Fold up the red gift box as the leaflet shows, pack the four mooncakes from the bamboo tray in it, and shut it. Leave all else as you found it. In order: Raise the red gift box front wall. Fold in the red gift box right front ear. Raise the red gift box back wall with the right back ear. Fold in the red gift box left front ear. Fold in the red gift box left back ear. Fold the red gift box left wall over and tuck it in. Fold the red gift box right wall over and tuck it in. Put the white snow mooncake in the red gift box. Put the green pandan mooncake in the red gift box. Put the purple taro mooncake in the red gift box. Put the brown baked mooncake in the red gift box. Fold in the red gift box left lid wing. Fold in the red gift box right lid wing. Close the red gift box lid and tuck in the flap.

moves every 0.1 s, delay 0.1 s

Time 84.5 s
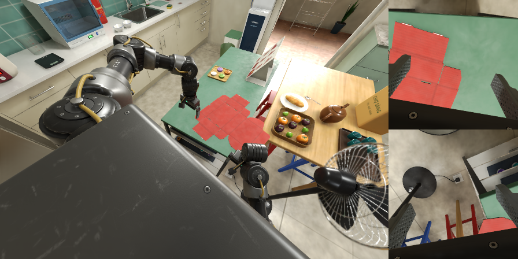C558 R556671295500600500427500568110e555641222 L495662381500600500427500568110e441566372 E543558

hold
E510495
E535482
E569464
E600448
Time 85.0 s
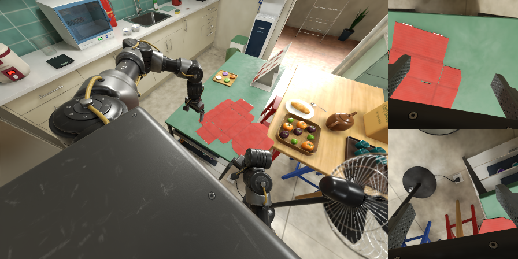C555 R563672287500600500435500576110e554642214 L512663380500600500435500576110e458568378 E549554

E620438
E622437
E605445
E573462
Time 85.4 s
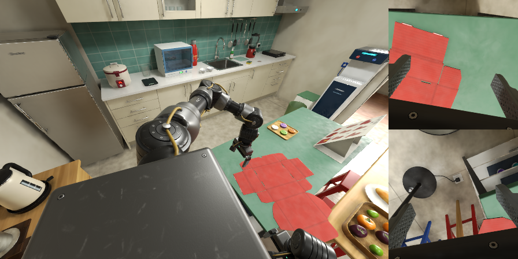C541 R581677252500600500474500597110e541647191 L575667358500600500474500597110e525572379 E575541

hold
hold
hold
hold
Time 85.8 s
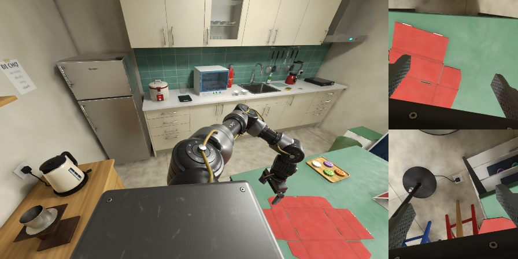C536 R584679236500600500493500600110e533649183 L598670341500600500493500600110e553574371 E586536

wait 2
L500499499500501500462
L500493496500506498500
L501485492499512496500
L502472486499523494500
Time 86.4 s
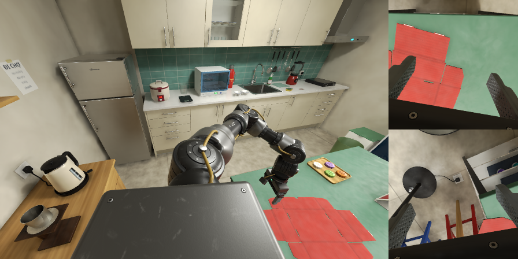C536 R584679236500600500493500600110e533649183 L598667339503600499502501600083e552573372 E586536

L503461480499532492500
L503453476500538490500
L502452476501540489500
L503451476502541489500
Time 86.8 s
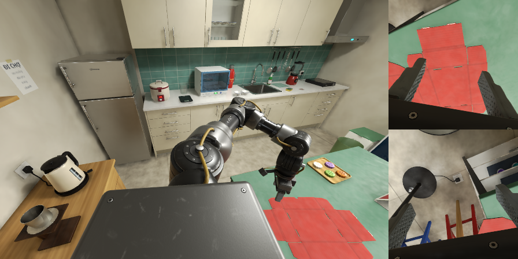C536 R584679236500600500493500600110e533649183 L599648330515599495551497586072e548565375 E586536

Re500500500 L503452476504540490500e499472502
L503452476506539490500e504466497
L503452475508540489500e504462496
L503451475510540489500e504461495
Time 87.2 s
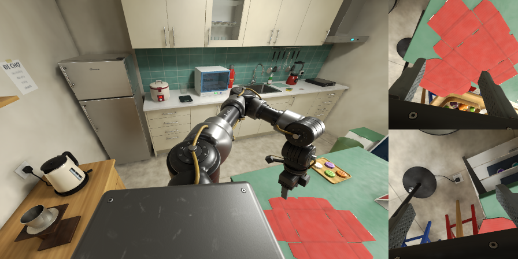C536 R584679236500600500493500600110e533649183 L601628320527596491588479542072e548552375 E586536

L502452476511539489500e505459490
L502451476513539489500e505454487
L502451476515538490500e506454484
L502451476516537490500e504452480
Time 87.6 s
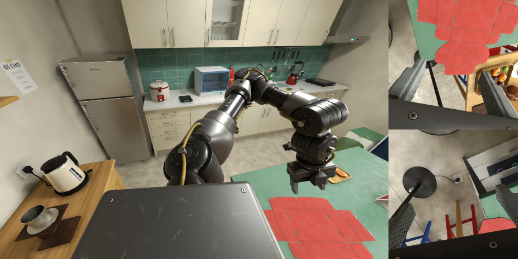C536 R584679236500600500493500600110e533649183 L602607310536593490591462484072e551533370 E586536

L503450476518537490500e501448477
L503451477519535491500e499448474
L502450476521535491500e498451471
L502449476523534491500e494448467
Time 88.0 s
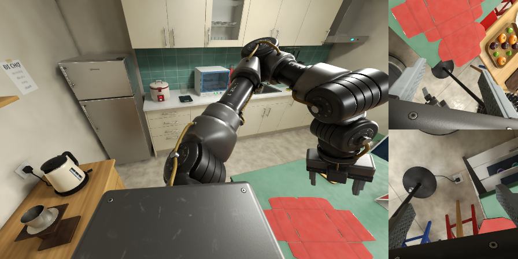C536 R584679236500600500493500600110e533649183 L602589302544590494568462437072e551517363 E586536

L502449477524534492500e491451465
L502450477525532493500e488454464
L502454479523528493500e484458465
L502465484518521495500e485468473
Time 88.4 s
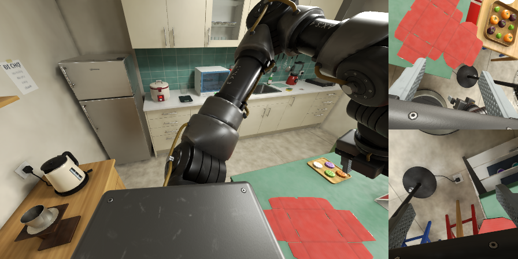C536 R584679236500600500493500600110e533649183 L603566291554584502520489403072e545492345 E586536

L502477490512514497500
L501491496506507499500
L501497500
hold
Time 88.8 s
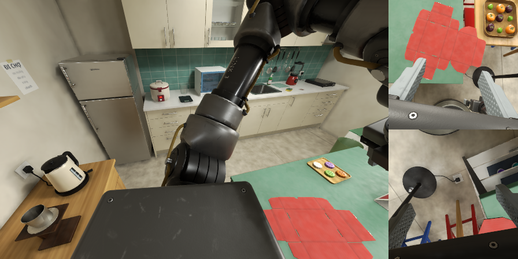C536 R584679236500600500493500600110e533649183 L604560288557582504507501400072e543488340 E586536

hold
E499500
E486502
E462506
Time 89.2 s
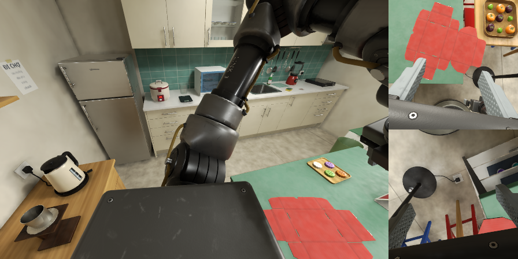C536 R584679236500600500493500600110e533649183 L604560289557582504507500400072e543488340 E586536

E431512
E399517
E373522
E352525
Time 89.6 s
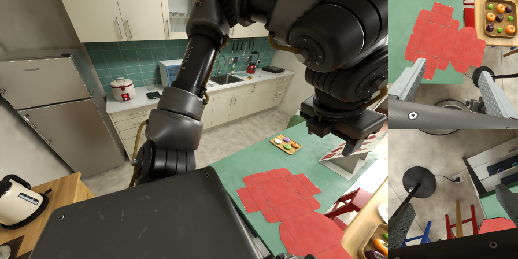C539 R578678261500600500464500593110e545648195 L581559317553582521537500407072e508486348 E568538

E341527
E340527
E348526
E365523
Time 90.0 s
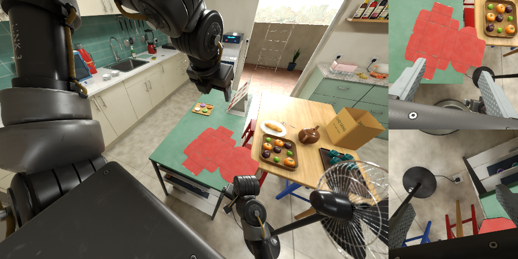C546 R536675306500600500410500544110e556645235 L500556349525582551590500456072e425484323 E526546

E390519
E422513
hold
hold
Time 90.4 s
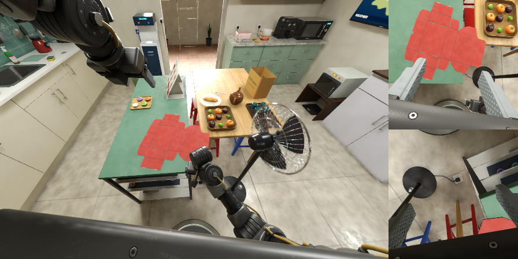C550 R503674315500600500400500506110e549644257 L454555341503582557600500494072e395483287 E503550

hold
hold
hold
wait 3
Re505500505
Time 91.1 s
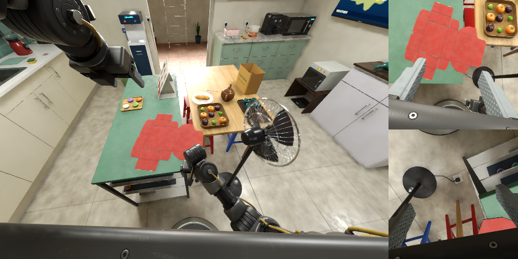C550 R501674315500600500400500503110e549644258 L451555339502582557600500497072e393482284 E502550

Re510499510
Re511498512
Re509498511
hold
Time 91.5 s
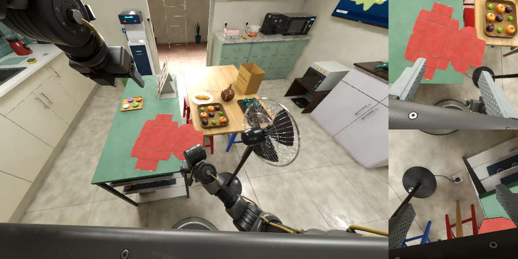C550 R501674315500600500400500503110e552643262 L451555339502582557600500497072e394482284 E502550

hold
hold
B500500501
B500500504
B501500510
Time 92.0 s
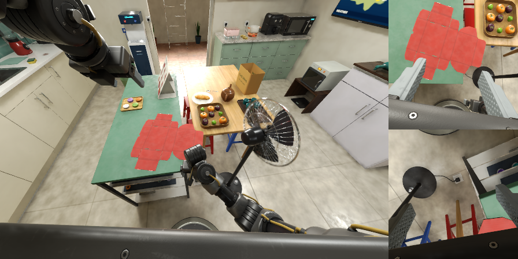C550 R501674315500600500400500503110e553643263 L451555339502582557600500497072e393482284 E502550

B502500518
B502500524
B502500530
B503500536
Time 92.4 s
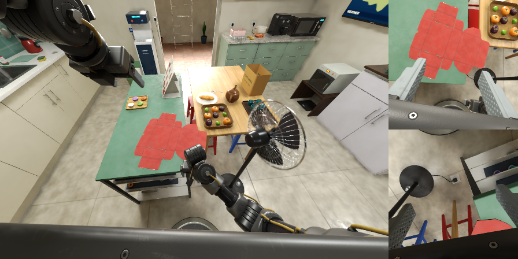C550 R501674315500600500400500503110e552643264 L451555339502582557600500497072e393482283 E502550

L499500499 B503500542
B503500546
R499500500 B504500553
B505500558
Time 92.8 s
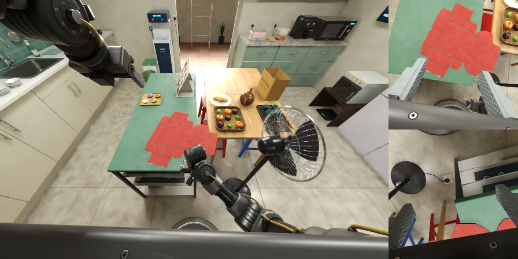C550 R501674315500600500400500503110e552643264 L451555339502582557600500497072e392483282 E502550

B505500562
B505500566
L499499499 B506500569
B506500574
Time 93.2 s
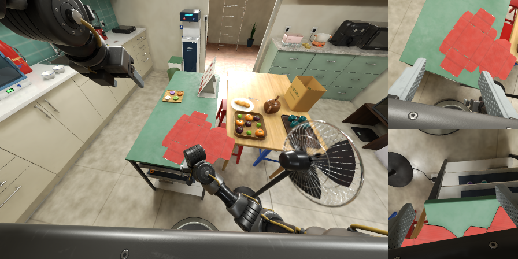C550 R501674315500600500400500503110e553643263 L451555339502582557600500497072e393483284 E502550

B506500578
B506501580
B507501583
B507501585
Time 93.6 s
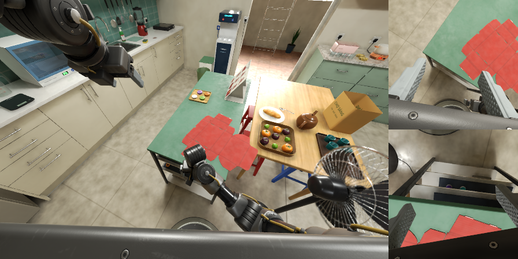C550 R501674315500600500400500503110e551643265 L451555339502582557600500497072e391483281 E502550

B507501586
B507501587
B507501587
B507501586
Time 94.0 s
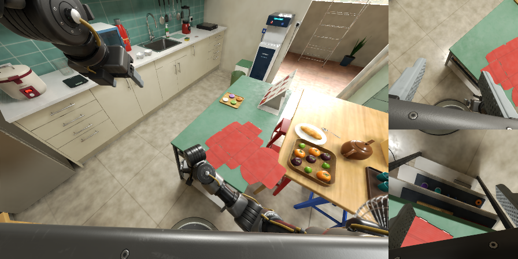C550 R501674315500600500400500503110e553643263 L451555339502582557600500497072e393483284 E502550

B506501586
B506501586
B507501583
B507501581
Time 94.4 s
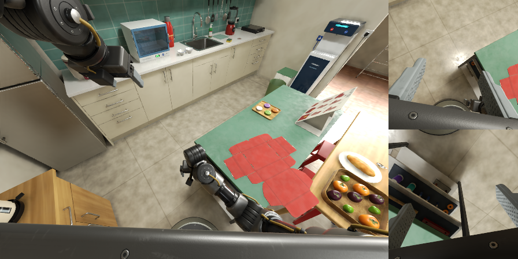C550 R501674315500600500400500503110e551643265 L451555339502582557600500497072e391483281 E502550

R500500500 B506501580
B506501578
B506501573
B505501569
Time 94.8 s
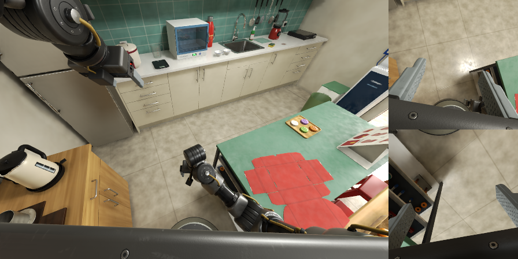C550 R501674315500600500400500503110e552643265 L451555339502582557600500497072e391483281 E502550

B505501565
B505501561
B504501557
R501500500 B503501552
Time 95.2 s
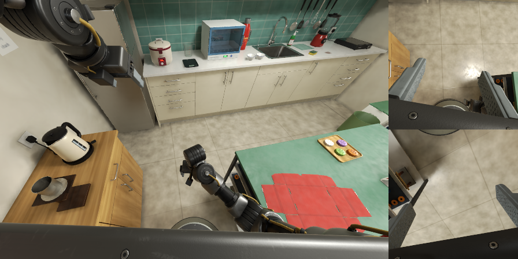C550 R501674315500600500400500503110e552643264 L451555339502582557600500497072e392483282 E502550

L501500500 B503501546
B503501541
B503501536
R501500500 B502501529
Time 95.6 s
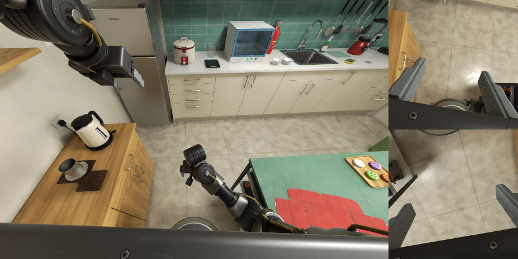C550 R501674315500600500400500503110e553643263 L451555339502582557600500497072e393483284 E502550

B502501523
B501501517
R501500500 L502500500 B501500511
hold
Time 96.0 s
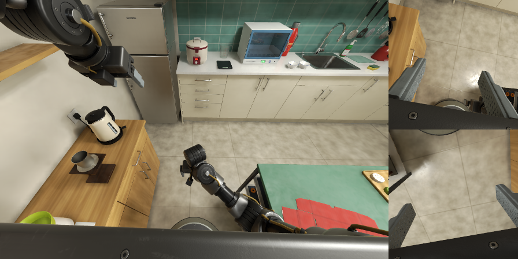C550 R501674315500600500400500503110e553643263 L451555339502582557600500497072e393483284 E502550

B504501501
R501500500 B511500500
B519500498
L499501504 B527500496
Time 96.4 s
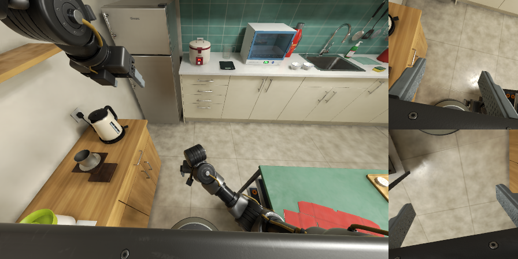C550 R501673315500600500400500503110e553643266 L452554340502582557600500497072e393483287 E502550

B535500495
L500501503500500500500 B543500494
B548500495
B554500495
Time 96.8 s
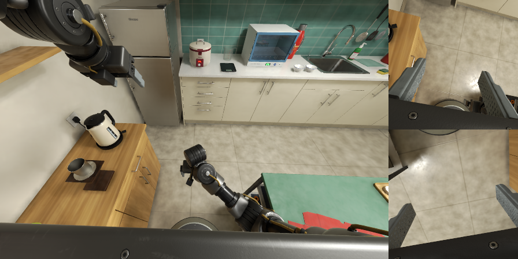C550 R502674315500600500400500503110e553643264 L451555340502582557600500497072e394483285 E502550

B559499495
B564499495
B568499497
B570499498
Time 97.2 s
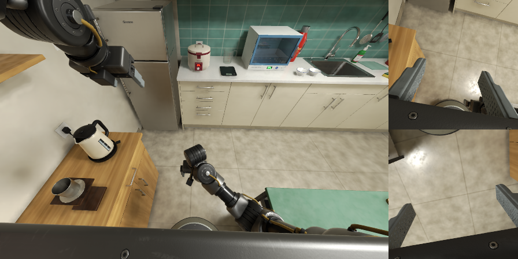C550 R502674315500600500400500503110e553643264 L451554340502582557600500497072e394483285 E502550

B571499498
B573499499
B573499500
B573499500
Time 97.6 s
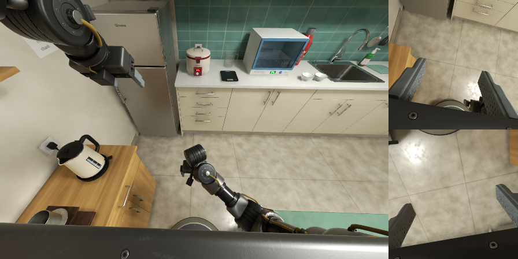C550 R501674315500600500400500503110e553643267 L451555340502582557600500497072e394482288 E502550

B570499500
B566499501
B562500501
B558500502
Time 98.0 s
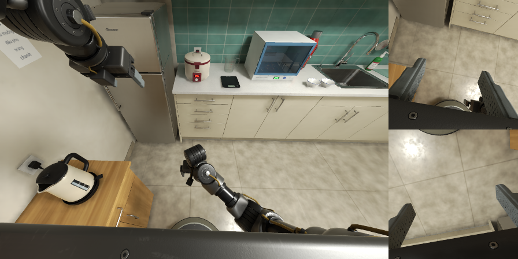C550 R501674314500600500400500503110e553643262 L451555339502582557600500497072e393482283 E502550

B552500501
B546500500
B540500500
B533500499
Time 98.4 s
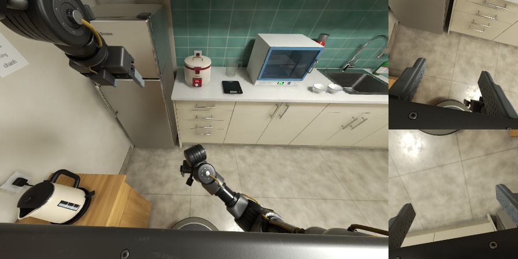C550 R501674314500600500400500503110e553643263 L451555339502582557600500497072e394482284 E502550

B525500500
B517500500
B509500500
B503500498
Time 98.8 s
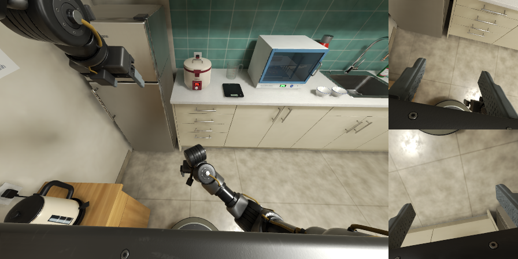C550 R501674314500600500400500503110e553643262 L451555339502582557600500497072e393482284 E502550

B503500494
B507499487
B512499480
L502502505 B516499474
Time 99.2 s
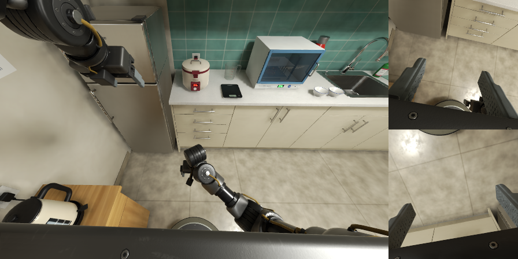C550 R502673315500600500400500503110e553643264 L451554340502582557600500497072e394483286 E502550

B519499468
R501500501 B523499461
B527499456
L502499500 B530498451
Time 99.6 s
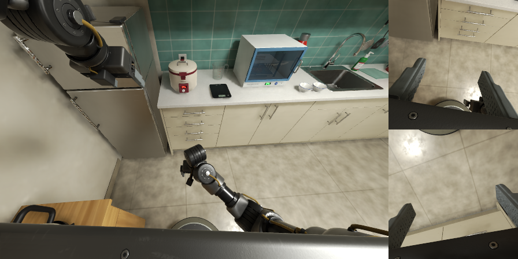C550 R502674315500600500400500503110e554643264 L452555340502582557600500497072e395482288 E502550

B533498444
R502501502 B536498440
B539497437
B542497431
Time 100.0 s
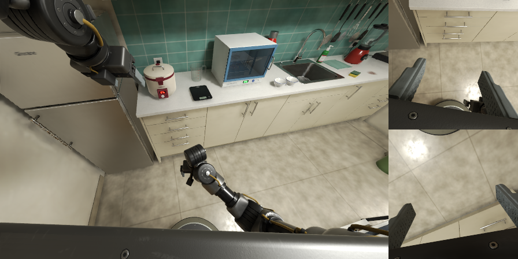C550 R502674315500600500400500503110e555643264 L452555340502582557600500497072e396482290 E502550

B544497427
B546496424
B547496421
B549496420
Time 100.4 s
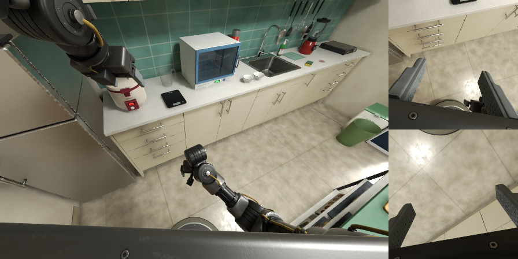C550 R502674315500600500400500503110e555643264 L452555340502582557600500497072e396482290 E502550

B551496417
B550496416
B551495413
L503499499 B552495413
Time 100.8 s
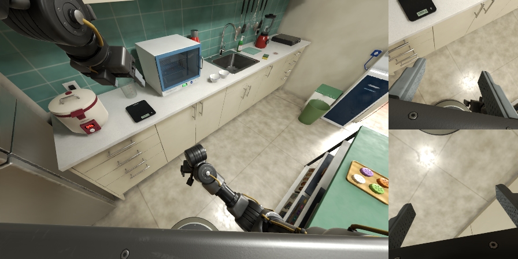C550 R502674315500600500400500503110e556643264 L452555340502582557600500497072e397482291 E502550

R502500500 B551495416
B551495417
B549496419
B549496420
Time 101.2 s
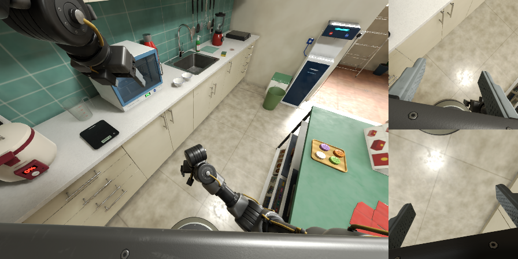C550 R502674314500600500400500503110e555643263 L452555340502582557600500497072e396482290 E502550

B548496420
B546496423
R501500500 B544496427
L501500500 B542496432
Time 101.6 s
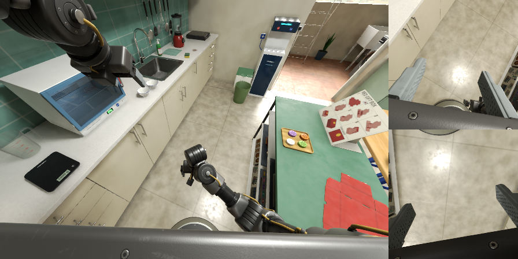C550 R502674314500600500400500503110e555643263 L452555340502582557600500497072e396482289 E502550

B540497436
B537497442
L500499498 B533497448
B530498453
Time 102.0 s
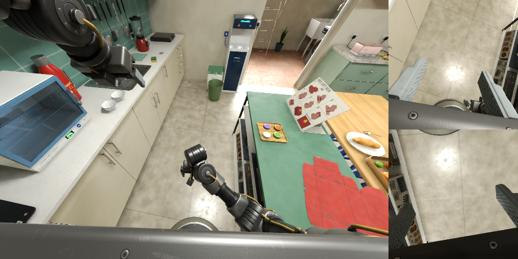C550 R502674314500600500400500503110e554643263 L452555340502582557600500497072e396482288 E502550

B526498460
B523498465
R499499499 L499499498 B520499472
B517499477
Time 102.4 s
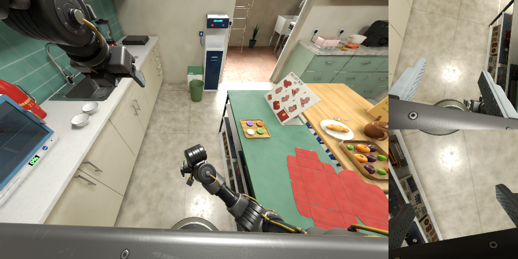C550 R502674314500600500400500503110e553643262 L452555340502582557600500497072e394482284 E502550

B512499483
R499500499 L498500498 B508499487
L499499497 B505499493
B502499495
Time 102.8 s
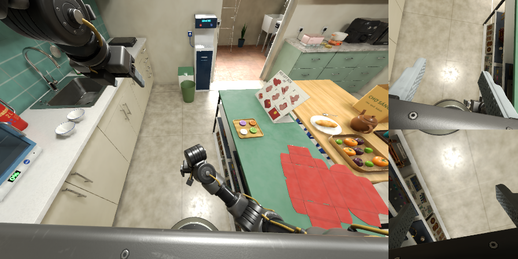C550 R501674314500600500400500503110e553643262 L451555340502582557600500497072e393482284 E502550

B500499492
B499499483
B499499474
B500499466
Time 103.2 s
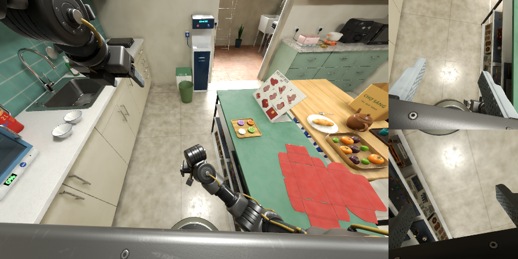C550 R502674315500600500400500503110e554643263 L451555340502582557600500497072e395483286 E502550

R502500500 L503500501 B500499460
B500499453
R501500500 B499499447
B500499441
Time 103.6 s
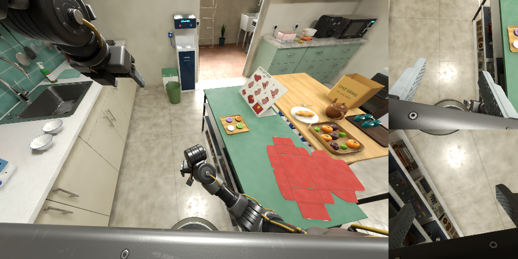C550 R502674314500600500400500503110e554643262 L452555340502582557600500497072e395482287 E502550

B500499435
L501500500 B499499429
L502500501 B499499427
B499499422
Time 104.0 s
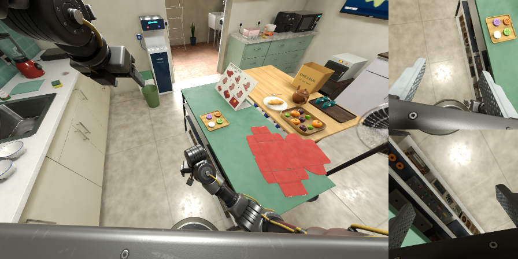C550 R502674314500600500400500503110e555643261 L452555340502582557600500497072e396482287 E502550

B499499418
B499499417
B500499415
R501500500 L501500500 B499499415
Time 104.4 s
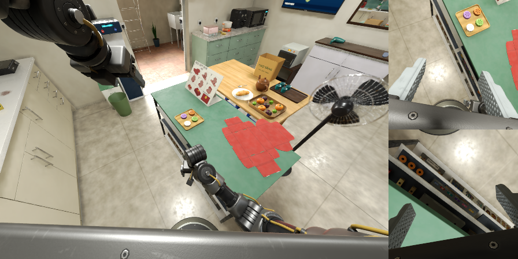C550 R502674315500600500400500503110e555643261 L452555340502582557600500497072e396482288 E502550

B499499416
B499499415
B499499418
B498499423
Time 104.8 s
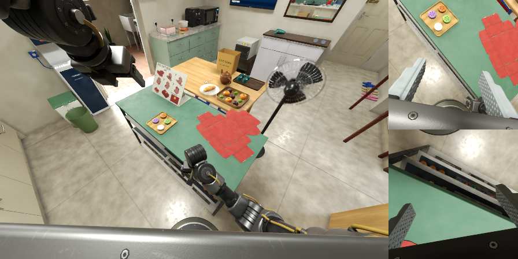C550 R502674315500600500400500503110e555643261 L452555340502582557600500497072e396482288 E502550

B498498425
B499498428
B499498433
R500500500 L500500500 B499498442
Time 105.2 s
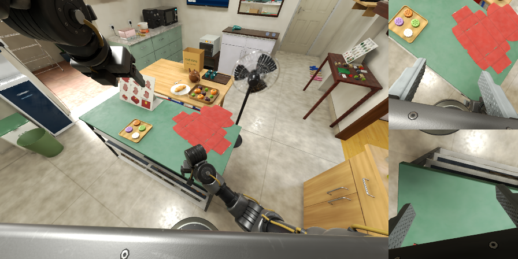C550 R502674315500600500400500503110e554643262 L452555340502582557600500497072e396482287 E502550

B498498446
B498498454
B498498459
B499498467
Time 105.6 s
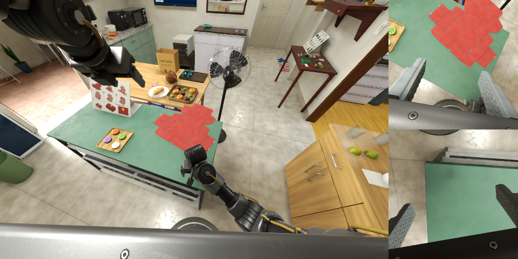C550 R502674315500600500400500503110e554643262 L452555340502582557600500497072e395482286 E502550

L499500500 B499498476
R499500501 B499498484
R498500500 L498500500 B498498492
hold
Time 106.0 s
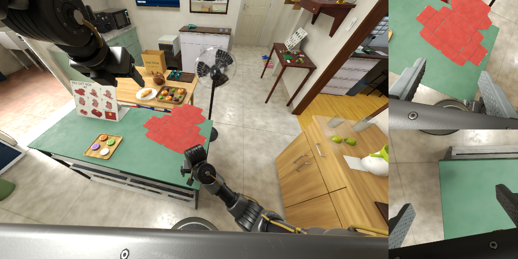C550 R501674315500600500400500503110e553643263 L452555340502582557600500497072e393483284 E502550

hold
hold
hold
hold
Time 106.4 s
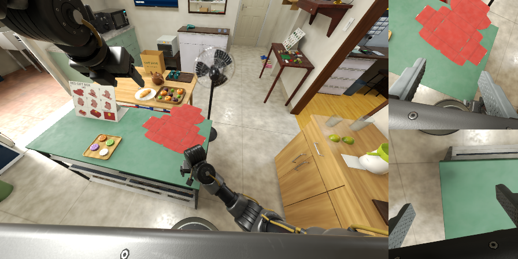C550 R501674315500600500400500503110e553643263 L451555340502582557600500497072e394483285 E502550

hold
hold
B500500500
R500499501501499500500
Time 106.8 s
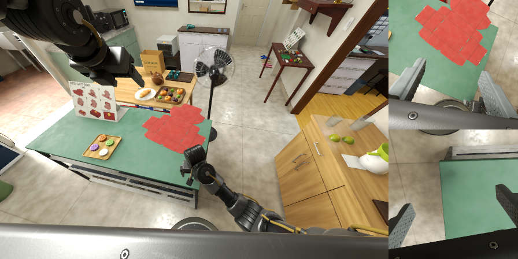C550 R501674315500600500400500503110e553643263 L451555340502582557600500497072e394483285 E502550

R501498507503498500500
R502496515507495499500
R503494524511491498500
R503490533515486498500
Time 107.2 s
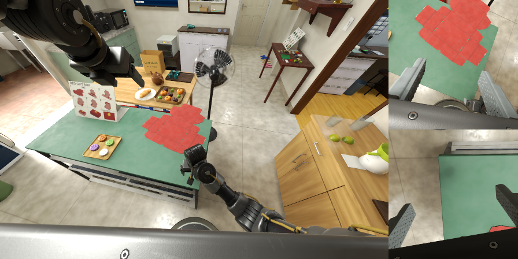C550 R502673318501600505400501500110e554642265 L451555340502582557600500497072e393483284 E502550

R502484542520482497500
R501478548523479495500
R500473551526475494500
R498468554528471492500
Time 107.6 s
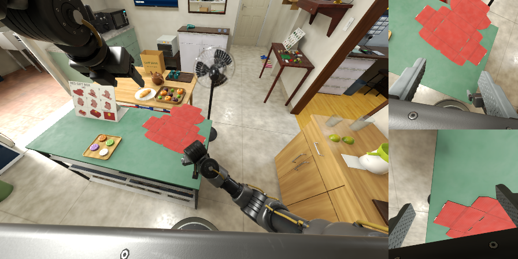C550 R503667334502595532403509477110e561639274 L451555340502582557600500497072e394483285 E502550

R496462553530467490500
R493457550531464487500
R491455544531461485500e540465539
R491456536530459482500e541462535
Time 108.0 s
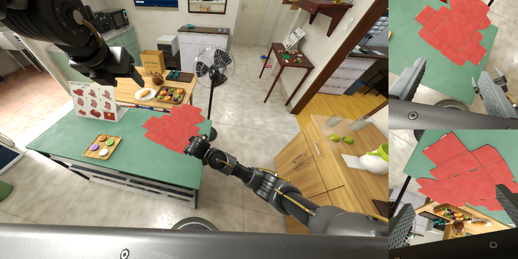C550 R500649359489571570431545443110e579626293 L451555340502582557600500497072e393483285 E502550

R492459527530457479500
R496465517528456476500e547449531
R503471509526456474500e548445525
R511476502523456473500e548441519
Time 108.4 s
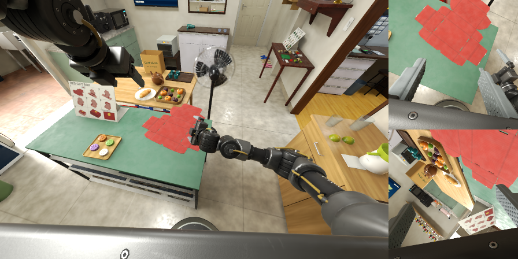C550 R498635368464549579481579442110e593611304 L451555340502582557600500497072e393483284 E502550

R520482495520457473500e549437513
R531488488516458473500e546435506
R543488487512465475500e545436498
R554481494507475480500e542436492
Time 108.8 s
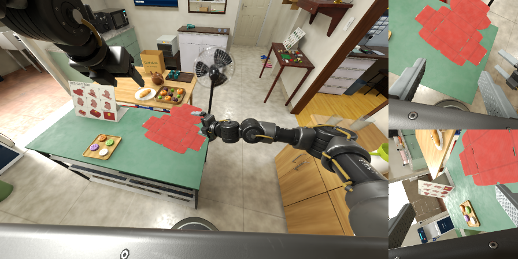C550 R505627367438547562542587476110e612586309 L451555340502582557600500497072e393483284 E502550

R560475498503484484500e538439486
R562471498501488486500e536442480
R562471494499490487500e533448476
R560472489498493489500e530454471
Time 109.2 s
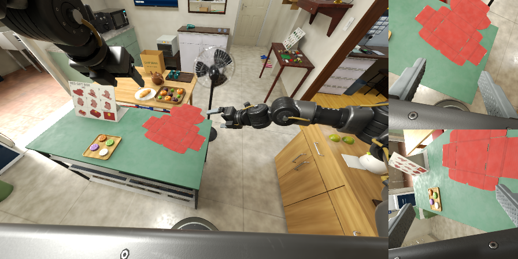C550 R530617365436559548567574498110e629561304 L451555340502582557600500497072e393483284 E502550

R558471485497494490500e528460468
R554472482496495492500e524465467
R548475480495497494500e521471467
R543477478495498496500e519478467
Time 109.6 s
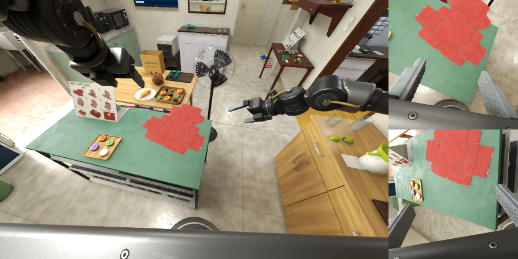C550 R556604358441571540577563502110e643541287 L451555340502582557600500497072e393483285 E502550

R538479477495498497500e517482468
R532482477495498498500e514486471
R527484479495498499500e512490474
R522487481495499500500e510495478
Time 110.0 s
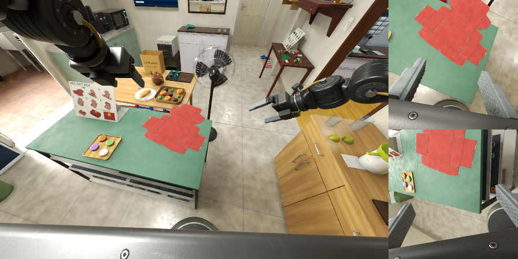C550 R570597350443575534580561500110e648536277 L451555340502582557600500497072e393483285 E502550

R517489484496499501500e507496482
R512492486497499501500e506495484
R508494490e504498489
R505496493498500500500
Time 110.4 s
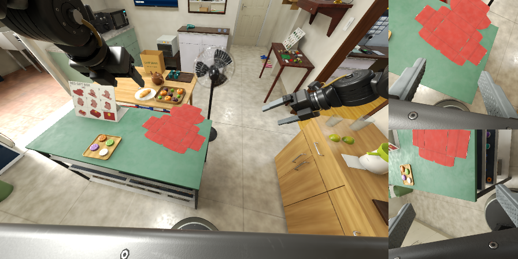C550 R578592342442576529579561498110e651534268 L451555340502582557600500497072e393483284 E502550

hold
hold
hold
R500500500
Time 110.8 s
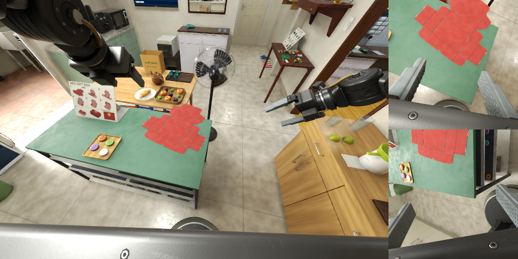C550 R579591341442576528579561497110e652534267 L451555340502582557600500497072e393483284 E502550

hold
R500502500 L500502499
R500506500e500506500 L500506500e500506500
R500511500e500512499 L500511500e500512499
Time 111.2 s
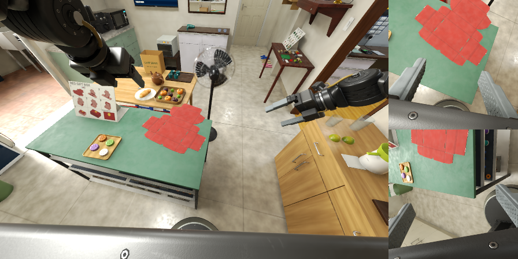C550 R579592341442576528579561497110e652534267 L451555340502582557600500497072e393483285 E502550

R500515500e500517499 L500515500e500517499
R500519500e500520499 L500519500e500520500
R500523500e500522500 L500524500e500522501
R500527500e500524500 L500527500e500524503
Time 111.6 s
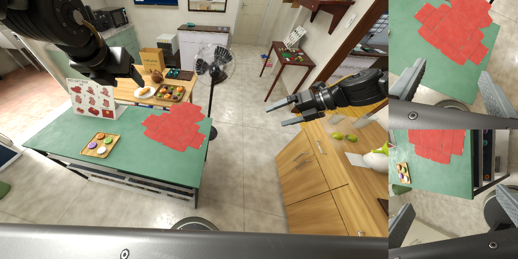C550 R579592341442576528579561497110e652534267 L451555340502582557600500497072e393483285 E502550

R500527500e500524500 L500527500e500524503
R500524500e500524500 L499524500e500523501
R500522500e500522500 L499522500e500522500
R500521499e500521500 L500521499e500521500
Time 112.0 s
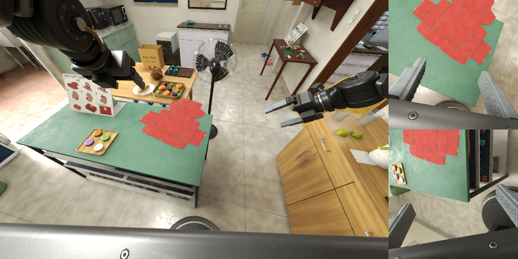C550 R579593341442576528579561497110e652535267 L451556340502582557600500497072e393483285 E502550

R500520499e500521499 L500520499e500521500
R500520500e500521500 L500521500e500521500
R500520500e500521500 L500521500e500521499
R499522500e500522500 L500522500e500521500
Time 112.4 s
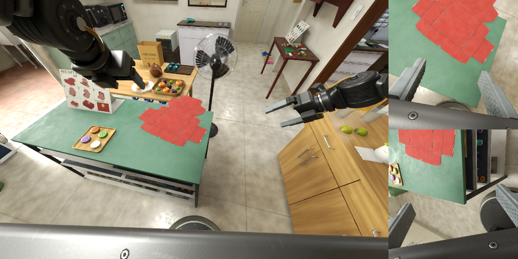C550 R579593341442576528579561497110e652534267 L451556340502582557600500497072e393482286 E502550

R499521500e500521500 L500520500e500521500
R500522500e500521500 L500521500e500522500
R500522500e500522499 L500522500e500522500
R500521500e500522500 L500522500e500522500
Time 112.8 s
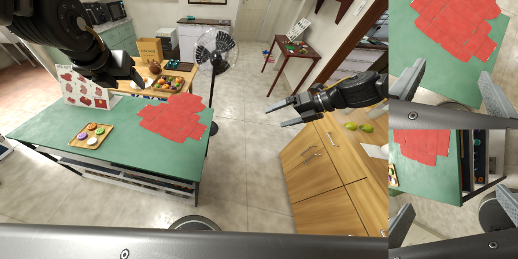C550 R579593341442576528579561497110e652535267 L451556340502582557600500497072e394483286 E502550

R500521500e500522500 L500522500e500522500
R500522500e500522499 L500522499e500522500
R500522499e500523499 L499522499e500522500
R500521500e500521499 L499521500e500521500
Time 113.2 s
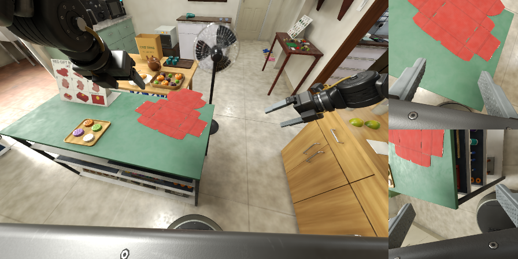C550 R579593341442576528579561497110e652535267 L451556339502582557600500497072e394483285 E502550

R500521500e500521500 L500520500e500521500
R500521500e500521500 L500521500e500521500
R500521500e500521500 L500521500e500521500
R500520500e500521500 L500520500e500521499
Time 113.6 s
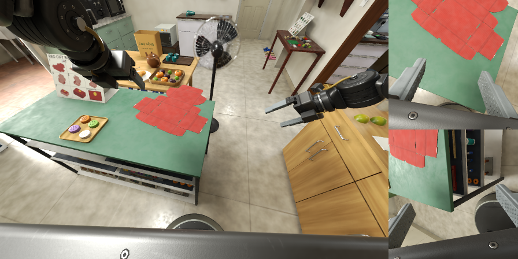C550 R579593341442576528579561497110e652534267 L451557340502582557600500497072e394482286 E502550

R500521500e500522500 L500521500e500522500
R500521499e500522499 L500521500e500522500
R500518500e500520499 L500518500e500520498
R500514500e500518499 L500514500e499518496
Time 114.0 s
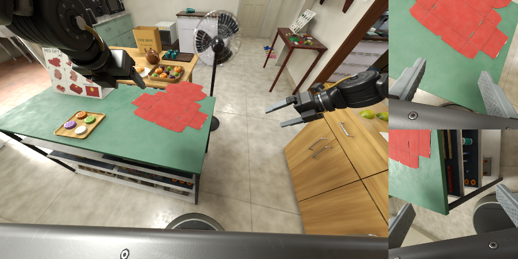C550 R579592341442576528579561497110e652534267 L451556340502582557600500497072e393482285 E502550

R499509500e500512500 L500510499e499513497
R499504500
hold
hold
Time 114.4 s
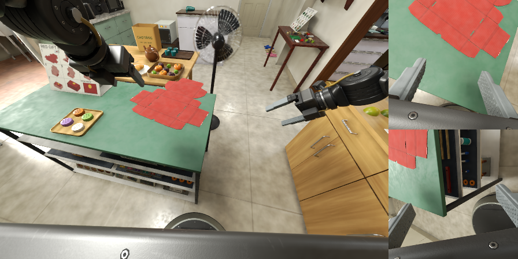C550 R579591341442576528579561497110e652534267 L452554340502582557600500497072e393483284 E502550

hold
hold
R495506499501502503460 L502505507500498500518
R488514499503504508460 L504511515500496500500
R477527500505509516460 L510521528499494500500
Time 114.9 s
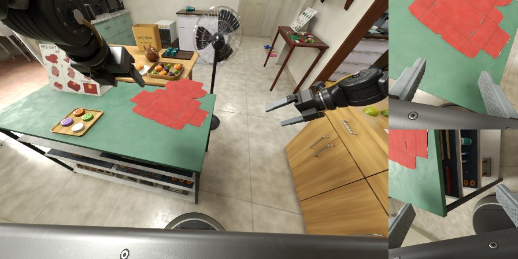C550 R578592341440574530577564497109e653537266 L452556342501582557600500499072e396483288 E502550

R468536501508513523460 L514529539499491500500
R463540500509516527460 L516533544499489500500
R463537499509517528471 L515533544500489500500e537518536
R464535498509517528500 L514532542500490499500e536520532
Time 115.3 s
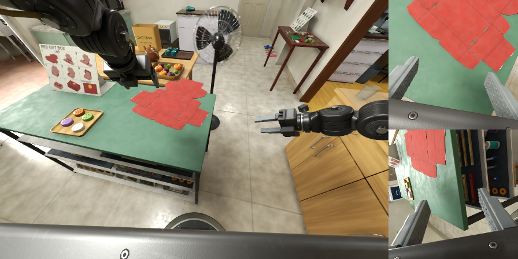C550 R564607341427549548552585493052e655554264 L457567357493583555599500512090e410490303 E502550

R466534499509516527500 L513530541500490499500
R469537500508516525500 L514530542500490500500
R469542500508515524500e463581532 L516533545500490500500
R473544500507513520500e458579524 L517535547500489499500
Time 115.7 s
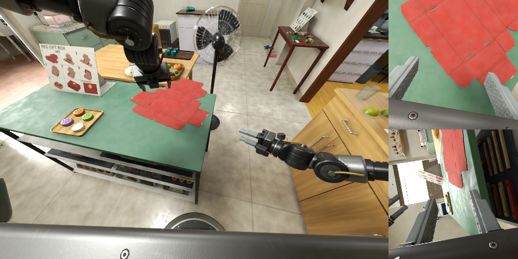C550 R550622341429515569516599496044e645581277 L464580375485584553596500526090e426501316 E502550

R478545500504508512500e461565513 L516535547500488499500
R484539500502504506500e470545506 L516535546500488500500
R490529500501502502500 L517535546500489500500
R495517500 L516537542500490500500
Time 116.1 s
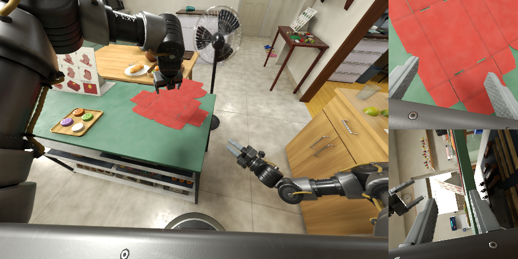C550 R542637341434500575500600500044e635599280 L469594392478584549591500541090e440513323 E502550

R498508501 L513541535500492499500
L509545524500495499500
L503547511501498500500e516547506
L501542503e502538505
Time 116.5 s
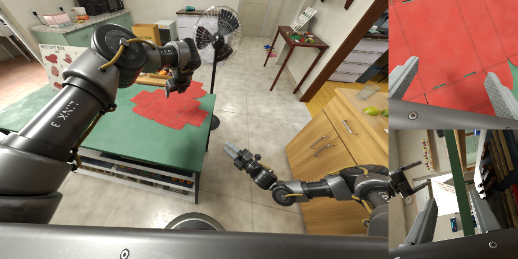C550 R540642341435500576500600500044e631602281 L475611406473585545586500551090e459535327 E502550

R499500499 L499532501
L499518501
L500507500
hold
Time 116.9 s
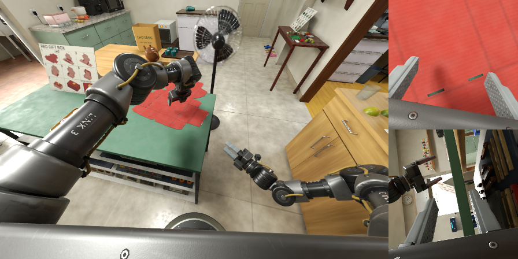C550 R540642341435500576500600500044e632602281 L475625407473585545586500552090e460547329 E502550

hold
hold
L500504500
L501510500
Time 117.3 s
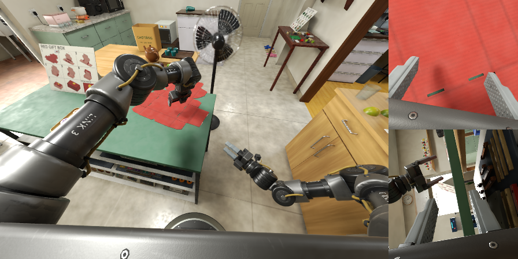C550 R540642341435500576500600500044e632602281 L475625407473585546586500551090e460547329 E502550

L501518500e503518500
L500524500e501525501
L500527499e502526500
L500524499e502523499
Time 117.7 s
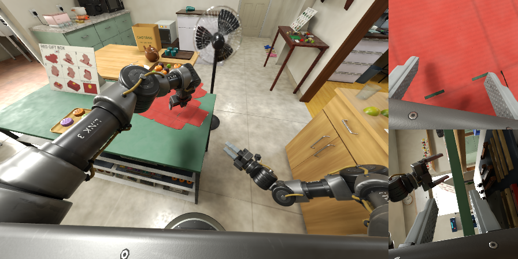C550 R540642341435500576500600500044e632602281 L475634407473585545586500552090e461556329 E502550

L501519499
L500515500
L500510500
L500510500
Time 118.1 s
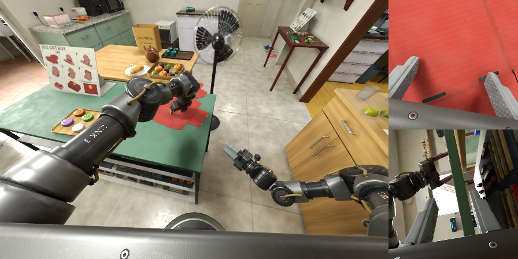C550 R540642342435500576500600500044e631603281 L475640408472584546586500552090e462561329 E502550

L502510496
L505510491
L511510482
L516510473
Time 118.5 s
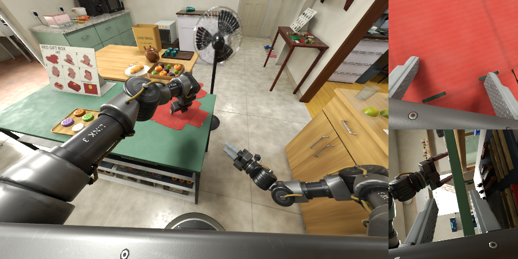C550 R540643341435500576500600500044e631603281 L477640405471583547586500552090e460560329 E502550

L519510469
L520511468497500498500
L520510468
L521510467e505497499
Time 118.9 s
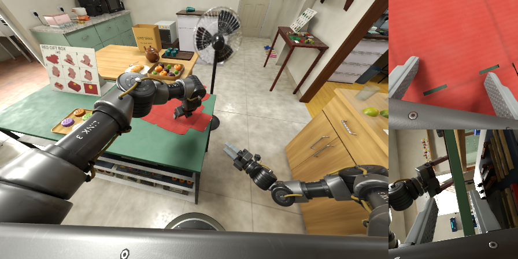C550 R540642342435500576500600500044e631603281 L484640394472583547586500552090e458558330 E502550

L521510467e505500499
R500500501 L521510468e509500498
Re501500500 L520510467e511494497
L520511467e515490496
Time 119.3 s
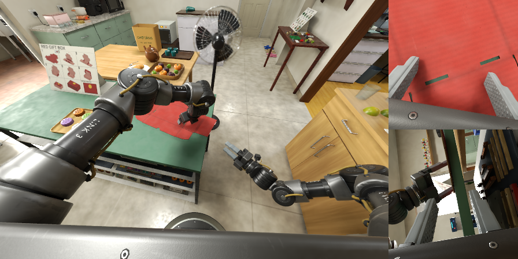C550 R540642342435500576500600500044e632602281 L491639382471583548586500552090e462554329 E502550

L520511466e515494495
L521511466e515497495
L520510468e514498495
L519511470e518494493
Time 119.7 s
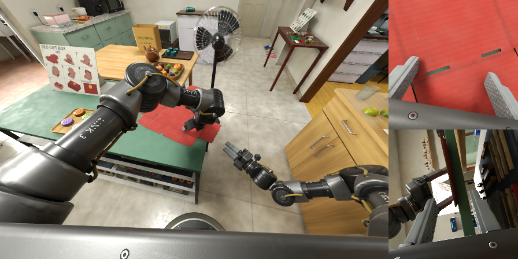C550 R540642342435500576500600500044e632602281 L498639370471583547585500552090e469550327 E502550

L515511476
L511510482
L506511488
L503510494
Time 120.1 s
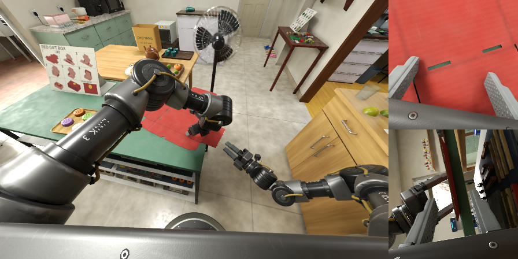C550 R540642342435500576500600500044e632602281 L502639364471583547586500552090e473548325 E502550

hold
hold
hold
R495500501500501500496 L502505496
R489499501 L502499496497501498510
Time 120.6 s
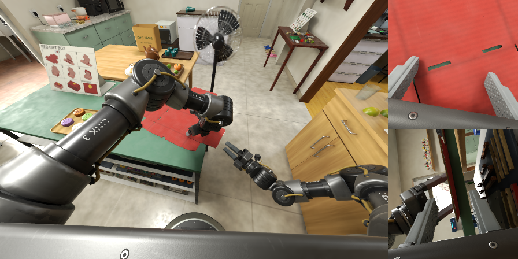C550 R540642342435500576500600500044e632602281 L502639364471583547586500552090e473548325 E502550

R480499503500502500500 L500490496497504498500
R476498506500502500500 L498482497496509499500
R477498508 L495484495493517499500
R482499511e485504513 L493490493490523498500
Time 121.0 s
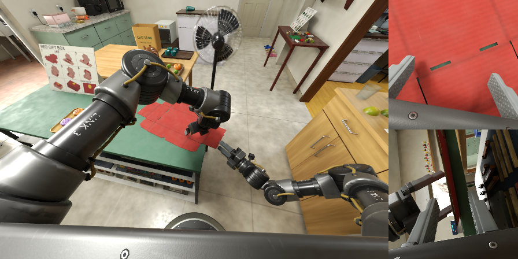C550 R531641343437500577500600500040e625607284 L502634361479587545592502539100e466541327 E502550

R488500511e488501511 L491495492488527498500
R492500507500500500460 L491496492488529498500
L492496491488529498500
L493496491489526498500
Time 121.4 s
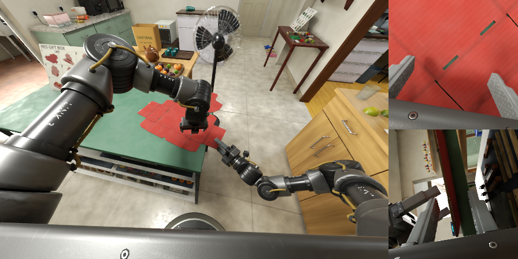C550 R527641347437500578500600500031e622608287 L498632358498594534600503499100e448536330 E502550

R500500500 L495497493492520498500
L496499495495513499500
L498500498497506499500
R501500500 L499500499
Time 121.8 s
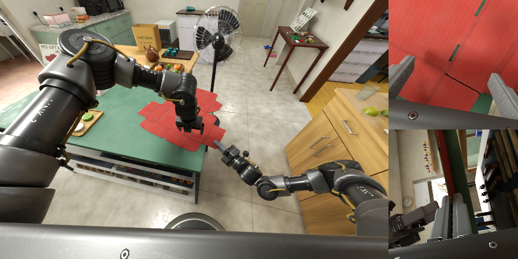C550 R527641347437500578500600500003e622608287 L497631356505596526598500478100e440535330 E502550

R504500498
R507500495500499500500
R514501489500497500500
R520501485500495500500
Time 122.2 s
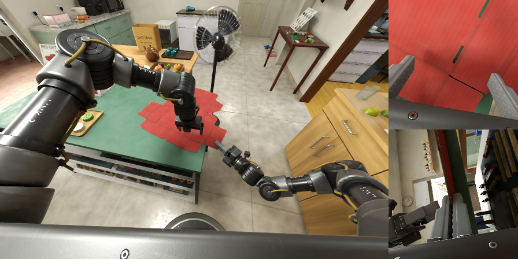C550 R530641344435500576500600500002e625606286 L496631356506597525598500478100e439535330 E502550

R526500481500493500500
R528500479500493500500
R530500478500493500500e525480485
R530500479500493500500e524482481 Le503496499
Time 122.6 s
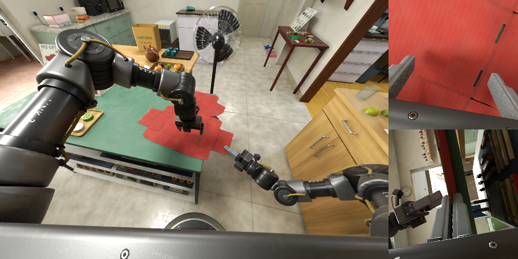C550 R542641336428500569500600500002e635599279 L496631356506597525598500478100e439535331 E502550

R530500479500493500500e525484474
R530500478500493500500
R527500480500494500500 L500502500
R523500484500494500500 L499505500
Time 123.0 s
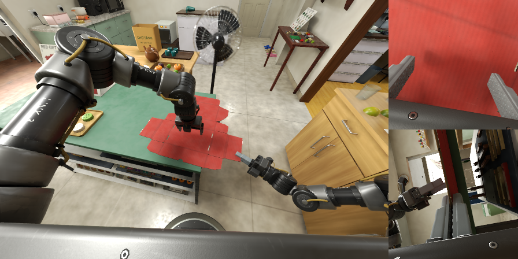C550 R554641327420500561500600500002e644592270 L496631356506597525598500478100e440534330 E502550

R516500489500496500500 L499509500
R510500493500498500500 L500512500
L500514500
R502500499500500500524 L500515500
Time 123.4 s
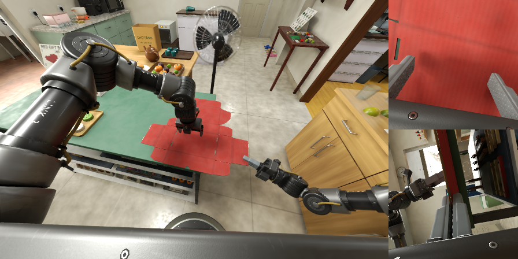C550 R559641323418500557500600500002e647589266 L496635356506597525598500478100e440536331 E502550

R500500500 L500514500
L500513500
L500510500
L500508500
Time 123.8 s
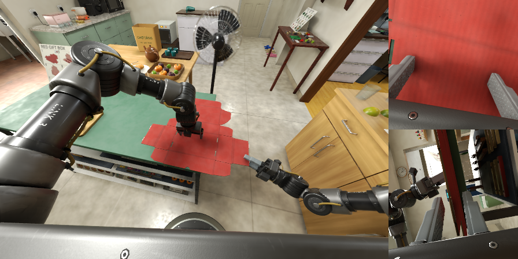C550 R559641323418500557500600500026e647589266 L497640356506597525598500478100e441541332 E502550

R498501496 L500509500
R497501491
R494501481
R492501473500500499474
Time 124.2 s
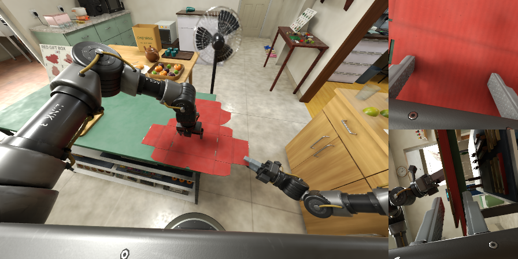C550 R558641319418500557500600500026e648589265 L497640356506596526598500478100e441541332 E502550

R490501470504499498500e503505485
R489501472510498495500e500508489
R488503481521497489500
R488505489531496483500
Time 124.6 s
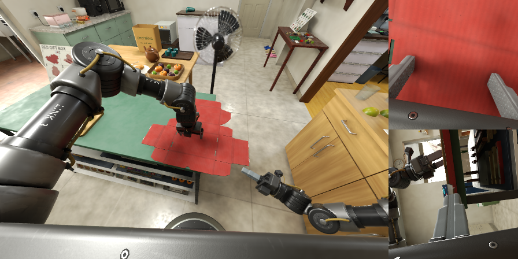C550 R554642309417499556506599511000e648591261 L497640356506596526598500478100e441541332 E502550

R487506494539495479500
R487507496542495477500e494508505
R487507497543495477500
R488508497543495476500
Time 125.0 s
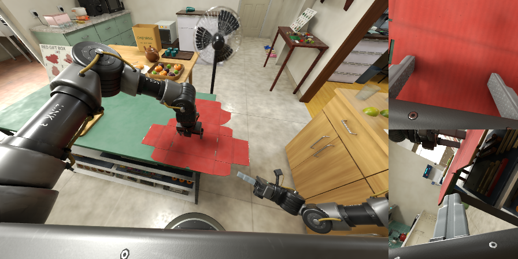C550 R548645305412495547533566568000e645596264 L497640356506596526598500478100e441541332 E502550

R488508497542495476500
R489508498539495478500e497501506
R491507498530496484500
R495504499519498490500
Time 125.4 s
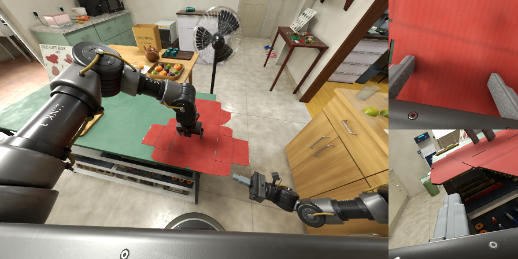C550 R543647304408498540540514591000e644596266 L497640356506596526598500478100e441541332 E502550

R498502501509499495500
hold
hold
R500500501
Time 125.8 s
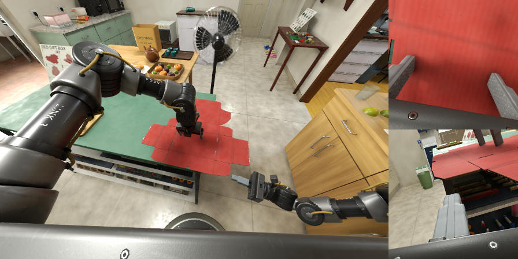C550 R543648304408499539539500592000e644596267 L497640356506596526598500478100e441541332 E502550

hold
hold
R500501502
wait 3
R493500503
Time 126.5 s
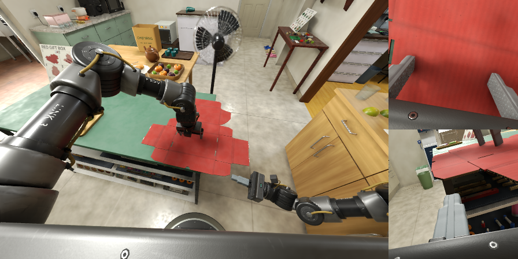C550 R543648304408499539539500592000e643596267 L497640356506596526598500478100e441541332 E502550

R484500505
R471500508
R461500510500500499500
R458497509
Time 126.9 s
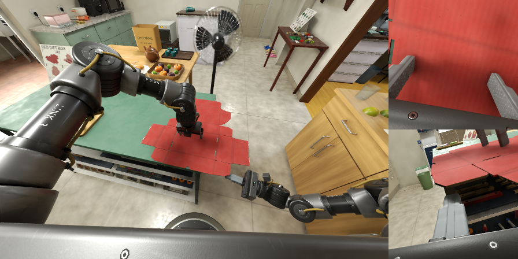C550 R534648306408499539539500592000e640599270 L497640356506596526598500478100e441541332 E502550

R461492507e480512520
R474485504
R486478502
R495474504499500498500
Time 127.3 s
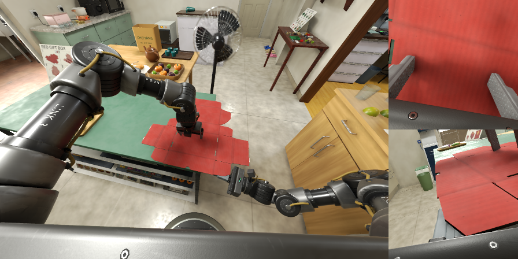C550 R520642308408500539539500592000e634603278 L497640356506596526598500478100e441541332 E502550

R499472509498500495500
R500472515496500490500
R501476520494500486500 L500511500499500500500
R500481524492499481500e505453526
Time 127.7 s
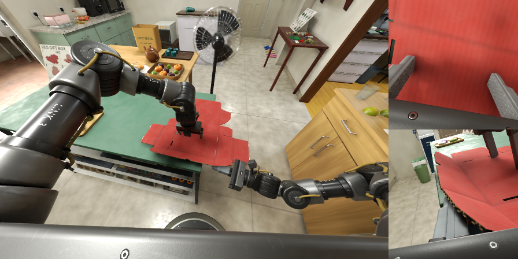C550 R520632312409515539539500592000e638591282 L496639357506596526597500478100e441540332 E502550

R500486526490499477500e497445535
R500491528489499474500e487437543
R500496528490498473500
R501502526491494473500
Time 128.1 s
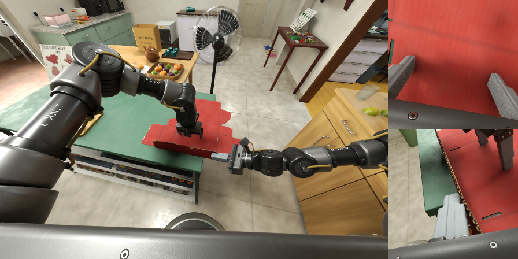C550 R520628321420551531536500593000e634567298 L497640357506596526598500478100e441541332 E502550

R501505525492490473500
R501507522493490476500
R501507519494493479500e454455529
R501508516496496483500e459467522
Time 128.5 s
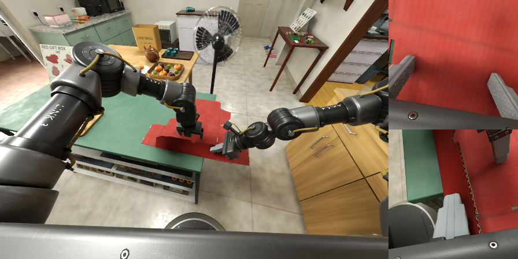C550 R520630329439578514523500597000e617544313 L497640357506596526598500479100e441541332 E502550

R501508514497499486500e467480516
R501510512499500491500e479492510
R501511511500501495500
R501513510500501497500
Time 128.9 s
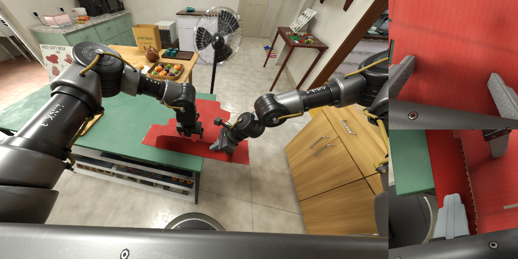C550 R521632331449586511521500598000e608538318 L497640357506596527598500479100e441541332 E502550

R501514510
R502515509
R502514508e500515502
R502514508
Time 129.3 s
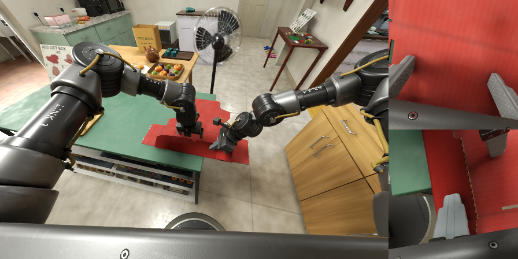C550 R521633333450586511521500598000e607540319 L497640357506596527598500479100e441541333 E502550

hold
hold
hold
hold
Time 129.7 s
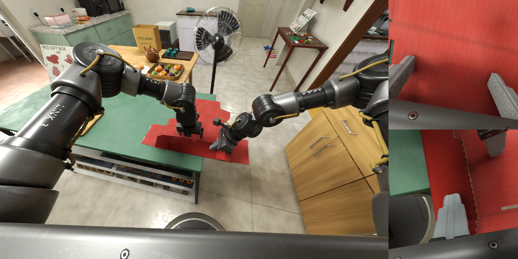C550 R521634333450586511521500598000e608541319 L497640357506596527598500479100e441541333 E502550

R501511506
hold
hold
hold
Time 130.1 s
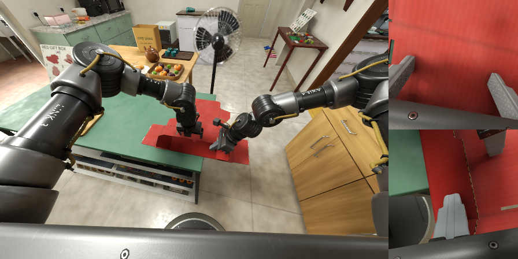C550 R521634333451586511521500598000e608541319 L497640357506596527598500479100e441541333 E502550

hold
hold
hold
R501509504
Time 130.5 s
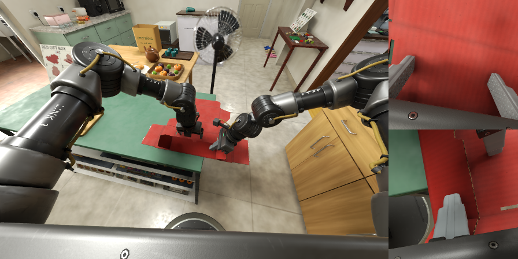C550 R521635333451586511522500598000e607541319 L497640357506596526598500479100e441541332 E502550

R501509504
R501509504
R501509504
R501509504
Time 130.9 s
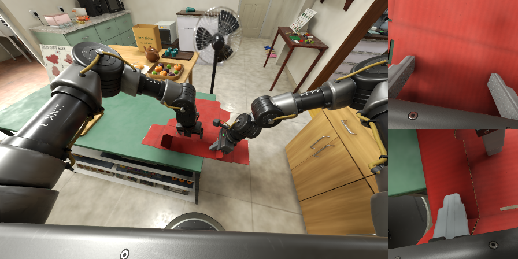C550 R521636333451586511522500598000e607542319 L497640357506596526598500479100e441541332 E502550

hold
hold
hold
hold
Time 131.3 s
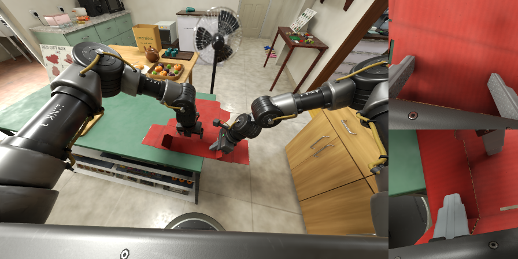C550 R521636333451586511522500598000e607542319 L497640357506596526598500479100e441541332 E502550

R500505502500501501500
R500502500500501502500
R500495496500500504500
R500488492501500506500
R500486486502500511500
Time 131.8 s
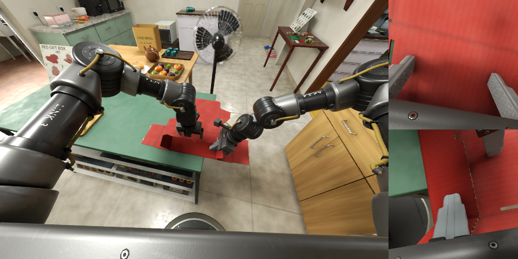C550 R521634332448585512522499598000e610542317 L497640356506596526598500479100e441541332 E502550

R501487481503500516500
R503489474504500523500
R506492471505500526510
R512498469505500526506e551550448
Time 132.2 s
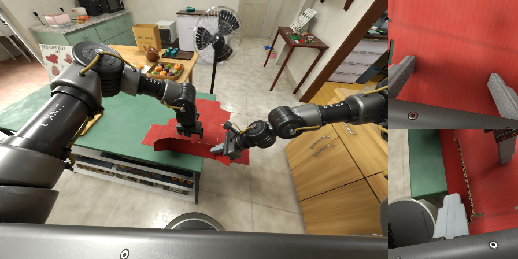C550 R521628322427567516522500598000e631556302 L497640356506596526598500479100e441541332 E502550

R517502470504500523508
R522507471504501520500
R524509473504501517500
R520509479503500513500
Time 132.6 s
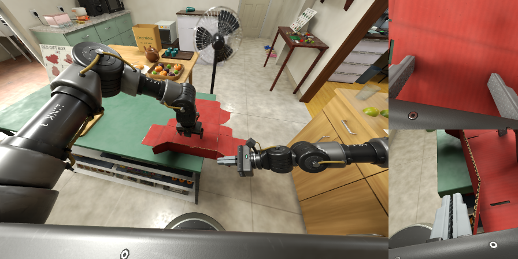C550 R528629310411541520522500597006e646571281 L497640356506596526598500479100e441541332 E502550

R514507487501500508500
R506504495500500504500
hold
R500501500
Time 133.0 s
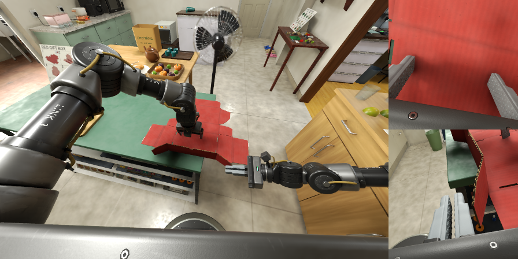C550 R533631305407531521522500597006e648574275 L497640357506596526598500479100e441541332 E502550

hold
hold
hold
R494501505500503501494
R486500511501505502500
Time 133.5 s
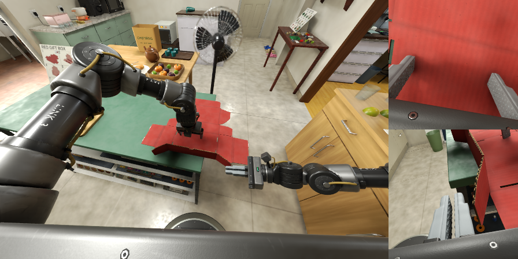C550 R533631305407531522523500597006e648574275 L497640357506596526598500479100e441541332 E502550

R477499518501508503500
R473498524500511502500
R479496527499509498500
R487494528497505492500
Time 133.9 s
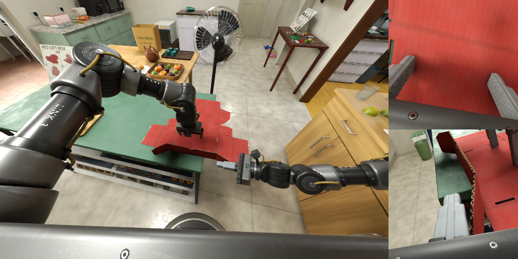C550 R523630314410529534535500594000e641582284 L497640356506596526598500479100e441541332 E502550

R494495527494502485500
R497497525492500480500
R499500523492496477500
R500503522492493475500e464439545
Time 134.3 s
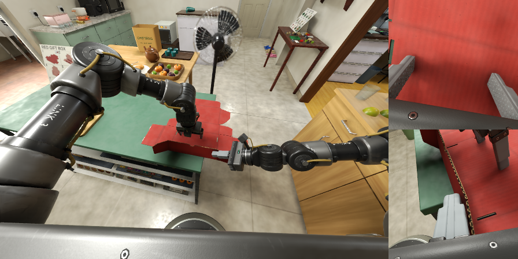C550 R521628323419550531536500593000e637571294 L496640357506596526598500479100e441541332 E502550

R501505520493490475500
R500506518494490477500
R501508515495492480500
R501509512496496484500
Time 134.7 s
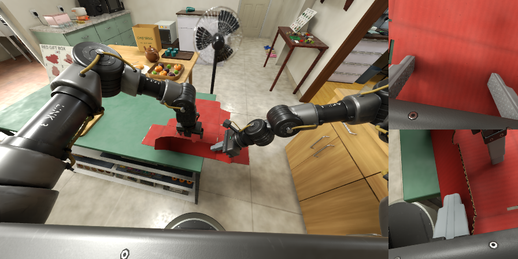C550 R521630330437576515523499597000e622549310 L497640357506596526598500479100e441541332 E502550

R501509510497499488500
R501509508498500492500
R501510507499500495500
R501511507
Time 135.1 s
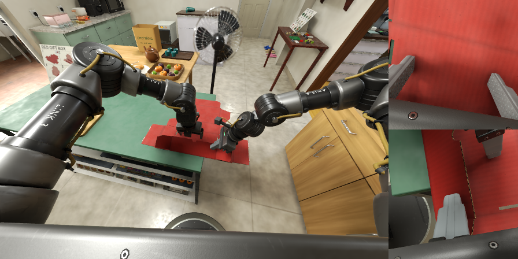C550 R521633333450586510520500598000e609542318 L497640357506596526598500479100e441541332 E502550

R501512506500500499500
R501513506
R501513505
R501512504
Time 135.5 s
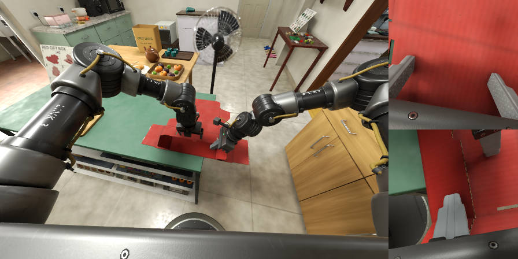C550 R521635334451586510520500598000e609543318 L497640357506596526598500479100e441541332 E502550

hold
hold
R500508503
hold
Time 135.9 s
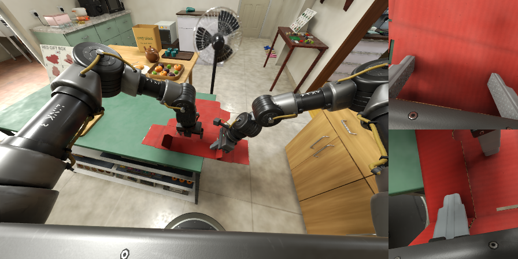C550 R522636334451586511520500598000e609544318 L497640357506596526598500479100e441541332 E502550

hold
R500509503
R500510503
hold
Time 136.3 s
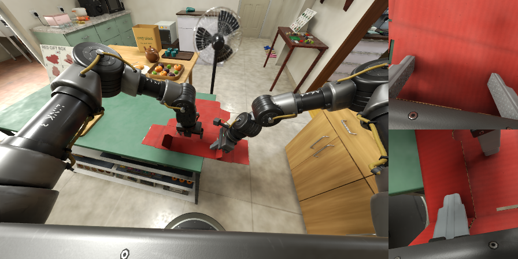C550 R522636334451586510520500598000e609544318 L497640357506596527598500479100e441541333 E502550

R500511503
hold
hold
hold
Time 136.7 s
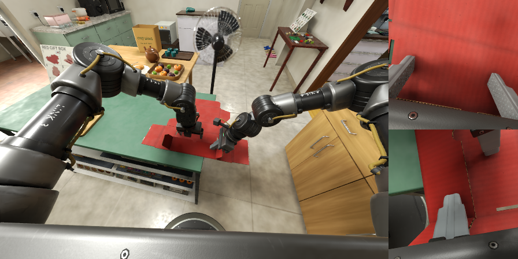C550 R522636335451586510520500598000e609544318 L497640357506596527598500479100e441541333 E502550

hold
R500508502
R500504500500500502500
R500497496500500504500
R500490491501500507500e516499491
R500486485502500511500e526506485
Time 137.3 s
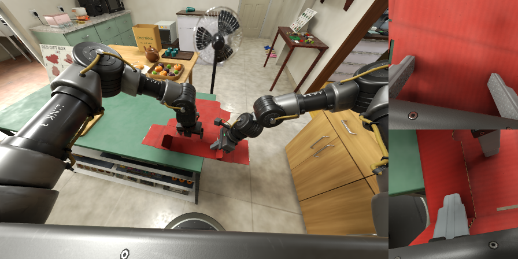C550 R522634334448585511520500598000e611544317 L497640357506596526598500479100e441541332 E502550

R501486480502500516500e538520477
R503489474503500522500e550536466
R505492469505499527510e555547455 Le499506501
R512498467505500527506
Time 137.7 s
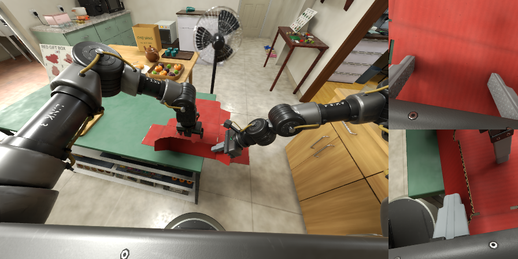C550 R522627324428567516521500598000e631555303 L497640356506596526598500479100e442541332 E502550

R520506466504500523508
R526513467503500520500
R529517471502501516500
R525517479501501511500
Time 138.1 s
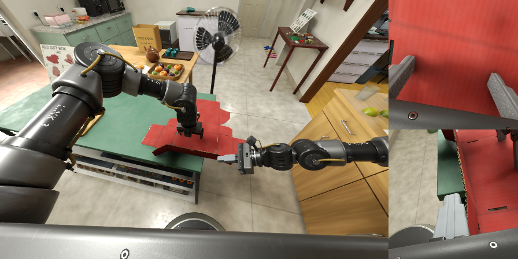C550 R527626313411542519520498598000e643568287 L497640357505596526598501478099e442541333 E502550

R515511488500500508500
R506504495
R502501499500500502500
hold
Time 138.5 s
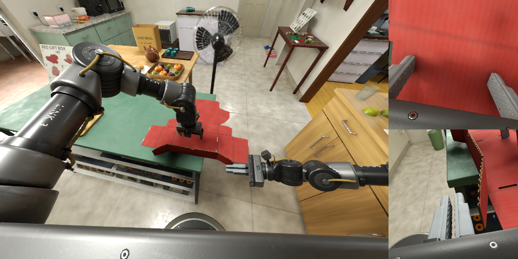C550 R534631306407531520520500598006e649573275 L497640356506597525597500478099e441541332 E502550

hold
hold
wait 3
R499502501
hold
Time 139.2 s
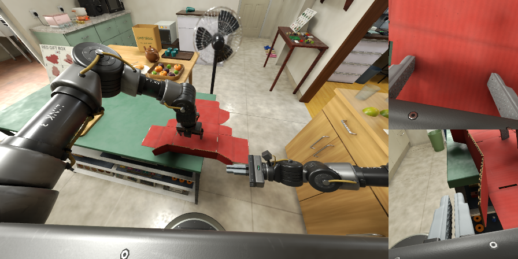C550 R534631306407531520521499598006e649574275 L497640356506597525597500478099e441541332 E502550

hold
hold
R501501506499500500505
R502501511499500500524
R503500519500499500500
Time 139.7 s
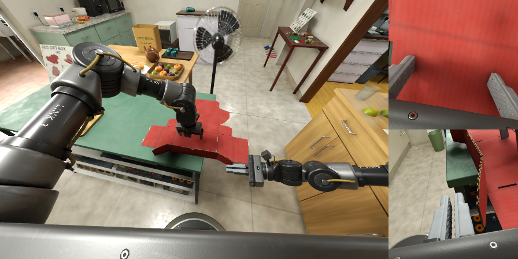C550 R534631307407531520521500598011e648574275 L497640356506597525597500478099e441541332 E502550

R503501525500499500531e495495512
R502501529500498500500e493494516
R500502529499498500512
R494502526
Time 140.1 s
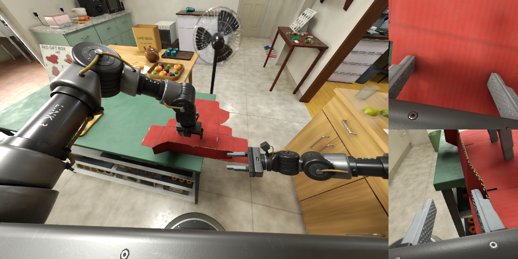C550 R536631316406530518519500598055e647572279 L496640356506597525597500477099e441541332 E502550

R489501519
R482501512
R477501508500500499500
R475501504
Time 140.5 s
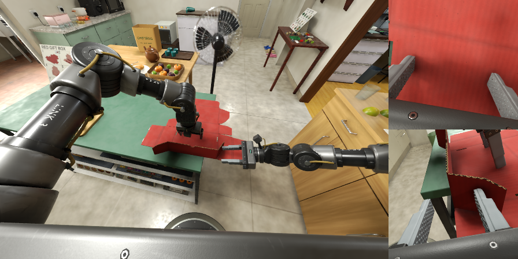C550 R530631323406530518518500598056e643573286 L496640356506597525597500477099e441541332 E502550

R476502502
R482501501
R488501501
hold
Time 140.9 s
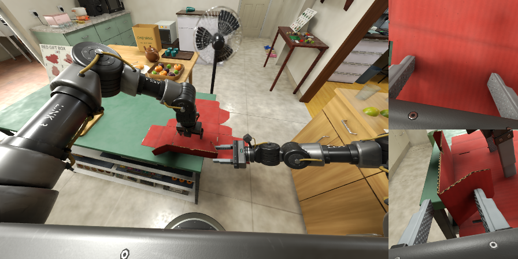C550 R522631323407531517518500598056e637576292 L497640356506597525597500477099e441541332 E502550

R499501501
R500500501500500500460
R500500501500500500460
R500501501500500500460
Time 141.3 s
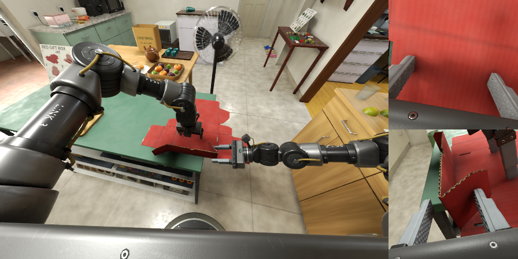C550 R521631323407531517518500598049e637576292 L497640356506597525597500477099e441541332 E502550

R500501501500499500460
R500501501500499500472
R500501502500500500500
hold
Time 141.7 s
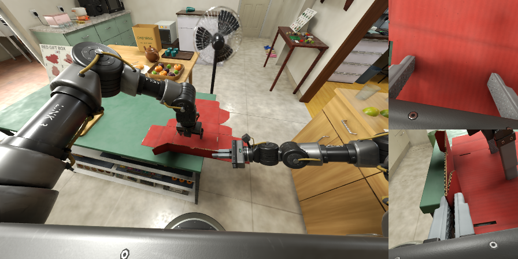C550 R521631323407531518518499598006e637576292 L497640356506597525597500477099e441541332 E502550

hold
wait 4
R500502500499498500535
hold
hold
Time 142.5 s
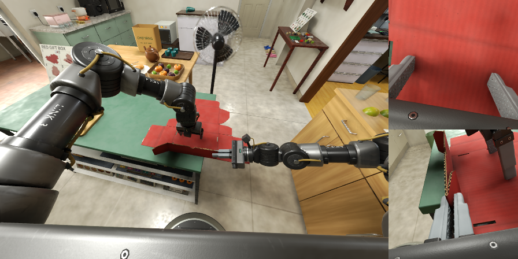C550 R521631323407531519520499598005e637576292 L497640356506597525597500477099e441541332 E502550

hold
R499500502
hold
R500500502
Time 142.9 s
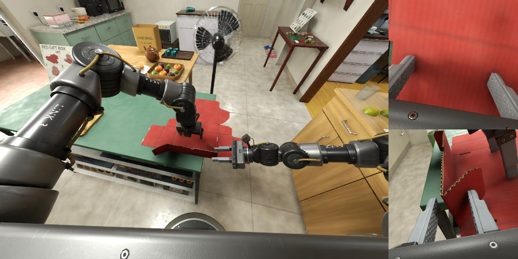C550 R521631323407531517518500598040e637576292 L497640356506597525597500477099e441541332 E502550

R502500503
R508501503e504495497
R516501503e508494492
R525500502499500501500e514492485
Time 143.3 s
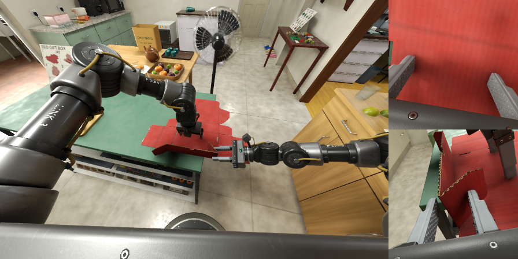C550 R524631323407531517518500598040e639574291 L497640356506597525597500477099e441541332 E502550

R534499501497500501500e518490479
R541496505491501503468e519488476
R543492513483501506500e515487481
R542490520475501508500
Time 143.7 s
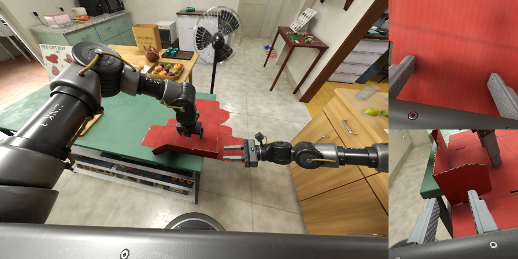C550 R538629325406529515519509598029e646569282 L497640356506597525597500477099e441541332 E502550

R539489526471501510500
R534492533468502511500
R527500540466503511500
R520507546465504511500
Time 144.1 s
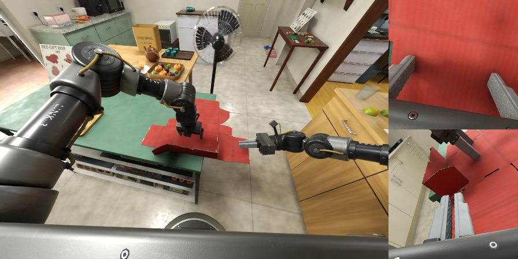C550 R553625334403521508517546587006e647569281 L497640356506597525597500477099e441541332 E502550

R515511550464505511500
R512515550464505511500
R510518547465505510500
R506524540467505509500
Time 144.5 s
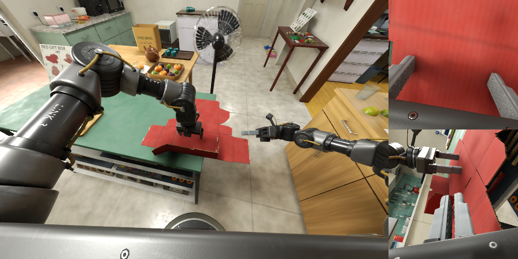C550 R561630356400507506509588546006e634586291 L497640356506597525597500477099e441541332 E502550

R500531531469504507500
R492535521474502505500
R485535515481501504500
R478530512489501502500
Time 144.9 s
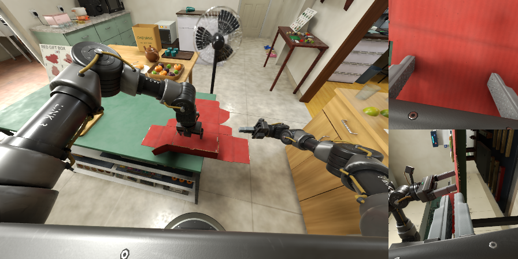C550 R562640366400501508502599510006e621597297 L497640356506597525597500477099e441541332 E502550

R471522510
R470509508499500500512
R474499506
R482490505500500499532
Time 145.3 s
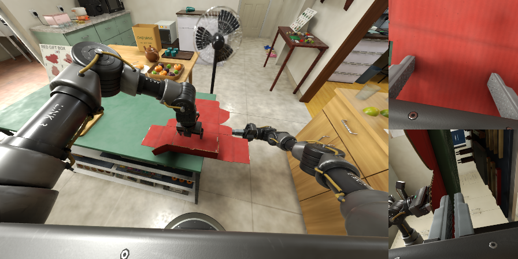C550 R550648370400499508499600500006e608604302 L497640356506597525597500477099e441541332 E502550

R490485503
R494483502500501500531
R493484503
R489488504500500500500
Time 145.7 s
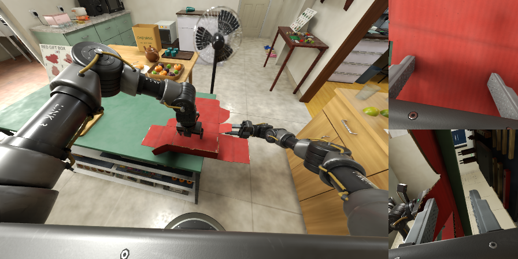C550 R546642371400500508500600500056e613600302 L497640356506597525597500477099e441541332 E502550

R483494505
R478499505
R476502505
R476503505
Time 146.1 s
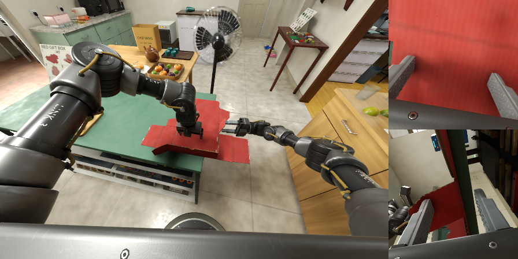C550 R538639372400500508500600500057e610600304 L497640356506597525597500477099e441541332 E502550

R477505505
R480505505
R485504504
R492502503500500500460
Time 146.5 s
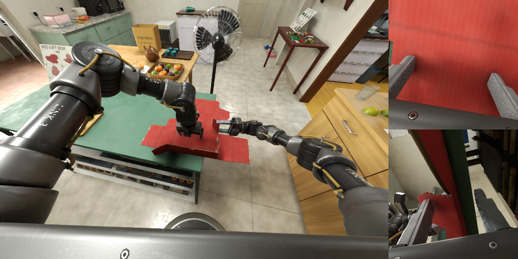C550 R530640374400500508500600500056e605601306 L497640356506597525597500478099e441541332 E502550

R497501502500500500460
R499501501500500500460
R500502501500500500460
R501502501499500500463
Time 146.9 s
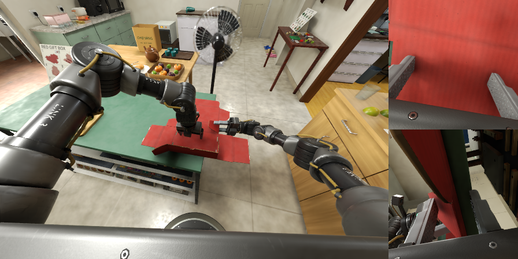C550 R528640374400500508500600501030e604602306 L497640356506597525597500477099e441541332 E502550

hold
hold
hold
R500501501500500499500
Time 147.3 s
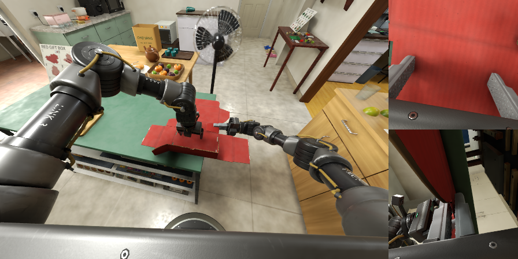C550 R528640374400499508499600500007e604602306 L497640356506597525597500477099e441541332 E502550

hold
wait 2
R500500501503500498500
R500498500507500498500
R500495499514500496500
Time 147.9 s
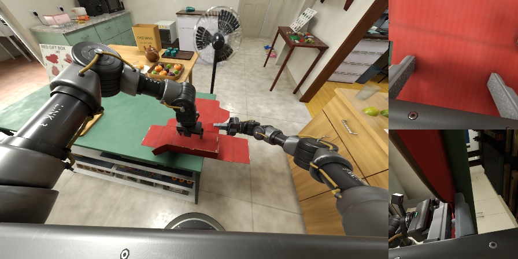C550 R528640374400499508500600504007e604602306 L497640356506597525597500477099e441541332 E502550

R499492498519500495500
R499491497523500495500
R498490496524500495500 L499507500500499500460
R498490495525500495500 L498501497500496498460
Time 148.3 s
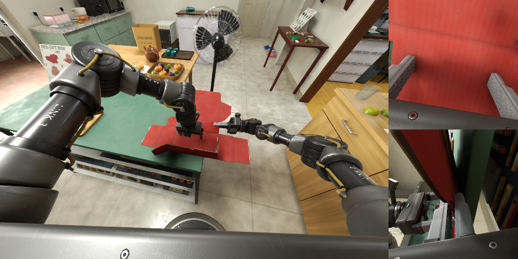C550 R528636373400503509506593536007e610597305 L496640356506597525597500477099e441541332 E502550

R498490494525500495500 L497491491499492496460
R498490494525500494500 L496475482497485493461
R499491492526500494500 L490460476496478490460e472473495
R499493491526500494500 L479460475492471487460
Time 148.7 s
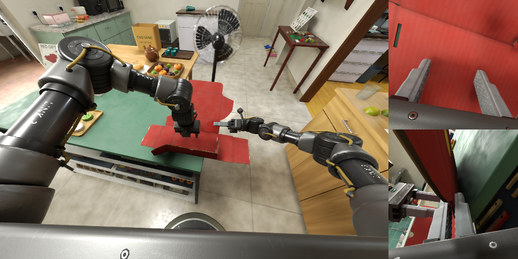C550 R527631369401506511512574566007e616591304 L494631349510597524599490497054e433535330 E502550

R498494490526500495500 L470467477488466485460
R497495491526500495500 L462474481484463483468
R497495491525500495500 L458479481482462483500
R498496490526500495500 L457483478480461483500
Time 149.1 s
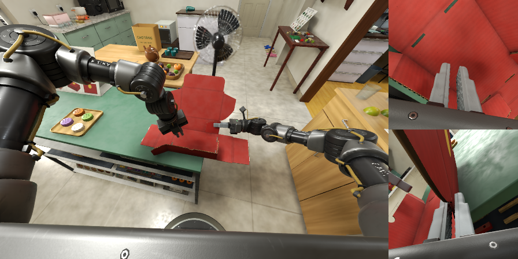C550 R526629365401509514517545588007e620586304 L480619340523596512582473550006e406532325 E502550

R498496488526499495500 L460488474479462484500e430510470
R499498488525500495500 L461495467475463485500
R499498490522500496500 L465503463474466487500
R499500492517499497500e502491502 L470512465478472489500
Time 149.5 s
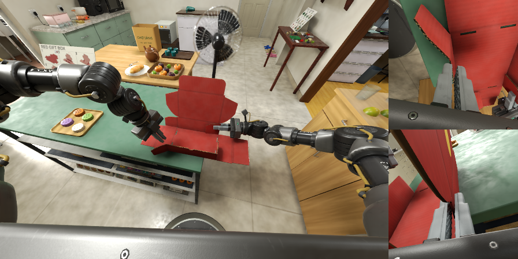C550 R526628362402510518519515597007e623583303 L466616330539592500545481587006e384537316 E502550

R499500495512499497500e501493502 L477520471485479491500
Re501498500 L487528481495488493500
R500500499502500500500 L495531490503495496500
L499526495506499498500
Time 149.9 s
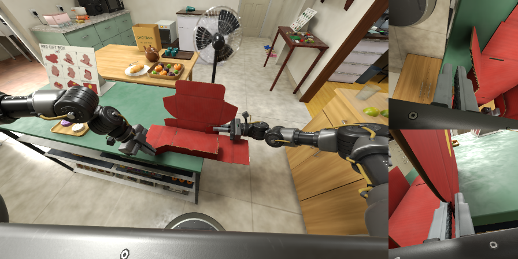C550 R526628360402511518518500598007e624581303 L458627319551586499518491598006e366551302 E502550

L500517498505500499504
L500509502
L501503507500500500520
L504500514497500501500
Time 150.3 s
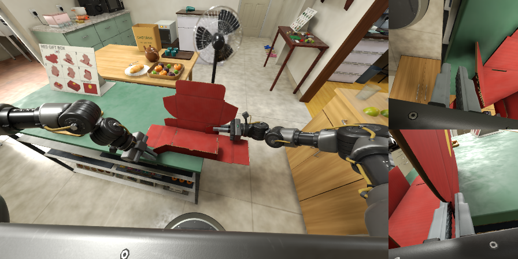C550 R526628360402510518519500598006e624581303 L458632320551586502518487597023e365555301 E502550

L505500520495500501518
L506500524494500501500
L507500525494500501517
L509501523495501501500e519496518
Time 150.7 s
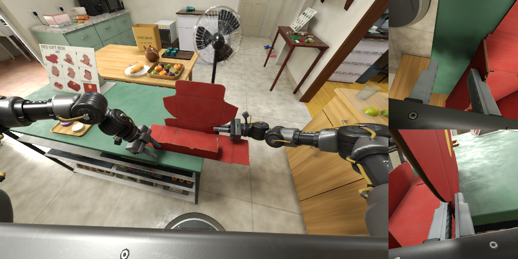C550 R526628360402511519519500598006e624581303 L460631329550587495518495598055e371554307 E502550

L511502521495500501500e520494518
L514500513e518497514
L518500505498500500500e515500514
L520500498
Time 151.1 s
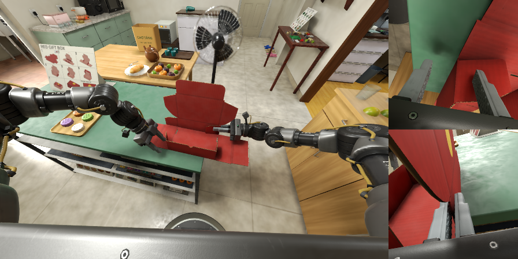C550 R526628360402510519519500598006e624581303 L465632334549587491519500598056e378552313 E502550

L522500495500500500500
R500500501 L521500493
L520500493
L515500495
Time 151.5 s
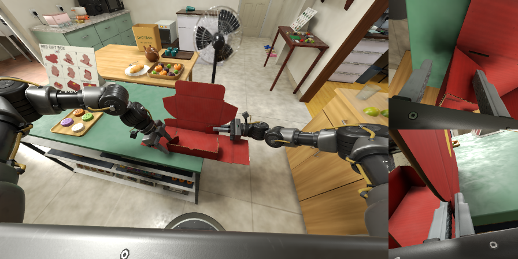C550 R525628359402510518518501598006e624581303 L473632332549587491518500598056e383553317 E502550

L509500496500500500460
L504500498500500500460
L501500499500500500460
L500500499500500500462
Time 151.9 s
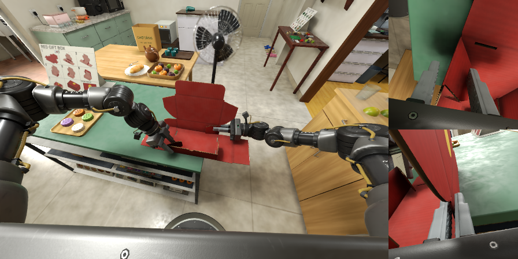C550 R525628360402510518518501598006e624581303 L476632331549587491518500598024e386554319 E502550

L500500500
hold
hold
hold
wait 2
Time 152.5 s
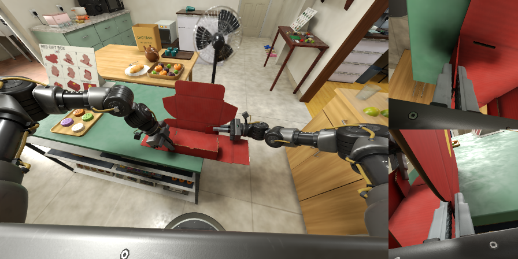C550 R525628359402510518518501598006e624581303 L477632331549587492518499598006e386554319 E502550

L499500499499501500524
hold
hold
hold
hold
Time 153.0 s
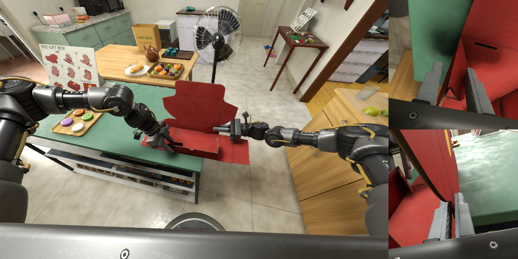C550 R525628360402510518518501598006e624581303 L476632331549587491518500598030e386554319 E502550

hold
hold
L500500502500501500500
L497498504
L492496507500501500500
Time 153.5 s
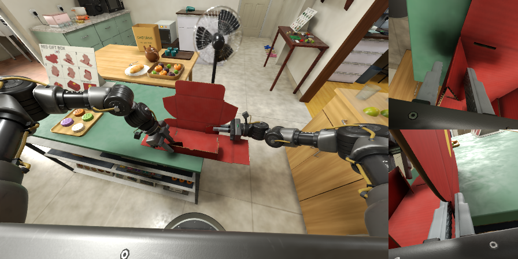C550 R525628360402510518518501598006e624581303 L476632332549587490519500598030e386554319 E502550

L484492508500501499470
L477486509
L472479512500500498500
L470474517500500497500
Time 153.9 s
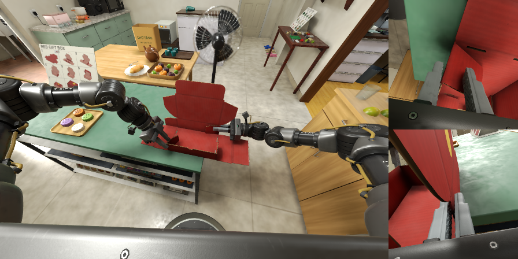C550 R525628360402510519519500598006e624581303 L467626336550586490520500598014e380550314 E502550

L471476525500500496500e485485487
L474482534501499495500
L479492542502498494500
L484501547502497493500
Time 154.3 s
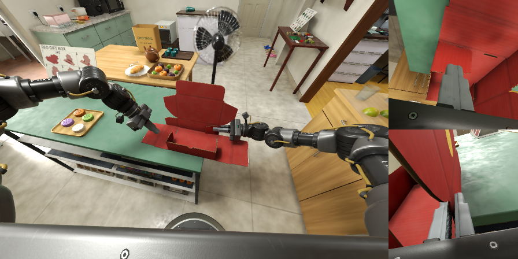C550 R525629360402510519519500598006e624581303 L457619347555583491519498598000e375547311 E502550

L490507551503497494500
L497512551502498495500
L504515549501498496500
L510517544
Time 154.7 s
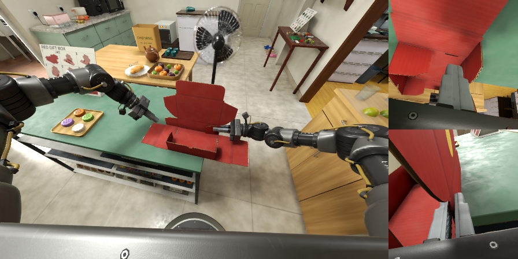C550 R525629360402510518519500598006e624581303 L454623371563577495515494599000e384552317 E502550

L517518533500499499500
L523518518500500499500
L525517505
L524515496502499500500
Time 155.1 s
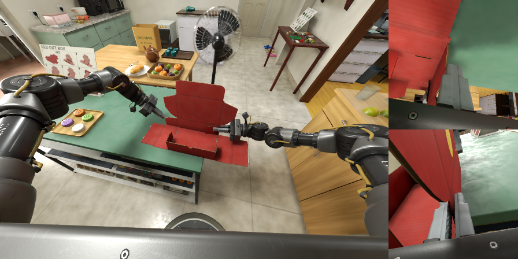C550 R526629360402510518519501598006e624581303 L462630380565576495515494599000e396556324 E502550

L519514488503498501500e492510496
L506508480504497501500e476505488
L500504473505496501500e468504484
L498503469506495500500e464505479
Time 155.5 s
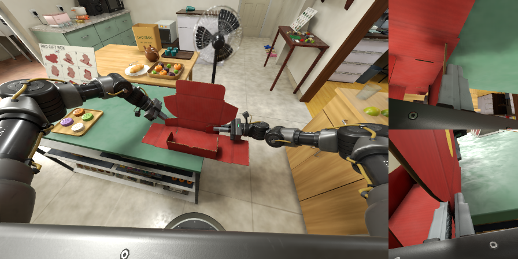C550 R526628360402511518518500598006e624580303 L466632373563577502511488599000e389558320 E502550

L500504468507495501500
L505504470508495503500
L512504473510494504500
L519500478511494504500
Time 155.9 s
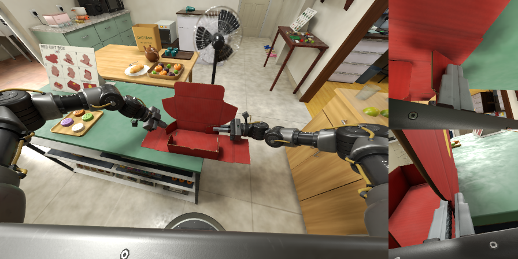C550 R525628359402510517517501599006e624581303 L468634361560578518503476597000e379560313 E502550

L523499484511494505500
L526499490510495506500
L527499497508497507500
L526497504505498508500
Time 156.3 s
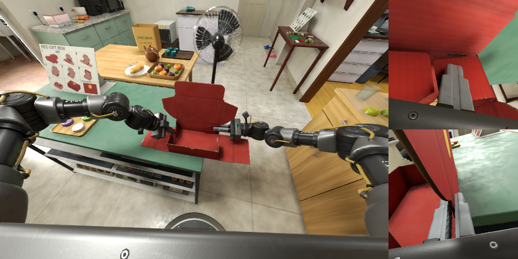C550 R526628360402510518518500598006e624581303 L476633357552579532498463593000e382561315 E502550

L524495509503499507500
L522494512501500506500e536484518
L517495512499501505500e530485514
L512495509499501504500
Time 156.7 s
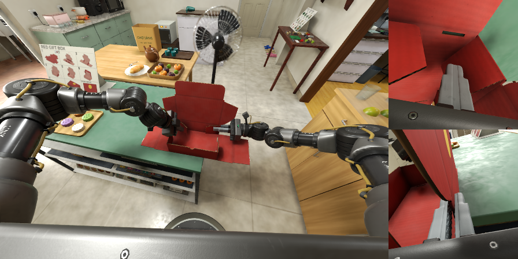C550 R525628360402509518518500598006e624582303 L487632361544583535502460592000e398556325 E502550

L506498504
hold
hold
hold
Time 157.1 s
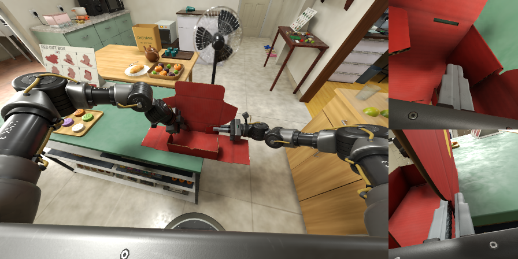C550 R526628360402509518518500598006e624582303 L488631362542584534503461592000e401555326 E502550

L496499497500500499500
L490498492499499497500
L480493487498499495500
L472488485497500493500
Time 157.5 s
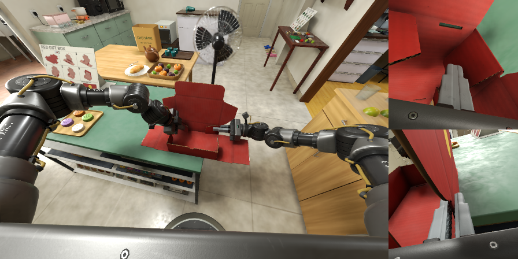C550 R525628360402509518518501598006e623582303 L484630359545583534501462593000e394556323 E502550

L468479489496504494500
L466474495497509497500
L463474500502518501500
L459481502509527504500
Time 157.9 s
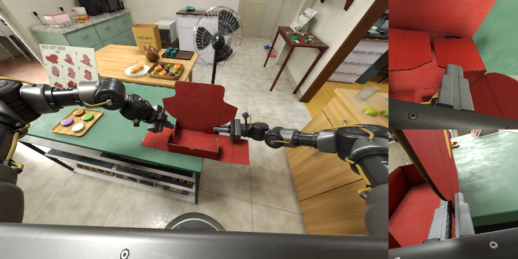C550 R525628360402509518518500598006e624582303 L470621356553581525512464592000e378551313 E502550

L457487503515534506500e474486477
L455491503518538508500
L455497502521538508500
R501500500501500501500 L456503502522538508500
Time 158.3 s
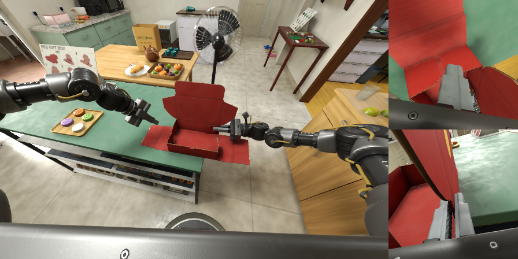C550 R526628360402510518518500598006e624581303 L454616358555581518553449568000e370547306 E502550

R502500500501500503500 L456511502523538508500
R503500499501500504500 L457516503524537508500
R503500499502500505500 L461521502522533506500
R503499499502500506500 L467523501519528505500e490505489
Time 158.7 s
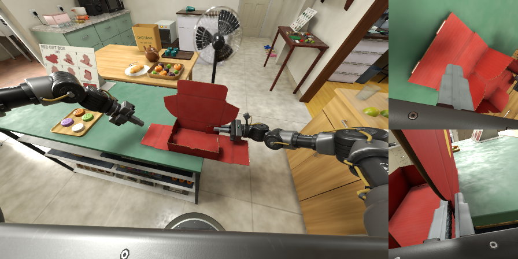C550 R526628359402505518519501598006e624584302 L435621358555582516581443512000e363547298 E502550

R502500500502500506500 L478528501513518502500e497507495
R502499500502500506500 L490530501506509500500e500512501
R502500500501500504500 L503526499502503499500
R502499500501500503500 L513518497501501498500
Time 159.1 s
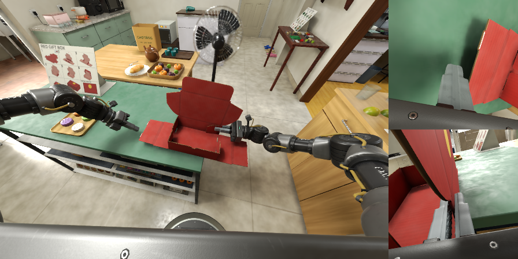C550 R527627359402496518518500598006e623589300 L428632359557581515582445485000e361550296 E502550

L521509495500500498500
R500500499 L525503495
L522500497
L514501497
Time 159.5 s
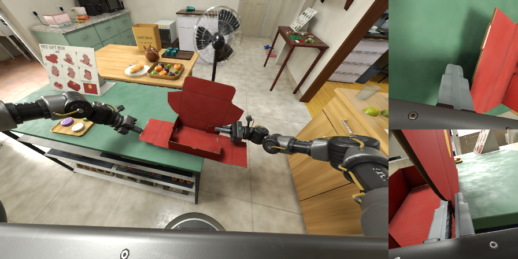C550 R528628359402495518518500598006e622590300 L437636357559579515581443484000e363555299 E502550

L506500498
hold
hold
L501500500
hold
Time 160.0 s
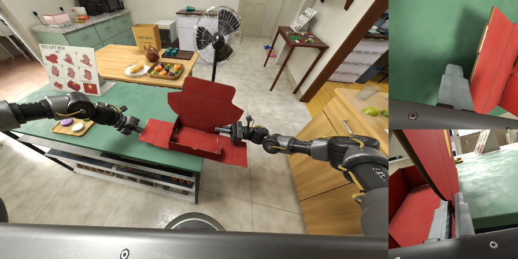C550 R528628359402495518518500598006e622590300 L439636357559579515581443484000e364555300 E502550

hold
R500499500
R500499499
hold
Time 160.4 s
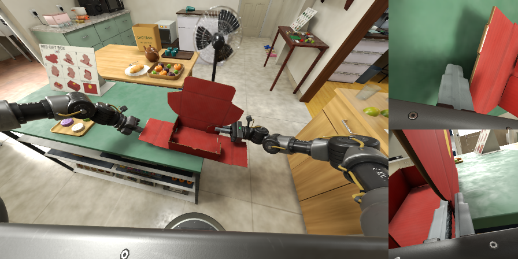C550 R528627359402495518518500598006e623590300 L439636357559579515581443484000e364555300 E502550

hold
hold
L501495499
L503488498500500501500
R499500500500501499500 L506479498501500503500
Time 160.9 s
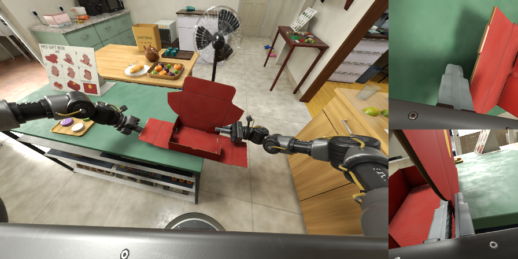C550 R528627359402495518518500598006e623590300 L439635356559579515581443484000e364554299 E502550

R499500500500501498500 L509473497501500503500
R499500500500501497500 L510472496501500502500
R498500500500500496500 L511473496501499501529
R497501501499500494500 L515474496502498498500e499487498
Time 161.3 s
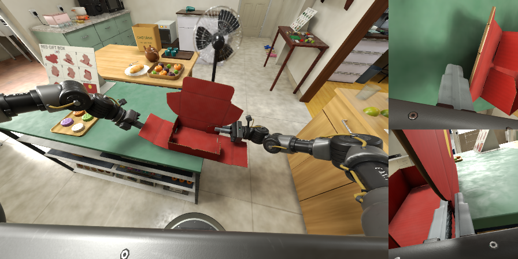C550 R527627359402497518518500598006e623589300 L442625355556581516583446484000e363549299 E502550

R497501501499500493500 L521476495503498496540
R497501501499500493500 L531481493503497494540
R498502500499501493500 L539488492504496494540
R498500501500501495500 L544496492504497495528
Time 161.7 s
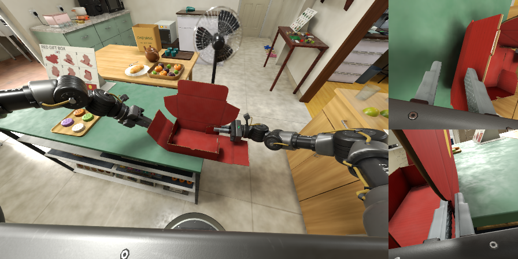C550 R526628359402507518518501598006e624583302 L455616352560576523580441485048e365547300 E502550

R499500501500500496500 L545503492504497496500
R499500501 L542509492504497499500e523505523
L536514493504497504500
L527518496504499511500
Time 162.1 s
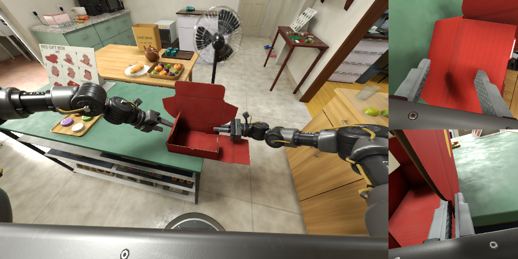C550 R526627359402509518518500598006e624581303 L472618349560574530580442485061e374548309 E502550

L520520499505500517495
R499500500 L511520503505500522500
L505520506506500526483
L500518509508499525500
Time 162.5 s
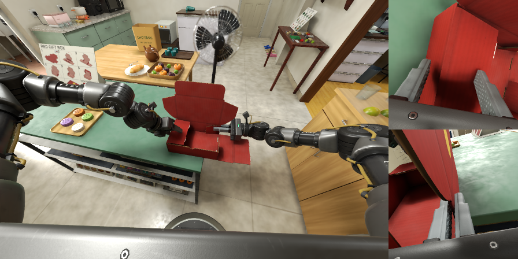C550 R526628359402510518518500598006e624581303 L478626350536586536593468482047e395542323 E502550

L498517510510499521483
L495518512511498517500
L497519511510499512494
L496517510507500507500
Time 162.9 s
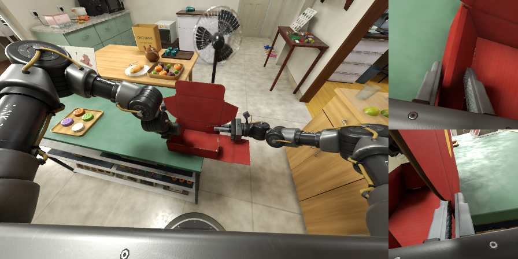C550 R526627360402510519519500598006e624580303 L476632354513586550598496481027e415540330 E502550

L497512507504500504473e511505503
L495505505
L494504504
L493503504
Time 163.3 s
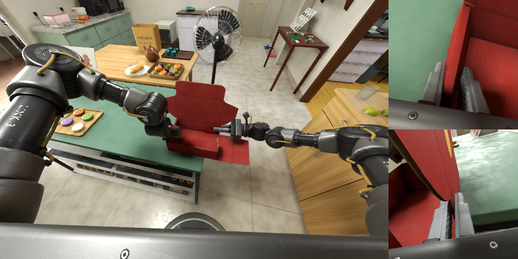C550 R526628360402510519519500598006e624581303 L476634355513584552598497480022e416541330 E502550

L494502504501498503500
L495501504
L496500503
hold
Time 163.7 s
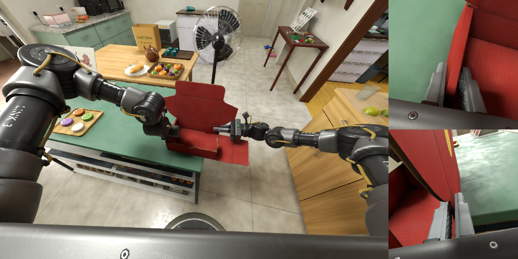C550 R526628360402510519519500598006e624581303 L475633355514584553598497480016e414541329 E502550

L497500502
hold
hold
hold
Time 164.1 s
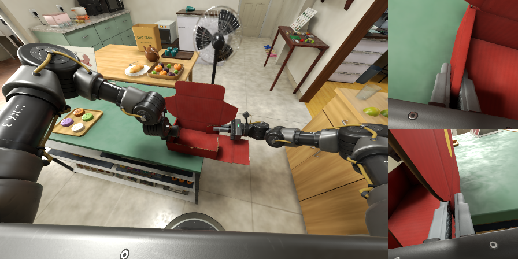C550 R526628360402511519519500598006e624581303 L474633355512584553598499479009e415541329 E502550

L499502502500498502497
L499505502
L499508502
L499512502500497501504
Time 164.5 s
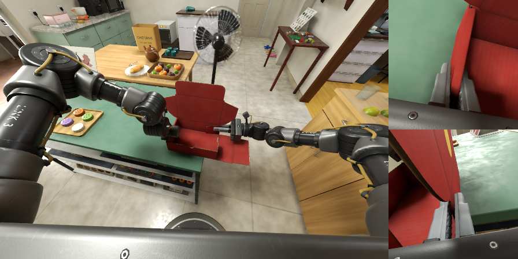C550 R526628360402511519519500598006e624581303 L474633356512584554598499479009e415541330 E502550

L499516502
L499520502500497501504
L499521502499497501504
L498521501
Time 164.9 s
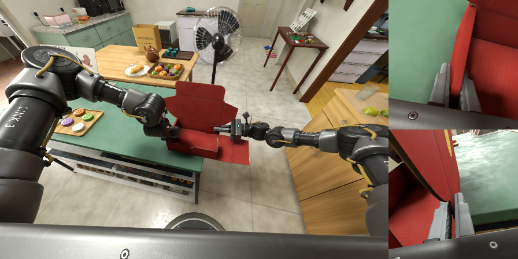C550 R526628360402511519519500598006e624581303 L475635356513583554598499479010e415543330 E502550

L498518502
hold
hold
R497500500500499501534 L499512502
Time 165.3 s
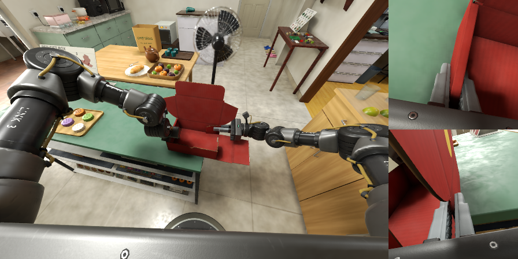C550 R526628360402511519519499598006e624581304 L474636356512584553598499479010e415543331 E502550

L499508502
L499504502
R501500501 L499501502
R507500500 L499500502
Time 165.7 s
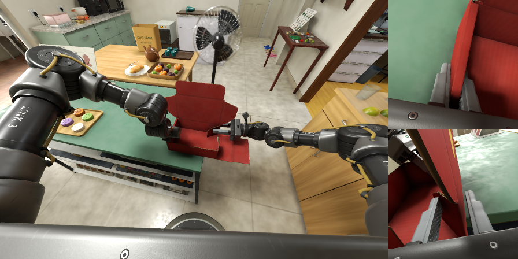C550 R525628359402510518518500598040e624581303 L475635355511584553598500481009e417542330 E502550

R514499499500501500500 L499500502501500500500
R526499496500502500500
R535500493498503499495 L498500500
R538502491493506498500e525486480 L495500501
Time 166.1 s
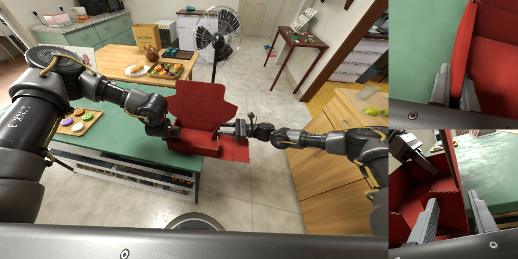C550 R533627358403510520520500598040e628580300 L475635356511584553598499481009e416542330 E502550

R535502488485510497500 L490500502
R528503484475514495495 L481500504
R523504480468517493500 L473500505e474499493
R520505478464519493495 L470500505
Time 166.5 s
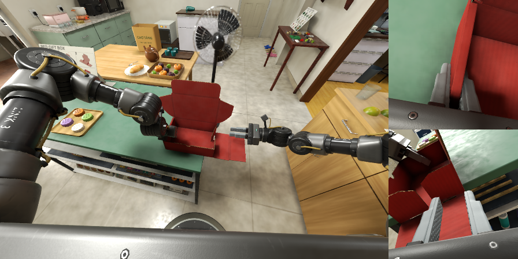C550 R548629351409526533540529587032e642570287 L467635357511584553598500481009e408542328 E502550

R520508477462520493500 L469500506
R516513477462521495495 L469500506
R510520477464523497500e507489491 L473500506
R503530478466526500495 L480500504
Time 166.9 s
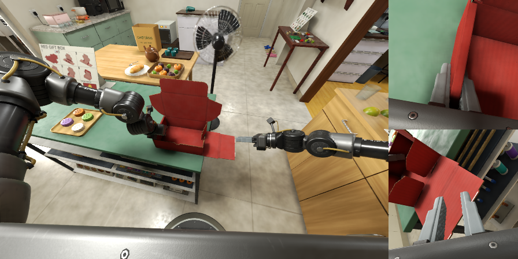C550 R555634342423552538564563544022e648564280 L455635360511584553598500481009e394543322 E502550

R498536480469528502500 L489501502
R492536482473526502495 L496501501
R487529487479521501500
R479520495487513499497e482509525
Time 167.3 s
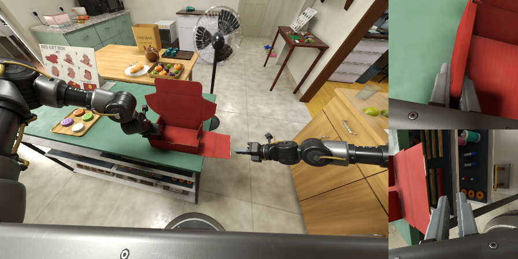C550 R552648334436565541569572492012e644569283 L452636360511584553598500481009e391544321 E502550

R474511501494506498500e481505527
R478504503498502498497
R486502502
R493500501
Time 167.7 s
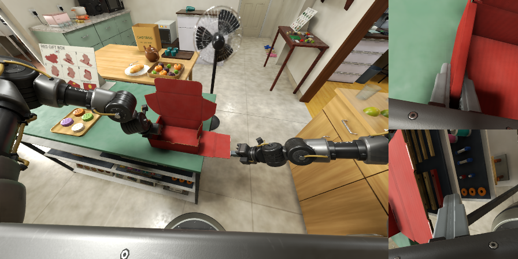C550 R543651335440569541570570484000e638571292 L452635360511584553598500481009e391543321 E502550

hold
hold
hold
R500495502499499499500
R499489503499499498500
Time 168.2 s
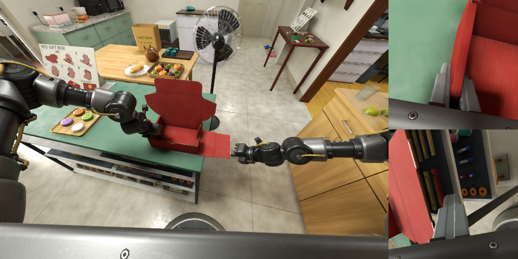C550 R543651335440569541570570484000e638571293 L452635360511584553598500481009e391544321 E502550

R496479505500499497500
R494472506499499496500
R494466508499498495500e491468514
R493463508499498495514e490463515
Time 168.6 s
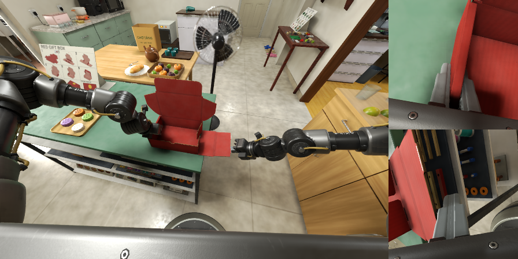C550 R541641337443572539573566485000e635560297 L452635360510584553598500481009e391544321 E502550

R490462507500499496500e487463515
R485461507501501496540
R476461507503503497533
R467464507505503498532
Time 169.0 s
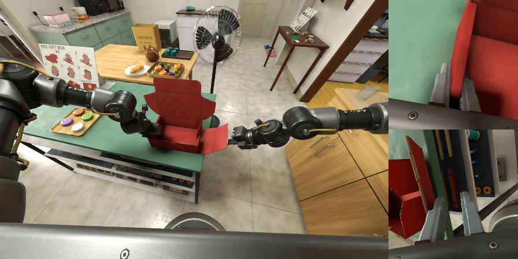C550 R537627340446575539577562486028e631549301 L452635360510584553598500482009e391543321 E502550

R459474508505503499500
R454482509504503499505
R454494508504504498500e441484532
R457502508504504497500e440489528
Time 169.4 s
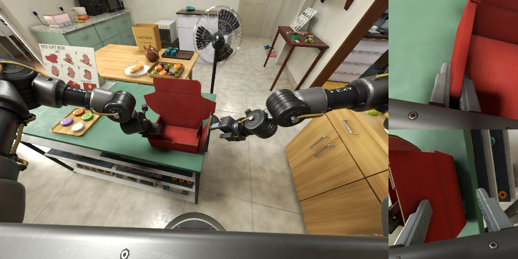C550 R522616343450574546578561486062e615539313 L452635360511584553598499481009e391544321 E502550

R463510507503502495500e441493523
R472515506501501492500e444493517
R480518505499501486500
R487519505497500480494
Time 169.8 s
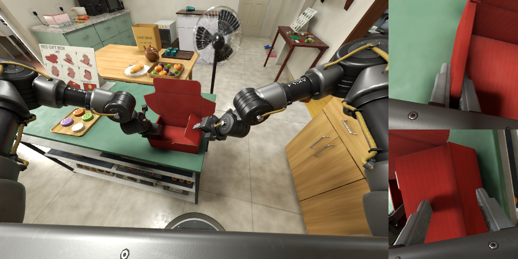C550 R506621347459576551583554485061e583534324 L452636360510584553598500481009e391544321 E502550

R495519506496500477500
R501518507497501476482
R506517508500501477500
R507517509502501479484
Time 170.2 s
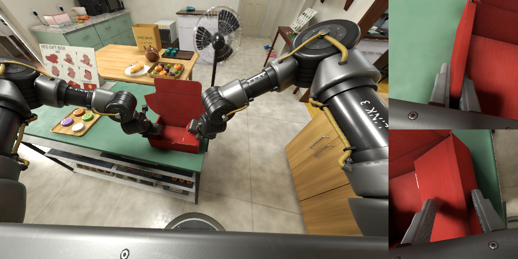C550 R504627349483586547594528483046e565530325 L452636360509584553598500482009e392544321 E502550

R508519510504501482500
R506518509505501487494
R506515507504501492500
R505511505503500496474 L502500500
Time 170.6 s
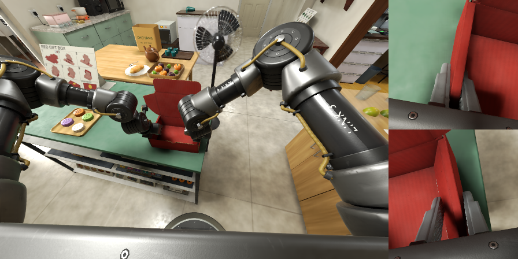C550 R506632351506585552598504482026e546532324 L452636361509584553598500482009e392543322 E502550

R506506503
R507505503
R508504503
R508503503499501497500
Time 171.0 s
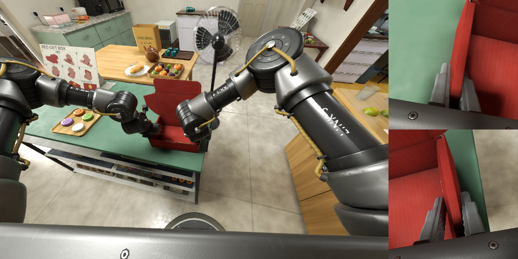C550 R507634352507584554598503483021e545533324 L452636361509584553598500482009e392544322 E502550

R507503502
R505502502
R504502502
R502501502
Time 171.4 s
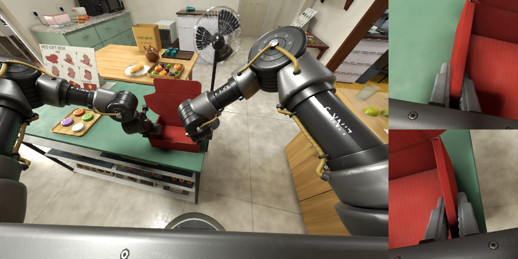C550 R509633352508584554598502483009e546533324 L452635361509584553598500483009e392543322 E502550

hold
hold
R502503501499501499504
R502505501
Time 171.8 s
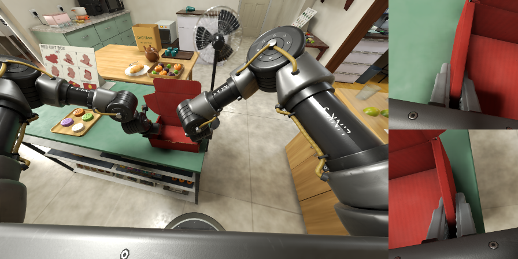C550 R509633352509584554599500483009e545533324 L452636361509584553599500483009e392543322 E502550

R502509501
R502513501
R502517501
R502520501499502500504
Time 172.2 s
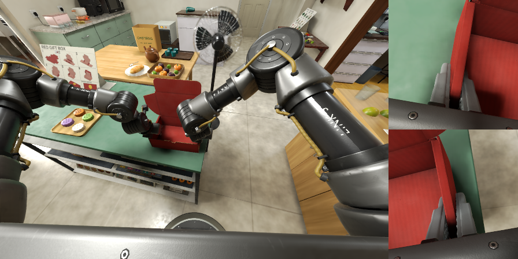C550 R509634353509584554599500483010e545533324 L452636361509584553599500483009e392544322 E502550

R502522501
R502519501
R502518501500501500504
hold
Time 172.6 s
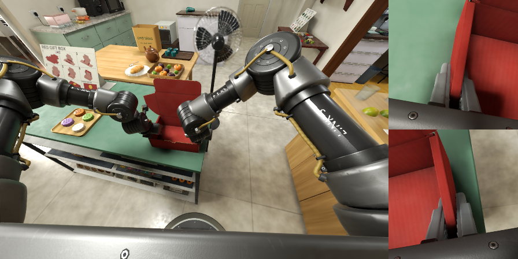C550 R509635353509584553599500483010e545535325 L452636361509584553599500483009e392544322 E502550

hold
hold
hold
hold
hold
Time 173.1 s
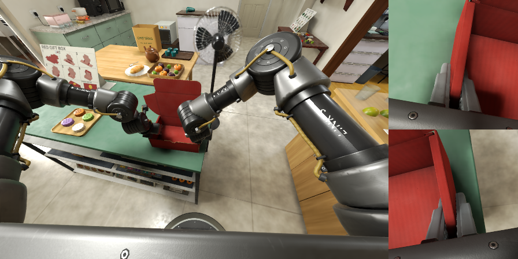C550 R509636353509584553599500483009e545535325 L452636361509584553599500483009e392544322 E502550

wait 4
R502513502501501500535 L502500500501502499492
R502509502
R502498500
R502484499
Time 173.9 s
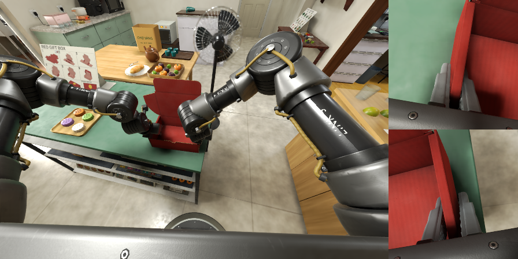C550 R509636352509585552599500483023e545535324 L452635361509584553599500483009e393543322 E502550

R501466496502499499500 L501500500
R501454491501498499528
R508450489501497500500
R516450490501497500500e522454486 L500500501
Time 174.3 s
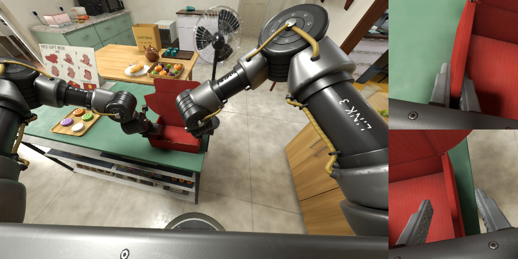C550 R510618349508584554599500485072e550521321 L452635360510584553598500481009e392544321 E502550

R528451490501498500500e527446479 L500500506
R536450489500498500500e537446475 L499500513
R540450489500497500500 L497499523500499500500
R540451489500497500500 L496499531
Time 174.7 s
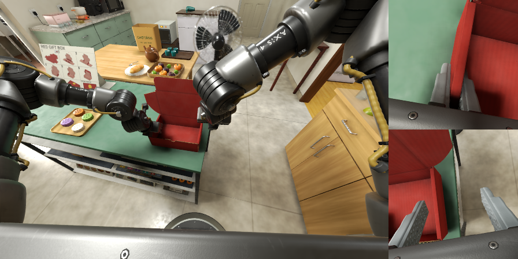C550 R523597345506583556599501489073e565500312 L451635366510584553598500482009e392544321 E502550

R541451490500498499500 L496500530501499500500
R541450489500498499500 L497500522
R540450488500497500500e559473458 L497500512
R540451488500497500500 L499500505501499500535
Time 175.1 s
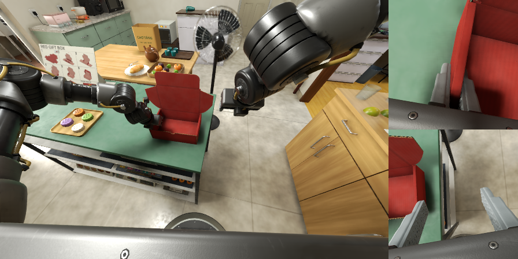C550 R538579340504582556600500492073e582489301 L450635375510584553598500482009e392545321 E502550

R539453489500497500500
R536456491500498500500 L500499500
R528466493500498500500 L499495499e500493499
R517479495 L499486498500499500500
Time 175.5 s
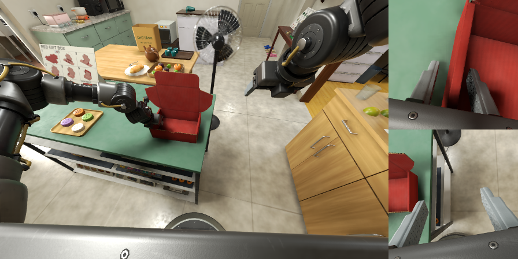C550 R553559336502582557600501496073e605483283 L450635375509584554598500483044e392545321 E502550

R508489498 L498473495500498500500
L497462493500498500528
L497456490500498500500
L499452486500497500500e498463490
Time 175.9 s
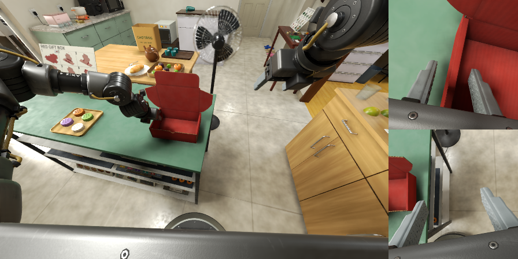C550 R556555335501582557600500497073e611483277 L449620372508584554599500485049e390534319 E502550

L501450480500497500500e501459488
L502448475500497500500e502459486
L502449473501497500500e502459483
L502449472
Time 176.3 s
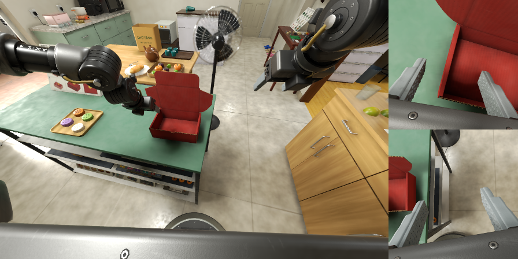C550 R556555335502582557600500497073e611483277 L449599363506583555599500490072e390517312 E502550

L503449471500498501500
L503449471500497501500e506456475
L504448471500497500500e508449466
L504449472500497500500e506453463
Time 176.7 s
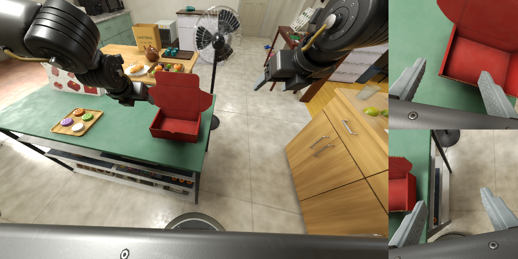C550 R556555335502582557600500497073e611483277 L450577351504582557600500493072e392498301 E502550

L503450472e504461463
L502453474500498500500
L502464480500498500500
L501478487
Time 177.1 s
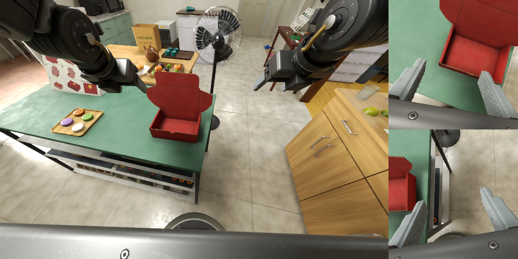C550 R556555335502582557600500497073e611483277 L451560341503582557600500496072e392487290 E502550

L501490494
hold
L500500501500500500500
L500500500
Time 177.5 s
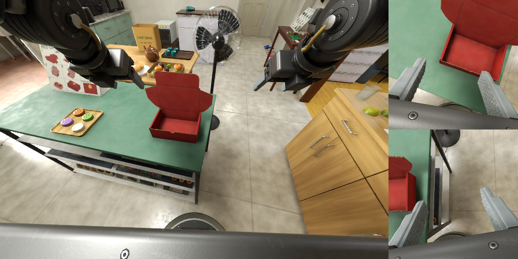C550 R556555335502582557600500497073e611483277 L451556339502582557600500497072e393484285 E502550

hold
B500500504
B500500511
B500500520
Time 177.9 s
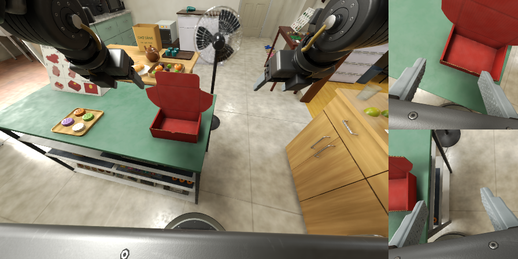C550 R556555335501582557600500497073e611483277 L451555339502582557600500497072e393484286 E502550

B500500528
R498500500 B500500536
L499500500 B500500543
L499500500 B500500551
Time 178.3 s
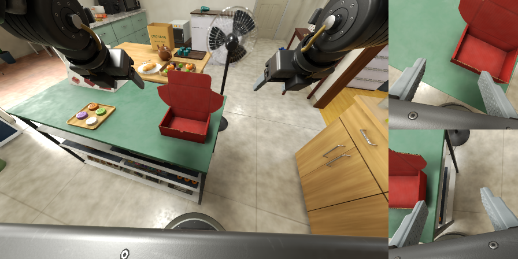C550 R556556335501582557600500497073e611483277 L451556339502582557600500497072e392484285 E502550

B500500557
R499500500 L499500499 B500500563
B500500567
R499499500 B500500574
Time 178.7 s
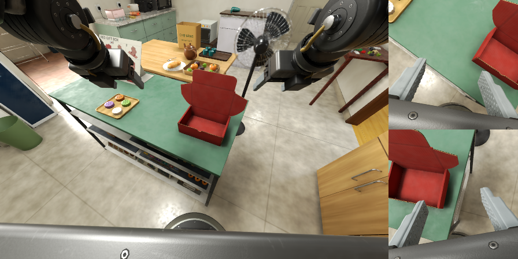C550 R556556335502582557600500497073e612483275 L451556339502582557600500497072e394484288 E502550

B500500577
B500500580
R500500500 B500500582
B500500583
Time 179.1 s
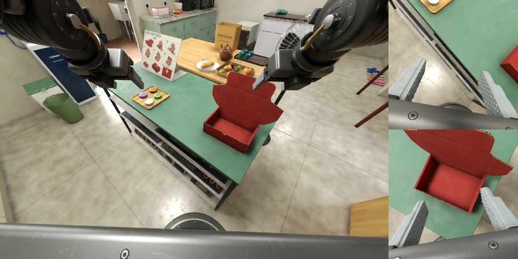C550 R556555336502582557600500497073e612483274 L451556339502582557600500497072e394484288 E502550

B500500585
R500500499501499500500 B500500586
L499500499 B500500585
B500500582
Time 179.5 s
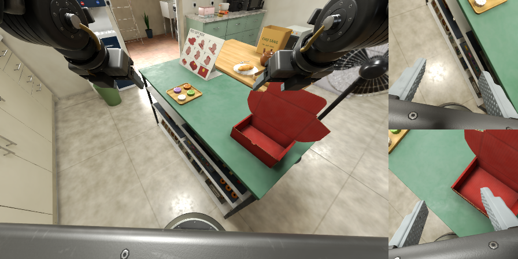C550 R556556336501582558600500498073e611483277 L451556339502582557600500496072e392484285 E502550

L500499500 B500500580
B500500577
B500500573
B500500568
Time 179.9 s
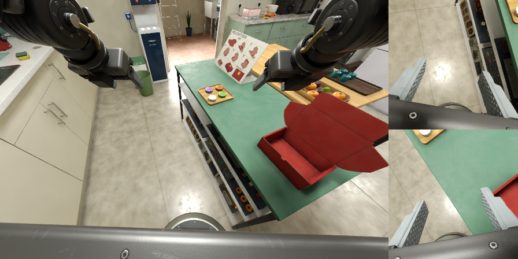C550 R556556336501582558600500498073e613483275 L451555339502582557600500497072e394484288 E502550

B500500564
B500500558
B500500550
R501500500 L501500500 B500500544
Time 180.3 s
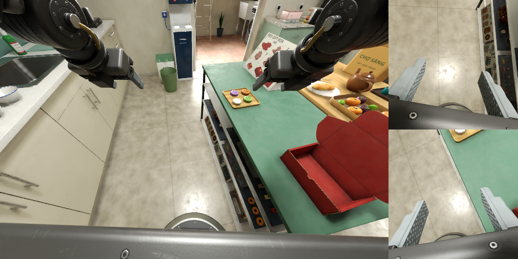C550 R556555336501582558600500498073e612483275 L451555339502582557600500496072e394484287 E502550

R502500500500501500500 B500500536
B500500528
L501500500 B500500520
R501500499 B500500513
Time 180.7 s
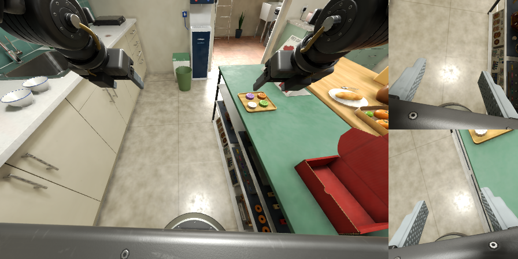C550 R556555336502582558600500497073e611483278 L451556339502582557600500496072e392484285 E502550

L502500500 B502500505
B511500500
B525500499
B540500500
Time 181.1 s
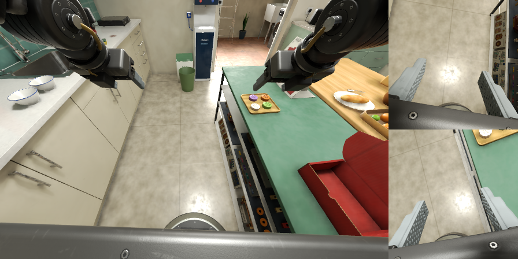C550 R556555336502581558600500497073e611483279 L451555339502581558600500496072e393484288 E502550

R500503507 B550500500
B558500500
B557500500
B554500500
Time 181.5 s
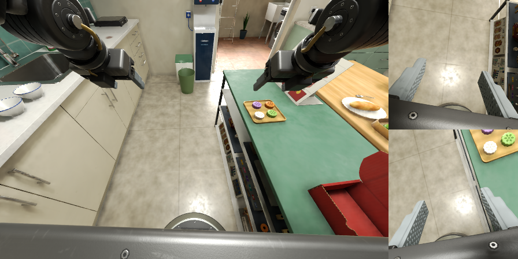C550 R556556335502582557600500497073e611483276 L451556339502582557600500497072e393484285 E502550

B546500500
B533500500
B517500500
B505500498
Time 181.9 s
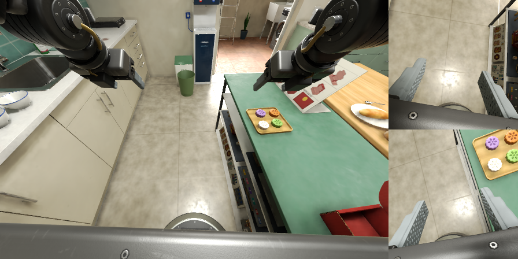C550 R556556335502582557600500497073e611483275 L451556339502582557600500497072e393484283 E502550

B500500492
B499500485
B499500477
R502502503 B500500469
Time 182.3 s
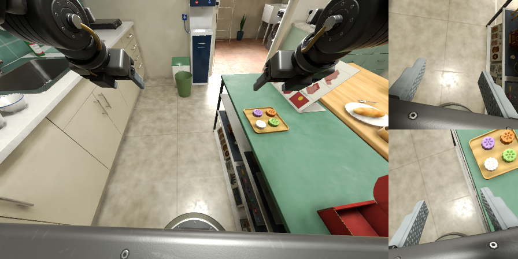C550 R556555335502582558600500497073e611483278 L451555339502582557600500496072e393484286 E502550

L501500501 B500500462
B500500456
B500500450
L501500500 B500500443
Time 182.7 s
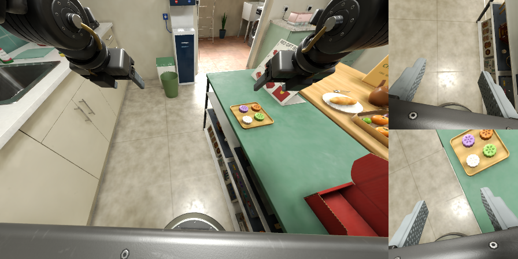C550 R557555335502582558600500497073e611483278 L451555339502582557600500497072e393484286 E502550

R501500500 B500500438
L501500501 B500500434
B500500430
B500500425
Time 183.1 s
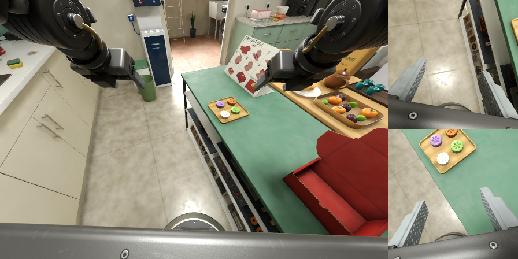C550 R557555335502582558600500497073e612483277 L452556339502582557600500497072e393484285 E502550

B500500421
B500500419
L501500500 B500500418
B500500416
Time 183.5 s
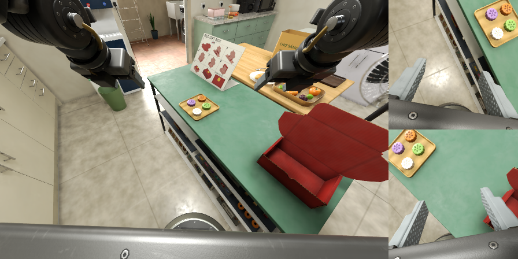C550 R557555335502582558600500497073e610483280 L452556339502582557600500497072e391484282 E502550

B500500414
B500500414
B500500414
B500500416
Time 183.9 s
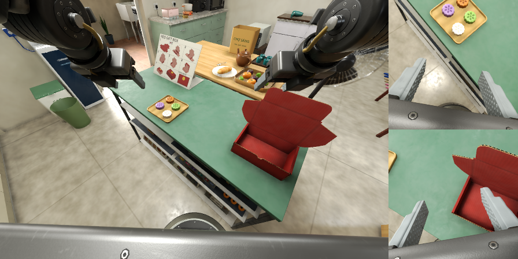C550 R557555335502582558600500497073e612483277 L452556339502582557600500497072e393484286 E502550

B500500418
B500500420
B500500425
B500500428
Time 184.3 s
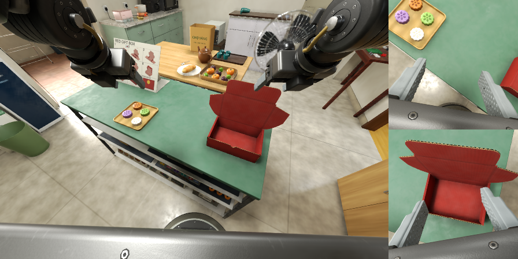C550 R557555335502582558600500497073e611483277 L452556339502582557600500497072e393484286 E502550

B500500432
B500500437
B500500443
B500500449
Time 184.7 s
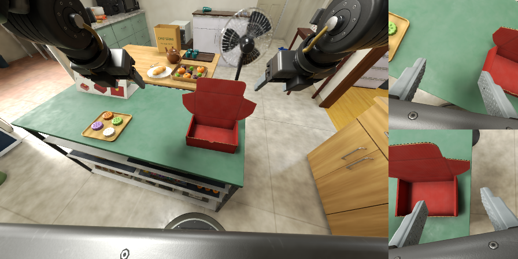C550 R557555335502582558600500497073e610483279 L452556339502582557600500497072e392484283 E502550

R499500500 L499500499 B500500456
B500500462
R499500500 L499500500 B500500470
L499500500 B500500476
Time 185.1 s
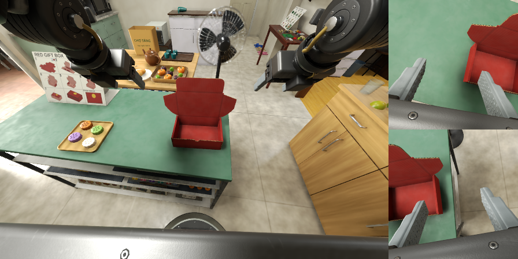C550 R557556335502582558600500497073e611483278 L452556339502582557600500497072e392484285 E502550

B500500483
R498500500 L498500499 B500500491
hold
hold
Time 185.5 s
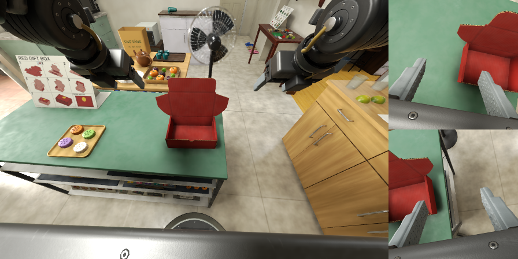C550 R556556335502582558600500497073e611483277 L451556339502582557600500497072e392484286 E502550

R500499500
hold
hold
hold
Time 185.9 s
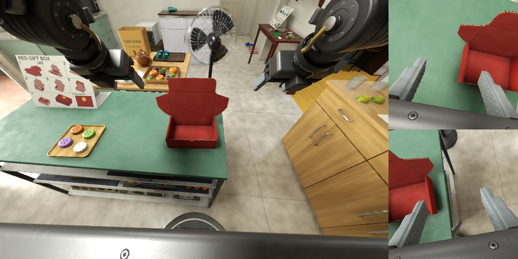C550 R556555335502582558600500497073e611483277 L451556339502582557600500497072e392484285 E502550

hold
L493504503500501499496
L486510507501503499500
L473520513502505498500
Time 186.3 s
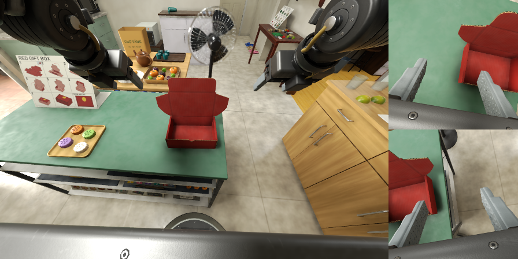C550 R556555335502582558600500497073e611483277 L449557340503582557600499495068e391485286 E502550

L461527518503506497500
L453531519503507497500
L450531518503508498500e444555484
L450531515503508499500e448555476
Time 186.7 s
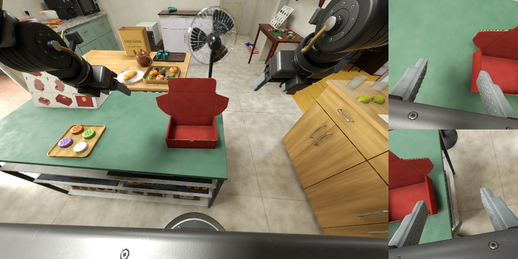C550 R556555335502582558600500497073e611483277 L434568347512580560599496486068e373501285 E502550

L450530511504508500500e454556470
L448532506503508501500e460556465
L448531502502507502500
L448532498501507502500
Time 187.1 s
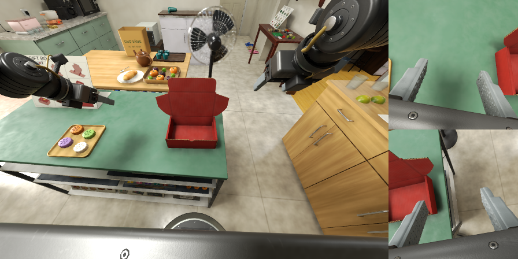C550 R556555335502582558600500497073e611483277 L409583351519577561596497473068e350530270 E502550

L449532494500508502500
L449534488499508503500
L450535484498508504500
L453535480496509504500
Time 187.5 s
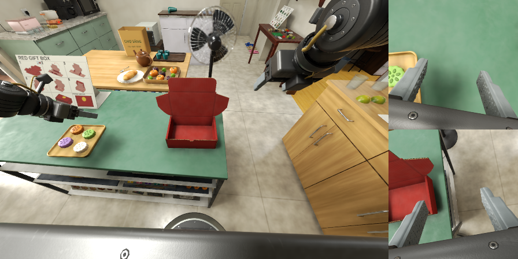C550 R556555335502582558600500497073e611483277 L387597347523579557593500462068e342547254 E502550

L456536476495509503500
L459537474494509503500
L463535474494508503500
L473526480495506502500
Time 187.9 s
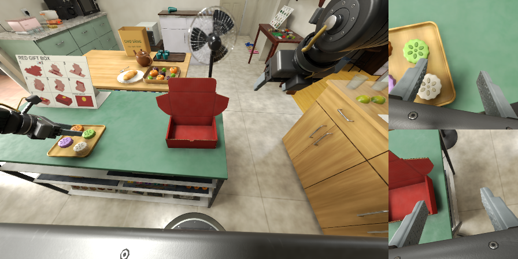C550 R556555335502582558600500497073e611483277 L370612337527584548587501450068e341556243 E502550

L483517486497504501500
L493508494498502501500
L498502498
hold
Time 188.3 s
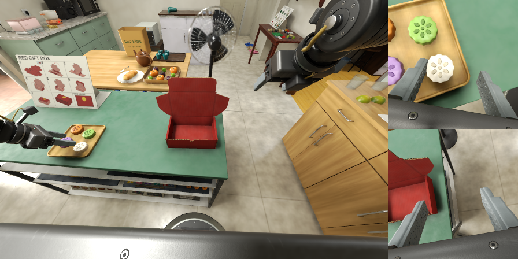C550 R556555335502582558600500497073e611483277 L365617333528586544585500447068e341558241 E502550

hold
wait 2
L498505501
L496511502
L493520504
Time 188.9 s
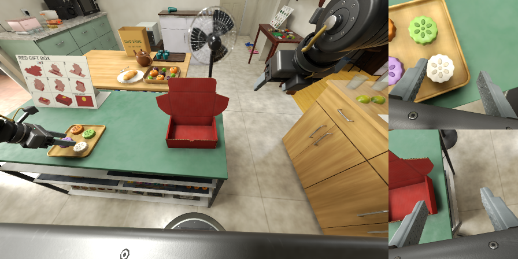C550 R556555335502582558600500497073e611483277 L365618333527586544585500447068e341557242 E502550

L491527505
L492530505
L494527504
L497523502
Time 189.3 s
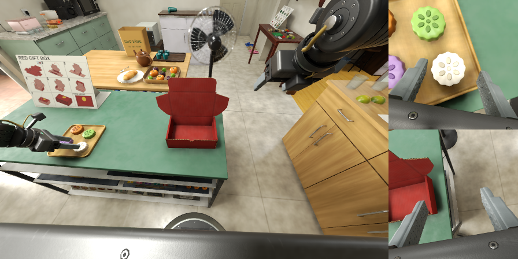C550 R556555335502582558600500497073e611483277 L362628335527586543585500447068e341557244 E502550

L499519500
L500514499
L500509499
hold
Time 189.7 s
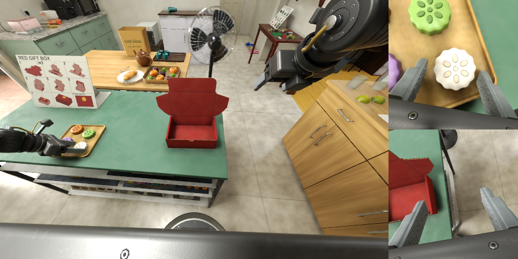C550 R556555335502582558600500497073e611483277 L361637335527586543585500447068e341556246 E502550

hold
hold
L501500500500500500497
hold
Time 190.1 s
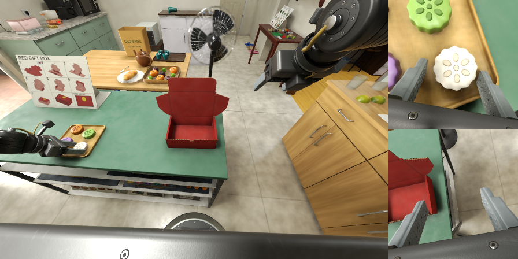C550 R556555335502582558600500497073e611483277 L361637335527586544585500447066e341556246 E502550

L500500500500500500497
hold
L500499500500500500497
hold
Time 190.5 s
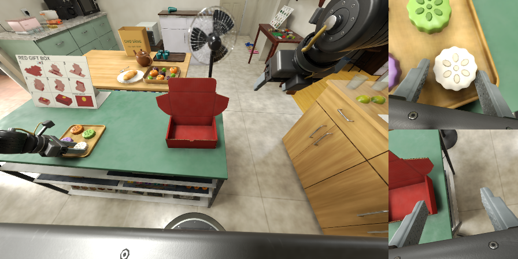C550 R556555335502582558600500497073e611483277 L361637335527586544585500447060e341556246 E502550

L500500500500500500497
hold
L500500500500500500497
hold
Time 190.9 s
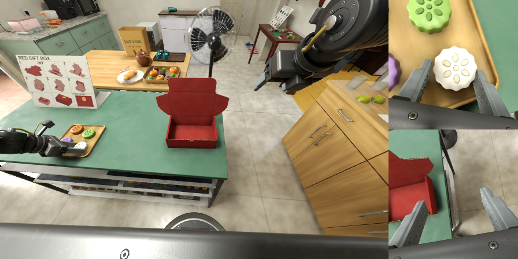C550 R556555335502582558600500497073e611483277 L361637335527586544585500447054e341556246 E502550

L500500500500500500497
hold
L500500500500500500497
L500500500500500500497
L500500500500500500497
hold
L500500500500500500497
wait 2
L500493500500500500497
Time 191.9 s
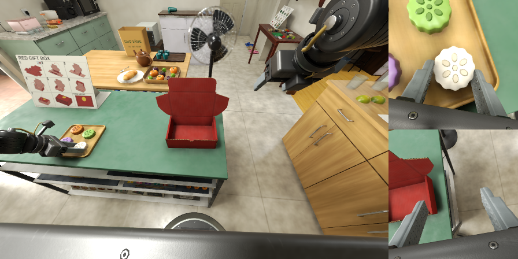C550 R556555335502582558600500497073e611483277 L361637335527586544585500447051e341556246 E502550

L501485500
L503473500
L508464501500499500500
L522462504500498500500
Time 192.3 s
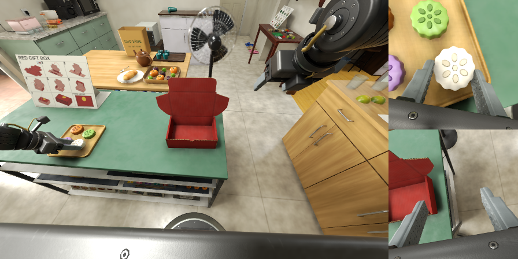C550 R556555335502582558600500497073e611483277 L362627336527586544585500448051e341556244 E502550

L537468507500496500500
L551477510500495500500
L560486511500494500500
L564493512500494500500
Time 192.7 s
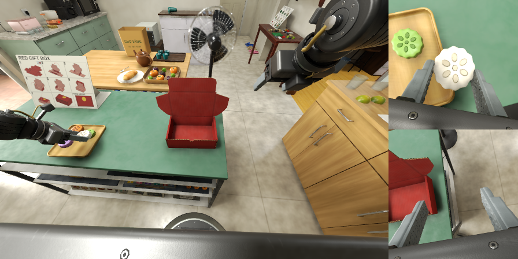C550 R556555335502582558600500497073e611483277 L382617339524586546589500454051e342552251 E502550

L566497512500494500500
L566498512500494500500
L565498511500493500500
L565498511500493499500e533475567
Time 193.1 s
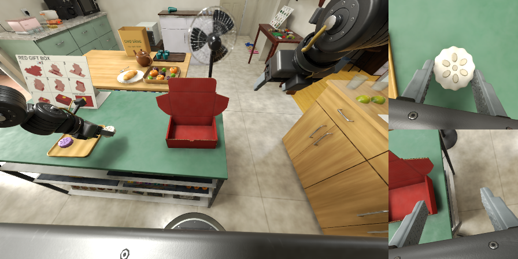C550 R556555335502582558600500497073e611483277 L406616344519586548592501461051e346546268 E502550

L566498511500493499500e544473571
L566498511500494500500e554474571
L565498511500494500500e564477567
L567497510500493499500e573478562
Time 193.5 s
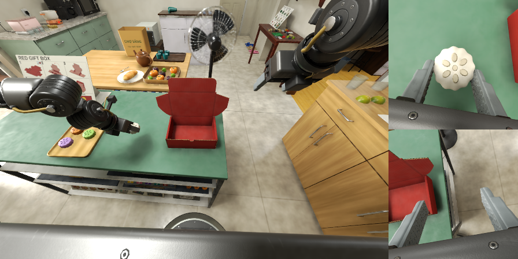C550 R556555335502582558600500497073e611483277 L437616349514586549596501471051e371533304 E502550

L567498507500493499500e580480554
L565498504500493500500e583482544
L566498501500493500500e587484535
L567498500500493500500e587487525
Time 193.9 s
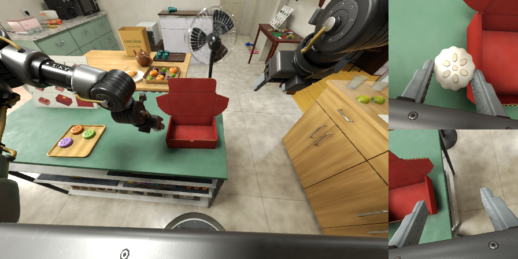C550 R556556335502582558600500497073e611483277 L465615351509586550598500481051e405526323 E502550

L566498500500494500500e583491516
L565498504500494500500e578494508
L564498509500493500500e576489499
L559498517500494500500e567494495
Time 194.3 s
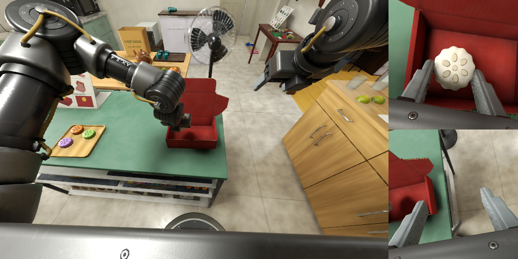C550 R556555335502582558600500497073e611483277 L489615352505586551599500490051e431523327 E502550

L552497523501495500500e552501495
L538498520501497499500e536506496
L523499515500498499500
L510499508
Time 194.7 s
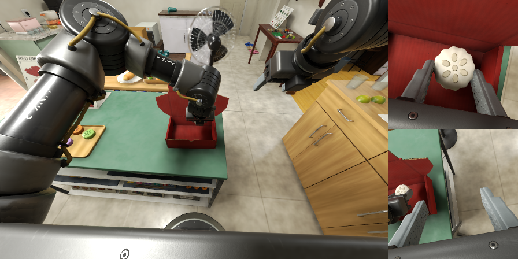C550 R556555335502582557600500497073e611483277 L509614361501586551600500497051e456523325 E502550

L503499503
hold
L500500500501500500500
L499500500
hold
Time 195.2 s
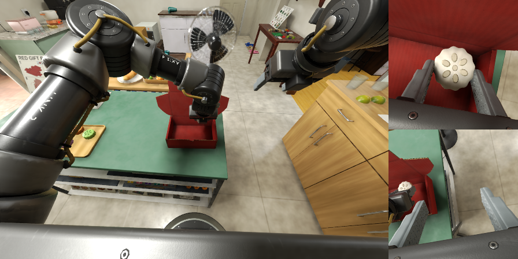C550 R556555335502582558600500497073e611483277 L510614362501586551600500497051e457523325 E502550

hold
hold
L500505500
L500513501
L500525502
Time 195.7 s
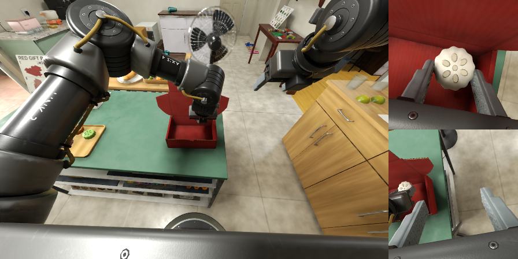C550 R556555335502582558600500497073e611483277 L510615362501586552600500497051e457524325 E502550

L500533503500499500500
L500535503
L499533503
L499527501
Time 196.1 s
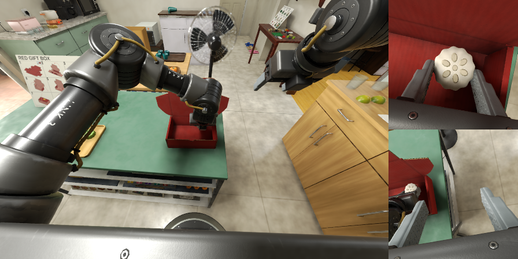C550 R556555335502582558600500497073e611483277 L510629363501586551600500498051e459536328 E502550

L500522499
L500515500
L500510500500500500517
L500504500
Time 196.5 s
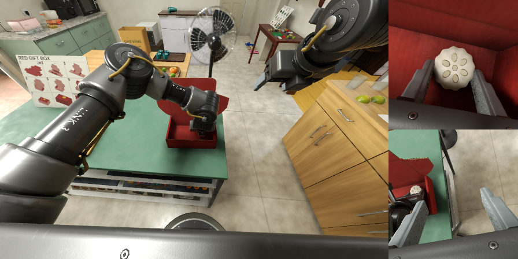C550 R556555335502582558600500497073e611483277 L510637363501586551600500498051e460541328 E502550

hold
hold
hold
hold
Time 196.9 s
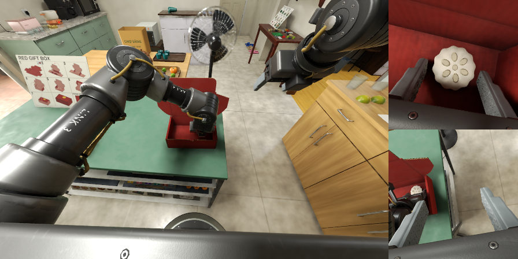C550 R556555335502582558600500497073e611483277 L510638363501586552600500498068e460542328 E502550

L500499500
L500493499
L500484499e499485498
L499470498e498473496
L498460497e494468495
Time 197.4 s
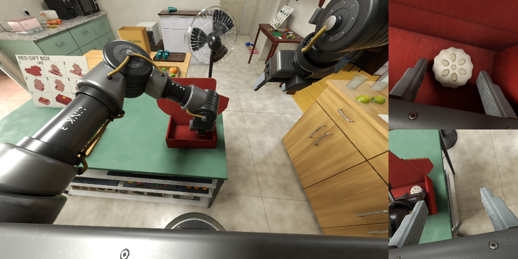C550 R556555335502582558600500497073e611483277 L510634363501586552600500498068e460539328 E502550

L490461491500501500500
L479468484499502500500
L463481479498504500500
L449492475498505501500
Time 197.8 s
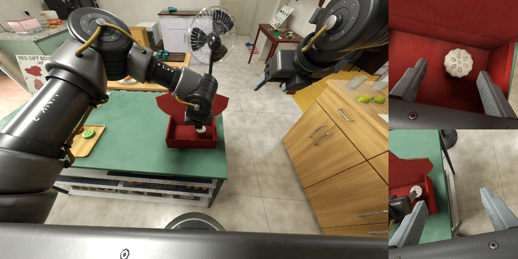C550 R556555335502582558600500497073e611483277 L501618357503586551600500495068e449524327 E502550

L440499479498506501500
L436500487498507501500e433494498
L433500493497507501500e423497493
L432501497497507501500e418502486
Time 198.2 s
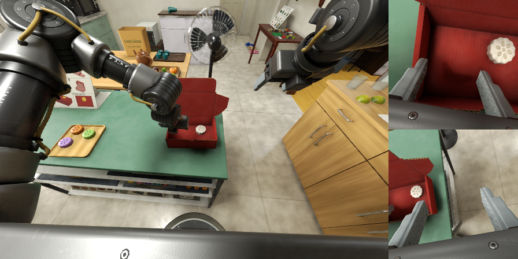C550 R556555335502582558600500497073e611483277 L476617351506587548599501485068e422522326 E502550

L433501500498507501500e416508479
L433500503498507501500e415510470
L434499507498506500500e419513463
L435500511498506500500e428514458
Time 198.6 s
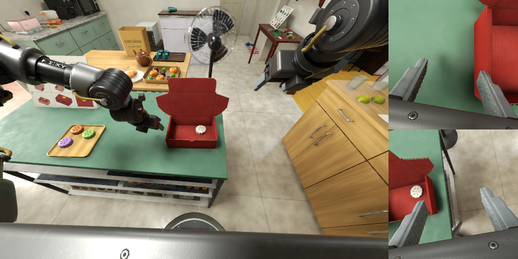C550 R556555335502582558600500497073e611483277 L451617351510589545597501476068e395524318 E502550

L434500512498507501500
L435500511498507501500
L434499506498507501500
L434499502498507501500
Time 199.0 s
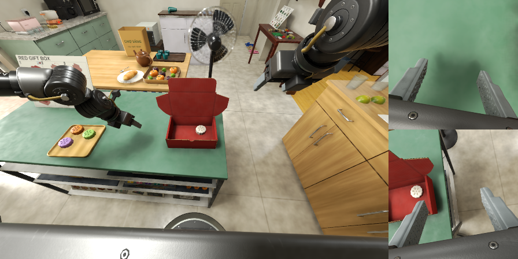C550 R556555335502582558600500497073e611483277 L424617356514590541594501467068e368531300 E502550

L433499499498507501500e465519455
L434500497498507501500
L433500496498507501500
L435499496498507501500
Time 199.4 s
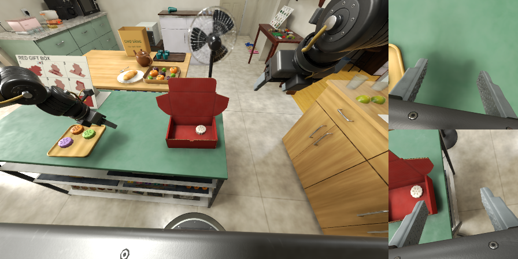C550 R556555335502582558600500497073e611483277 L392617355517591537590500456068e351540278 E502550

L436500496498507501500
L441500496498506501500
L455499497499505501500
L472499498499503501500
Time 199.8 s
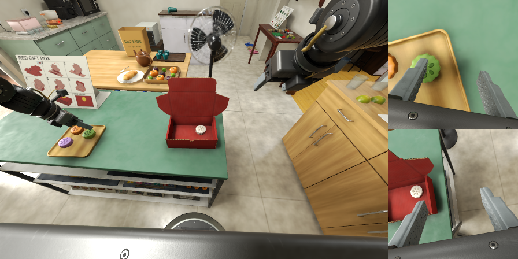C550 R556555335502582558600500497073e611483277 L370617354520592533586499449068e348542271 E502550

L487500500
L496500500
hold
hold
L498505501
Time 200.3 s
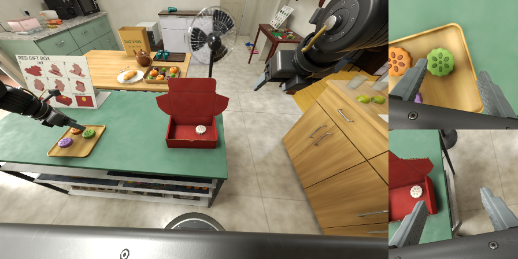C550 R556555335502582558600500497073e611483277 L364617354520593532585500447068e347543271 E502550

L496511503
L494520505
L492527506
L492530505
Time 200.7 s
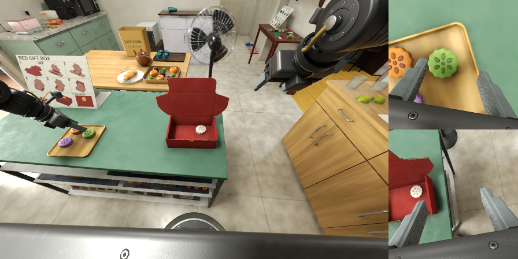C550 R556555335502582558600500497073e611483277 L363621355520593532585500448068e348544272 E502550

L493528504
L496523502
L499519501
L501513500
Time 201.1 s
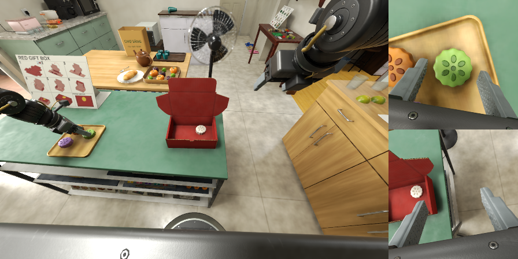C550 R556555335502582558600500497073e611483277 L360634356520593532585500448068e349549276 E502550

L501508500
hold
L500501500
L500500500500500500497
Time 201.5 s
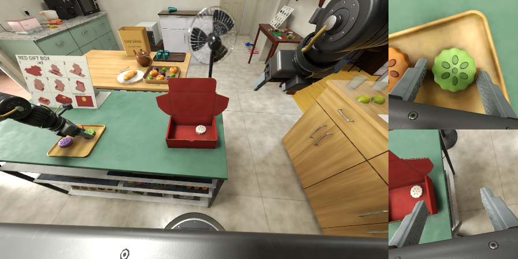C550 R556555335502582558600500497073e611483277 L360637357520593532585500448068e349549276 E502550

hold
hold
L500500500500500500497
hold
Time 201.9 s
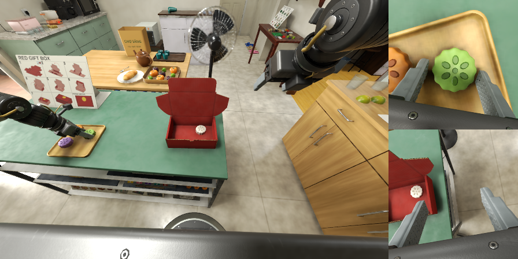C550 R556555335502582558600500497073e611483277 L360637357520593532585500448062e349549276 E502550

L500500500500501500497
hold
L500500500500500500497
hold
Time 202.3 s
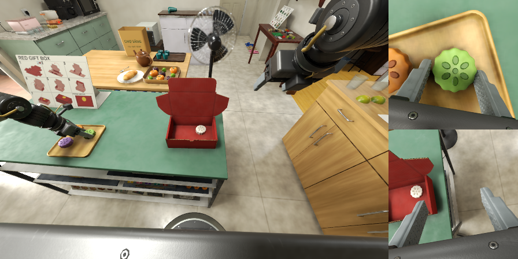C550 R556555335502582558600500497073e611483277 L360637357520593532585500447056e349549277 E502550

L500499499500500500497
hold
L500500500500500500497
hold
L501500500500500500497
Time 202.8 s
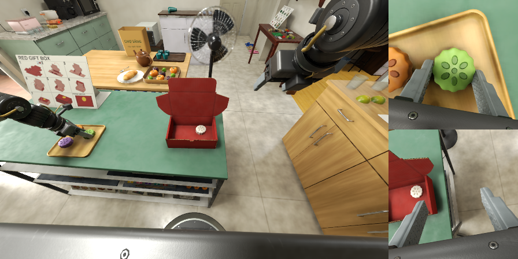C550 R556555335502582558600500497073e611483277 L360637356520593531585500447053e349549277 E502550

hold
L500500500500500500497
hold
L500500500500500500497
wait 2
L500493500
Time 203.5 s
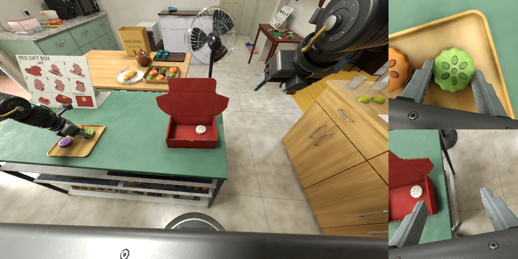C550 R556555335502582558600500497073e611483277 L360637356520593531585499447052e349549276 E502550

L501485500500500501497
L503473500
L507464499500499500500
L520462499500497500500
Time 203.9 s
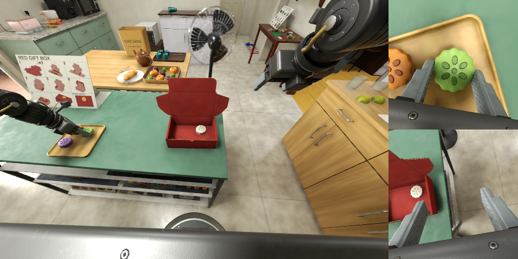C550 R556555335502582558600500497073e611483277 L361629356520593532585500447052e348546274 E502550

L536468498500496500500
L551477497500495500500
L560485496500494500500e505490509
L564492496500494500500e509489517
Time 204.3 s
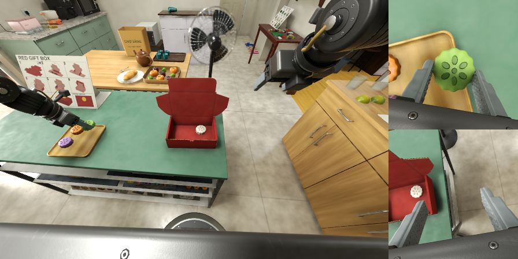C550 R556555335502582558600500497073e611483277 L374618356518593533588500452052e348544274 E502550

L565496496500494499500e513489524
L565499495500494499500e517491530
L566499495500493499500e524487537
L565499495500493500500
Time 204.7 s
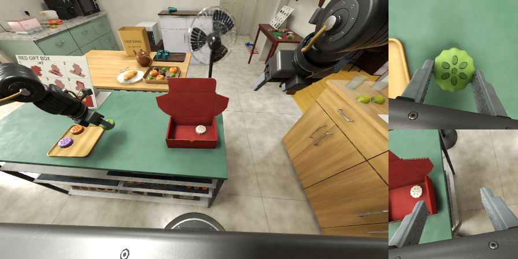C550 R556555335502582558600500497073e611483277 L405616353514593535592501461051e356538287 E502550

L565498496500494500500
L565498494499494499500
L564498492499493499500
L563498489500493499500e557483543
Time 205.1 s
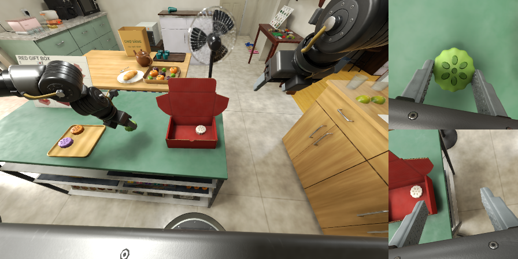C550 R556555335502582558600500497073e611483277 L432616351511593536596500470051e374532306 E502550

L564498488500494500500e564481541
L564498491500494500500e570484537
L565498494500493500500e573488532
L565499497500493500500e576489525
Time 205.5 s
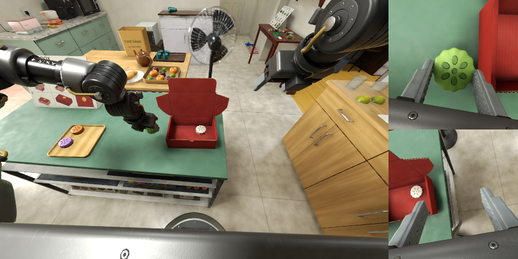C550 R556556335502582558600500497073e611483277 L459615347507593537598500479051e402526322 E502550

L565498499500493500500
L566498499500493500500e575491511
L564498498500494499500e574488502
L562498498500494499500e570490496
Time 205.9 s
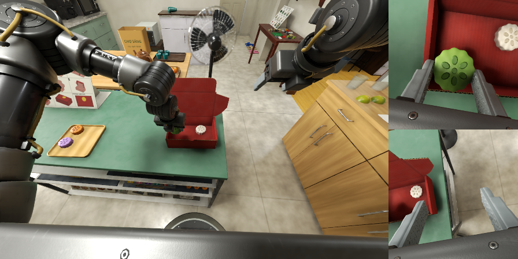C550 R556555335502582558600500497073e611483277 L486615346504593537599500490051e435521327 E502550

L557497499500494500500
L543498499500496500500
L528499499501497500500
L513500500
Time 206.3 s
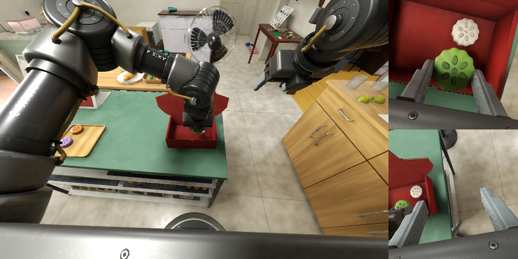C550 R556555335502582558600500497073e611483277 L507614346500593537600501497052e455521324 E502550

L504500500500500499500
hold
hold
L500505500
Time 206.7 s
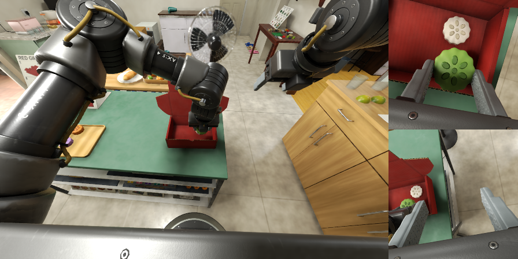C550 R556555335502582558600500497073e611483277 L510614346501593537600500498052e456521324 E502550

L500512501
L500524502
L500533503
L499535503
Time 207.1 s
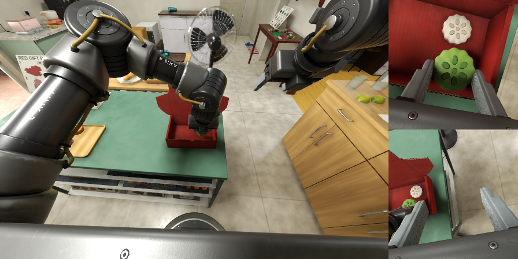C550 R556555335502582558600500497073e611483277 L510621346501593537600500498052e457528326 E502550

L499533502501501500500
L500528500
L500522499e504514502
L500515500
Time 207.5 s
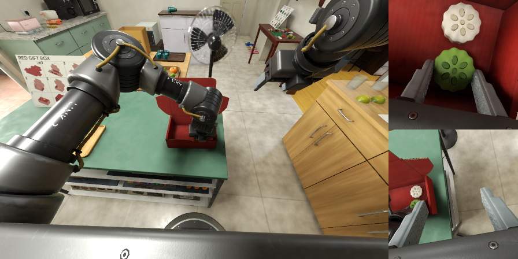C550 R556555335502582558600500497073e611483277 L510634347501593538600500497052e459537328 E502550

L500509500500500500516
L500504500
hold
hold
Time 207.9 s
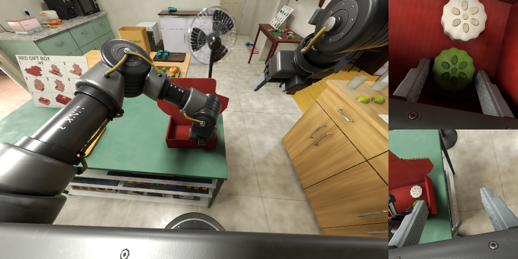C550 R556556335502582558600500497073e611483277 L510638347501593538600500497068e460539328 E502550

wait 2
L500499500
L500493499
L500484499
L499469498
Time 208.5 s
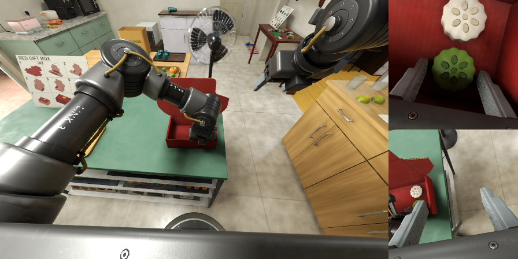C550 R556555335502582558600500497073e611483277 L510637347501593538600500497068e459538328 E502550

L497459498
L487460497500501500500
L473469496500502500500
L454482495501504500500e453478500
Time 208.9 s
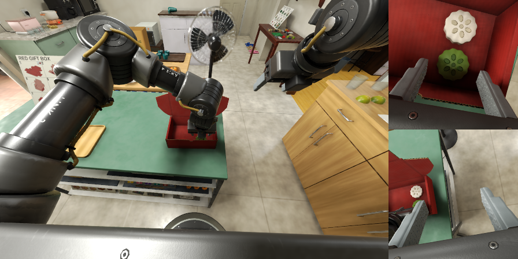C550 R556555335502582558600500497073e611483277 L507623346501593538600500496068e455528327 E502550

L440493495501505500500
L433499495501506499500
L432500495502506499500
L432500494502506500500
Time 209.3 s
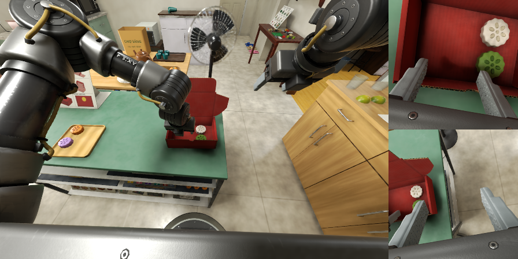C550 R556555335502582558600500497073e611483277 L485617344505592539599499489068e431521327 E502550

L432500493501506500500e422504481
L432500494501506500500e417507472
L432500494502506500500e415514463
L432500494502506500500e414519452
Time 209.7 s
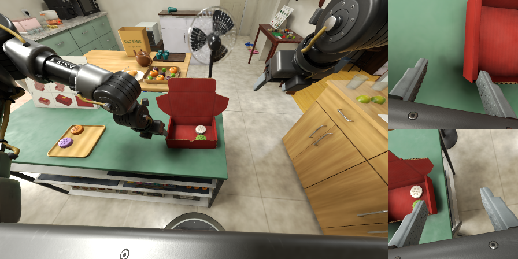C550 R556555335502582558600500497073e611483277 L453617341510591541598499479068e389525315 E502550

L431500494502506500500e416522440
L432499494501506499500e426526431
L431499494501506500500e432530423
L432500494502506500500e447531423
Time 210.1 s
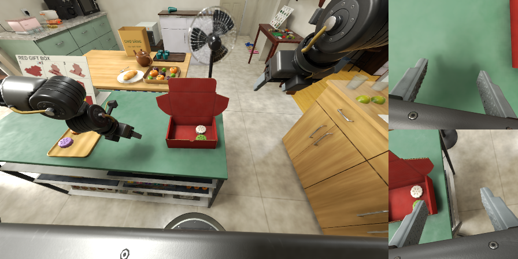C550 R556555335502582558600500497073e611483277 L428617339514590542596499472068e363533295 E502550

L432500494502506500500e460530425
L432499494502506500500e470529428
L432499494502506500500
L433500494502506500500
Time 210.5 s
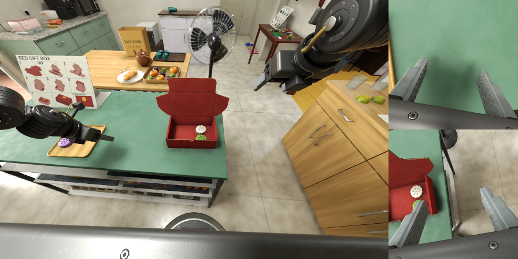C550 R556555335502582558600500497073e611483277 L395617337519588543593499462068e343549257 E502550

L433500494502506500500
L433500495502506500500
L432500494502506500500
L435500494502506500500
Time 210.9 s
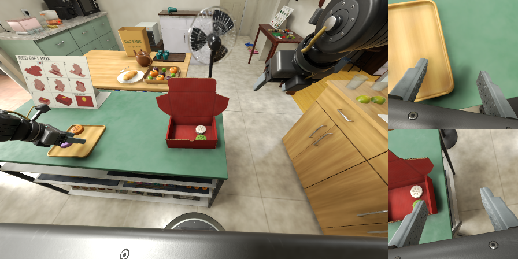C550 R556555335502582558600500497073e611483277 L367617334524587544589499454068e341556242 E502550

L439500495501506500500
L455500497501504501500
L471499499501502501500
L487500499500501501500
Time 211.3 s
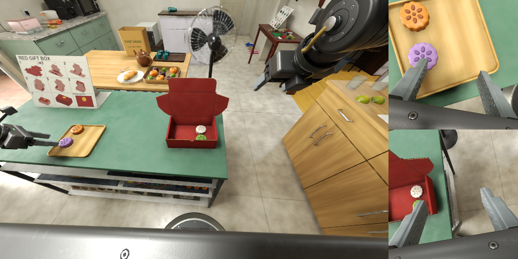C550 R556555335502582558600500497073e611483277 L345617332527585544585500448068e341556242 E502550

hold
L500499501
hold
L500500502
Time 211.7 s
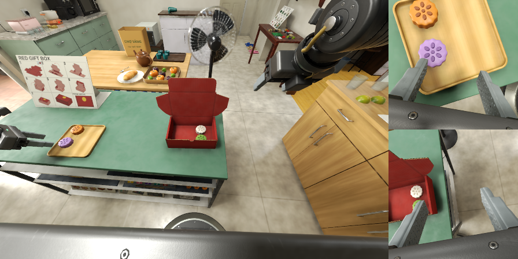C550 R556555335502582558600500497073e611483277 L342617332527586544585500447068e341556242 E502550

L498503506
L495508513
L491516521
L489524525
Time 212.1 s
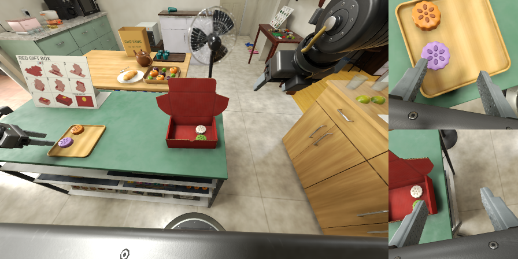C550 R556555335502582558600500497073e611483277 L341619336527586544585500447068e341554248 E502550

L491529519
L495530510
L498527503
L500522500
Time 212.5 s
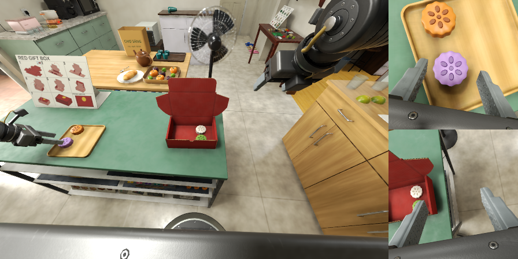C550 R556555335502582558600500497073e611483277 L338630342527586543585500447068e342553255 E502550

L501516500
L500510500
L500504499
L500502499
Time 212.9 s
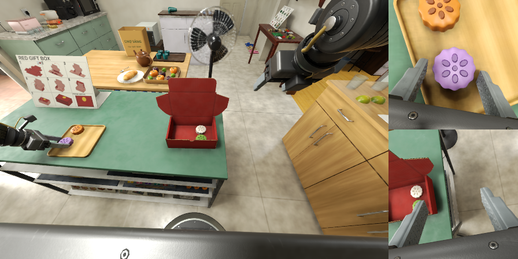C550 R556555335502582558600500497073e611483277 L338637343527586544585500447067e343555257 E502550

hold
L500500500500500500497
hold
L500500500500500500497
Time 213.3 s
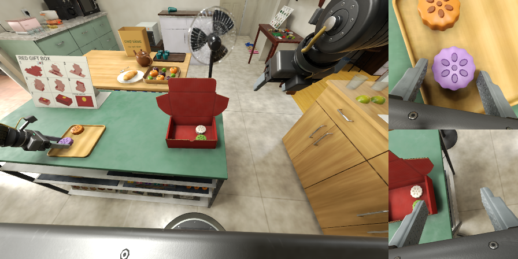C550 R556555335502582558600500497073e611483277 L338637343527586544585500447064e343555257 E502550

hold
L500500500500500500497
hold
L500500500500500500497
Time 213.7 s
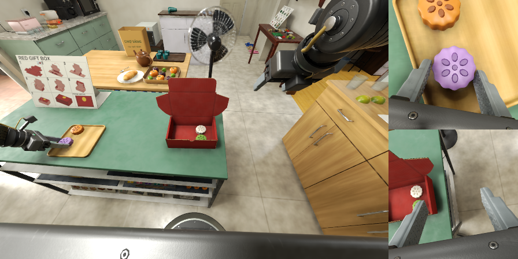C550 R556555335502582558600500497073e611483277 L338637343527586544585500447058e343555257 E502550

hold
L500499500500500500497
hold
L500499500500500500497
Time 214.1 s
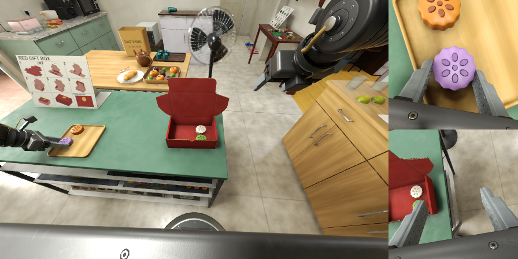C550 R556555335502582558600500497073e611483277 L338638343527586544585500447054e343555257 E502550

hold
L500500500500500500497
hold
L501500500500500500497
hold
L500499500500500500497
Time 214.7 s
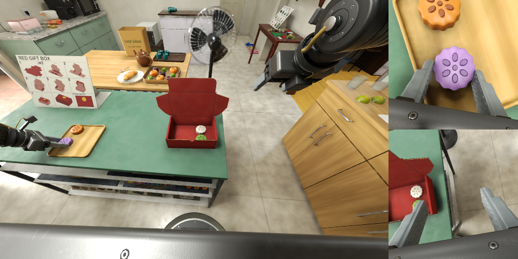C550 R556555335502582558600500497073e611483277 L338638343527586544585500447051e343555257 E502550

L500498500
L500493500
L501485500
L503473500500500500497
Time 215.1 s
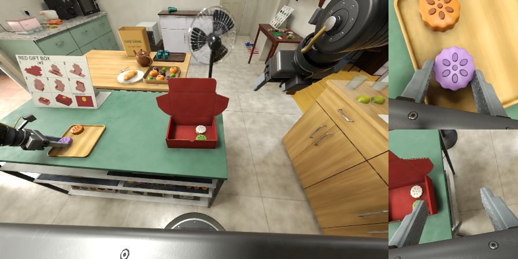C550 R556555335502582558600500497073e611483277 L338636343527586544585500447051e343555257 E502550

L508463501500499500500
L521463502500498500500
L537469505500497500500
L552477507500495500500
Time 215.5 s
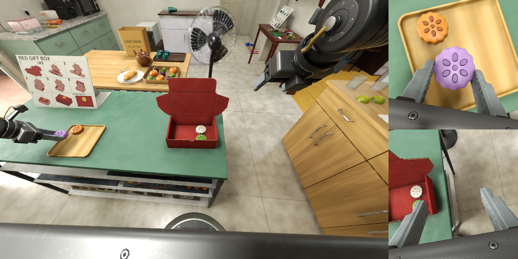C550 R556555335502582558600500497073e611483277 L344622343526586545586501449051e342553253 E502550

L560484508499494500500
L563491509500494499500
Re499500500 L565495509500494499500e503491517
L566498509500493499500
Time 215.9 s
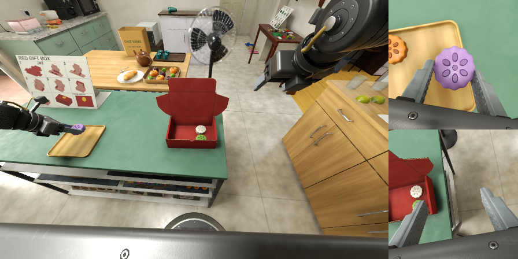C550 R556555335502582558600500497073e611483277 L368616347522586547590500457051e342552253 E502550

L566497509500493500500
L566500507500494500500
L566499509500494499500e518482548
L565499509500493499500
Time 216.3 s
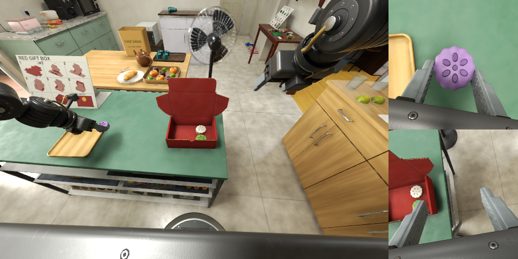C550 R556555335502582558600500497073e611483277 L400616351517586549594500467051e348545272 E502550

L565498508500493500500
L565498505500494500500
L565498502500494499500e549478560
L566498498500493499500
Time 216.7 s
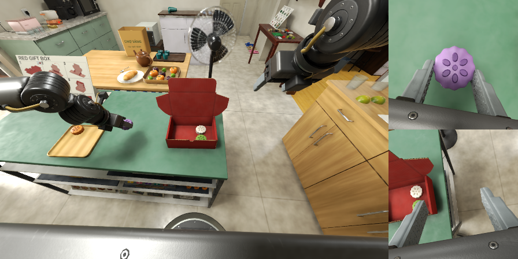C550 R556556335502582558600500497073e611483277 L424615353512586550597500475051e359539291 E502550

L564498495500493500500
L566499495500494500500
L566499498500494500500e584480544
L565499503500493500500e585482535
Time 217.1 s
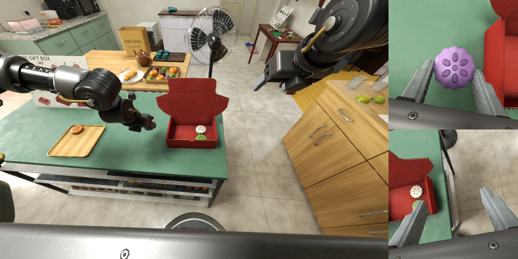C550 R556555335502582558600500497073e611483277 L455615352508586551599500485051e396527319 E502550

L562498509500493500500e580489525
L560498517500494500500e571496517
L553499522500495500500
L538499520500496500500
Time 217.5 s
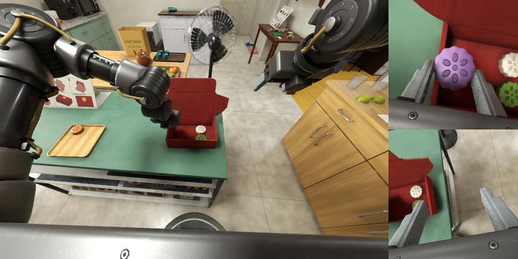C550 R556555335502582558600500497073e611483277 L479614358502586551600501494051e425525328 E502550

L523499515
L510498508500499499500
hold
hold
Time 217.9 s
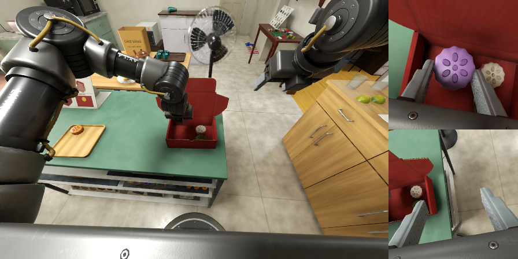C550 R556555335502582558600500497073e611483277 L486614362501586551600500497051e432526328 E502550

L499500500
L500501500
L500506500
L500512501
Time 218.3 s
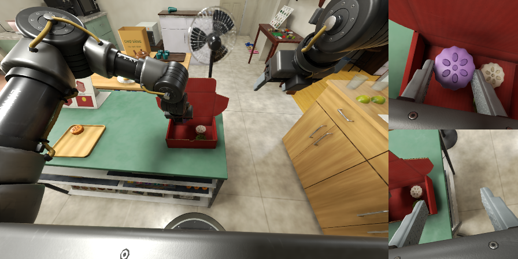C550 R556555335502582558600500497073e611483277 L486615362502586551600500497051e432527329 E502550

L499524503
L500533504
L500536503
L500532502
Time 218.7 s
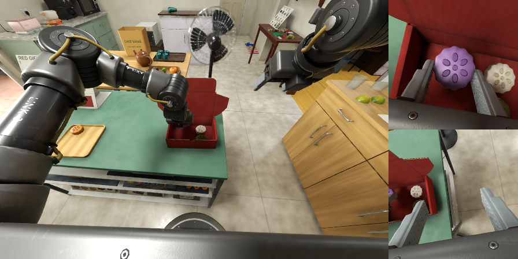C550 R556555335502582558600500497073e611483277 L486627363501586551600500497051e433536331 E502550

L500527500e504518503
L500522499
L500515500
L500510500500500500517
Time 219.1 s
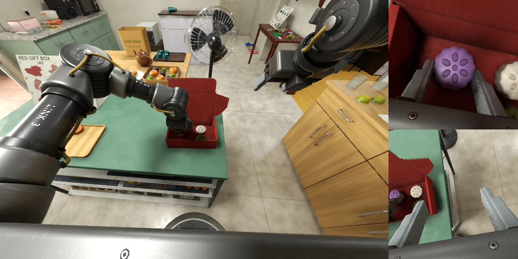C550 R556555335502582558600500497073e611483277 L486637364501586551600500497051e434543332 E502550

L500504500
hold
hold
hold
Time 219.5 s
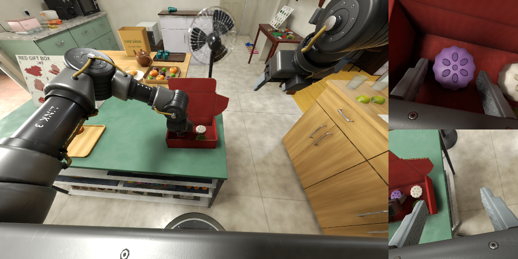C550 R556555335502582558600500497073e611483277 L486638364502586551600500497068e434544332 E502550

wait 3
L500499500
L500493500
L500485499
L500471498
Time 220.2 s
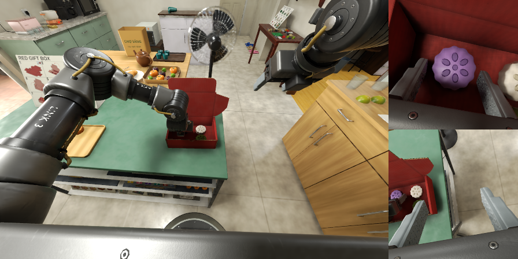C550 R556555335502582558600500497073e611483277 L486636364502586551600500497068e434542332 E502550

L499461497
L492461492500501500500
L482468486500502500500
L466480480499503500500e466479491
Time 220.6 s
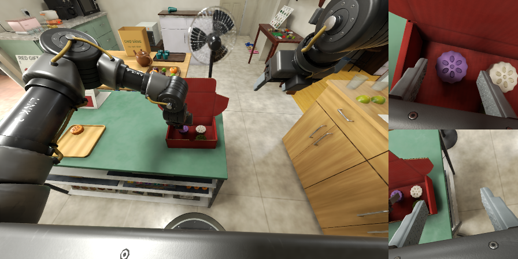C550 R556555335502582558600500497073e611483277 L485623362502586551600500496068e431533330 E502550

L453491476498504501500
L443498479498505501500
L439500486498506501500
L438501495498506501500
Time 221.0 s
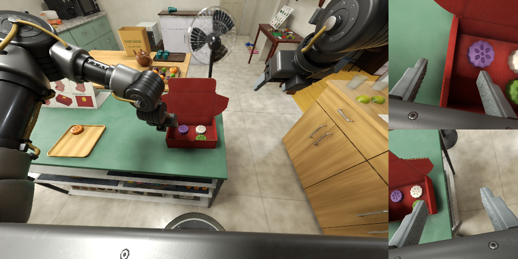C550 R556555335502582558600500497073e611483277 L464617353505587550599501489068e404528323 E502550

L438501502498506501500e423511465
L441500512498506500500e432512461
L445499522498506500500
L446499527498506501500
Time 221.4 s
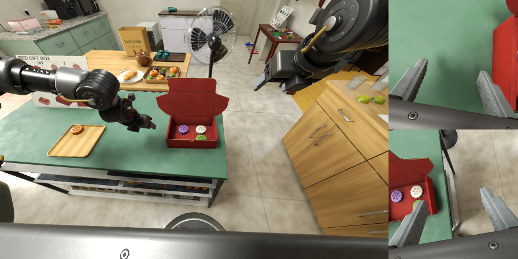C550 R556555335502582558600500497073e611483277 L442618354508588547598501481068e381532312 E502550

L445500525498506501500
L442500516499506500500
L438500508499506500500e467508462
L437499502498506501500
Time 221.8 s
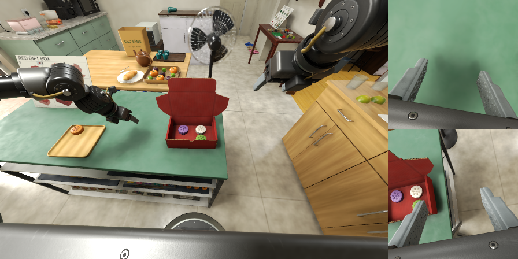C550 R556556335502582558600500497073e611483277 L418618363511589544596501473068e363538297 E502550

L437498501498507501500
L437500501498507501500
L437500502499506501500
L436499501499506501500
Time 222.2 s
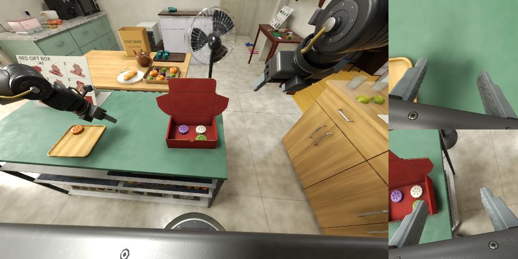C550 R556556335502582558600500497073e611483277 L388618365515591539593501463068e352542282 E502550

L436499501498506501500e495500490
L436499501498506501500e500497499
L437499502498506501500e503500506
L438500501498506501500e507502514
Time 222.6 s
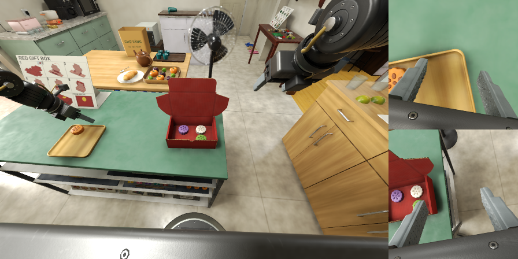C550 R556555335502582558600500497073e611483277 L364617365518592536590500455068e351541279 E502550

L443501501498506501500
L456500501499505502500
L473499501
L487500500499501501500
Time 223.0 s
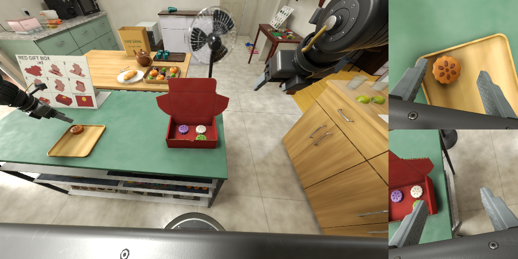C550 R556555335502582558600500497073e611483277 L340617365520592532585500448068e356542288 E502550

hold
hold
hold
hold
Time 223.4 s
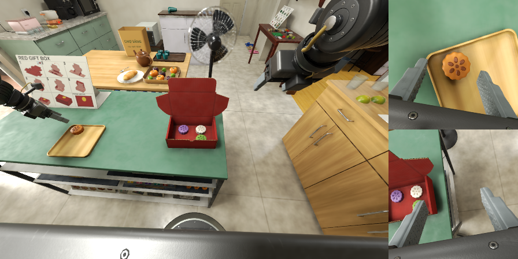C550 R556555335502582558600500497073e611483277 L338617365520593532585500447068e357542290 E502550

L501504500
L503511499
L504521497
L505528496
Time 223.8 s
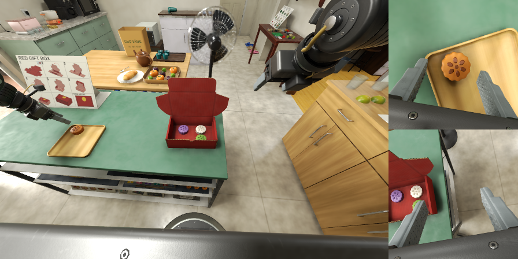C550 R556555335502582558600500497073e611483277 L339622365520593531585500447068e356544289 E502550

L504529496
L504527497
L502523499
L501519500
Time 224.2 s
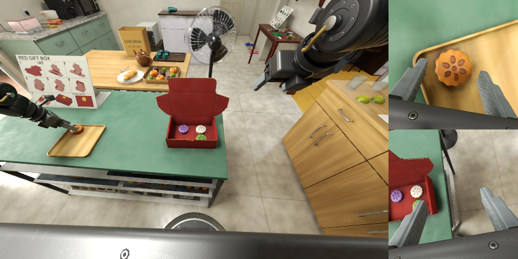C550 R556555335502582558600500497073e611483277 L340633364520593531585500447068e355550288 E502550

L500513500
L500508500
hold
hold
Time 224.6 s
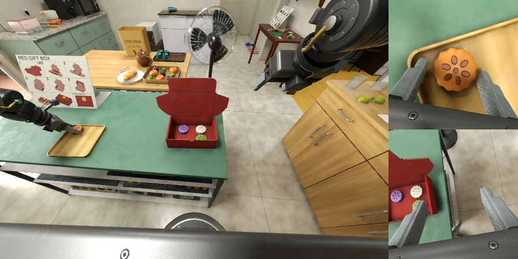C550 R556555335502582558600500497073e611483277 L340637364520593531585500447068e355552288 E502550

L500500500
L500500500500500500497
hold
hold
L500500500500500500497
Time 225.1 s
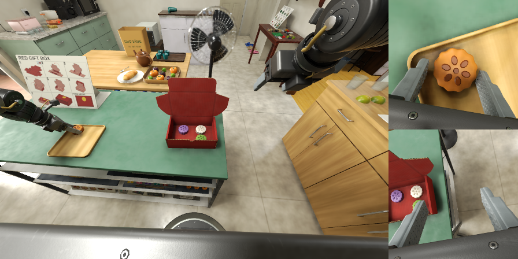C550 R556555335502582558600500497073e611483277 L340637364520593532585500447065e355552288 E502550

hold
L500500500500500500497
hold
L500500499500500500497
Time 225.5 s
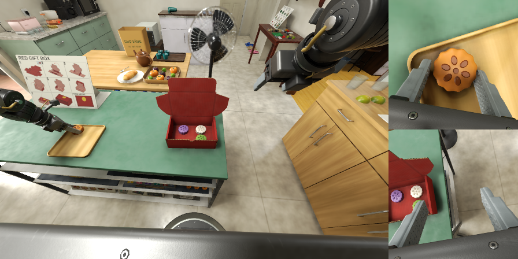C550 R556555335502582558600500497073e611483277 L340637364520593532585500447059e355552288 E502550

hold
L500499500500500500497
hold
L501499500500500500497
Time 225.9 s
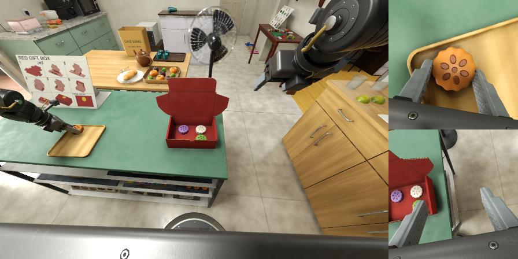C550 R556555335502582558600500497073e611483277 L340637364520593531585500447054e355552288 E502550

hold
L500500500501500500497
hold
L500500500500500500497
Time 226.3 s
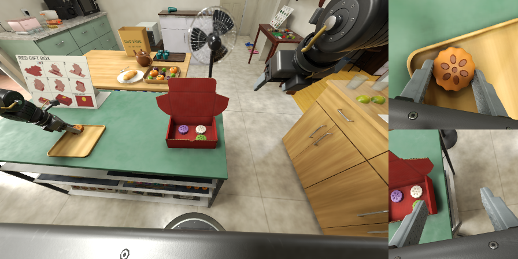C550 R556555335502582558600500497073e611483277 L340637364520593532585500447052e355552288 E502550

hold
L500499500500500500497
hold
hold
L500493499500500500497
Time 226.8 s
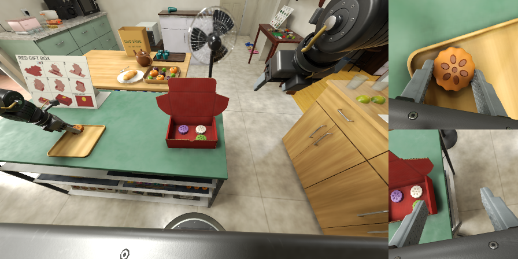C550 R556555335502582558600500497073e611483277 L340637364520593532585500447052e355552288 E502550

L501485499
L502473500
L507465499500499500500
L520463498500498500500
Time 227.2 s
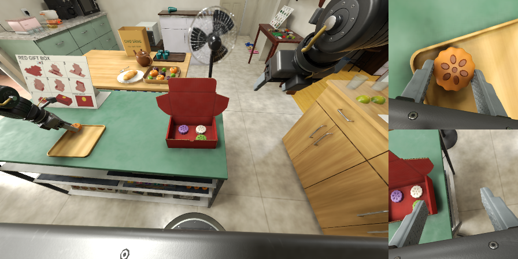C550 R556555335502582558600500497073e611483277 L340632364520593532585500447052e355549287 E502550

L535467496500497500500
L547477494499495500500
L558484493499494500500
L563491493500494500500
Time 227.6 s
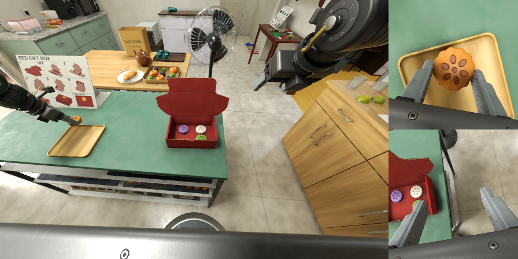C550 R556555335502582558600500497073e611483277 L353618362518593533587500451052e351543279 E502550

L564495493500494500500
L565497492500494499500
L564499492500494499500
L563499493500493499500e512492521
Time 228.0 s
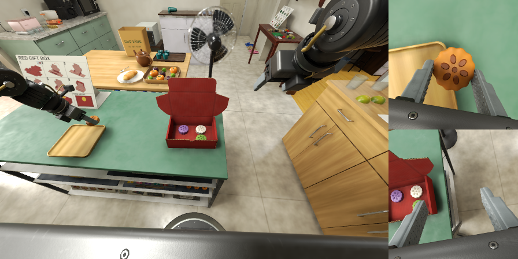C550 R556555335502582558600500497073e611483277 L383615359514593535592501461052e351543280 E502550

L564499493500493499500e516490527
L564498493500494499500e521489532
L565499491499494499500e527488537
L563499490499494500500e534487541
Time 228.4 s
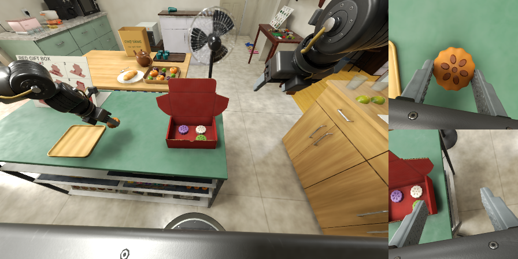C550 R556556335502582558600500497073e611483277 L410615356511593536595500470052e360539293 E502550

L563498489500494500500e539487542
L563498486500493500500e543486542
L561499484500493499500e551485541
L562499487500494499500e559484540
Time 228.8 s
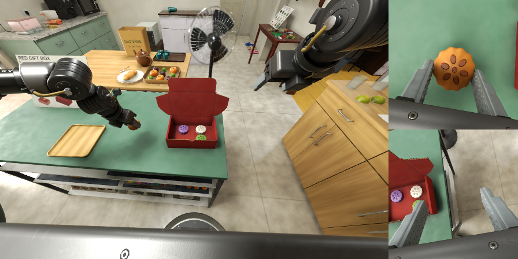C550 R556555335502582558600500497073e611483277 L433615351508593537598501478052e373534306 E502550

L562499492499494500500e569476536
L563499495499494500500e576476531
L563498497500493500500e576481524
L562498498500493500500e576481516
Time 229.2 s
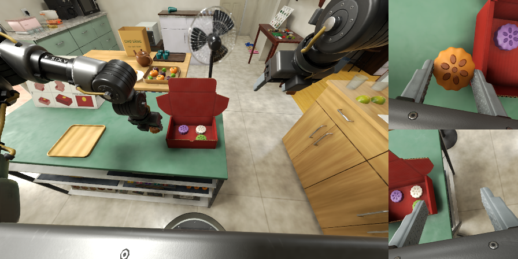C550 R556556335502582558600500497073e611483277 L462615347504593537599500488052e409524324 E502550

L557498498500494499500e571484508
L543498498500496499500
L527499498500498500500
L512500500500499500500
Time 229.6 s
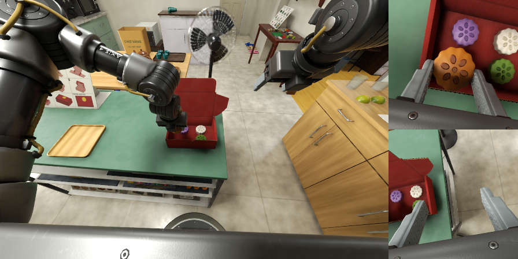C550 R556555335502582558600500497073e610483277 L483614346501593537600500496052e431519326 E502550

L503500500
hold
hold
L500505500
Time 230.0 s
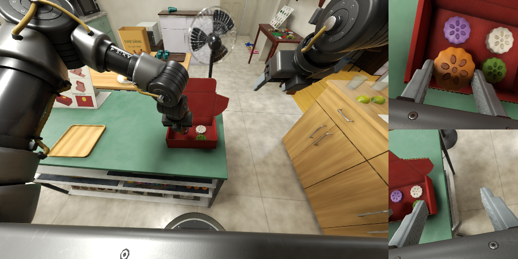C550 R556555335502582558600500497073e611483277 L485614346501593537600500497052e433520326 E502550

L500513501
L500524503
L499533503
L500536502
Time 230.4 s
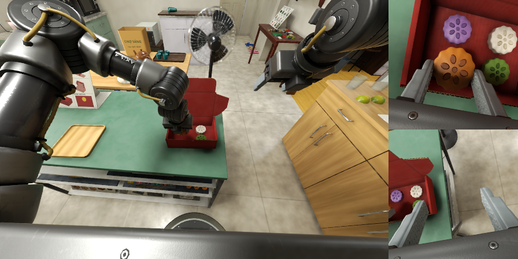C550 R556555335502582558600500497073e611483277 L485619347501593537600500497052e433524328 E502550

L500533502
L500527501
L500522500
L500515499
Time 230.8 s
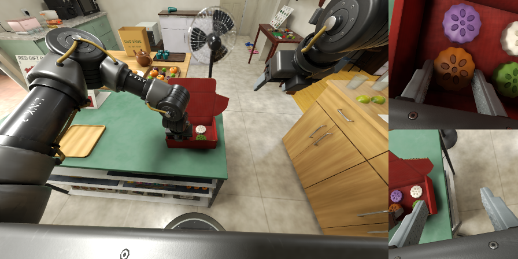C550 R556555335502582558600500497073e611483277 L485634348501593537600500497052e435537331 E502550

L500509500501500500516
L500504500
hold
hold
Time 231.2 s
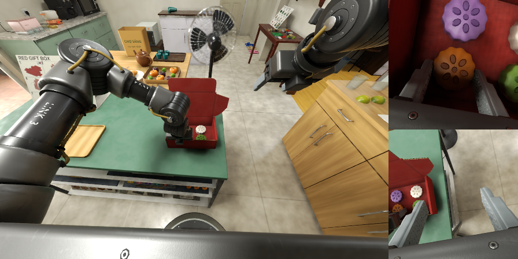C550 R556555335502582558600500497073e611483277 L485638348501593538600500497067e436539331 E502550

hold
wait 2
L500495499e500493499
L499488499e499487498
L499478499e499479496
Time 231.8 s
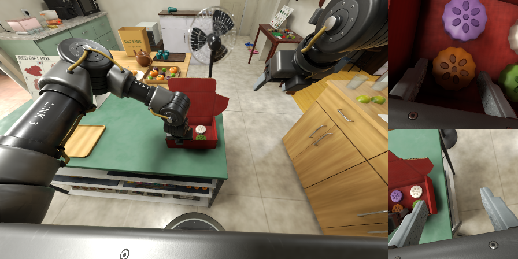C550 R556555335502582558600500497073e611483277 L485637348501593538600500496068e436537331 E502550

L500469498e495476495
L500465498e495473493
L500466498
L500473499
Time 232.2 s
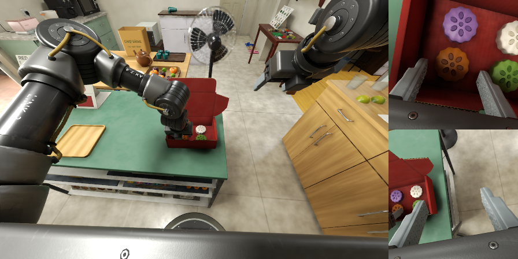C550 R556555335502582558600500497073e611483277 L485624347501593538600500497068e434526328 E502550

L500483498
L500493499
hold
hold
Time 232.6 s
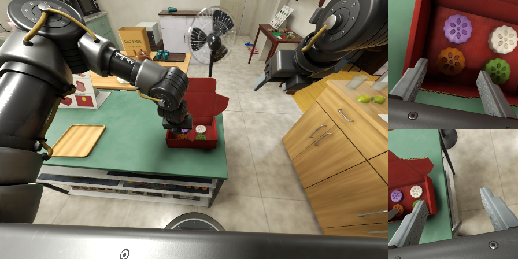C550 R556555335502582558600500497073e611483277 L485618347501593538600500496068e433522327 E502550

hold
R498502504499496499468 L496493500499502500472
R495504509498490498500 L492485500498506500500
R490508516495482496500 L484473501496511501500
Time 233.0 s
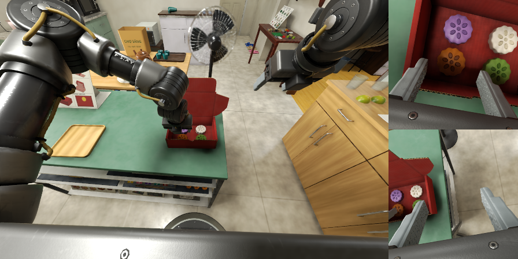C550 R556555336501582557600500499073e611483278 L485617347501593537600500496068e432522327 E502550

R486512522494475494500 L478464500495515501500
R484514526493470493500 L473457501494518501500
R484514526492468493500e497515523 L472457503494520502500e455475477
R484514526492468493500 L474463507495524503500e463480479
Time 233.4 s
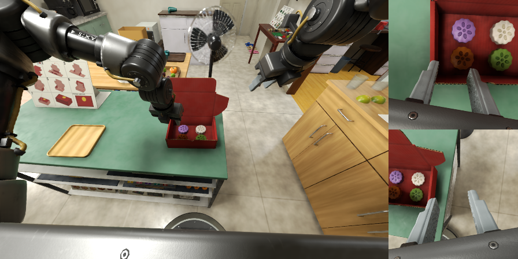C550 R551560344490587548594493532041e613490286 L476603347507595530597501475040e416513321 E502550

R485514526493469493500 L476470512496527503500e469488482
R485515527493468493500 L476476516496530503500e476493486
R485514527493468493500 L476479519496532504500
R486514526493468493500 L477480519497533504500
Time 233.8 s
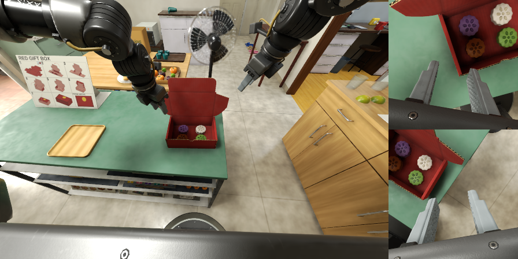C550 R544567357480594528565491576041e603496299 L464588352513597519577502436040e401507313 E502550

R487514525493468492500 L480482520497533504500
R487514526493468492500 L487487524498534503500
R487516525493471493500 L496496528498533503500
R488523520495476495500 L505504532498533503500
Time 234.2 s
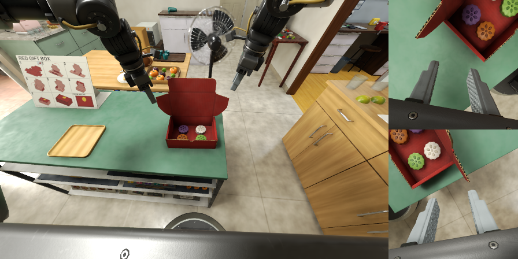C550 R538573368483598508524496597041e582499309 L458582362515599508539502408040e405505313 E502550

R491529515497483496500 L512509534498531502500
R496527507498492498500e485519514 L513509527499523501500
R497520502e497516510 L509506517500515501500
R498509499 L504502507501507500500
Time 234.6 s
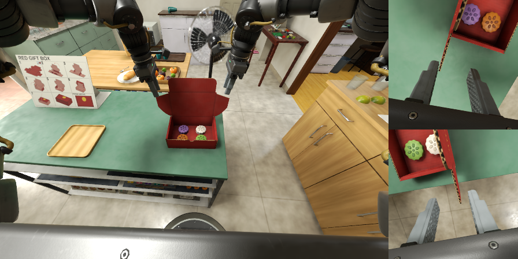C550 R535584373486599500503501600041e573506314 L461585374514599499501499400040e420507318 E502550

R498502498501500500500
hold
hold
hold
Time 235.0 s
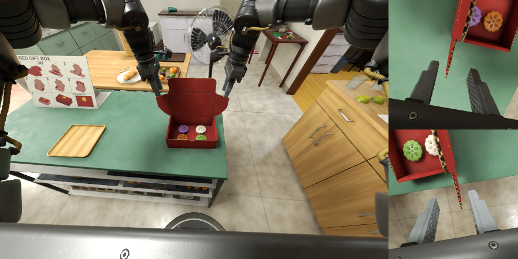C550 R534585373486599501503500600041e575506315 L462585375514599500497500400040e421507319 E502550

hold
R501500500
hold
L500500500
hold
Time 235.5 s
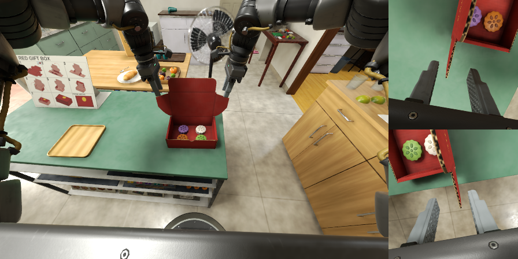C550 R535586373486599501503500600041e574506315 L462586375514599500497500400040e421507319 E502550

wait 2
R500503500 L500503500
R500507500 L500507500
R500514500501500500500 L499513500501500500500
R499519500 L499518500
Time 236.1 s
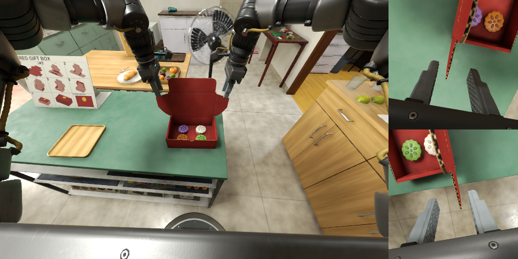C550 R535587373486599501503500600041e575507316 L462587375514599500497500400040e421508320 E502550

R499521500501500500500 L499522500501500500500
R499520500 L499521500501500500500
R499516500501500500500 L499516500
R499510500501500500460 L500510500501500500460
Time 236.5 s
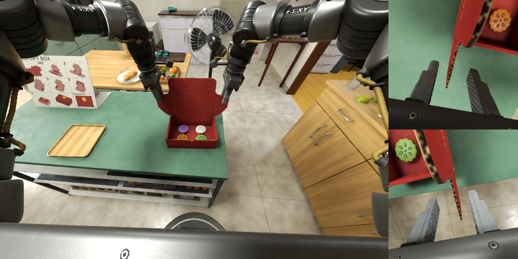C550 R534595373486599502503499600041e577511317 L462595375514599501497502400040e418512321 E502550

R500504500 L500504500
hold
hold
R500500500
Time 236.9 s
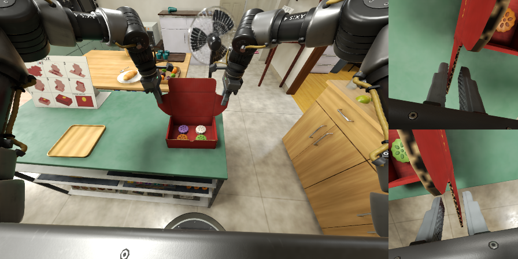C550 R534598373486599503503498600012e577513318 L462598375514599502497502400003e417514322 E502550

hold
hold
hold
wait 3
R500500499499503500500 L500500499499496500500
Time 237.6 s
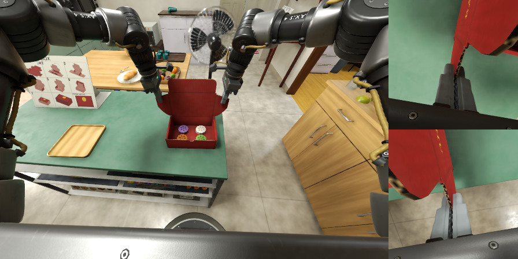C550 R534598373486599503503498600002e577513318 L462598375514599502497502400002e417514322 E502550

R499500499498508500500 L501500499497492500500
R499500498496515500500 L501499498496485501500
R498500497495522500500 L502499497495478501500
R497500494497526499500 L503500494497474501500
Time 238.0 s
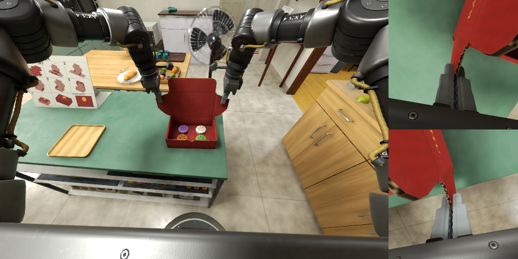C550 R534598373486599501519502598002e577514319 L462598375514599500513498401002e418515322 E502550

R495500492499528499500 L504500492499472501500
R494500490501528500500 L505500490501472501500e490500497
R493500489502528500500 L506500489502472500500e490499497
R493501489502528500500 L506500489502472500500
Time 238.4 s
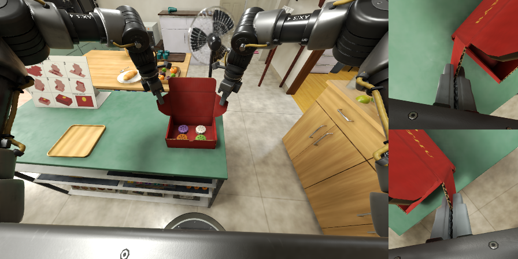C550 R532598369489599507560501580002e581515319 L463598371512599507555499417002e413516322 E502550

R492501490502528500500 L507500490502472500500
R491501491503529500500 L508501491503471499500
R491501491503528501500 L508501491503471499500
R491502492504527501500 L508501492504472499500
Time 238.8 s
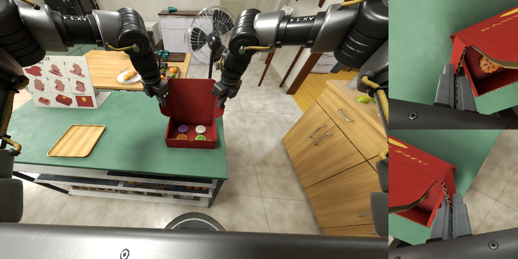C550 R529598365493599515587498549002e582516319 L466598367508599515584502446002e412517322 E502550

R490502492504528502500 L509502492504472498500
R490503492505528502500e492497500 L509502491505473497500e508493499
R490504491507527503500e489491498 L508503491507474497500e509489498
R492506489511522503500e492492498 L507505489510477497500e507494499
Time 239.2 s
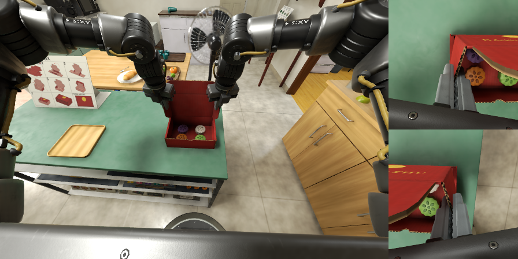C550 R526599362499597526599499511002e579515319 L469599363503597526599501483002e414515322 E502550

R494509487514517503500 L505508488514482497500
R496513485519510502500 L503512485519490498500
R498516482523504500500e479497501 L501515483523496499500e518497503
R500519481524501499500e462495500 L499517482524499500500e536494504
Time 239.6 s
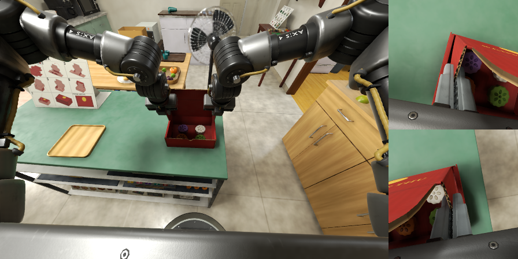C550 R524603357502588548600501494002e577514319 L471603359501588548600499500002e416515322 E502550

R500519482523499499500e445497499 L499517483523500501500e556495505
R501516487518499499500e444501498 L499513488518501501500e560498503
R501511493511499499500e455502497 L500508494511501501500e550499500
R501506497505499499500 L500504498505500501500
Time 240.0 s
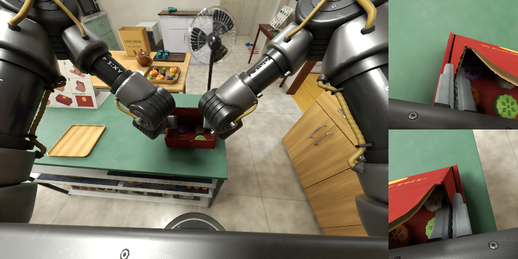C550 R524609351502568574600501496002e553513318 L471609352502568574600499498002e440514324 E502550

hold
hold
hold
R500501499499500500522
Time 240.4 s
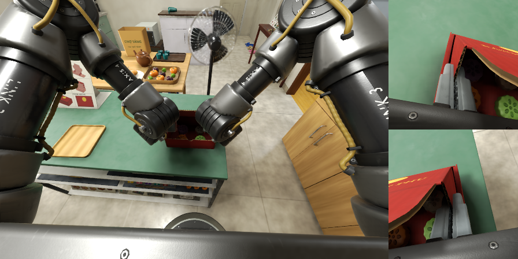C550 R524610351502567575600501496002e551513318 L471610352502566575600499498002e443514324 E502550

hold
hold
hold
L500499500
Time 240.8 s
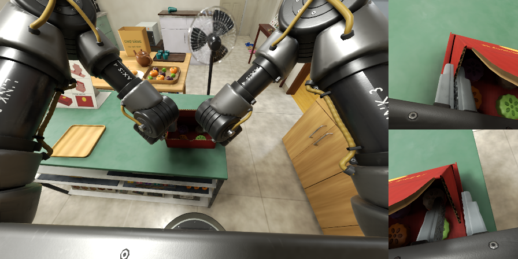C550 R524610351502567574600501496024e551514318 L471610352502567574600499498002e442514324 E502550

hold
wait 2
R500498498
R500495495e492490493
R500490490e488482488
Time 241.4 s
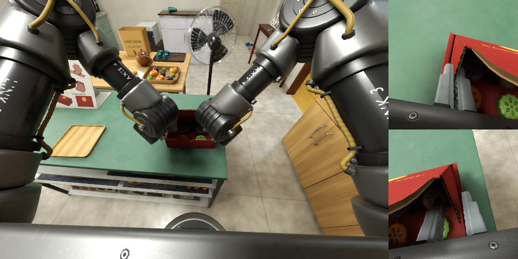C550 R524610350502567574600501496024e551513318 L471610352502567574600499498002e441514324 E502550

R501485485500500501500e489476485
R505483484497501506516
R511484488492503514500
R517487494487504521500e594488498
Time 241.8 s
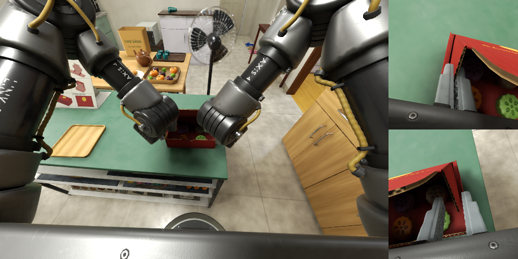C550 R525603345499569572600506495034e557503313 L471610352502567574600499498002e443514324 E502550

R521489499485505526500e619502493
R522490501484505529500e628521484
R522489501483505531500e626536473
R521488501483504532500e612544463
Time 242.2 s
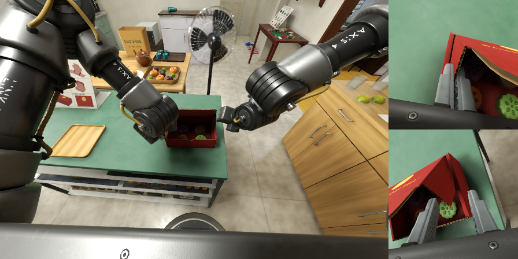C550 R533599343476579557590540482040e605508306 L470610352502567574600499498002e441514323 E502550

R517488501482504532500
R512488501481503533500
R504489500480501533500
R497490499480499533500
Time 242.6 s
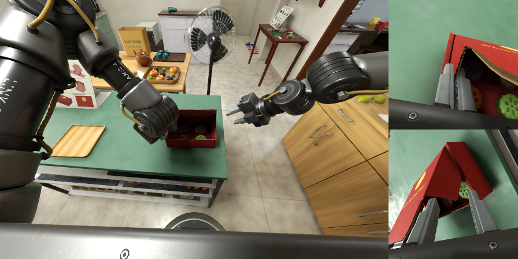C550 R539594344447574541567566466040e631523295 L470610352502567574600499498002e441514324 E502550

R494491499480498533500
R493490499480498533500
R494490499480498533500e512537493
R494490499480498532500
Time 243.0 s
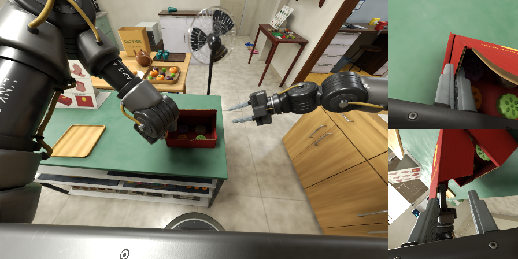C550 R536589343414547519529577443040e643543287 L470610352502567574600499498002e442514323 E502550

R493490500481498530500
R490491500484498526500
R483494500489499518500
R475497501494499511500
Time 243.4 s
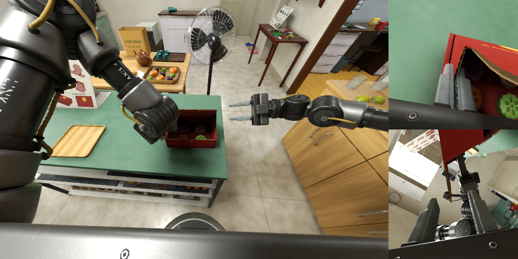C550 R534586343402516510504567426040e643555288 L470610352502567574600499498002e441514324 E502550

R471499501497500505500
R472500501e485502518
R479501500e488499514
R486500500501500500460e492500509
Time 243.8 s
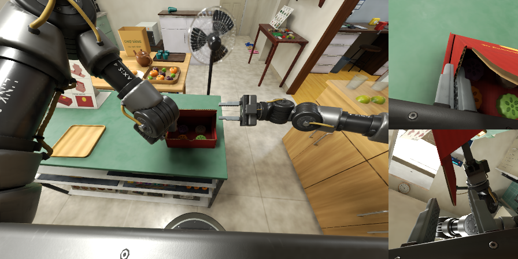C550 R522585343401507508498563422040e636559296 L471610352502567574600500498002e442514323 E502550

Re496501504
R498500500500500500500
hold
hold
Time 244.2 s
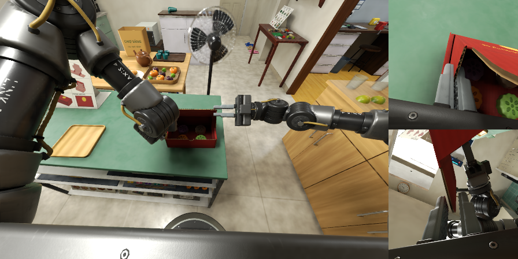C550 R519585343401507508498563423009e635559297 L471610352502567574600500498002e442514324 E502550

hold
hold
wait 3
L500499500501500499522
Le504497498
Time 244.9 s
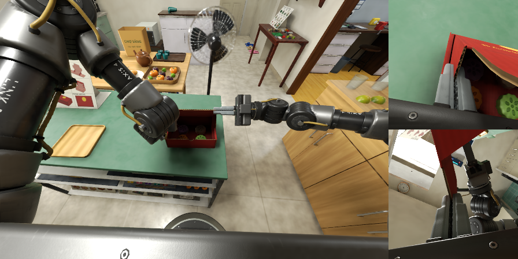C550 R519585344401507508498564423002e635559297 L471610352502567574600499498002e442514324 E502550

hold
L500500500500500500500
L500500500e503497498
Le506495497
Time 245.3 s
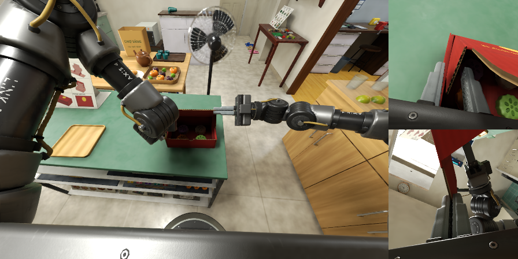C550 R519585343401507508498563423002e635559297 L471610352502567574600499498024e443513323 E502550

L500499499
L500497496
L500493492
L499486487499500499500e507482489
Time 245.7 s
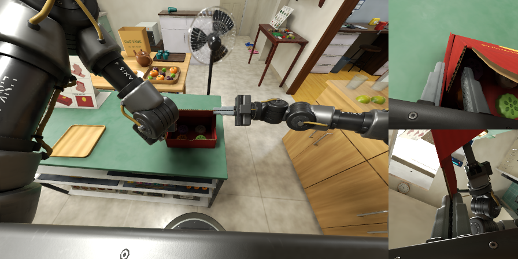C550 R519585343401507508498563423002e635559297 L471609351502567574600499498024e445510321 E502550

L495482483497500498500
L486482484492499493500
R500501499501500500500 L478484488487498488500e399494492
R499502498505500499500 L474487494483497484500
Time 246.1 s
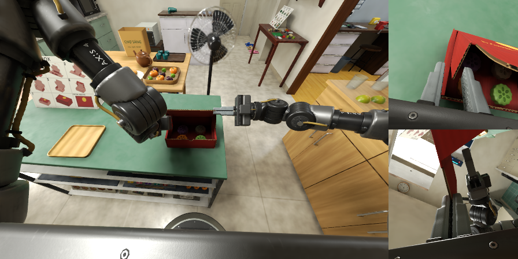C550 R519585343401506508498564423002e635560297 L465601344508574567599489501024e425503317 E502550

R498504497509500499500 L474488497481495482526
R500508494519500500500 L484484500481490480500
R501513490530500499500 L496480503479483480500
R501517489537500499500 L504479505478478482500
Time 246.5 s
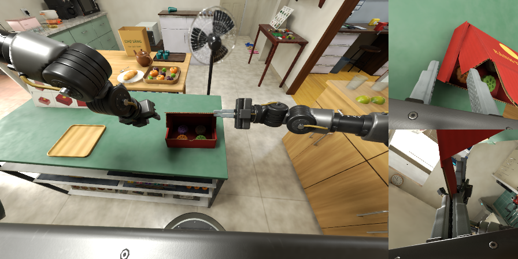C550 R519588341401505510499582443002e637562296 L459595344521586547591465522050e390507307 E502550

R501518491539500499500 L509479507478475484500
R501519493541500499500e498511500 L511478507478474484500
R500519494541501499500e497511501 L512479506478474484540
R500519497541501499500e496512502 L517484504481475486540
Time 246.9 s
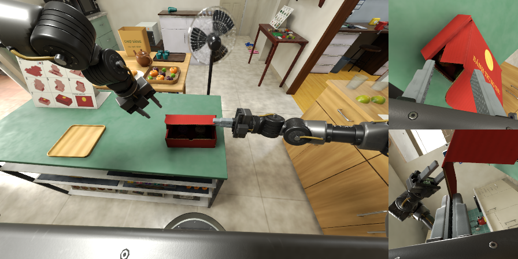C550 R519596337401500511500600496002e636567296 L463586346529592527566460564050e387506304 E502550

R500519499541501499500e494514503 L525491502483476488540
R500518501541500499500e493512505 L537500499487479491536
R500518503541500498500e492511506 L545508497491480494500e535500520
R500517504539500499500e491510506 L550512495493481496500e542500522
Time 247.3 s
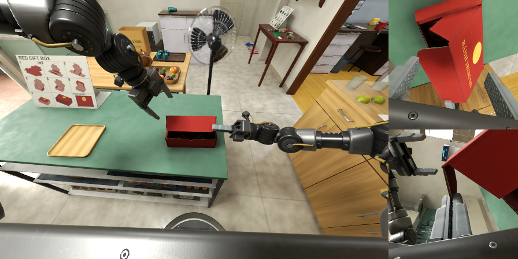C550 R519603337401495510501585552002e633572297 L477585346534592519536468588097e397506310 E502550

R500515505537500499500e490509507 L551512494493482496500e544502521
R500510504526500499500e493505505 L550513494493482495500e543506520
R500505501512501499500 L545514495493483496474e540508517
R500500497496501500500 L534517496495488497500e532510514
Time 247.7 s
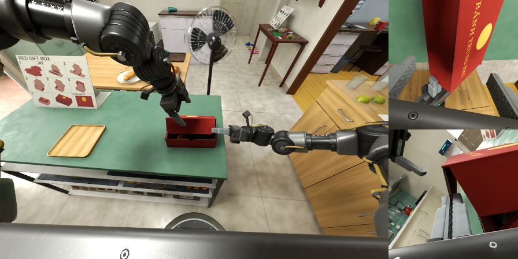C550 R519608339401493508502561579002e630575299 L495590344534592519513476596097e411508317 E502550

R500496494483500500500 L520519497498493498500
R499494494481500500500 L509521498499496499500
R499495495486500500500 L502522499
R499497497492499500500 L500517500
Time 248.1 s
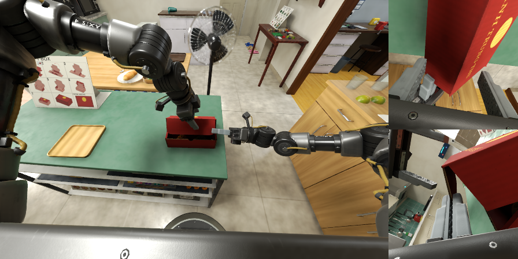C550 R519607337401494510502576565002e632575298 L503598343534592518502479598071e421512322 E502550

L499511500
L499506500
hold
hold
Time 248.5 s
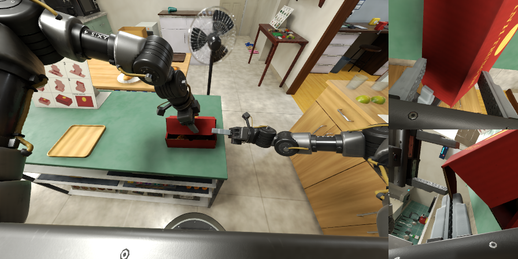C550 R519606337401494510502579561002e632574297 L503603343534592518503479598071e422516324 E502550

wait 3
R499500499 L499499499
hold
hold
R499500499
hold
R499500499501500499512 L500500500500500500495
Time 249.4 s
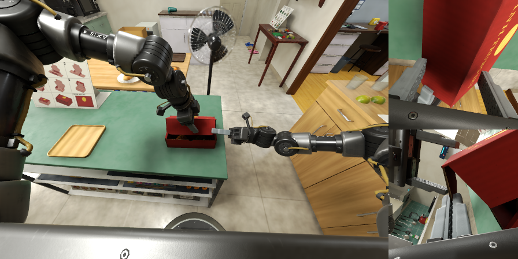C550 R519606336401494510502579561002e632574297 L503602343534592518503479598071e422516324 E502550

L500501500
R499500500500499500500 L500502500500500500490
R500500500500499500500 L499502500
L500502500
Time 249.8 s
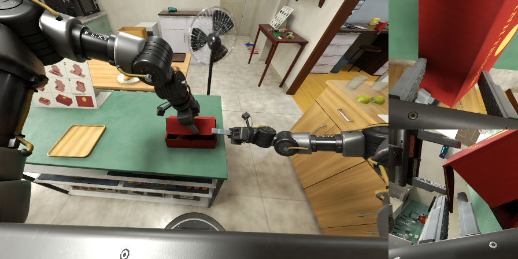C550 R518606336401494510501579562014e632574298 L503603343534592519503479598071e422517324 E502550

R504500500
R510500500499500500500
R520499500497501499500
R529498501495501499536
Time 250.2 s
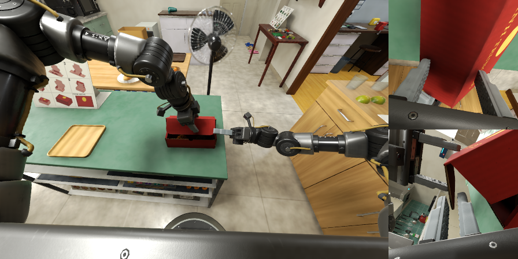C550 R523606336401495510502580560014e635573295 L503603343534592518503479598062e422517324 E502550

R530496506489503496500e520481483
R526493512481506491500e517472486 L500501500
R520489519473509486500e515462489
R516488523467512483500e509457494
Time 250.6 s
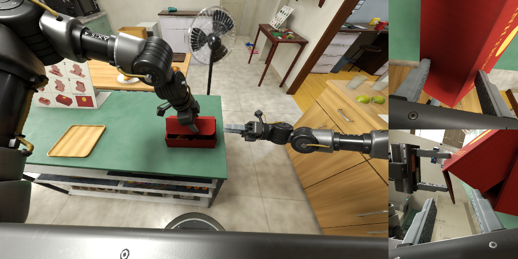C550 R534603341402510518516591537050e642562289 L503603343534592519503479598062e422517324 E502550

R514488525464513481500
R515487525463513480500
R515486524464513480500
R514488523465513480500
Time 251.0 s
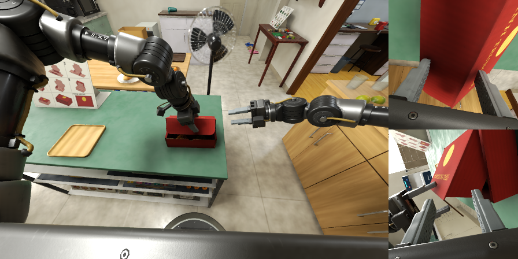C550 R540598351414546520543588483050e640544291 L503603343534592518503479598062e422517324 E502550

R506493525474508478500
R495499528486501477500
R482507532499492475500e437460542
R472514536510485473500e423463544
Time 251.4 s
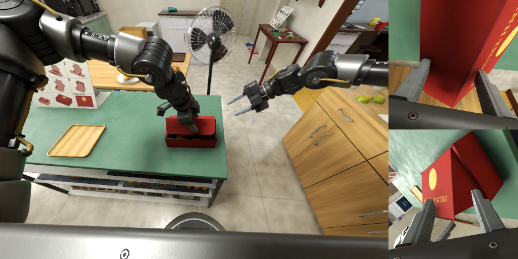C550 R540597363435575510567564462050e622527305 L503603343534592518503479598062e422517324 E502550

R467518537515481474500e418472539
R467519536515481475500e420485532
R468521530512485479500e427499527
R468524523507490483500
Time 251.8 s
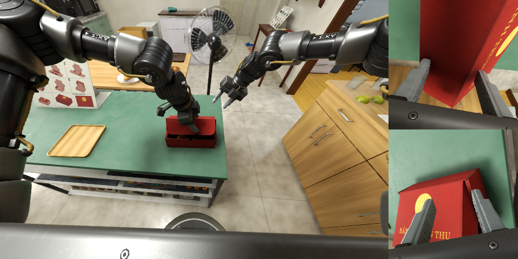C550 R529603376459590513590543490050e597519316 L503603343534592518503479598061e422517324 E502550

R470526516503494487500
R472527511500497490500e450522514
R477529507499499493500
R482531503498499496500
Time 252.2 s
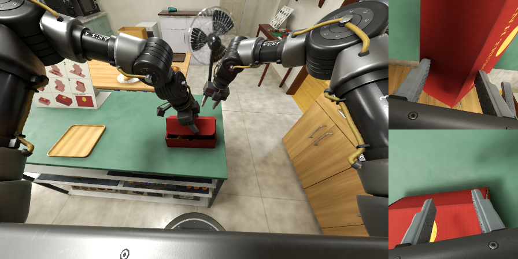C550 R517613382474596513596526497050e573524323 L503603343534592518503479598061e422517324 E502550

R488529499498499498500
R491527495497499500500
R494519491497499500500
R497512487496499500500
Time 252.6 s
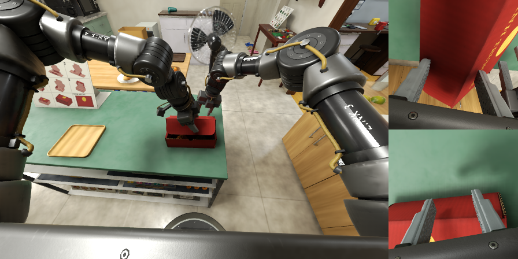C550 R512626381476597508597524497050e564535326 L503603343534592518503480598061e422517324 E502550

R498506488497499500500 L500502502
R499503491498499501500 L500503503500500500497
L500506505
R499501496499500500500 L500508507
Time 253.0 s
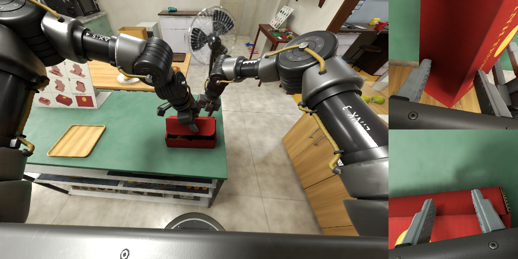C550 R512627378476597505597525497050e565535326 L503604344534592518503480598059e422518325 E502550

L500510508
L500511508
L500512507
L500513506501500500503
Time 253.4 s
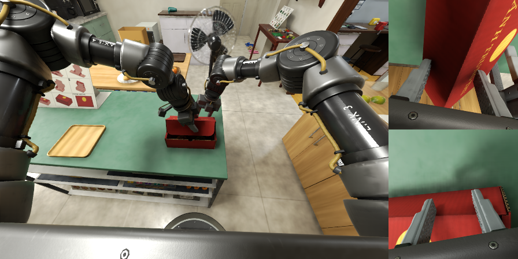C550 R512627377476597505597524497050e565535326 L503608347534592518503480598059e422521326 E502550

L500514505
L500514504501500500510e502507503
L500514504e502508503
L500514502500500500512e502508503
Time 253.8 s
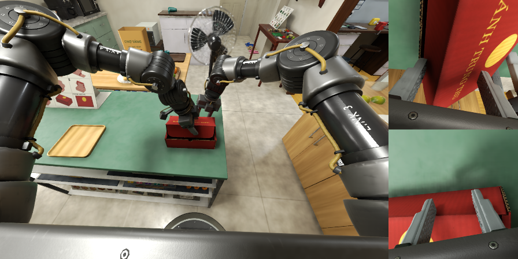C550 R512627377476597505597524497050e565535326 L503613348535592518503480598069e423525327 E502550

L500513501
L500512500501500500503
L500510501
L500507500
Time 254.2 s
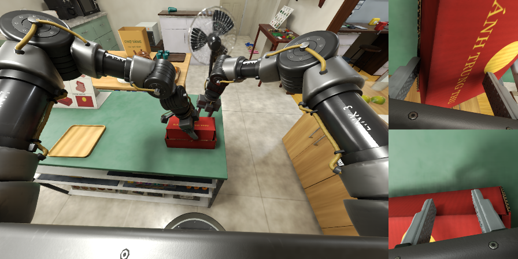C550 R512627377476597505597524497050e565535326 L503618348535592518503480598085e423528328 E502550

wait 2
L500503501
hold
L500503501499500500503
R502498499499499500500 L500502500
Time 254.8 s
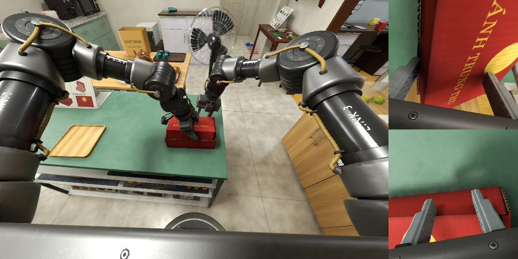C550 R512627377476597505597524497050e565535327 L503618348535592519503478598085e424528328 E502550

R507494500498500500500 L500503499498500500510
R516485502 L500502496497501501500
R525477503499501501500 L501501492497501501508
R534472500501502502500 L501501490497501502500
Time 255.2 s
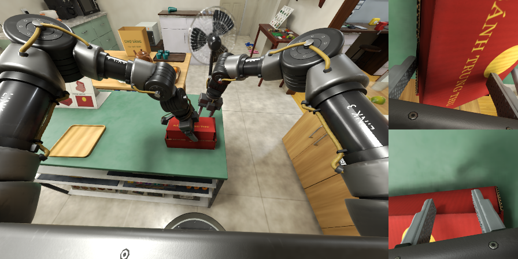C550 R515625377476597504597524496050e567533326 L503619348534592518503480598096e424528328 E502550

R540470497503502503500 L501501489496501502506
R545468495506502504500 L500502489494501503500
R546467493507502504500 L500504490491501504500
R544467491507502504500e555477474 L500507492489501506500
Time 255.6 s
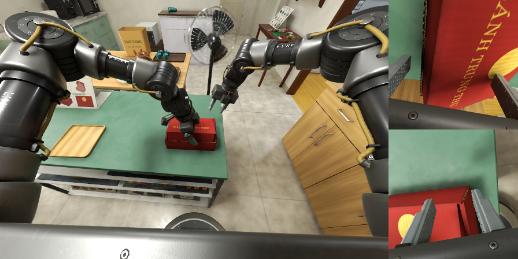C550 R533610376472595510596529495050e592522319 L503619343531594512505486599110e426528328 E502550

R542469489507502503500e550478471 L500508494489500506500
R536469481508503501500 L500508496491500504500
R529470471509503499500 L500509497
R523470463510503497500 L500507498498501501500
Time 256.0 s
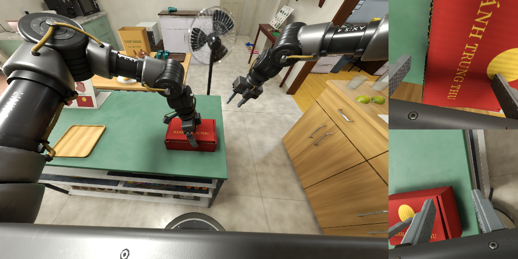C550 R548599371469593521594533495050e607515309 L503621342525597501505498600110e430528329 E502550

R521470460510503496500 L500505498
R520470459510503496500e527478461
R519473461509503496500e522479462
R514479470506502496500 L501498498
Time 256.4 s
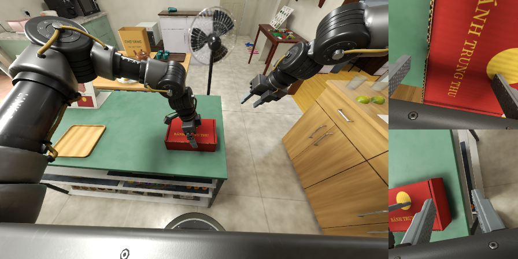C550 R557586355475590536596529495050e622506293 L503623342524597500506498600110e431529329 E502550

R509486480504502497500 L500492497
R505493490 L498481498
L494470499501501500500e492476492
L486464497504503500500e484470488
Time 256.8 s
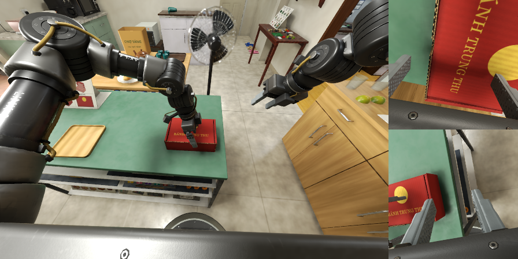C550 R562579345479588544596526494050e627501283 L502617341524597499506499600110e429524327 E502550

L476462496507506500500e473469485
L468462495509508500500e465470482
L463462495510508500500e461470478
L461462494510508501500e459471474
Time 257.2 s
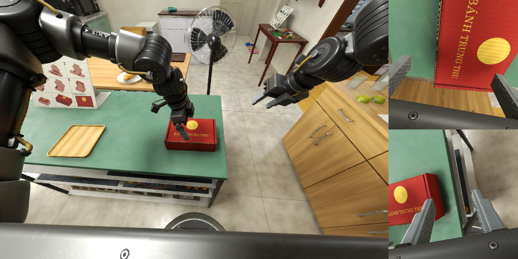C550 R562579345479588543596526494050e627501284 L494603340524597506513490599110e420514322 E502550

L462463494510509501500e459474472
L463463494510509501500
L465465494510508500500
L472473495508506500500
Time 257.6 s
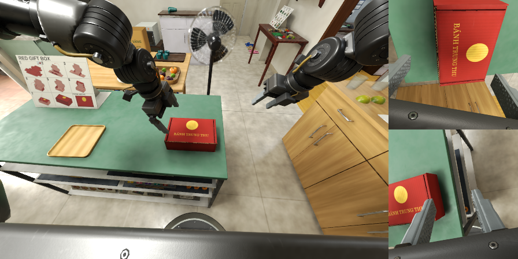C550 R562579345479588543596526494050e627501284 L477588337525595518526475593110e402503311 E502550

L481482497505504501500
L491491499502502501500
hold
hold
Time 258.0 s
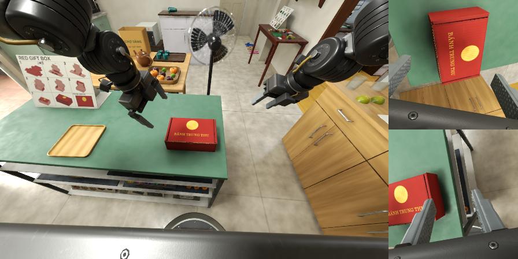C550 R562579345479588543596526494050e627501284 L469579336526593525532467589110e392500303 E502550

hold
hold
hold
hold
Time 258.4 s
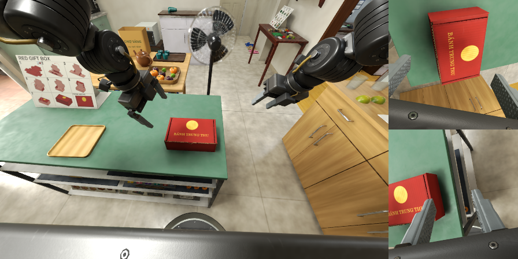C550 R562579345479588543596526494050e627501284 L469579336526593524532468589110e392500303 E502550

hold
hold
hold
hold
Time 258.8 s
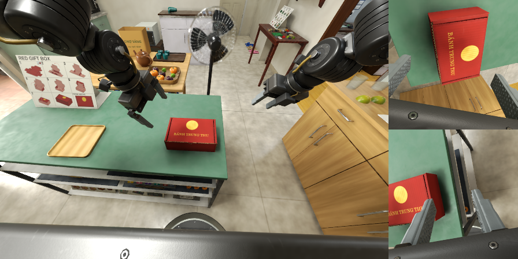C550 R562579345479588543596526494050e627501284 L469579336526593524532468589110e392500303 E502550

hold
hold
hold
hold
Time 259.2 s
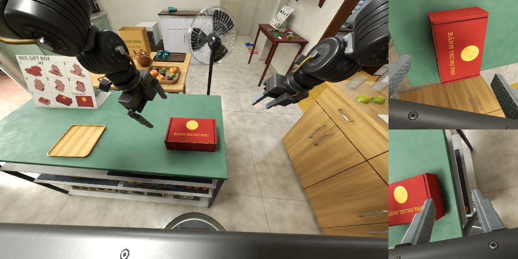C550 R562579345479588543596526494050e627501284 L469579336526593524532468589110e392500303 E502550

done
